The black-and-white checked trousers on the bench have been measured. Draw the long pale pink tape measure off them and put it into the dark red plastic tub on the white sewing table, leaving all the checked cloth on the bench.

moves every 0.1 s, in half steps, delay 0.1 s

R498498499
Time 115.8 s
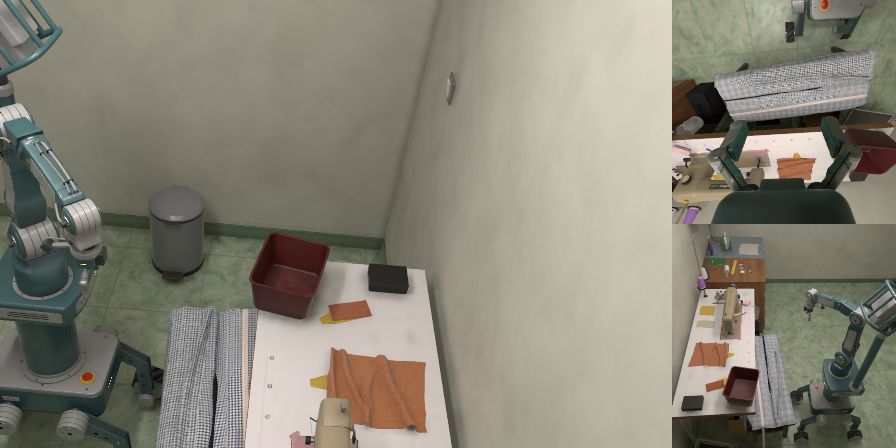C540 R392811540499600501501499600070

B503504500
B509515500
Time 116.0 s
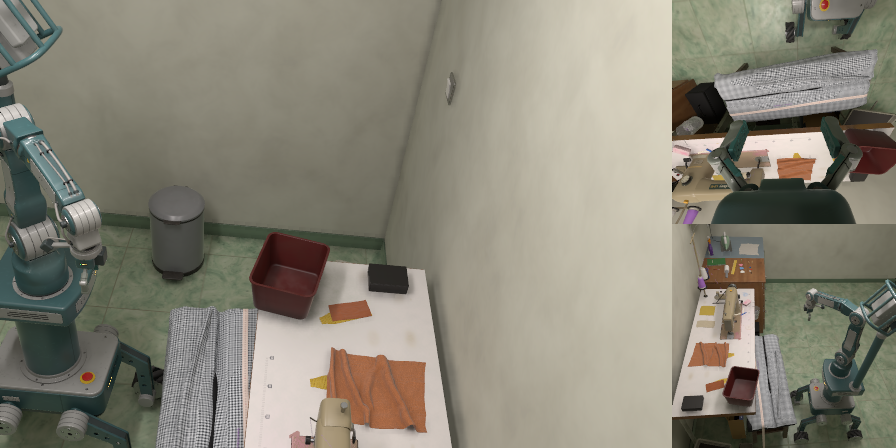C540 R392811540500600501501499600070

R501496504 B517529499
B524541499
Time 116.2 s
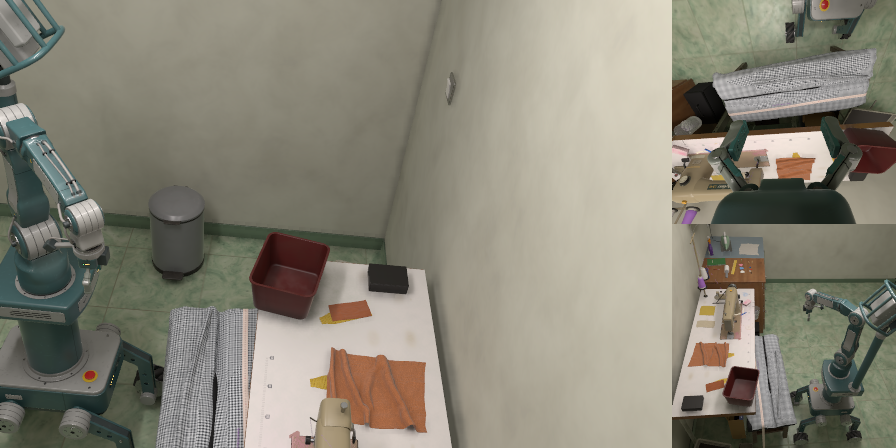C540 R396811544500600501501499600070

B527546499
B526545499
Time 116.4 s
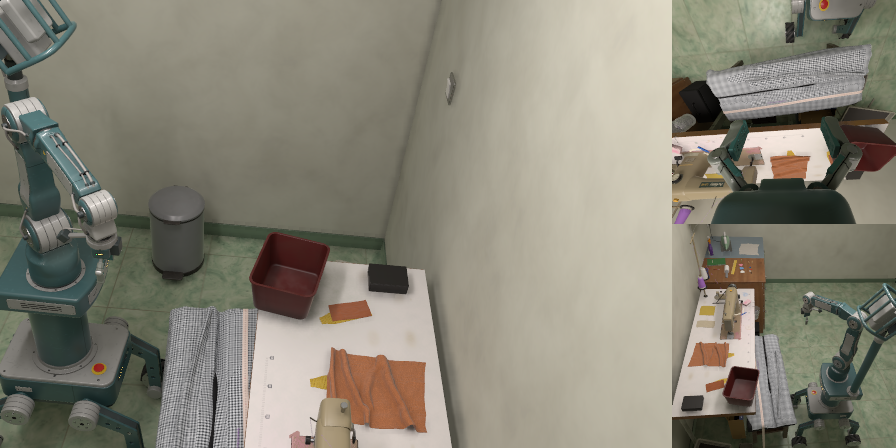C540 R400811553500600501501499600070

B522537499
B516525500
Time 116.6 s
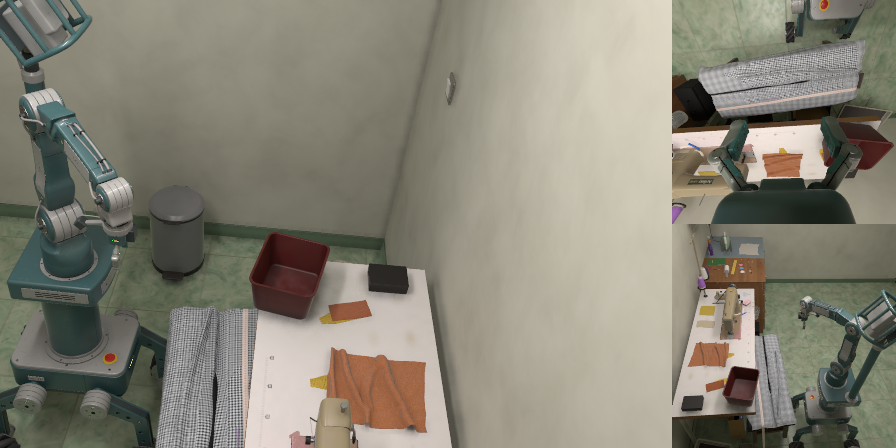C540 R407810566499600500501500600070

B507510500
hold
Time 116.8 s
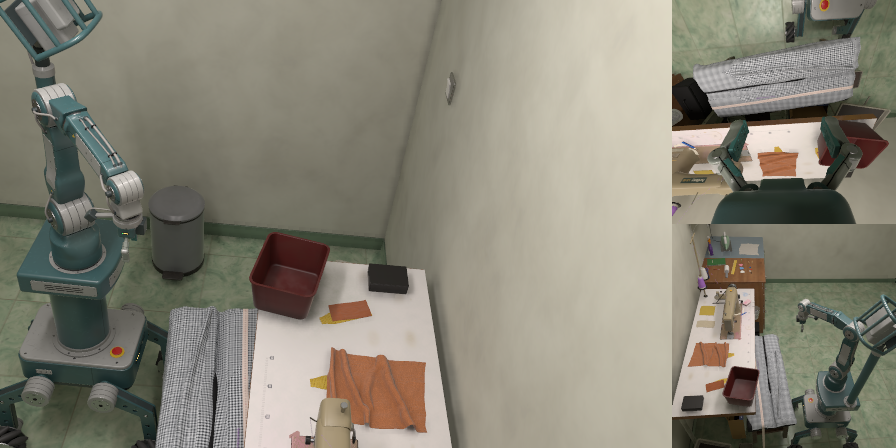C540 R410810570499600500502500600070

hold
hold
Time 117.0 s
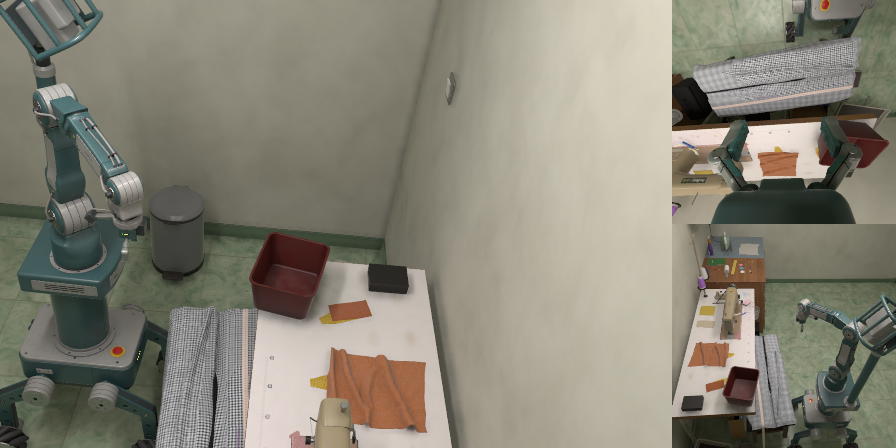C540 R409811567499600501502499600070

hold
hold
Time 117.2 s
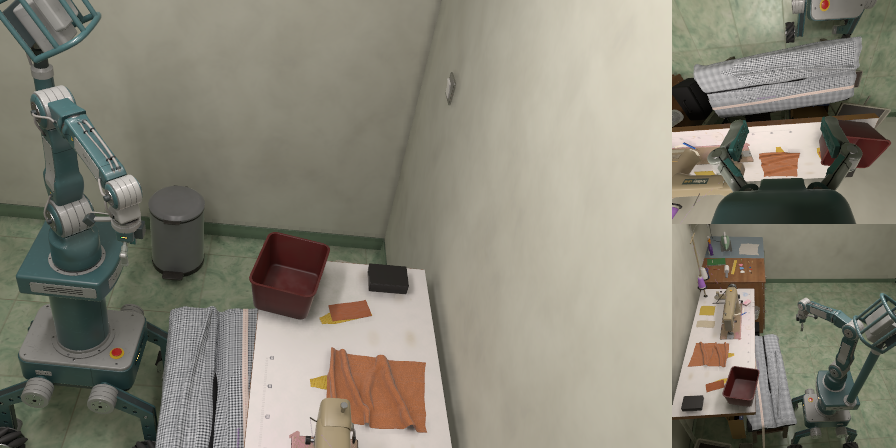C540 R409811566499600501502499600070

hold
hold
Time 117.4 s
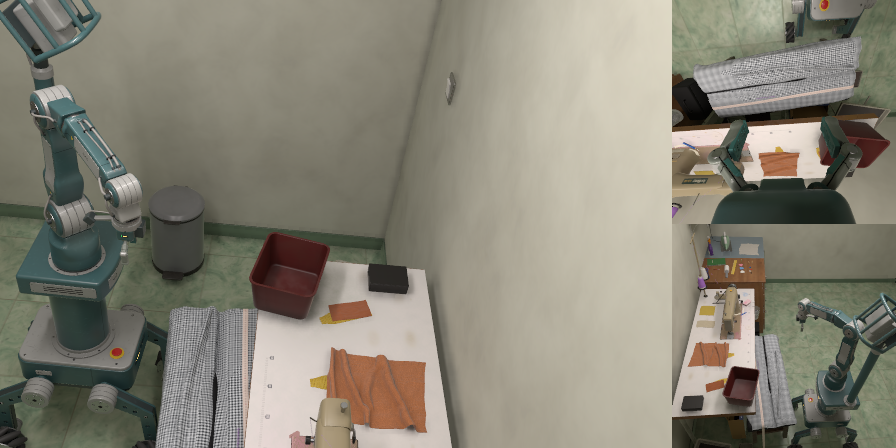C540 R409811567500600501502499600070

hold
hold
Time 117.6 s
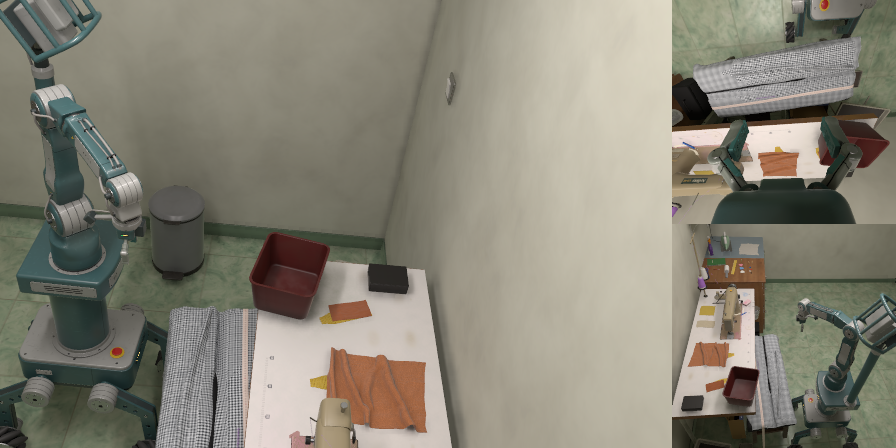C540 R409810568500600501502499600070

R507514504
R518532510499498497497
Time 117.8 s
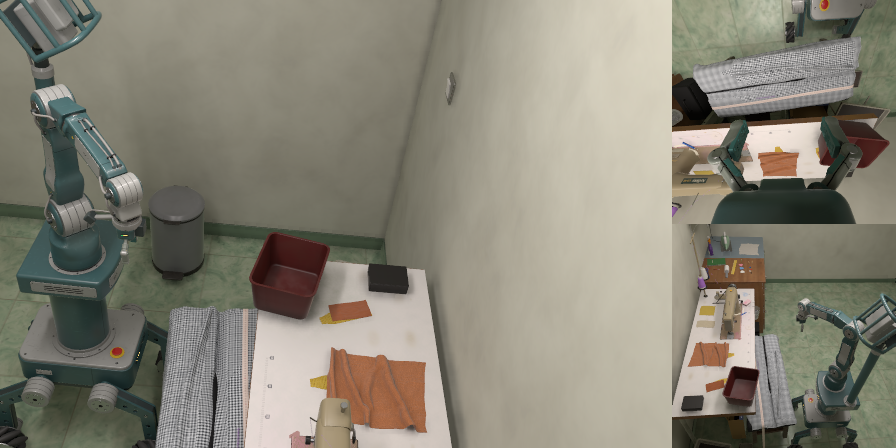C540 R410812568500600501502499600070

R530554518497496497500
R537568522494496494494
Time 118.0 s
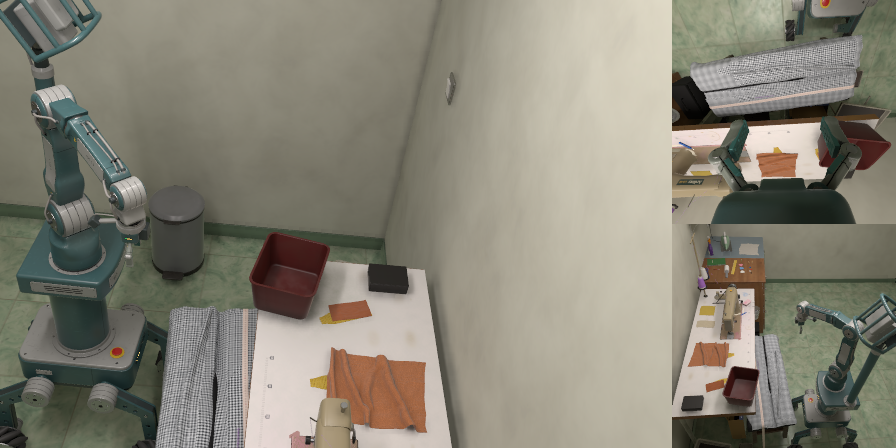C540 R413818570501600500500500600067

R540582519491498495500
R541592515488500498497
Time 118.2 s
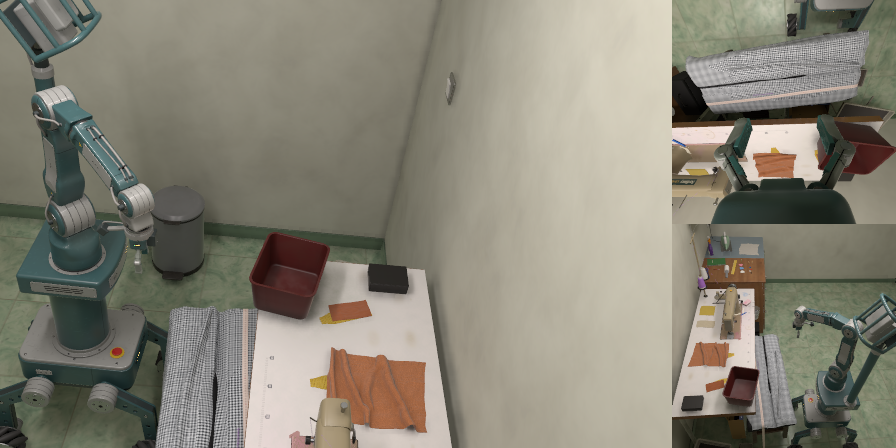C540 R416824572502600497499503600064

R543598512486500498500
R541598509484502497496
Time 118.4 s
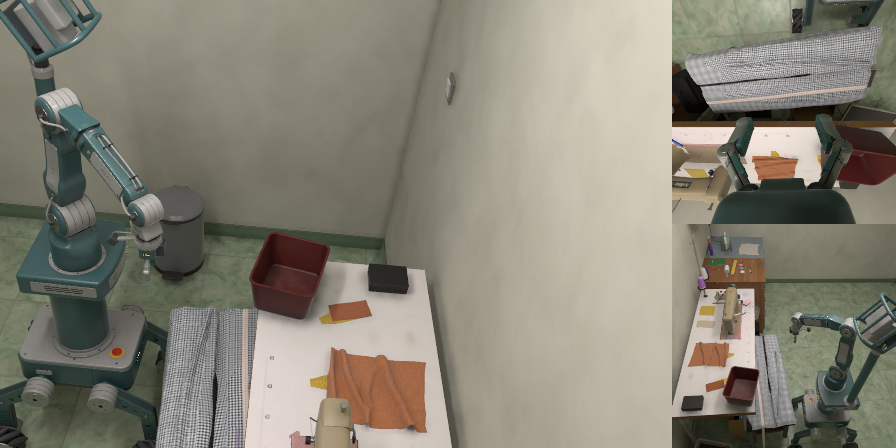C540 R422838573502600491499509600061

R545596510483500494500
R549596511485498493497
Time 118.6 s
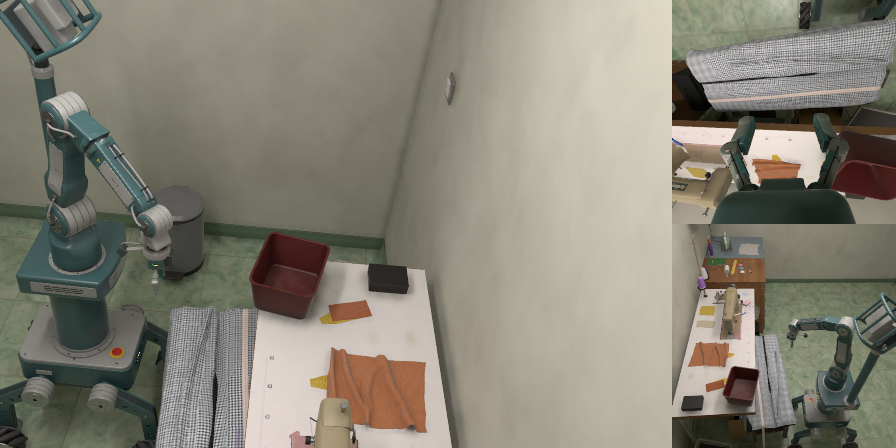C540 R426846574503599486500514599057

R552592515489498490500
R553590519491496489497
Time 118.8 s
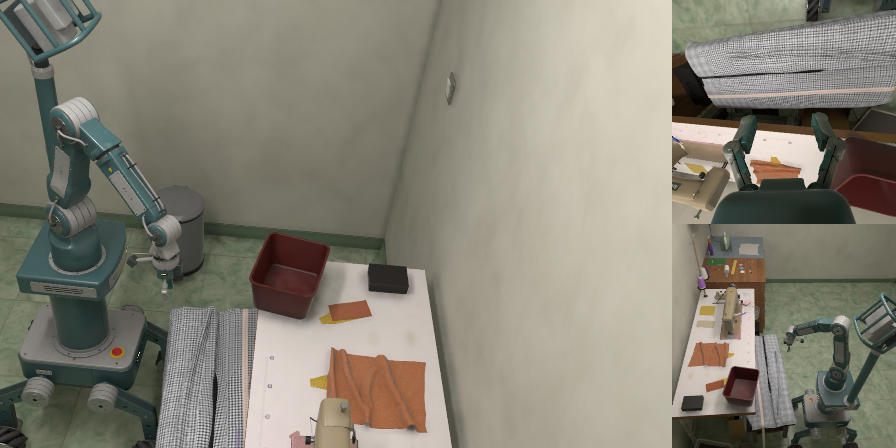C540 R433859576507598480499520598055

R555588524495494488500
R557588527498494487497
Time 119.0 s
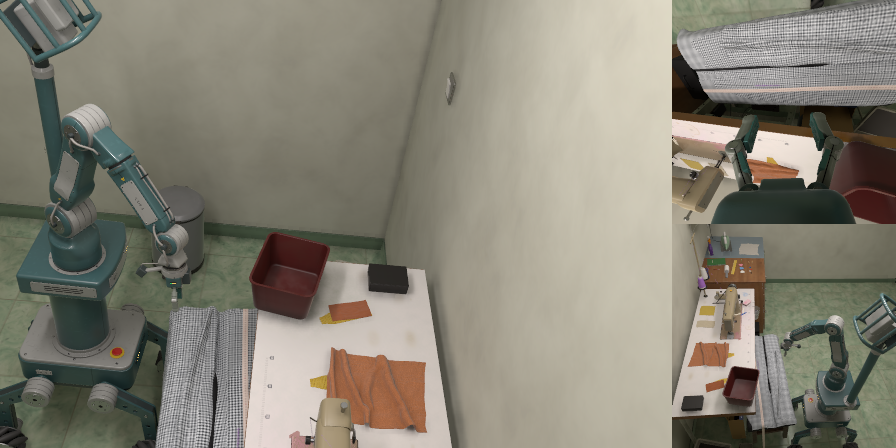C540 R439869579511597479498522598052

R557588531500494485500
R554586534502494486500
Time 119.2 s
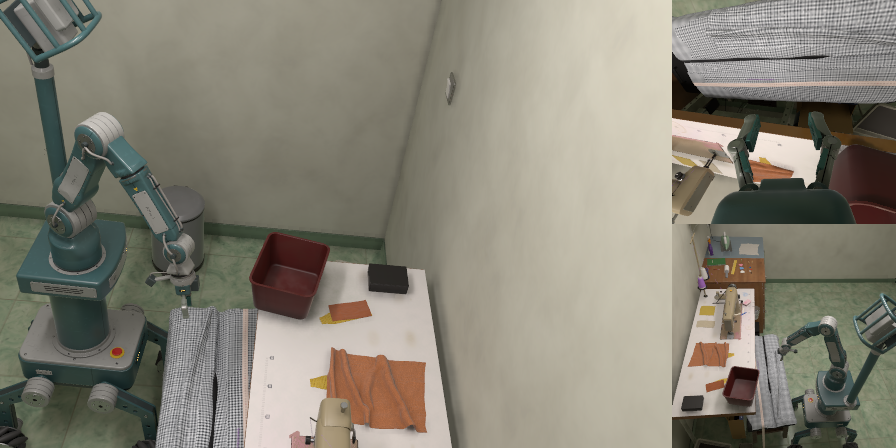C540 R445879582516596479497522598049

R554586536506494487500
R554586541509494486495
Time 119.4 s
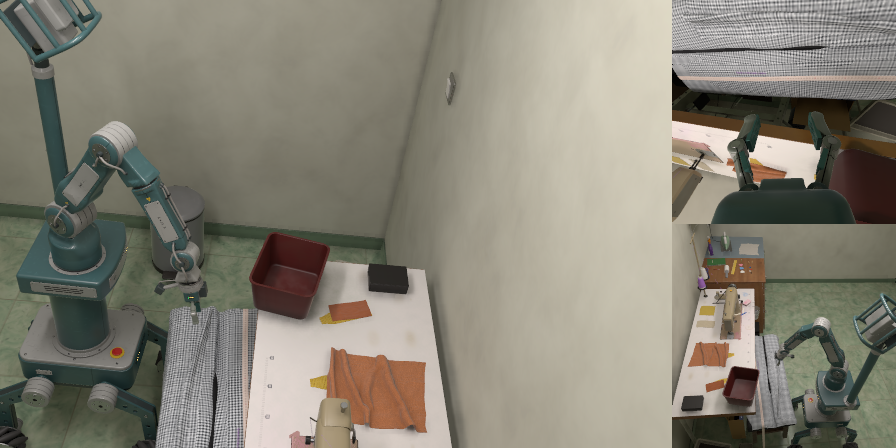C540 R451889586521596481496520598049

R554586542509496486500
R551586544511496487497
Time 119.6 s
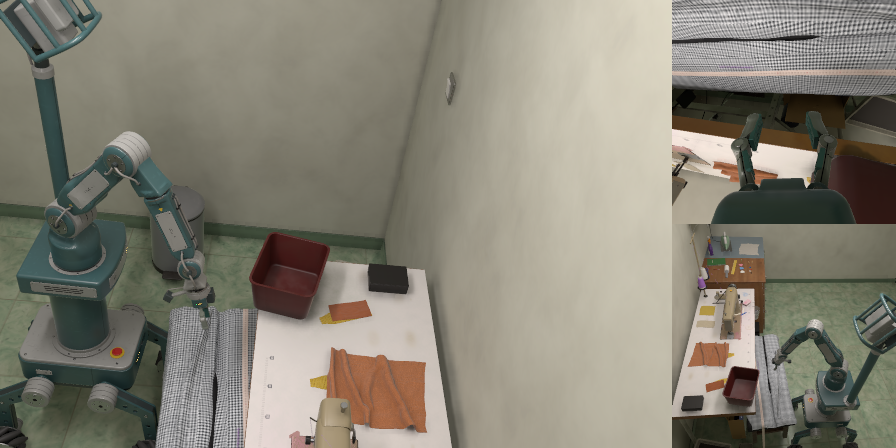C540 R457898591525595485495517598044

R549586543512496489500
R548588541513496492500
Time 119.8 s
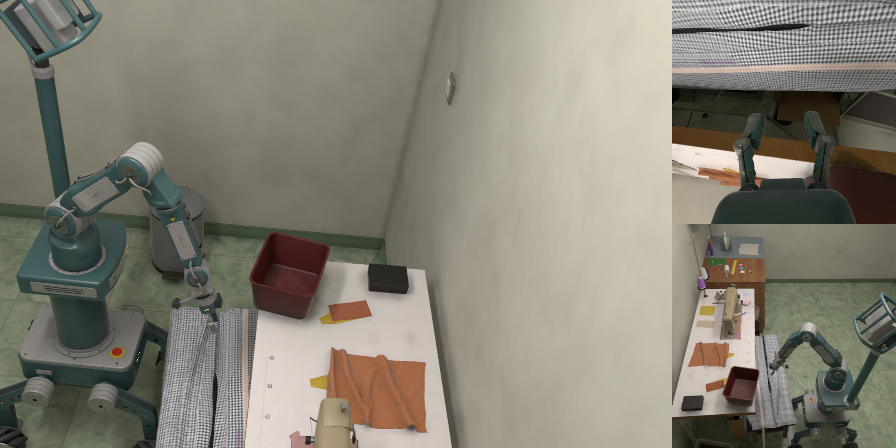C540 R462908595529595489494513599041

R545590537513496492500
R541592534513496494500
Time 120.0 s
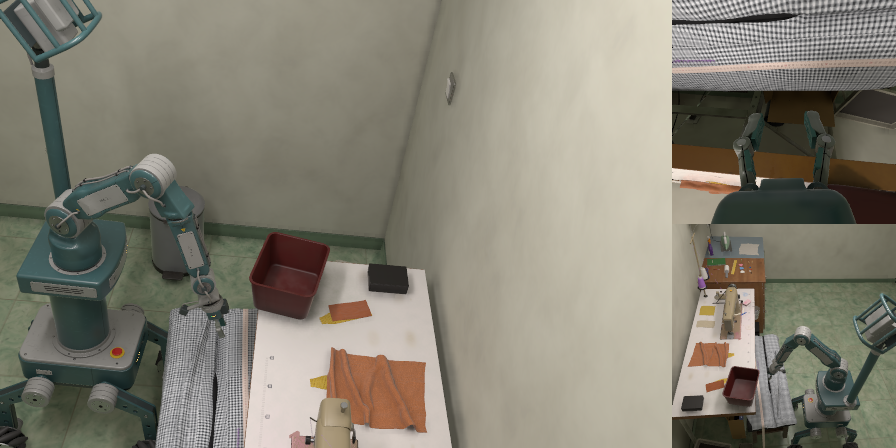C540 R467918600532595494493508599041

R541596530512496495500
R539598523509496497497
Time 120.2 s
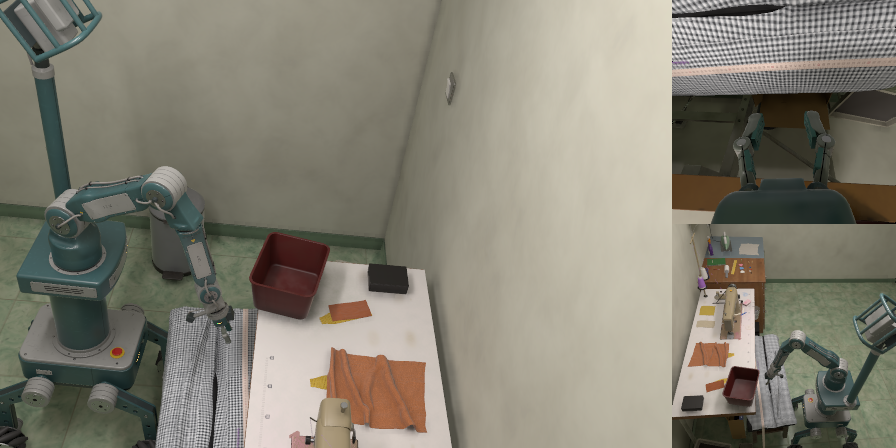C540 R472929603533594499492504600041

R537600516507496498500
R535598509505496497500
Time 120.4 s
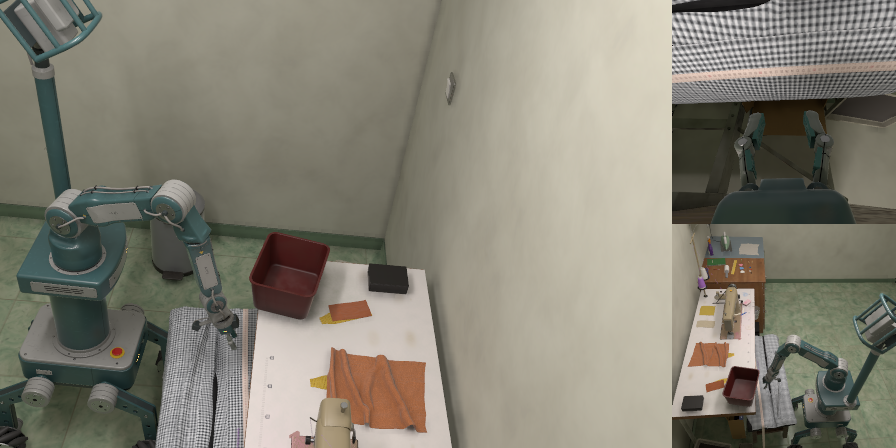C540 R475938605533594501491502600038

R530584503
R525570500
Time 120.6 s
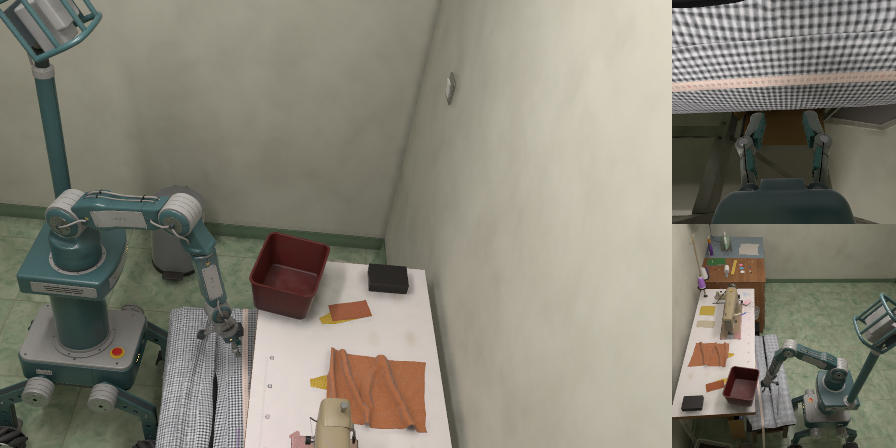C540 R478948606534594504490500599038

R518546495500498500500
R512528495
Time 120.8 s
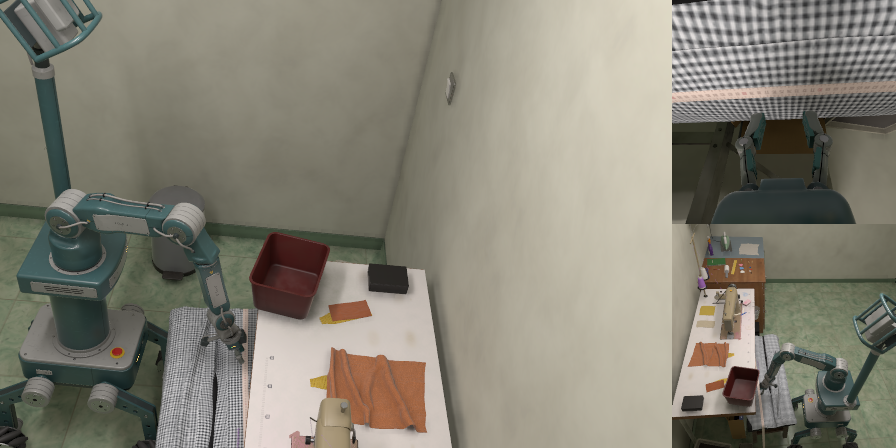C540 R481956606534594504489500599038

R505510497
R501502498
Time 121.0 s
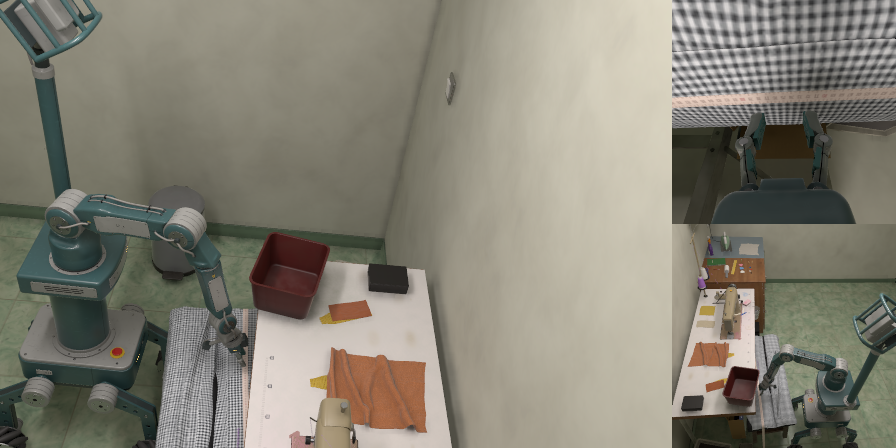C540 R482958606534594504489500599038

hold
hold
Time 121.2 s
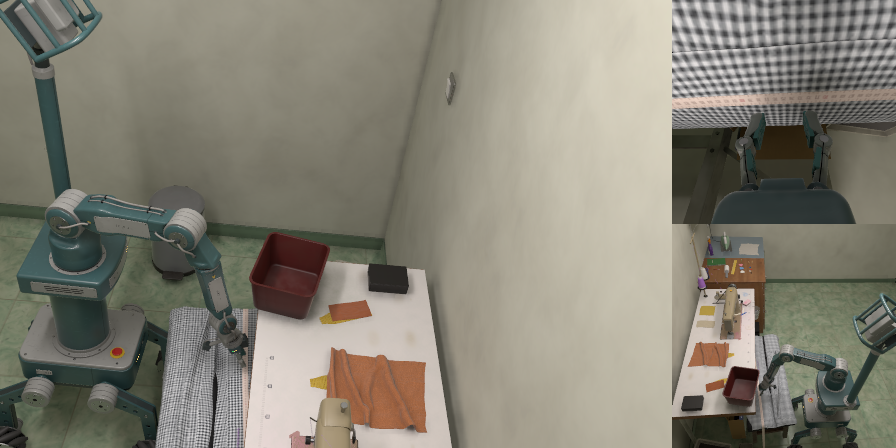C540 R482958606534594504489500599038

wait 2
R497494501
hold
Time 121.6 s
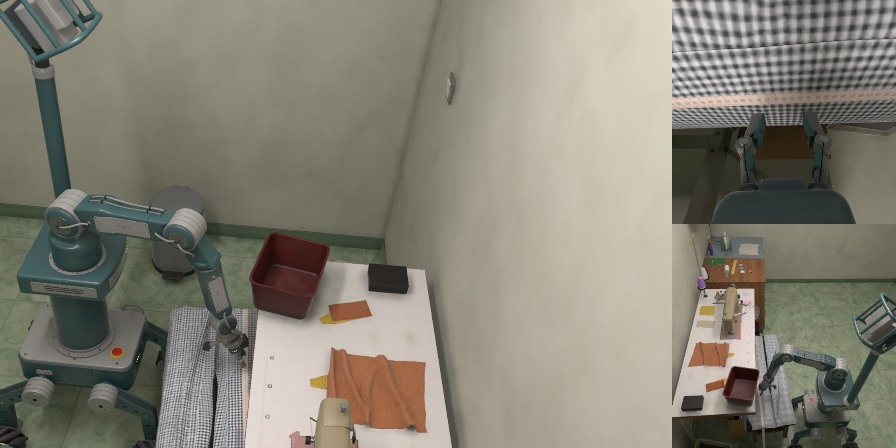C540 R482958606534594504489500599038

hold
hold
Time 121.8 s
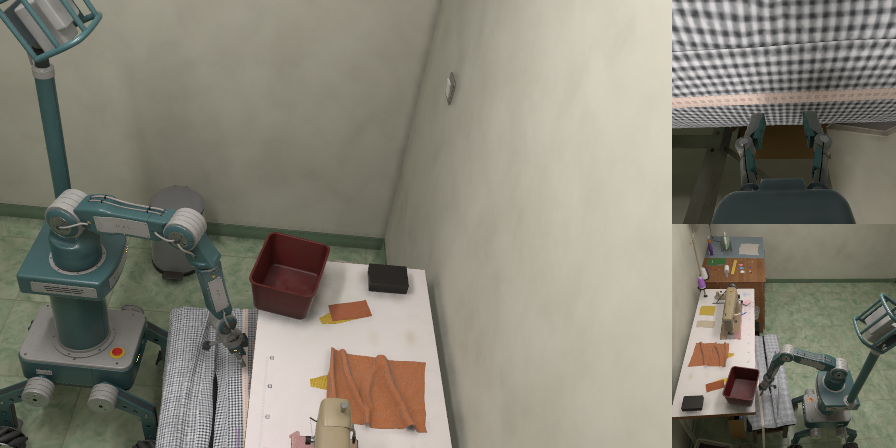C540 R482958606534594504489500599038

R502508501
R508520501
R508524501
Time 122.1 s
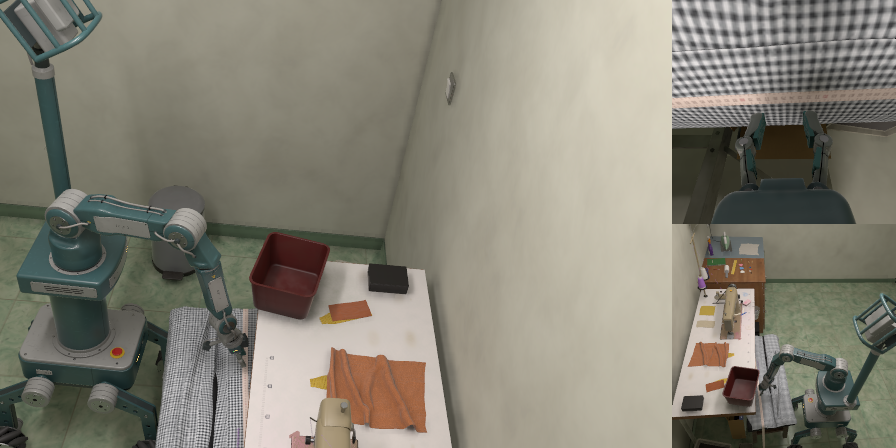C540 R482960606534594504489500599038

R506520500
R502514501
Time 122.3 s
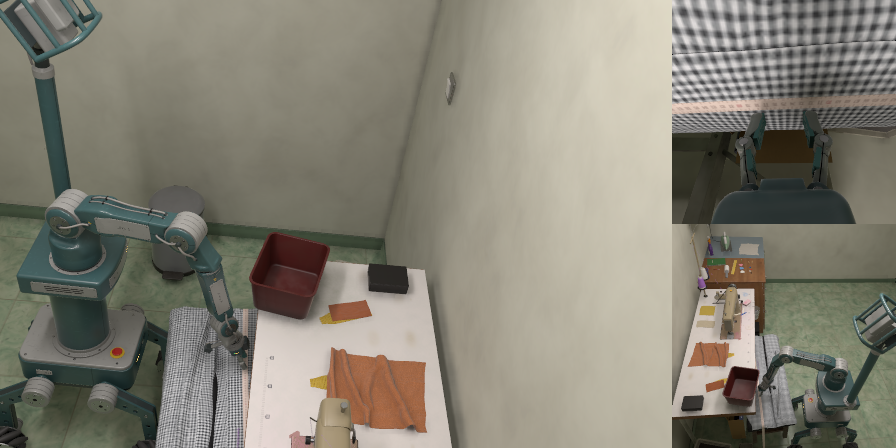C540 R483962606534594504489500599038

R500508500501502498500
R506504500
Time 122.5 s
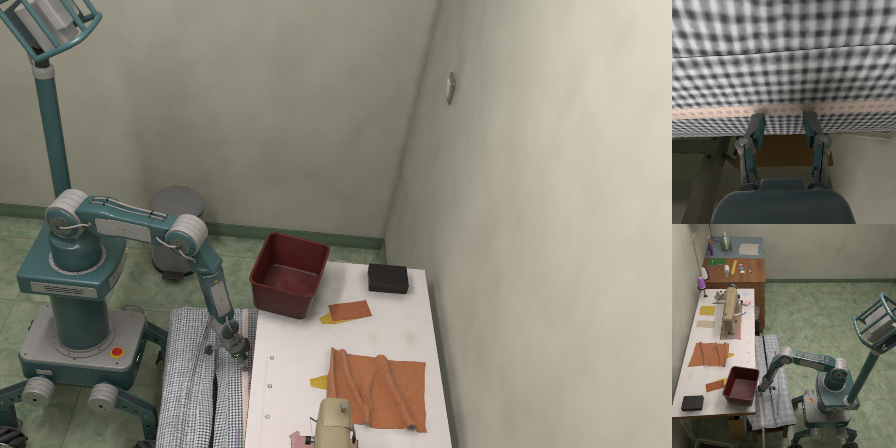C540 R484964606534594504489500599038

R512504502
R514502502
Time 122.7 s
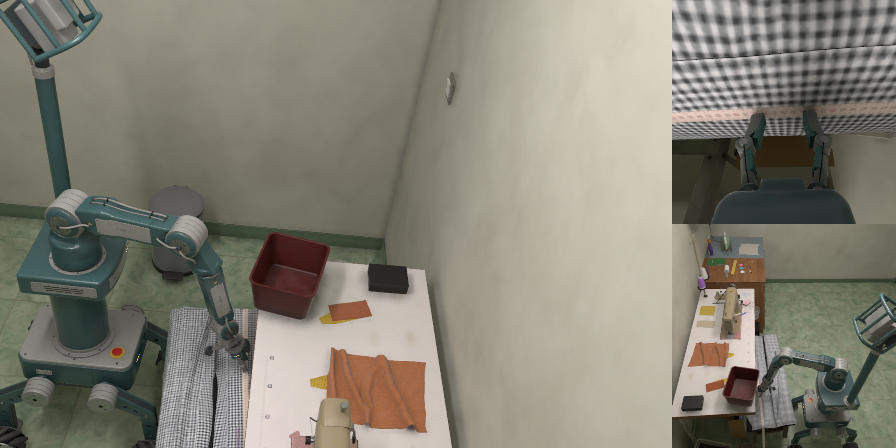C540 R485965606535594504489500599038

R514500502
R515498500
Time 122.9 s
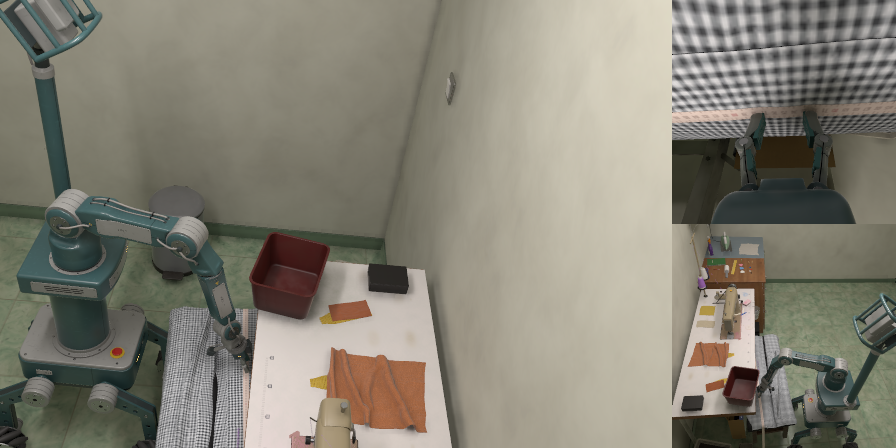C540 R486965606534594504489500599038

R512500502500500500490
R507500504500500500490
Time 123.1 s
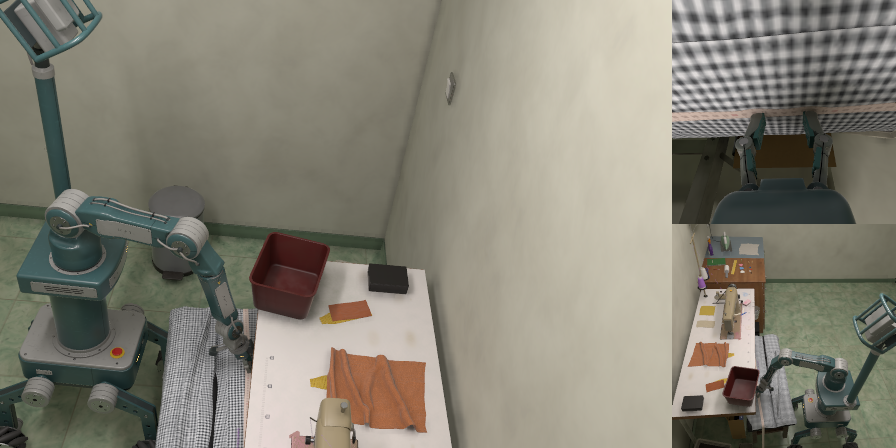C540 R488966606534594504489500599038

R499498508500500500490
R497496510500500500490
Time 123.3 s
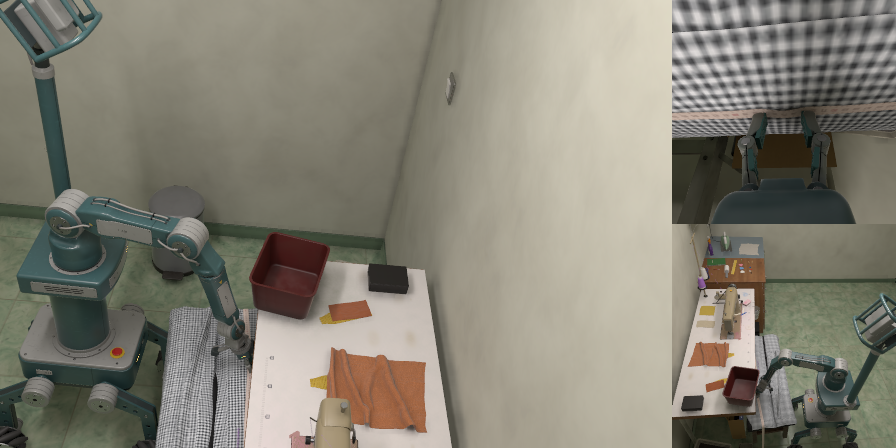C540 R489966607534594504489500599028

R495498509500500500490
R495498509500500500490
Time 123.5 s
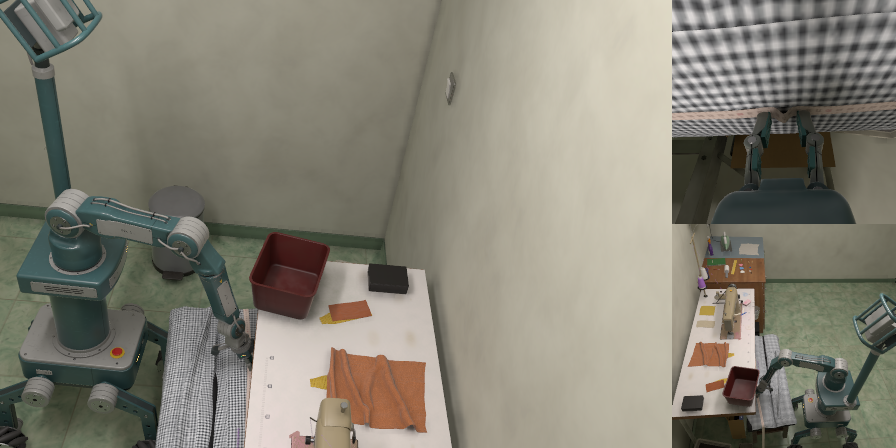C540 R489965608534594504489500599019

R497498510500500500491
R497496510500500500495
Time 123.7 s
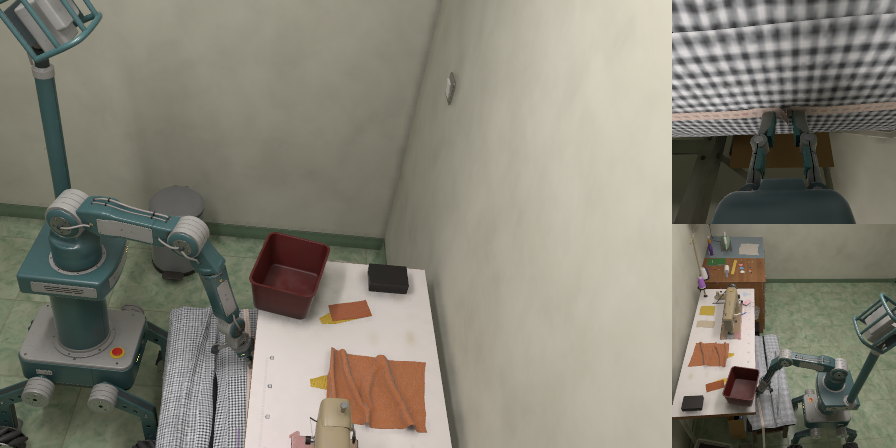C540 R488966609534594504490500599010

R498496508
R499494508500500500495
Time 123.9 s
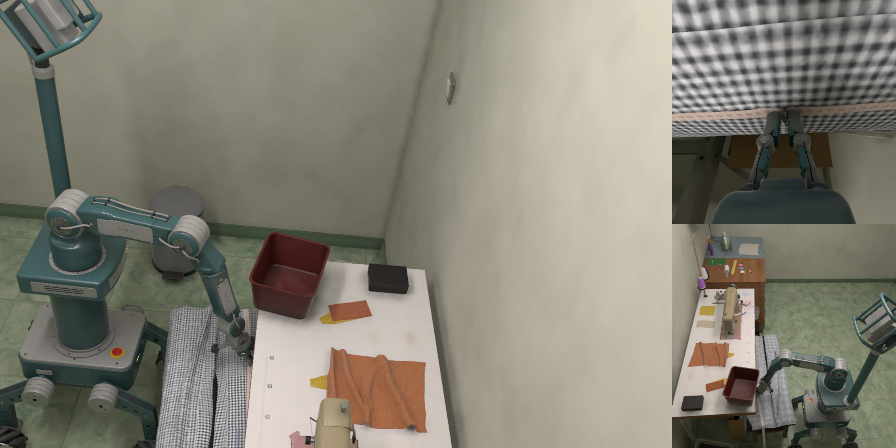C540 R488965610534594504490500599006

R499494508
R498494506
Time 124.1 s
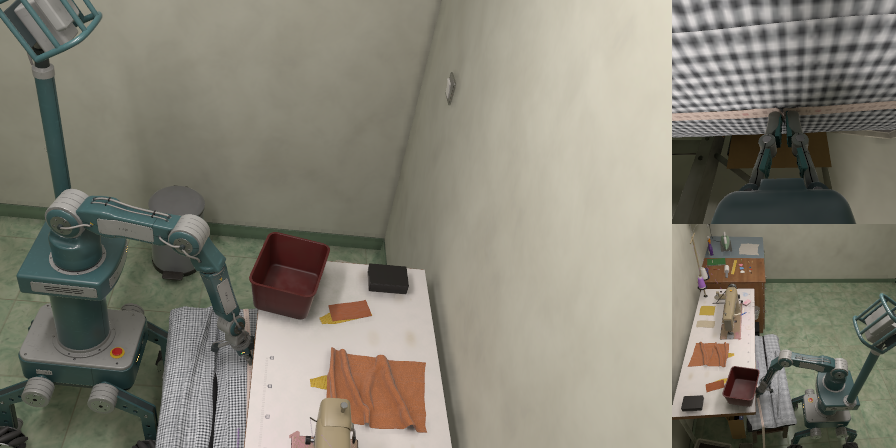C540 R488965611534594504490500599002

hold
hold
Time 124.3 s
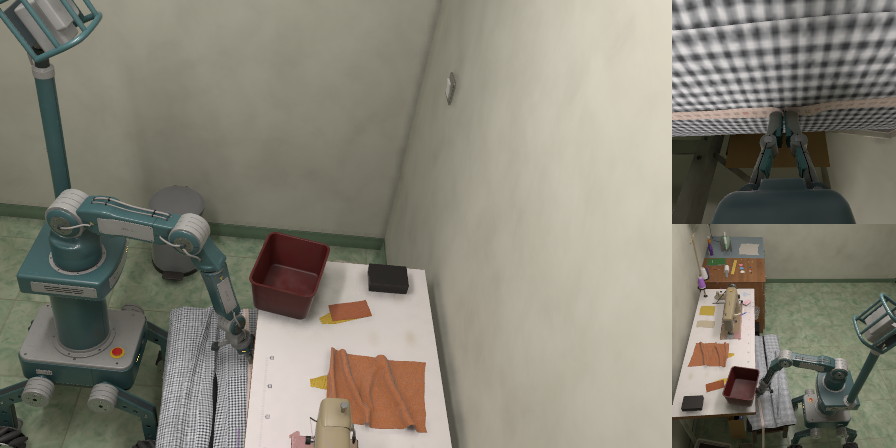C540 R488965611534594504489500599002

hold
hold
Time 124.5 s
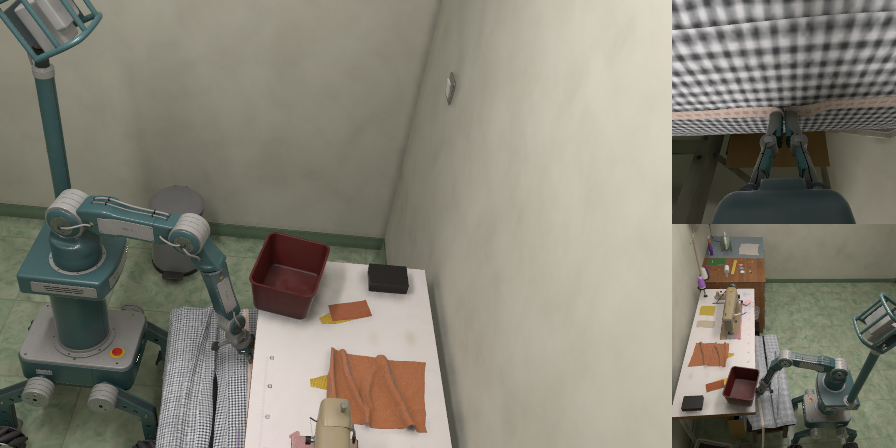C540 R488965611534594504489500599002

hold
hold
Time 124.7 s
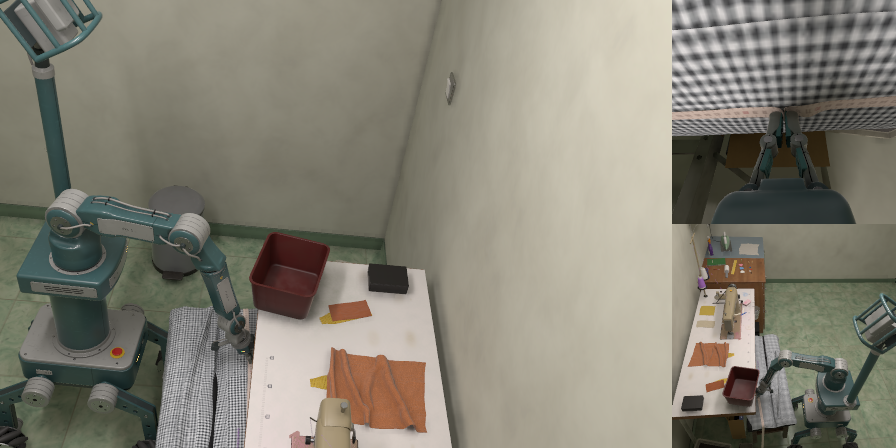C540 R488965611534594504489500599002

hold
hold
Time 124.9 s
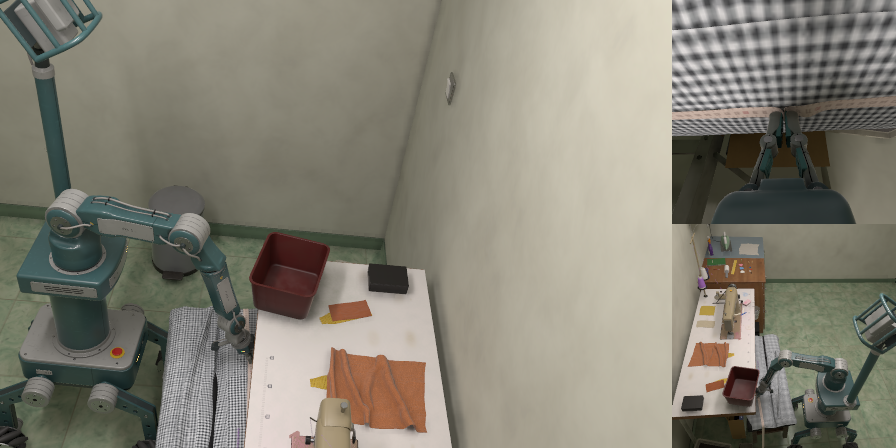C540 R488965611534594504489500599002

hold
hold
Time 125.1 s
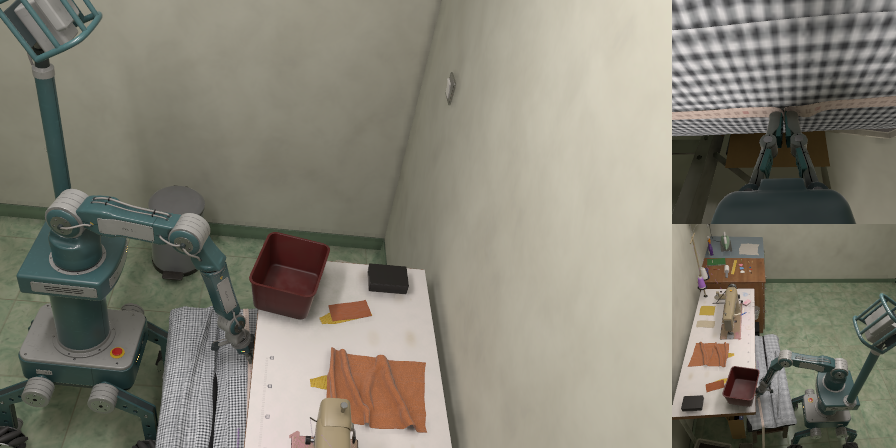C540 R488965611534594504490500599002

hold
hold
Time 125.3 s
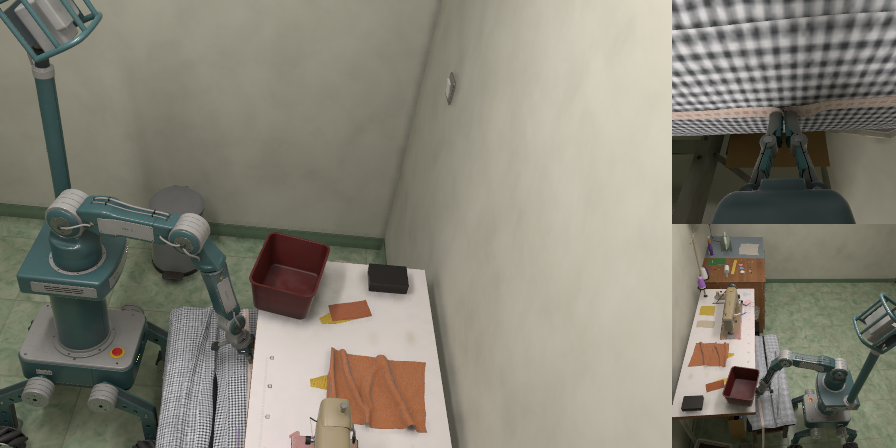C540 R488965611534594504490500599002

hold
R494486500
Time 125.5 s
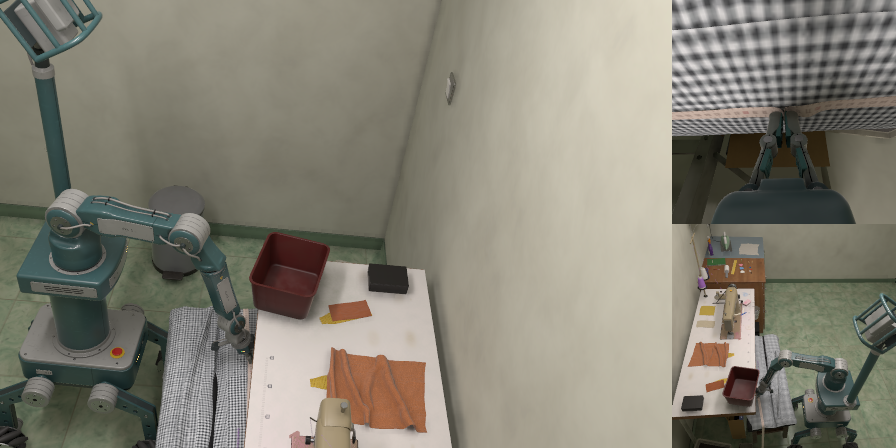C540 R488965611534594504490500599002

R489474503
R482454505502500501500
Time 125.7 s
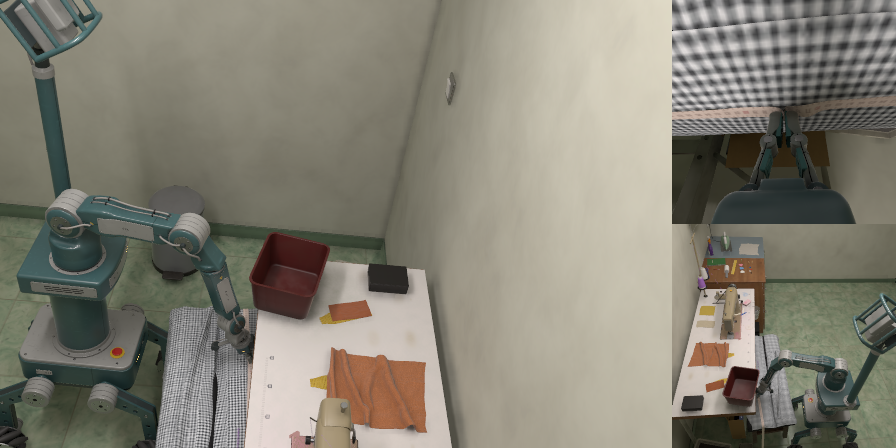C540 R488964611534594504489500599002

R475436505
R468416502
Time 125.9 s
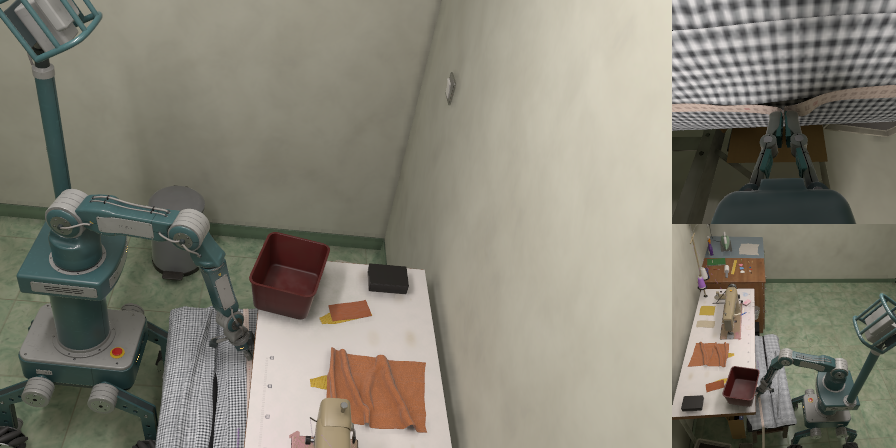C540 R486958612534594504490499599002

R463404503501502498500
R466394500499504497500
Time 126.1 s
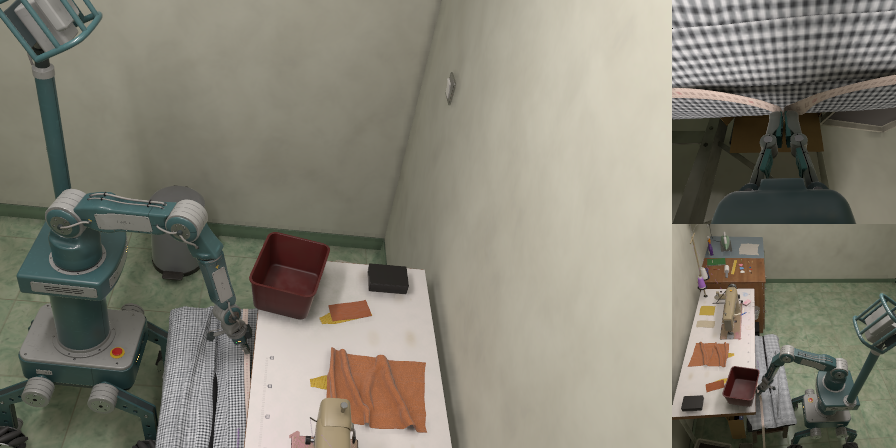C540 R483951612534594504490499599002

R471392499496504499500
R475390498494504498500
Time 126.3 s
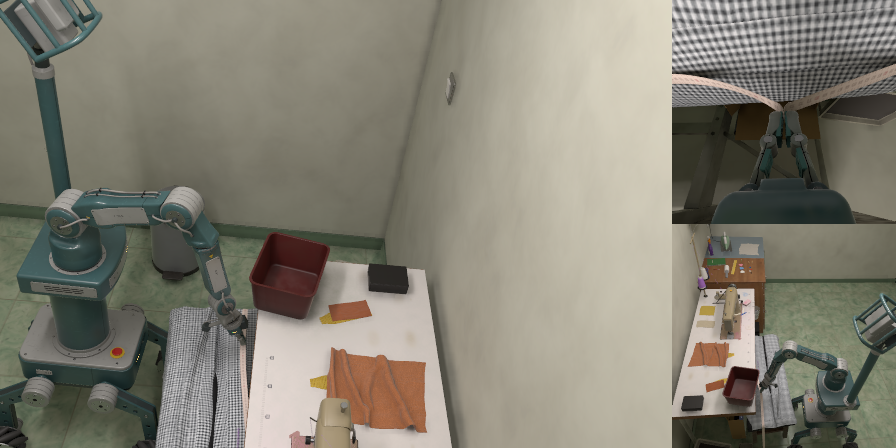C540 R480940612535594504491500600002

R480392498493504496500
R484390497493504496500
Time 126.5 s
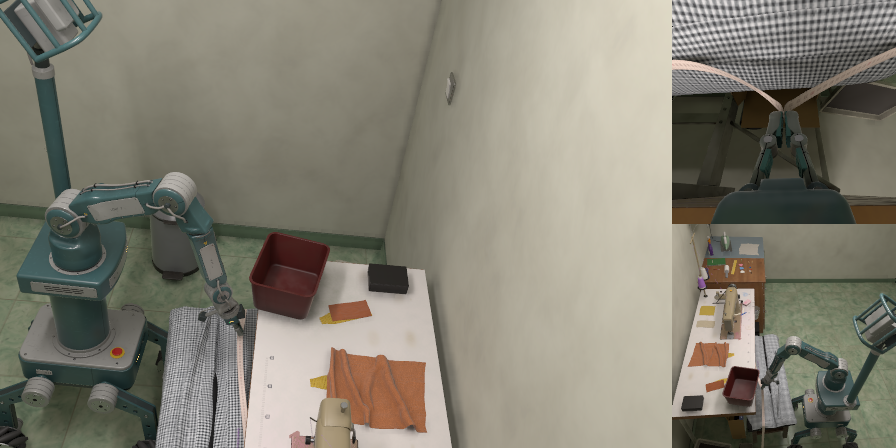C540 R477925612536593500493502600002

R489388496493504496500
R492390498491504495500
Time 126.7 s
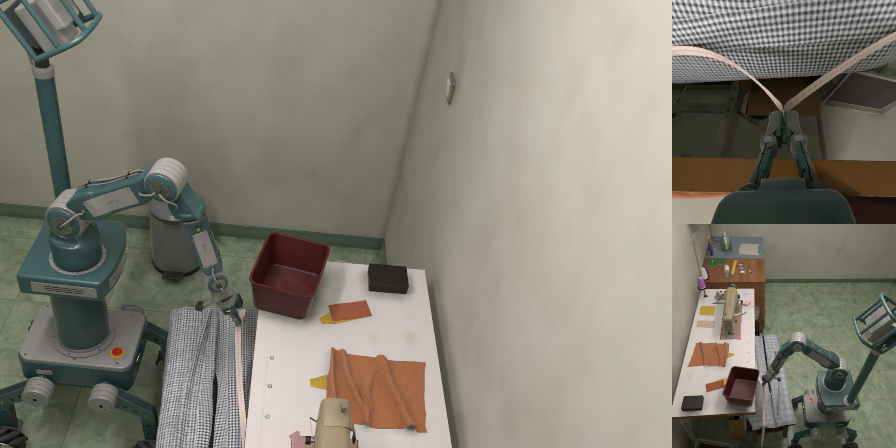C540 R475913611538592497494505600002

R496390499491506495500
R497388501491506495500
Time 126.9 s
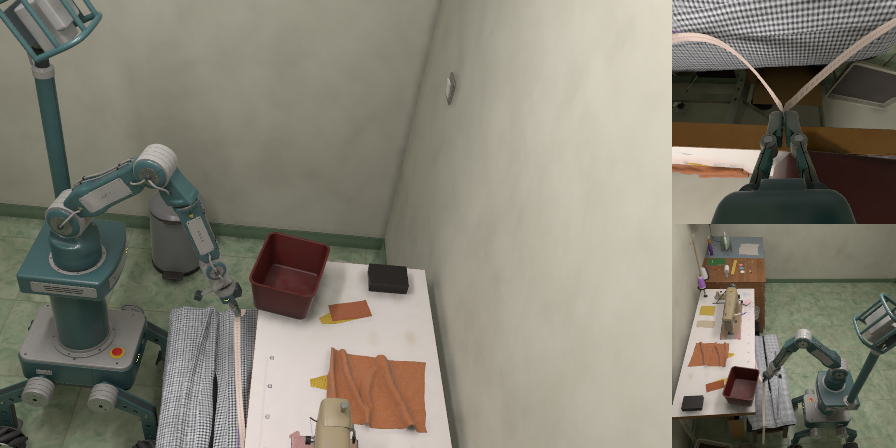C540 R475901611540592494496508600002

R497388503493506496500
R494388504495506496500
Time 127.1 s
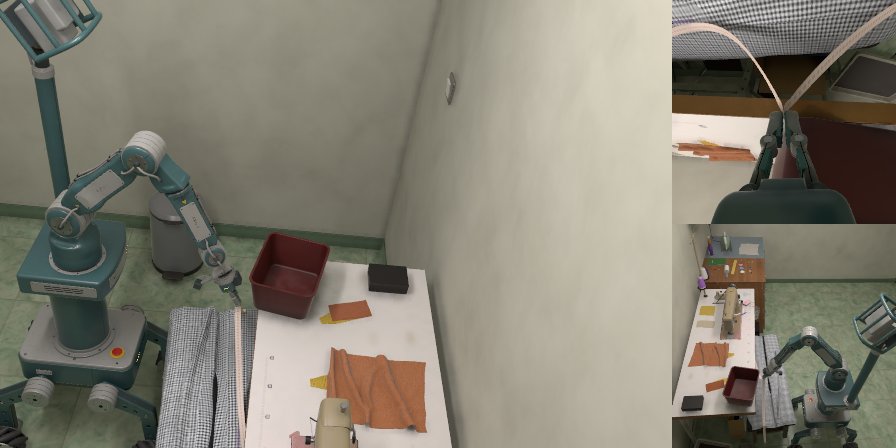C540 R474890611541590490499512599002

R496388505496504494500
R495390509497504495500
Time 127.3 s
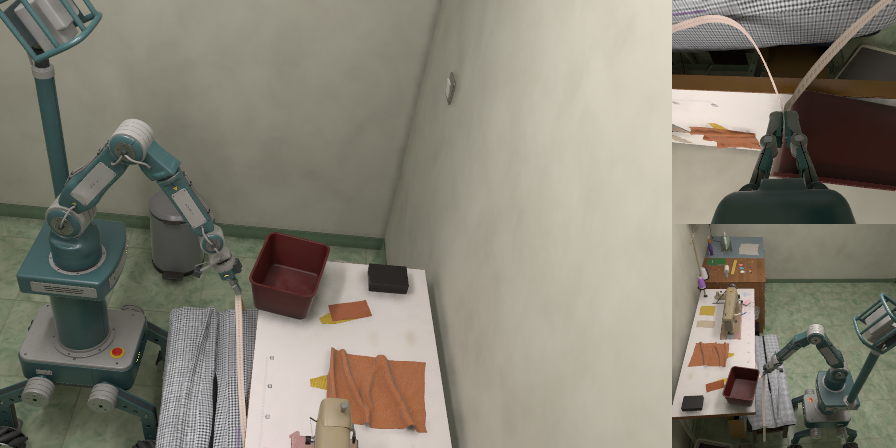C540 R474880612542590488501513599002

R496390513499504496500
R497388516502502492500
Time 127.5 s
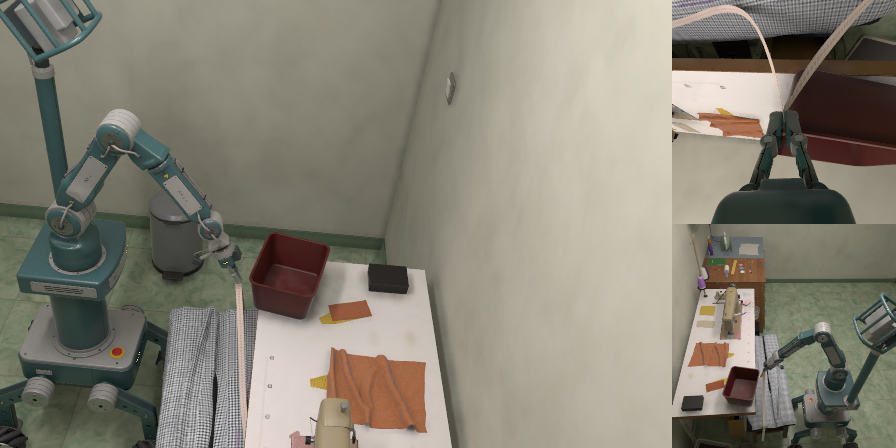C540 R474866613544589486503514599002

R498390518503500490500
R499390523504498489500
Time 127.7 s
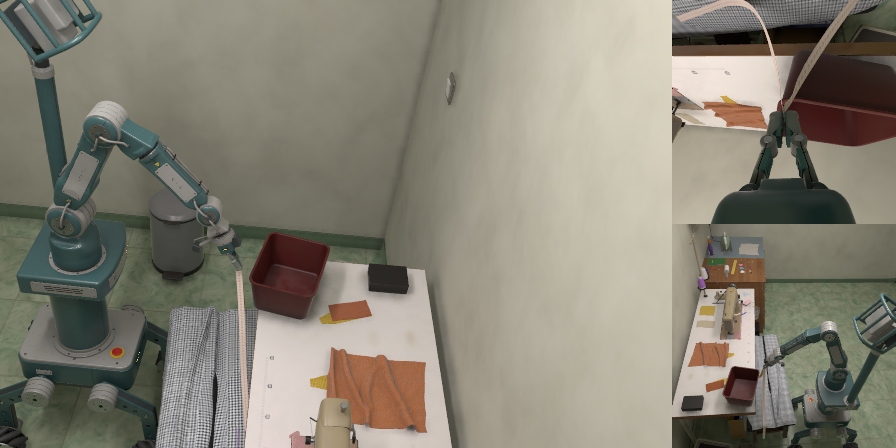C540 R474854615547587487504513599002

R500392525506498489500
R500390527507496485500
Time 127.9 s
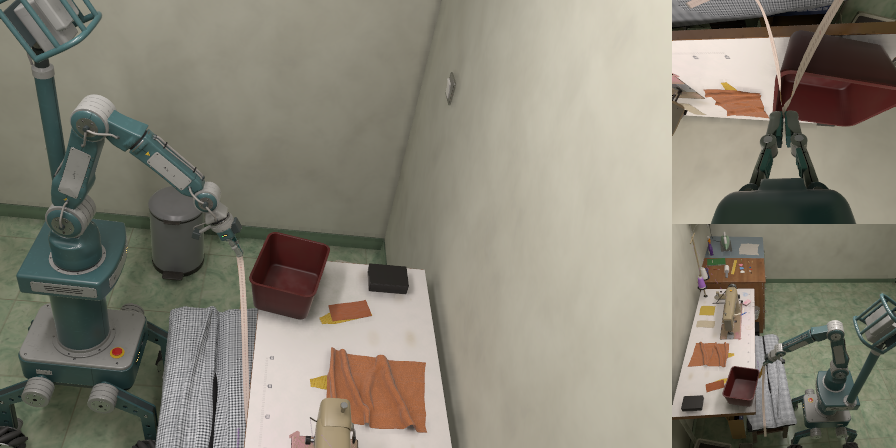C540 R474845617549586488504512599002

R501392530507494483500
R503392528506494481500
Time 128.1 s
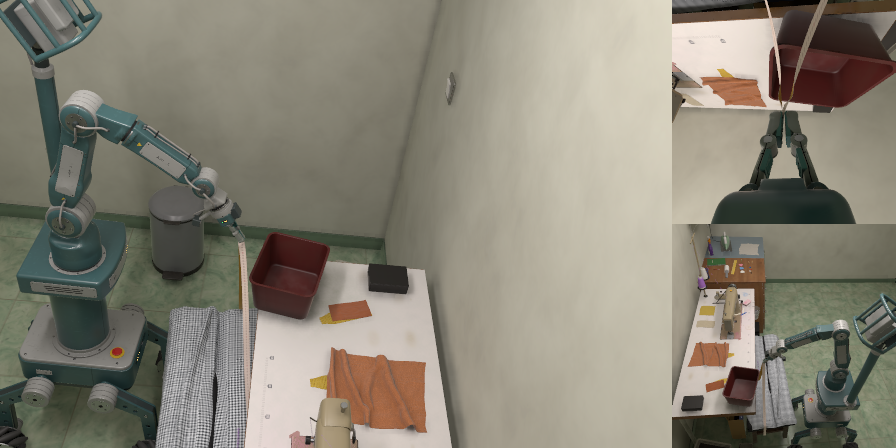C540 R474833620554584491503509600002

R505390525505494478500
R504388520504496476500
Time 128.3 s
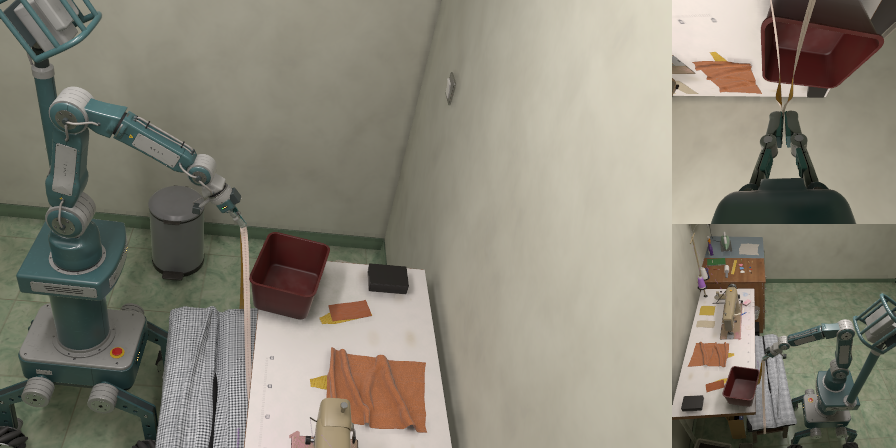C540 R475822624560580494501507600002

R506390514502500473500
R507386511501500471500
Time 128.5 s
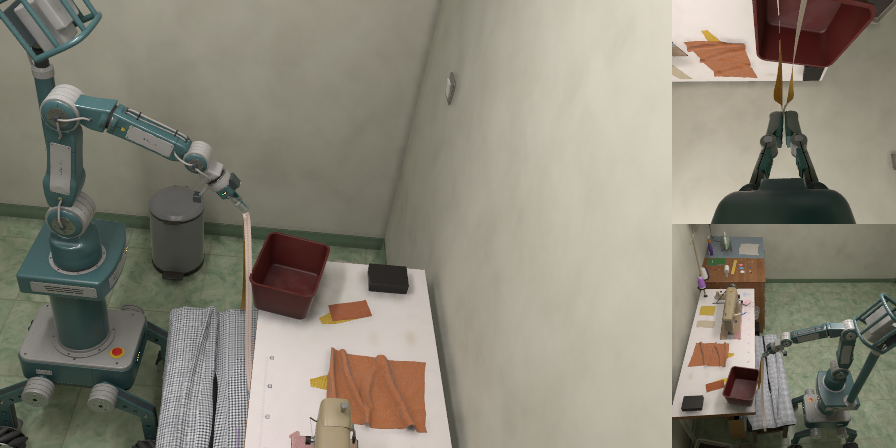C540 R475810626566575496500506600002

R507388511501498471500
R507388511501498471500
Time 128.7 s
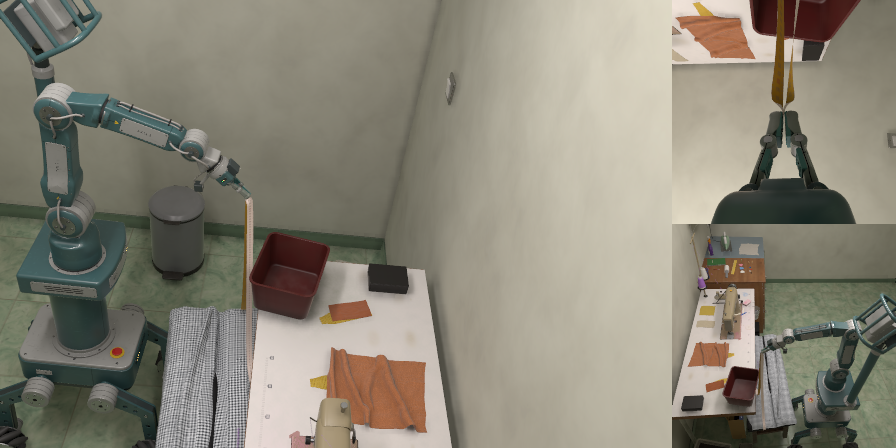C540 R476795628576565496501505600002

R507388511502500469500
R507386511503500470500
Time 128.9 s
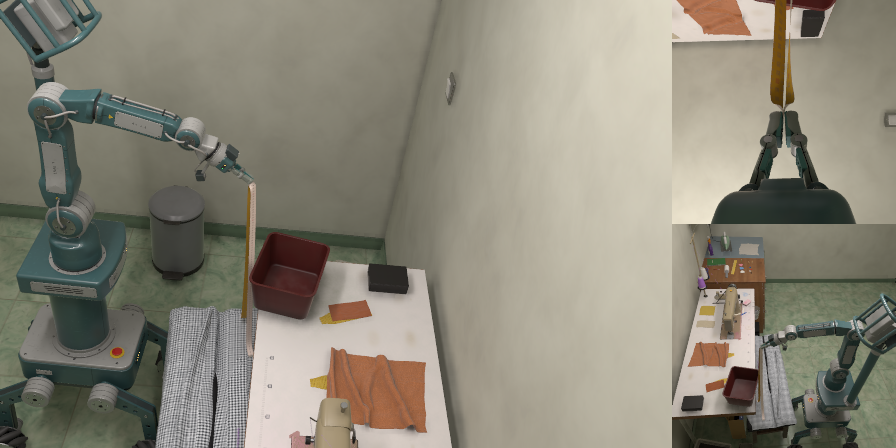C540 R478783629582556497501504600002

R507388511503498470500
R507386511502498469500
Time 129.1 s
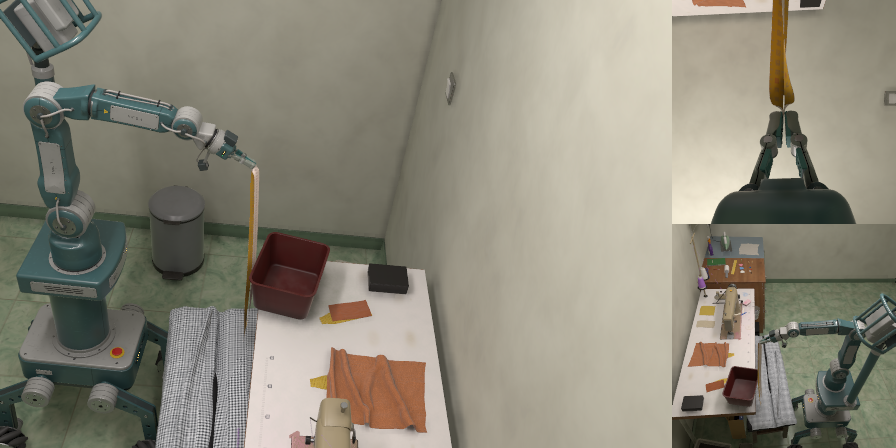C540 R479771630588547498501503600002

R505386510502498469500
R505386510502498469500
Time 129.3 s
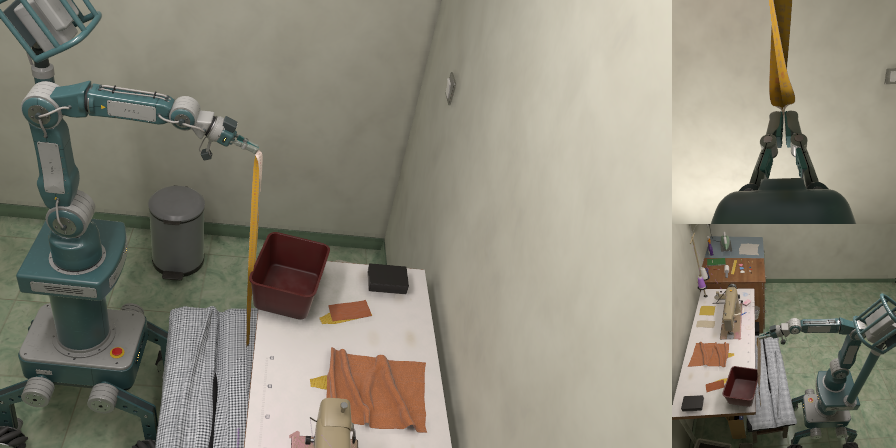C540 R480759632593536499501502600002

R504390508503498472500
R504390508503498472500
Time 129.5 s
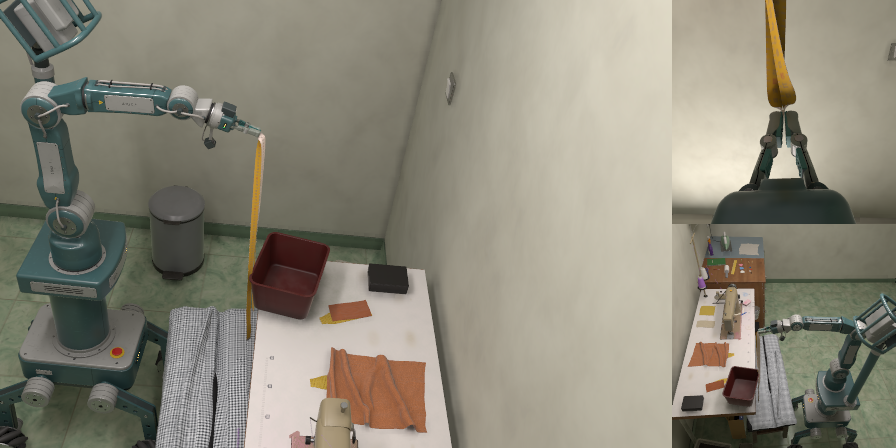C540 R480747633597526500500502600002

R502390507501498471500
R501390504501500471500
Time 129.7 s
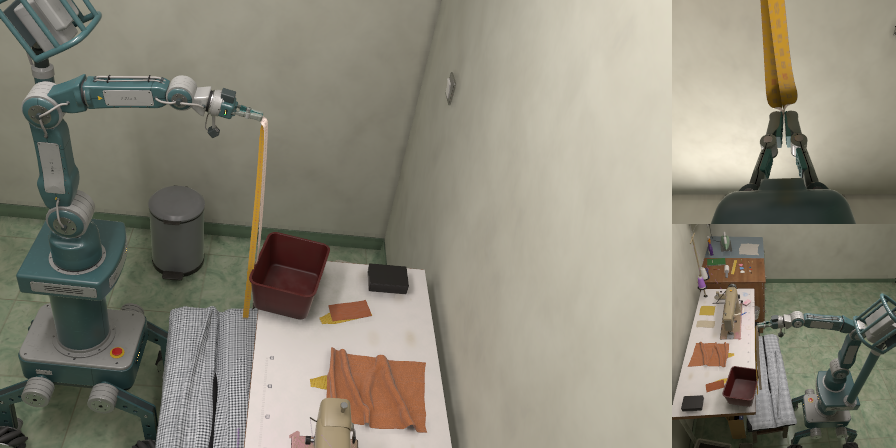C540 R481735634599516500499501600002

R499394504500500473500
R499398504500498475500
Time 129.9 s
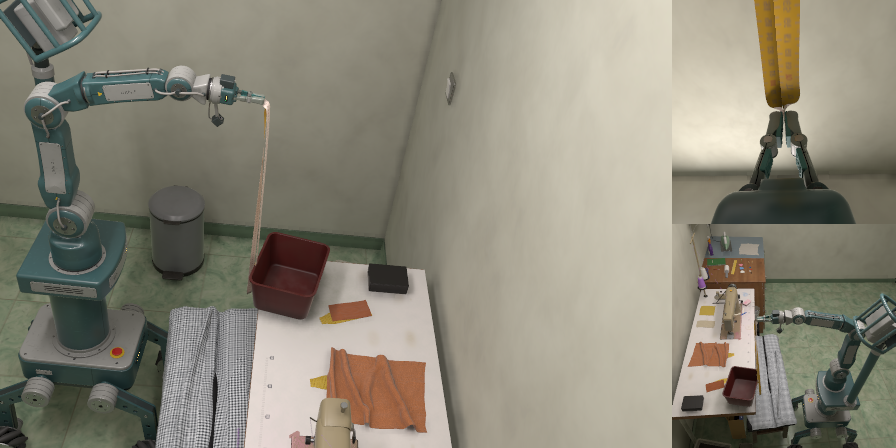C540 R481724635600505500500500600002

R499400504500498475500
R501402503502498475500
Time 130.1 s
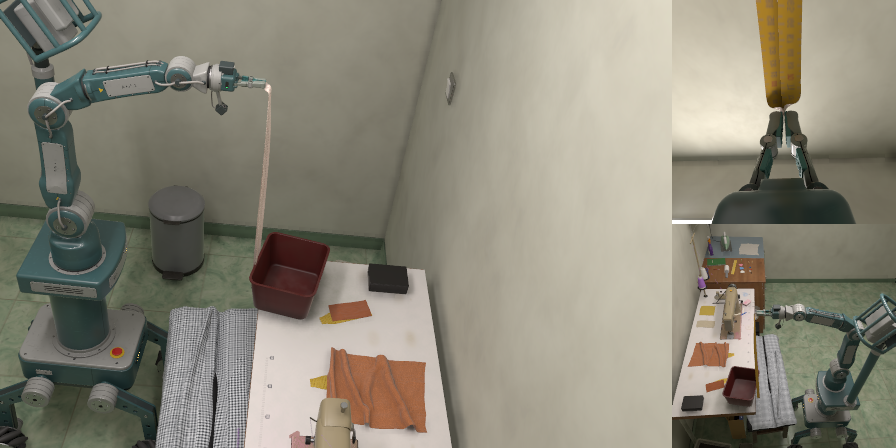C540 R481713635600496501499501600002

R508404502502500475500
R522414503501500477500
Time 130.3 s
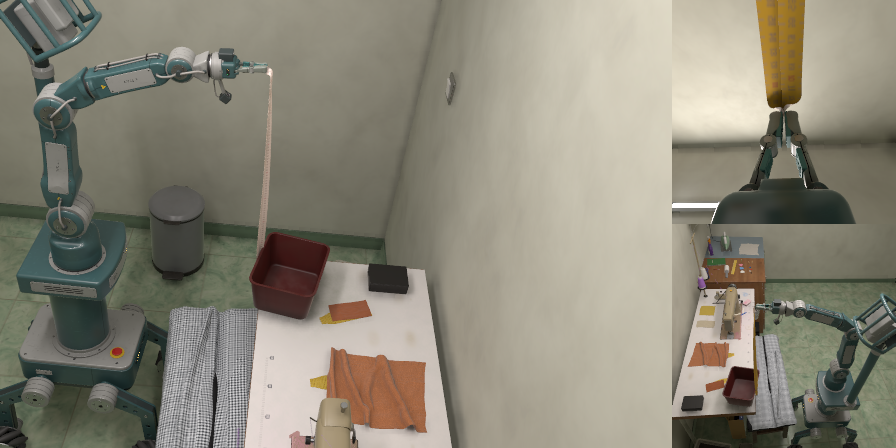C540 R482705636599490502498500600002

R539426502501498477500
R556446501500500481500
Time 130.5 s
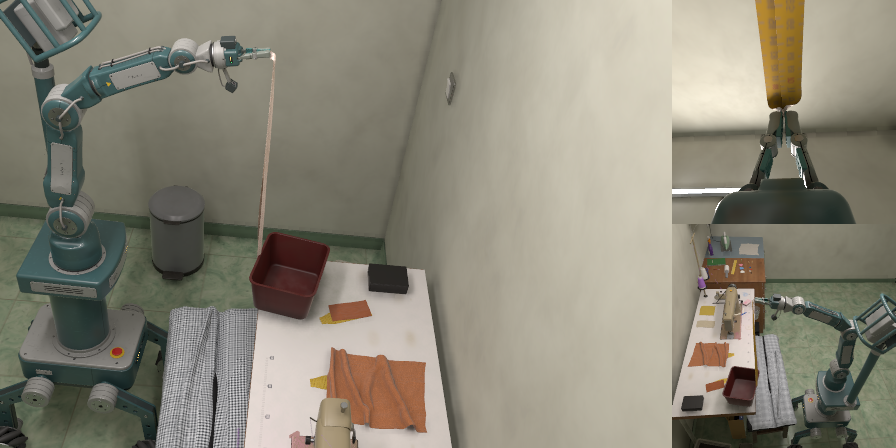C540 R485693637598479502498500600002

R565464500499500483500
R568480499500500487500
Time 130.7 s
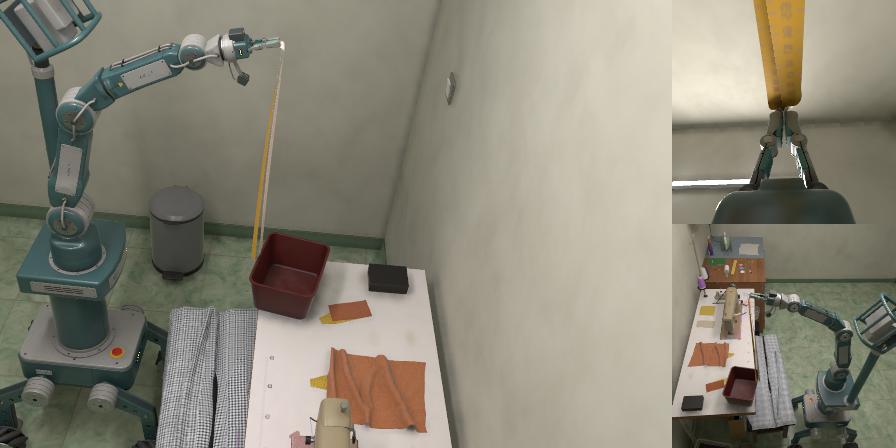C540 R492688637596473502498501600002

R566488498501500490500
R555492499
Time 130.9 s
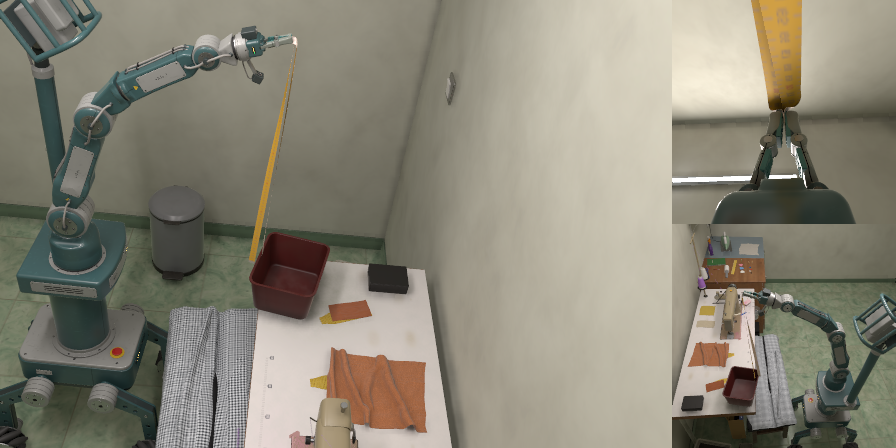C540 R500686637595469502498501600002

R543492497499500496500
R527494496499500496500
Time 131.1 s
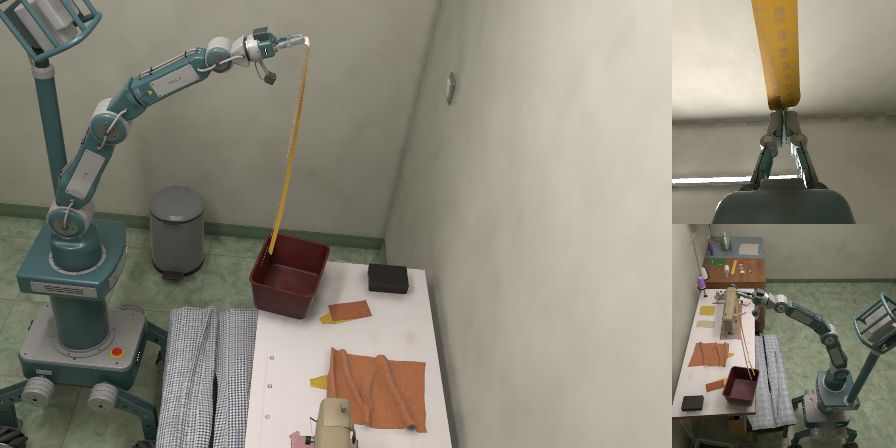C540 R505686637595467502498500600002

R516498497
R503496497501500498500
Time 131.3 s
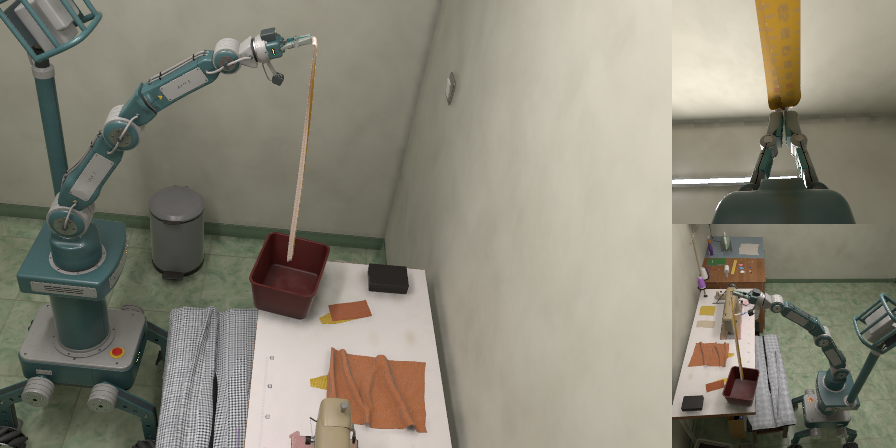C540 R508686637594466502498501600002

R499498497
hold
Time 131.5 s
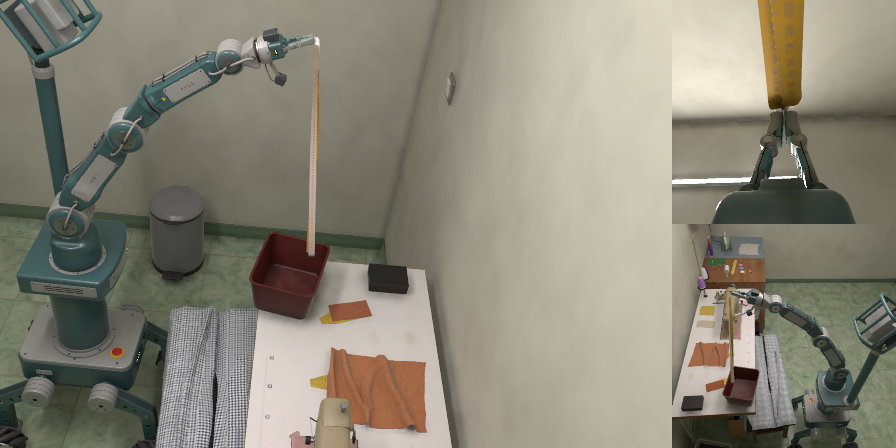C540 R509685637594465502498501600002

hold
hold
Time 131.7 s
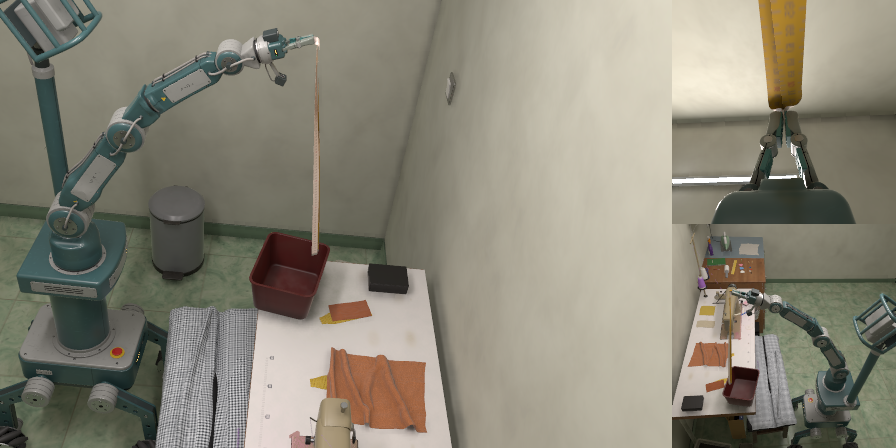C540 R509686637594465502498501600002

hold
R497496497
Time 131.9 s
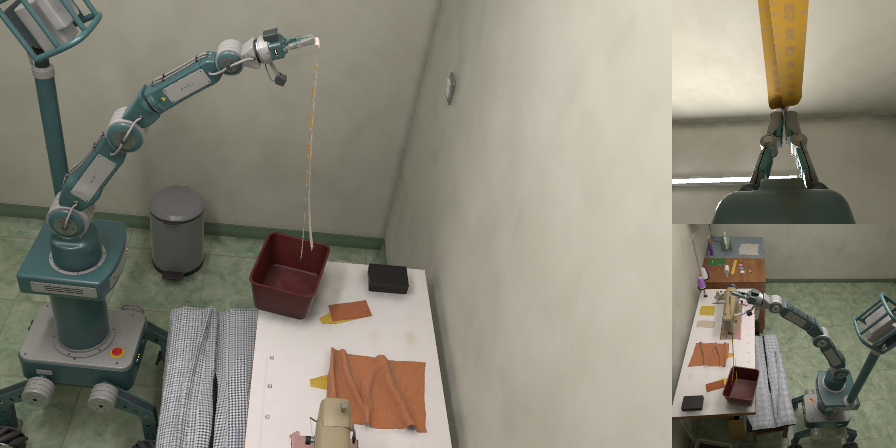C540 R509686637594465502498501600002

hold
hold
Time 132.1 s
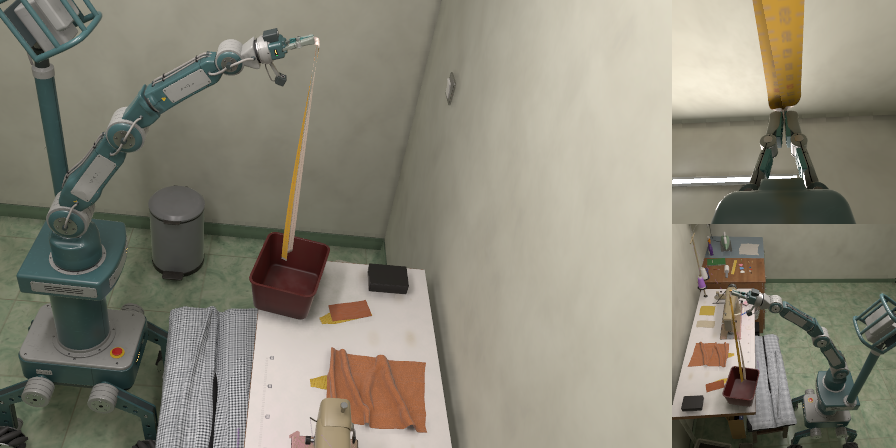C540 R509685637594466502498501600002

hold
hold
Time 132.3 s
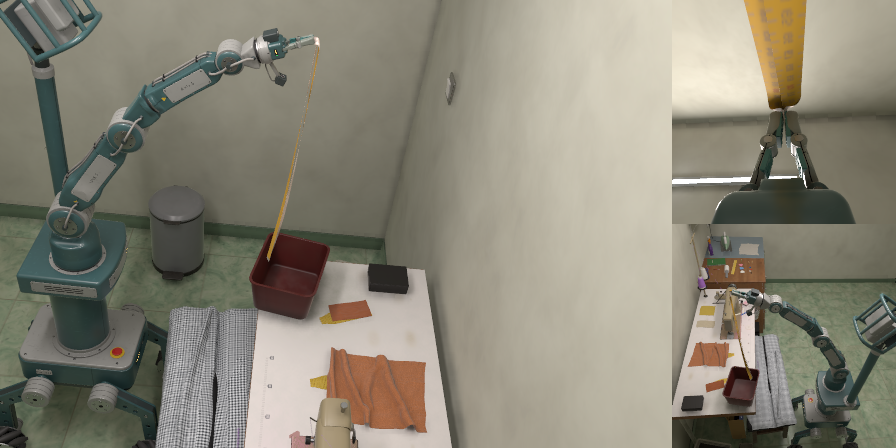C540 R509685637594466502498501600002

hold
hold
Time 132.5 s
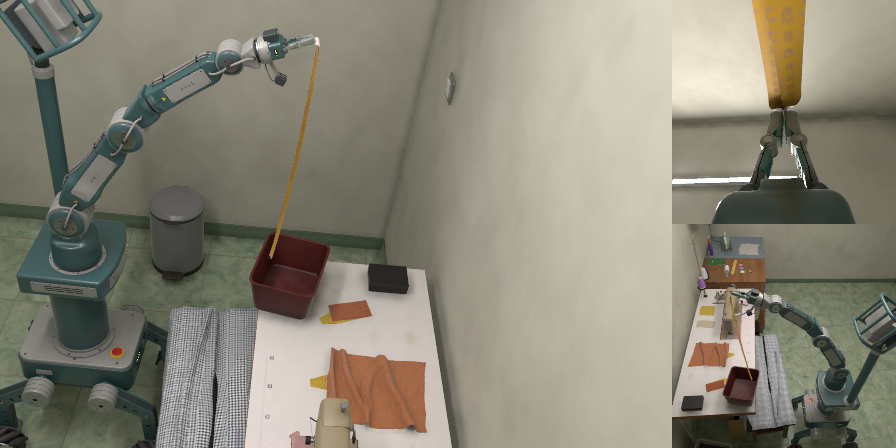C540 R509685637594466502498501600002

hold
hold
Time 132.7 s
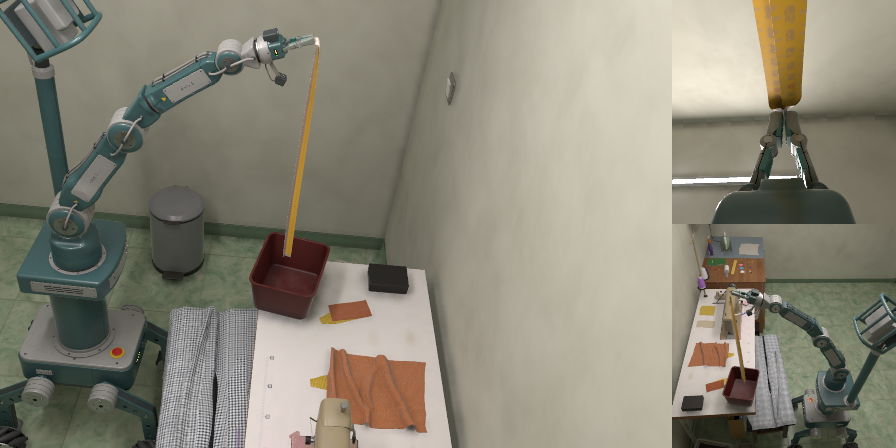C540 R509685637594466502498501600002

hold
R497516497500500506500
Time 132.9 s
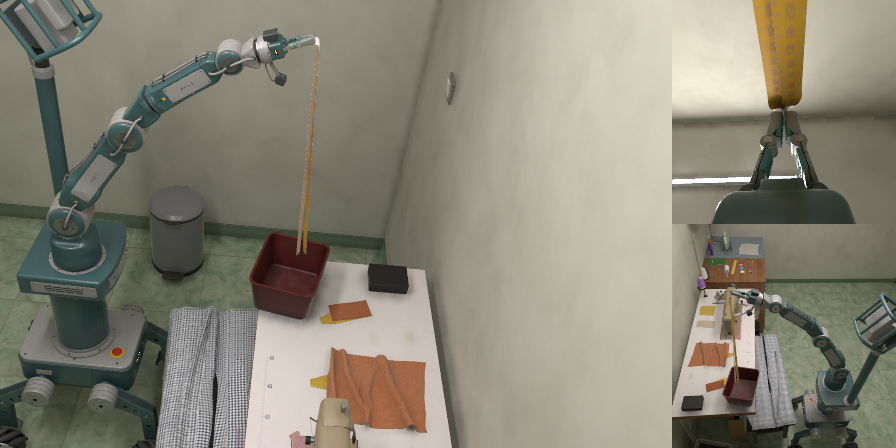C540 R509685637594466502498501600002

R497540497500500513500
R495562496500500519500
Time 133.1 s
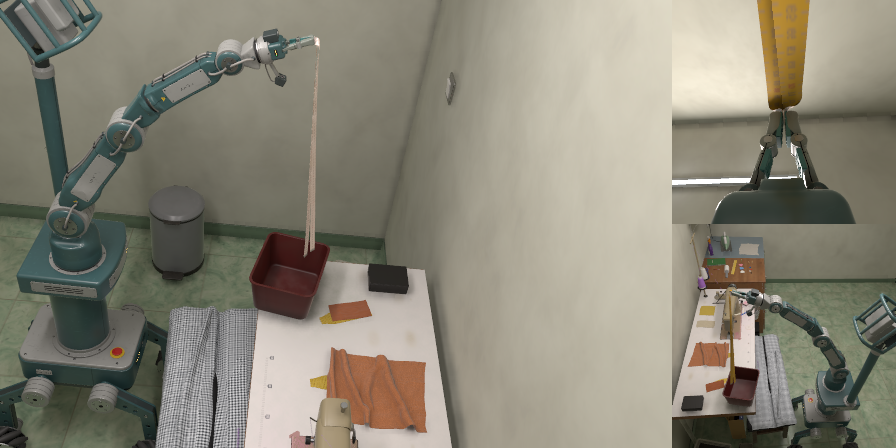C540 R509688637595468502498500600002

R497582497500500525500
R499598497501500530500
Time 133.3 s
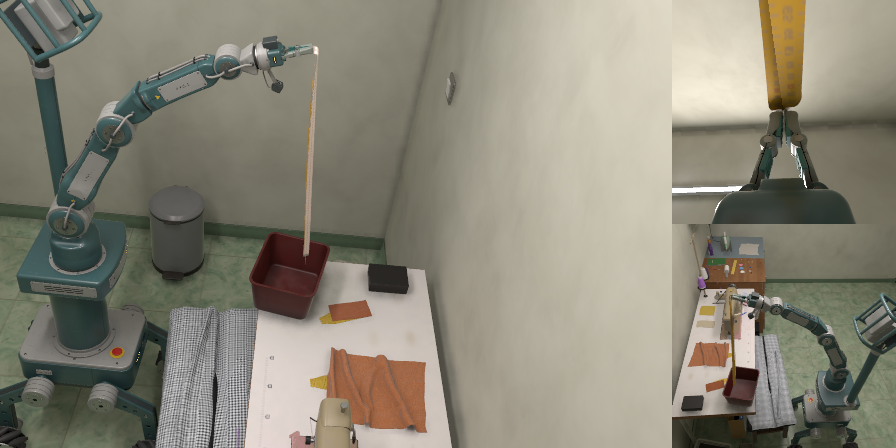C540 R509694637596473502498500600002

R501608498500500534500
R501612498500500534500
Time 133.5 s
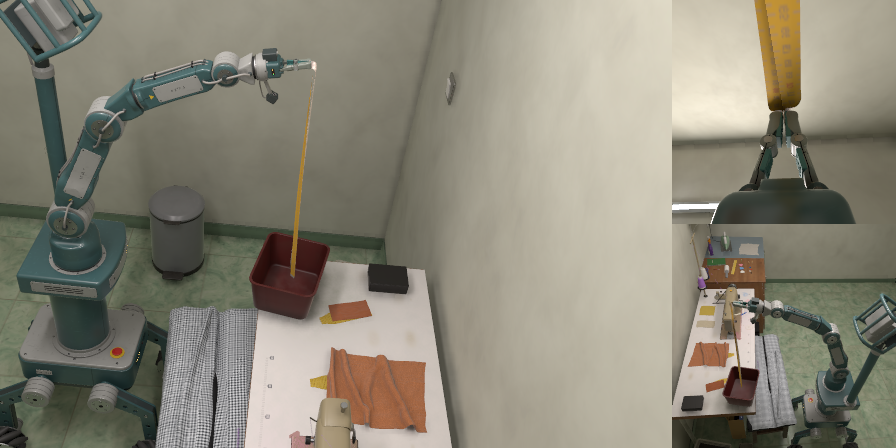C540 R509708637599487502498500600002

R501610496500500534500
R501608496500500534500
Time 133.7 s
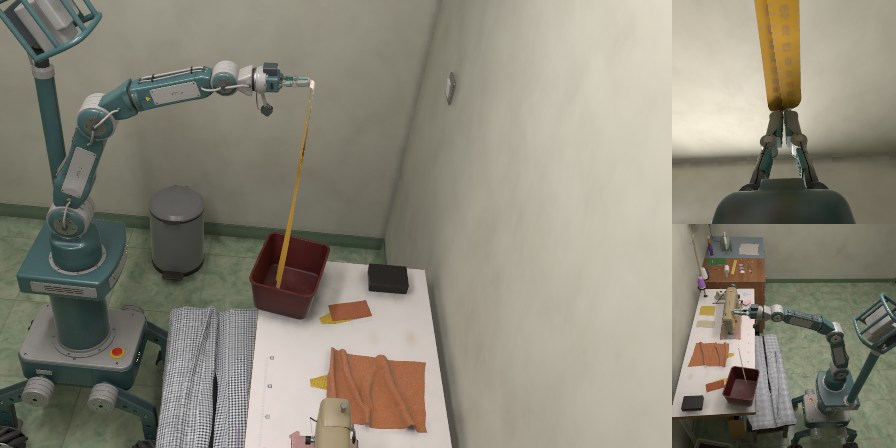C540 R509717637600496502498500600002

R501608498500500534500
R501610498500500534500
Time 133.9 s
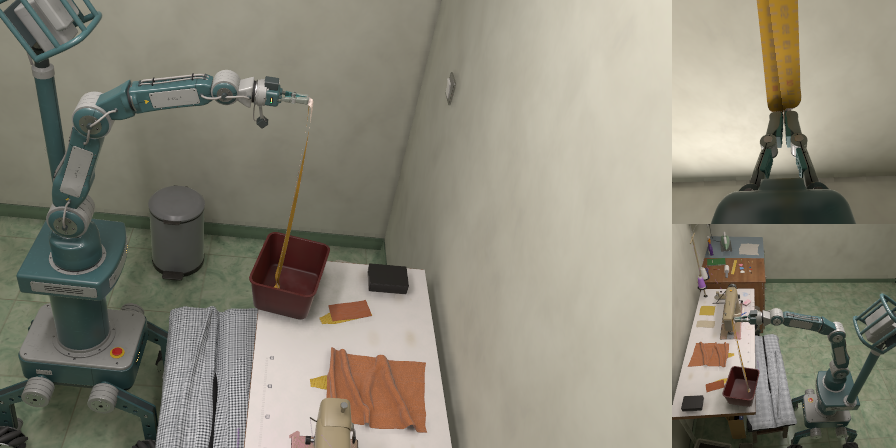C540 R509730637600509502498500600002

R503612499500500534500
R503610499500500534500
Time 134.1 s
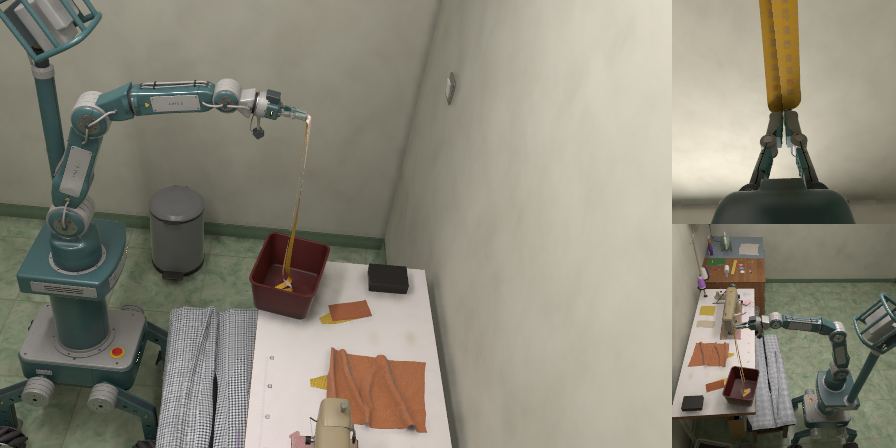C540 R510742637598521502498500600002

R501608498500500534500
R501610498500500534500
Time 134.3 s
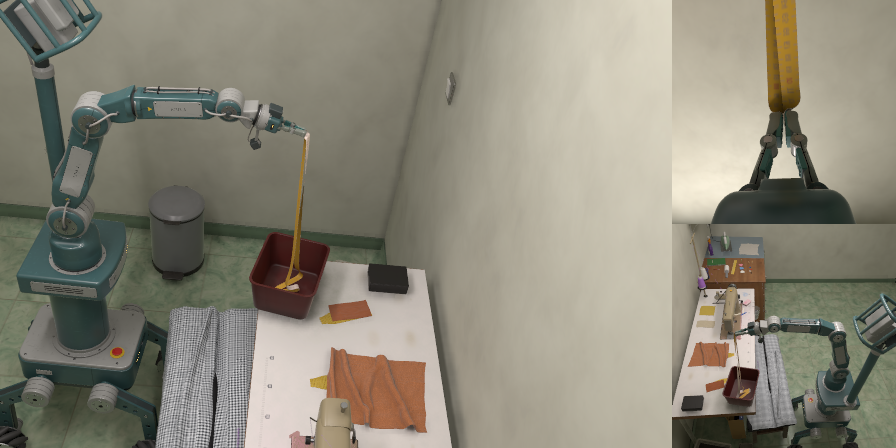C540 R510758637593536502498500600002

R501610498498500533500
R501610498498500533500
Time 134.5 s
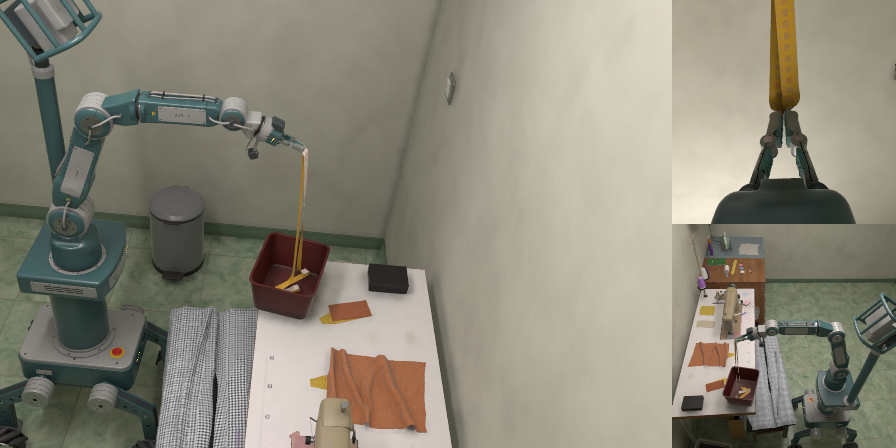C540 R510770637588547502498500600002

R503610499500500534500
R503610499500500534500
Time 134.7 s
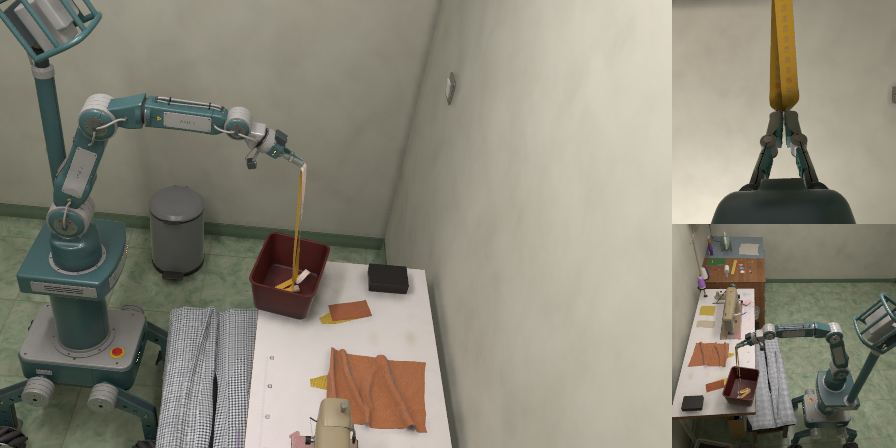C540 R511783637582558502498500600002

R503608499500500534500
R501606498500500534500
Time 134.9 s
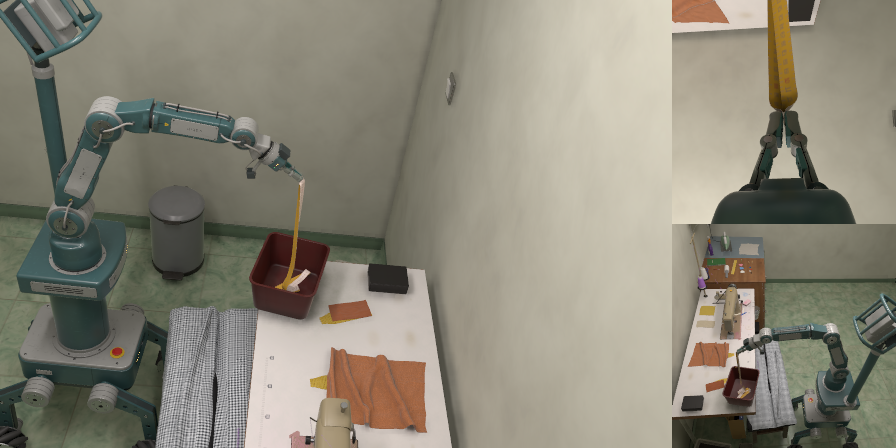C540 R511795637573568501498500600002

R503610497499502535500
R503610497499502535500
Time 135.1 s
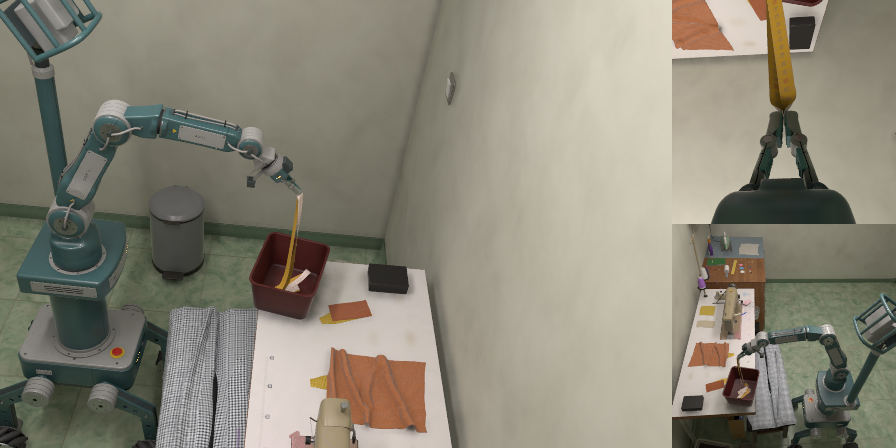C540 R512807637564577501498500600002

R503610499500500534500
R501608498500500534500
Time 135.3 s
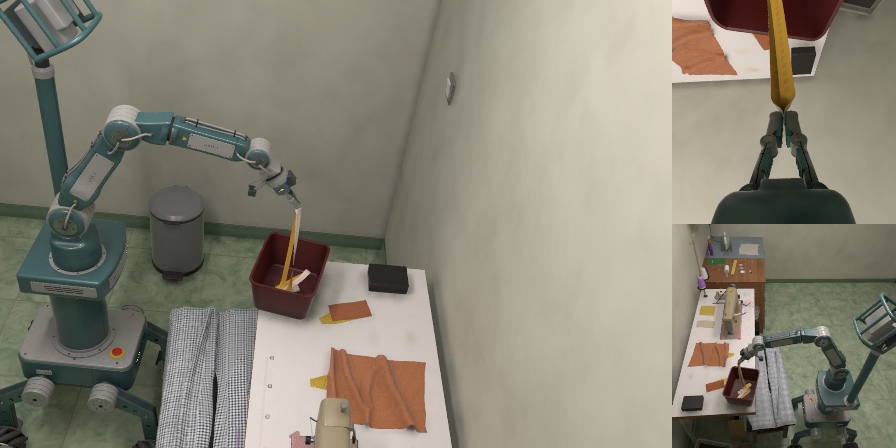C540 R512817637556583501498500600002

R503610499500500534500
R503610499500500534500
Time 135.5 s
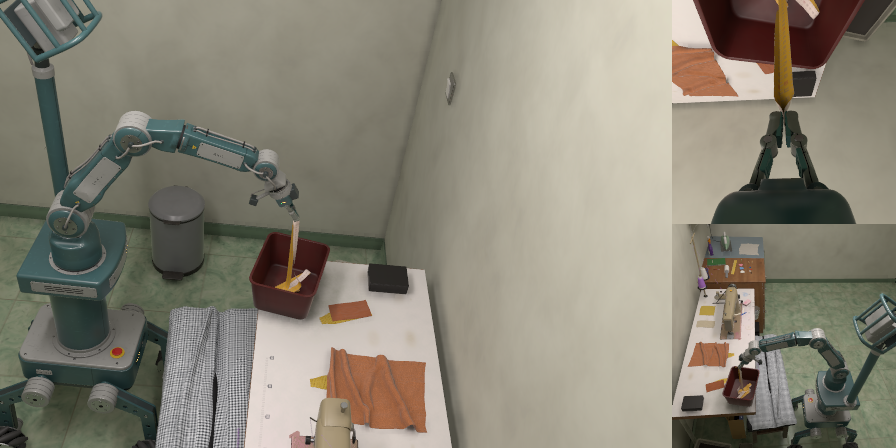C540 R512829637545589500498500600002

R503608499500500532500
R501606498499500529500
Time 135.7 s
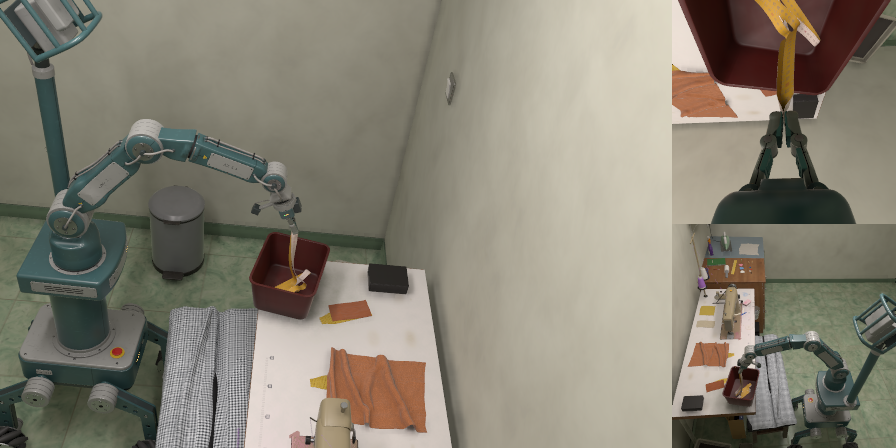C540 R513842637533594500498500600002

R501608498498500525500
R503608499500500519500
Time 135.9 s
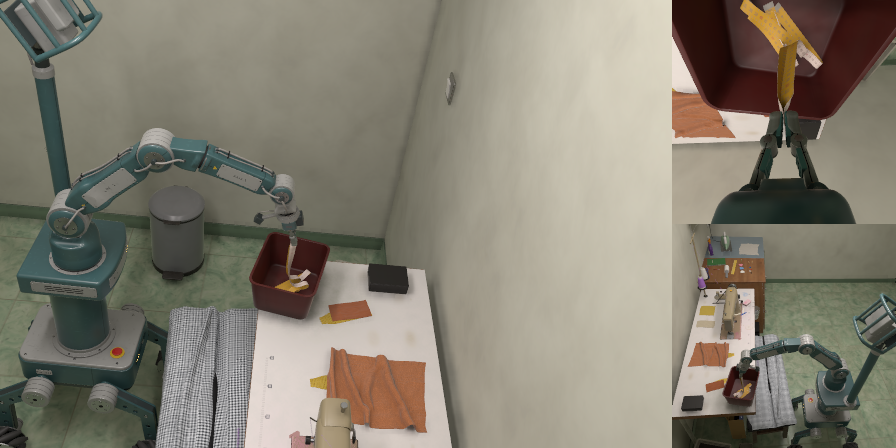C540 R513857637520598500498501600002

R503606499501500517500
R501590498500500513500
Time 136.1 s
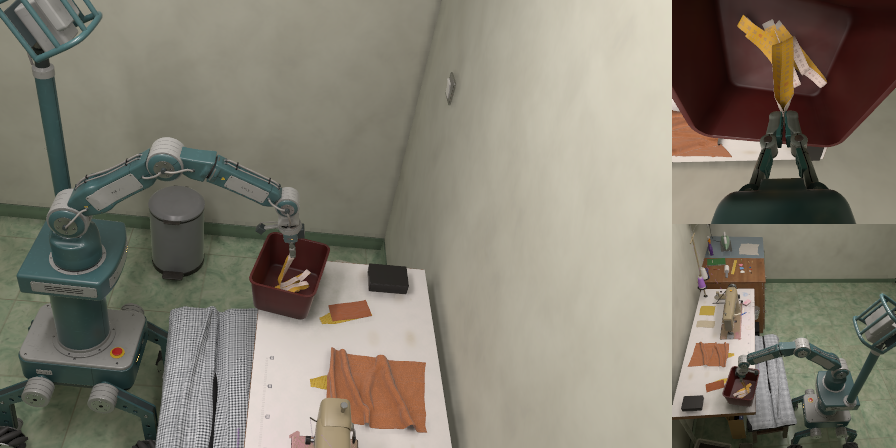C540 R514866637514599500498500600002

R501574498499500508500
R499548497501500504500
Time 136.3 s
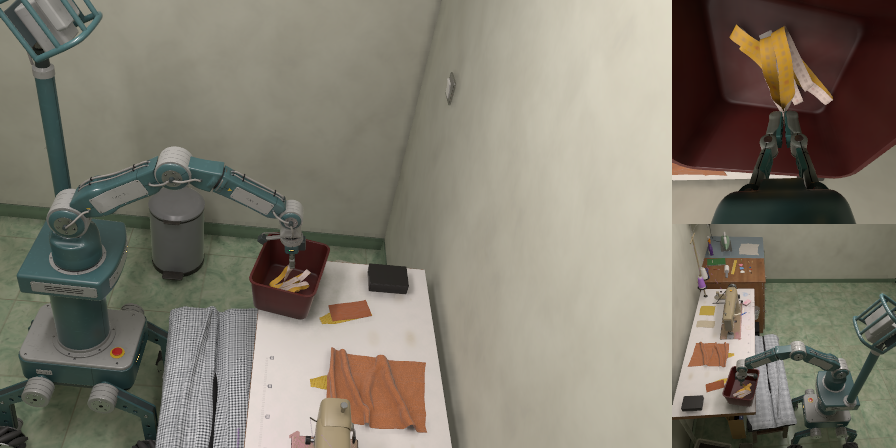C540 R514877637508600500498500600002

R498528499501500504500
R498512499
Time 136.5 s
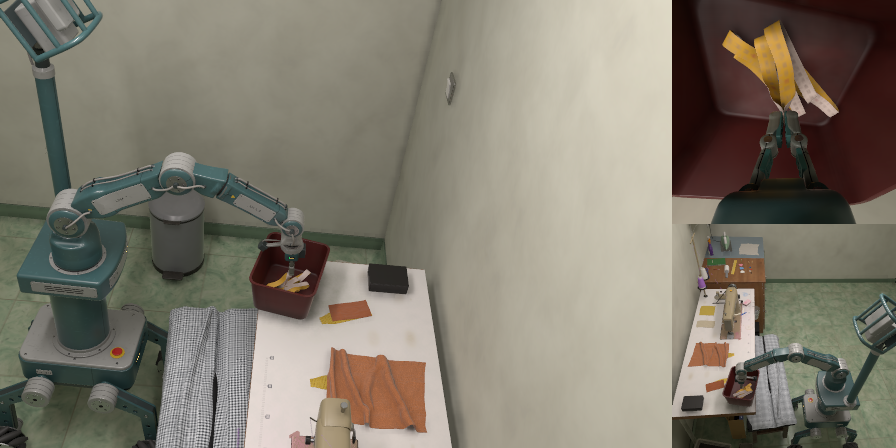C540 R514884637506600500498500600002

hold
hold
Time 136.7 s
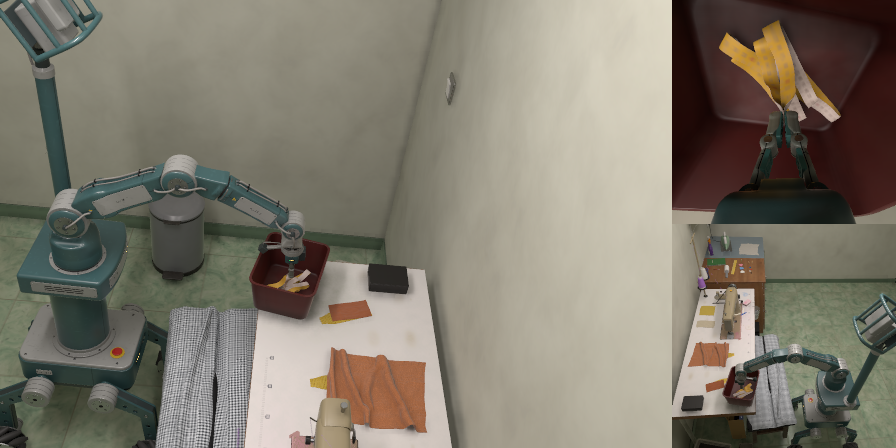C540 R514885637505600500498500600002

hold
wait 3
R500494500
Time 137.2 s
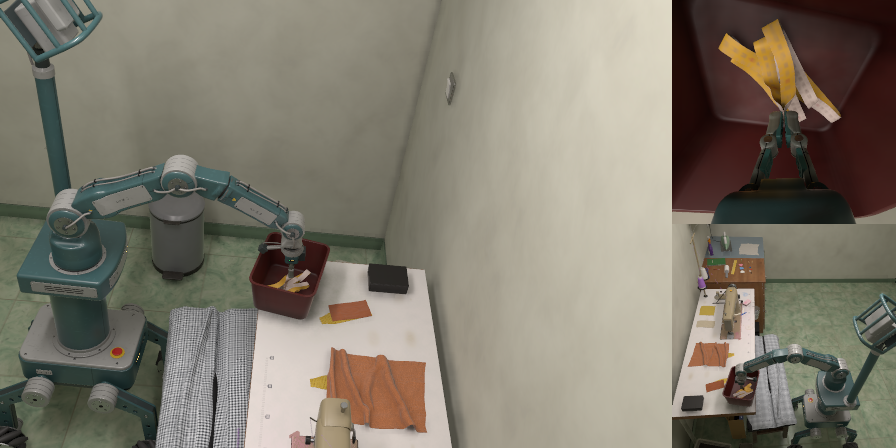C540 R514885637505600500498500600002

hold
hold
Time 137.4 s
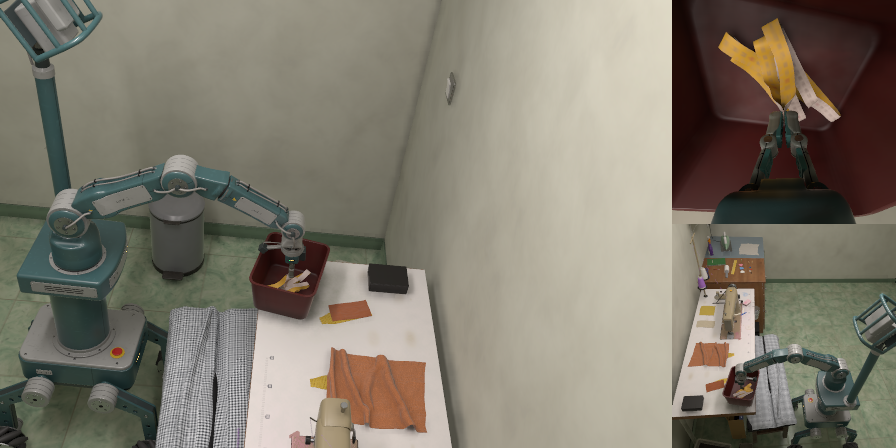C540 R514885637505600500498500600002

hold
R499500497500500500523
R499500497500500500540
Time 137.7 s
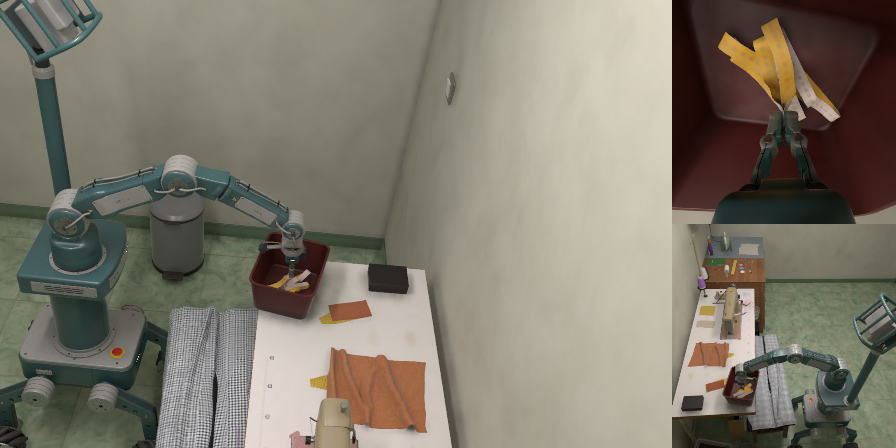C540 R514885637505600500498500600003

hold
R498492499
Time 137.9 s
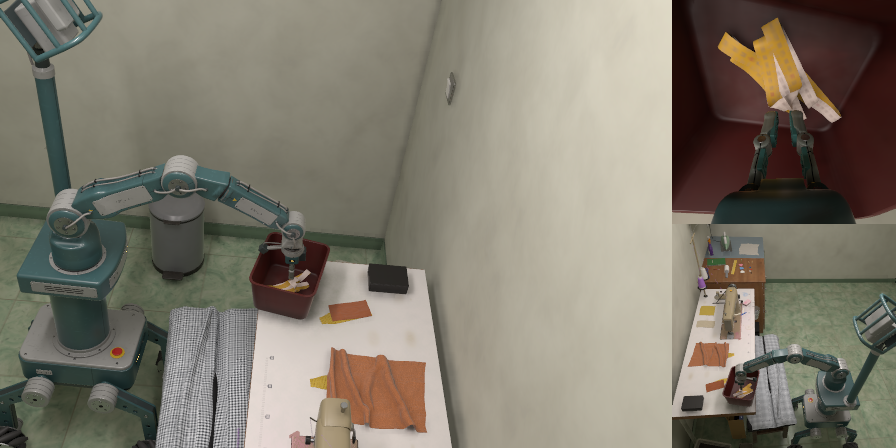C540 R514885637505600500498500600028

R496482499
R496468499
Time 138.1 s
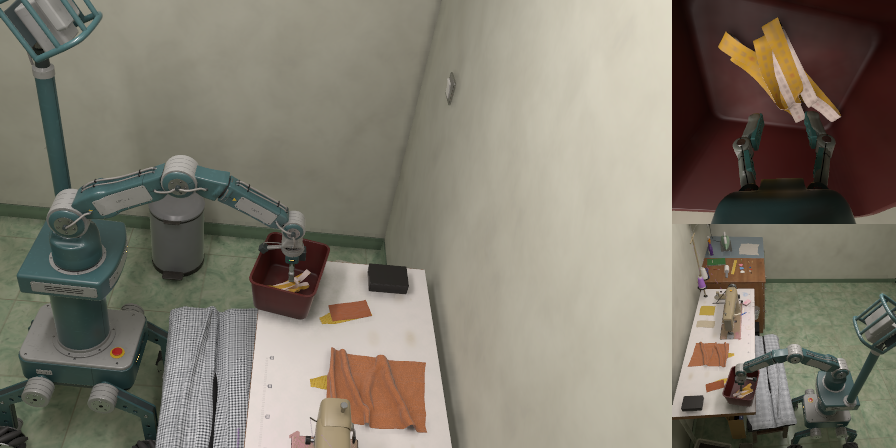C540 R514884637505600500498500600042

R494446498
R490424499
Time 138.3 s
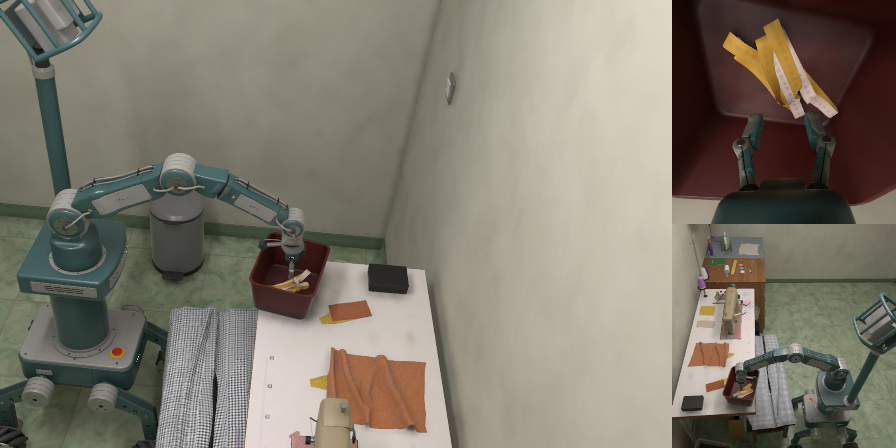C540 R514879637505600500498500600042

R477406499
R465396499499500502500
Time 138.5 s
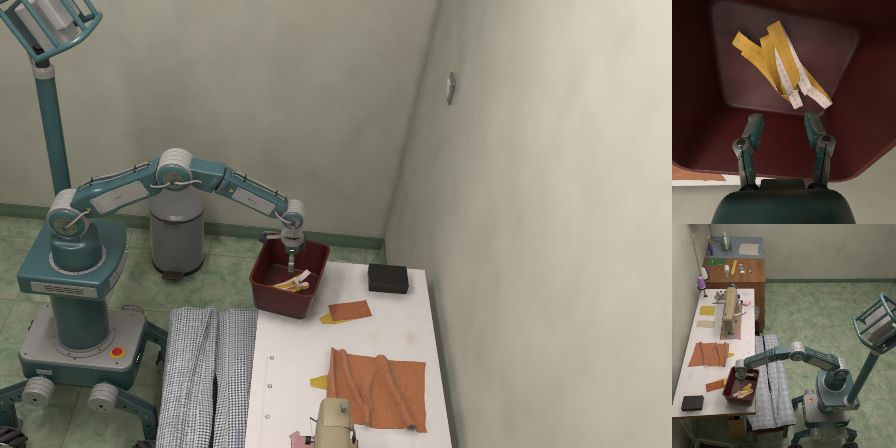C540 R512869637505600500498500600042

R448398498
R434410498501500504500
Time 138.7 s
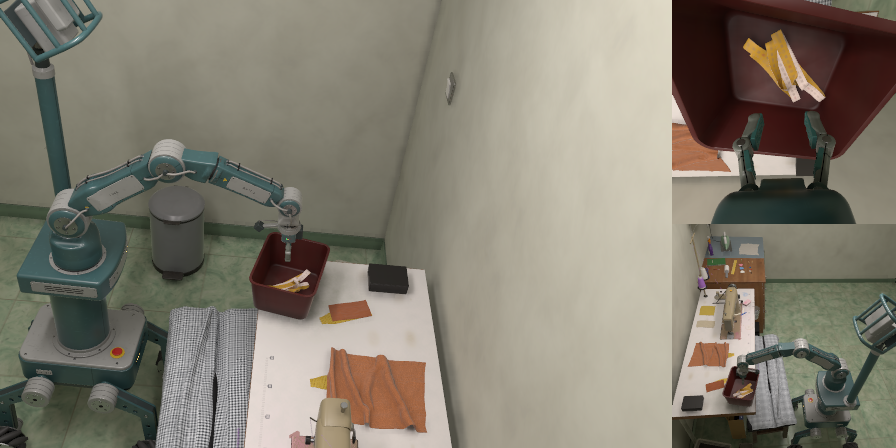C540 R509860637505600500498501600042

R419418497500500506500
R415430496500500506500
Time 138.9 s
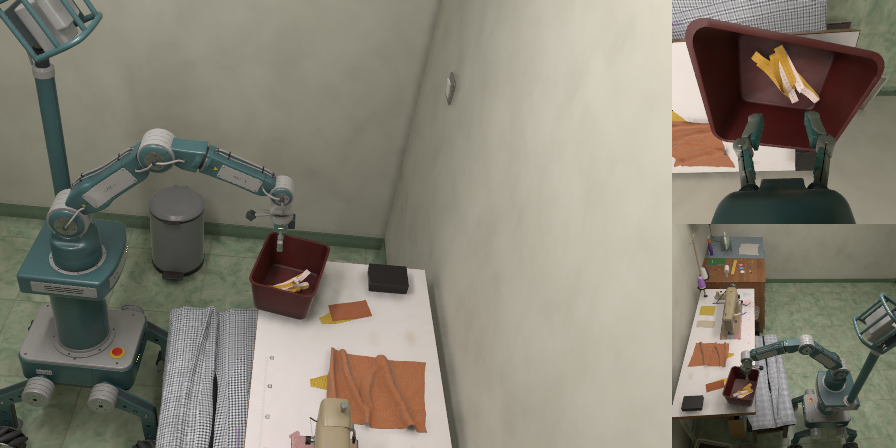C540 R501851637503600500498500600042

R425446497
R446464497501500504500
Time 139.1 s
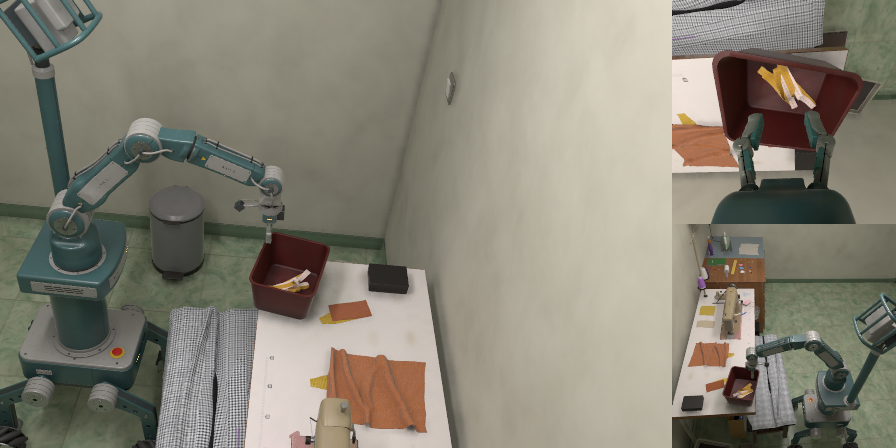C540 R490843637502600500498500600042

R469480498
hold
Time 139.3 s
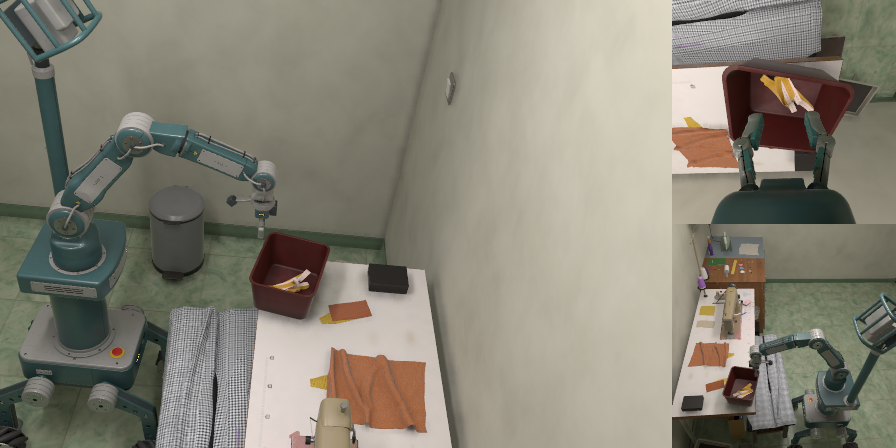C540 R487841637500600500498500600042

hold
hold
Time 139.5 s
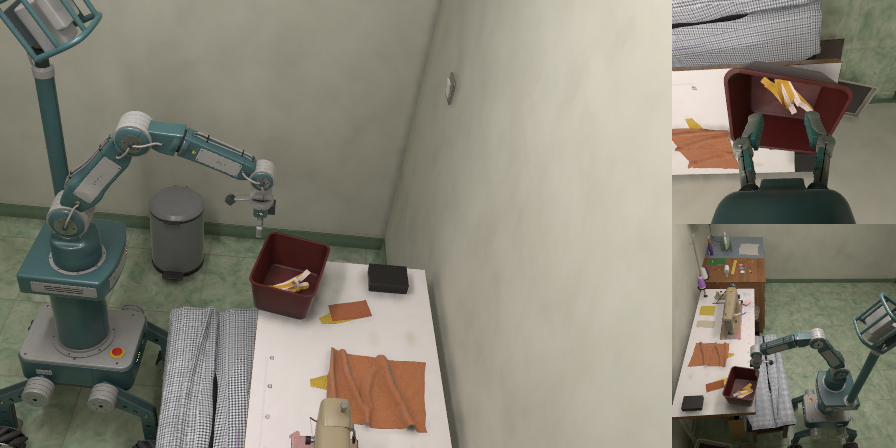C540 R487841637500600500498500600042

hold
hold
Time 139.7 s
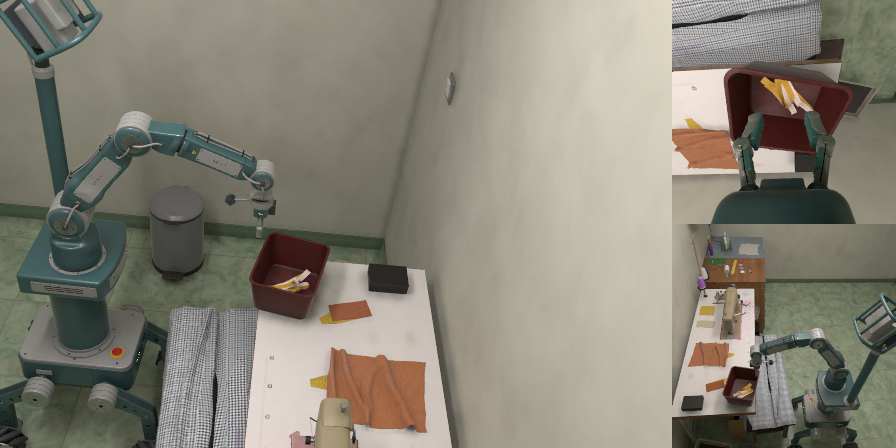C540 R487841637500600500498500600042

hold
hold
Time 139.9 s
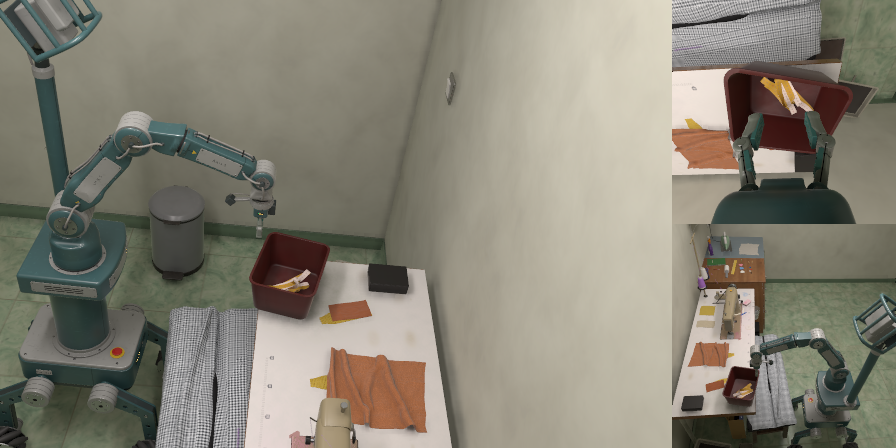C540 R487841637500600500498500600042

hold
hold
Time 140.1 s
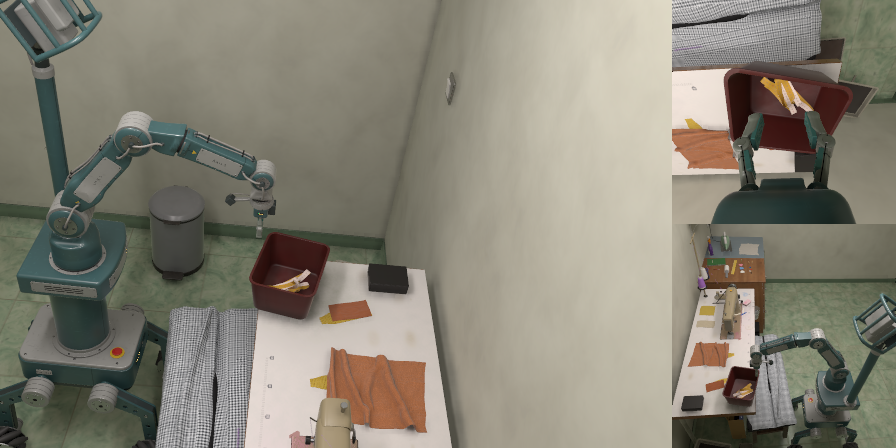C540 R487841637500600500498500600042

hold
hold
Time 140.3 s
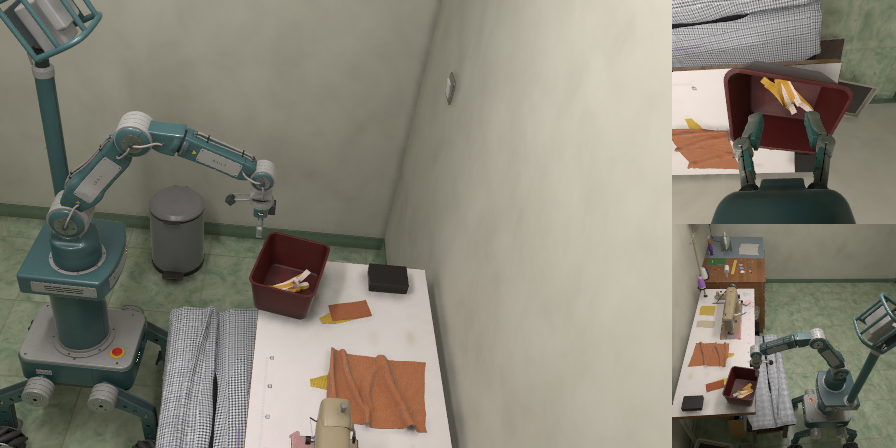C540 R487841637500600500498500600042

done
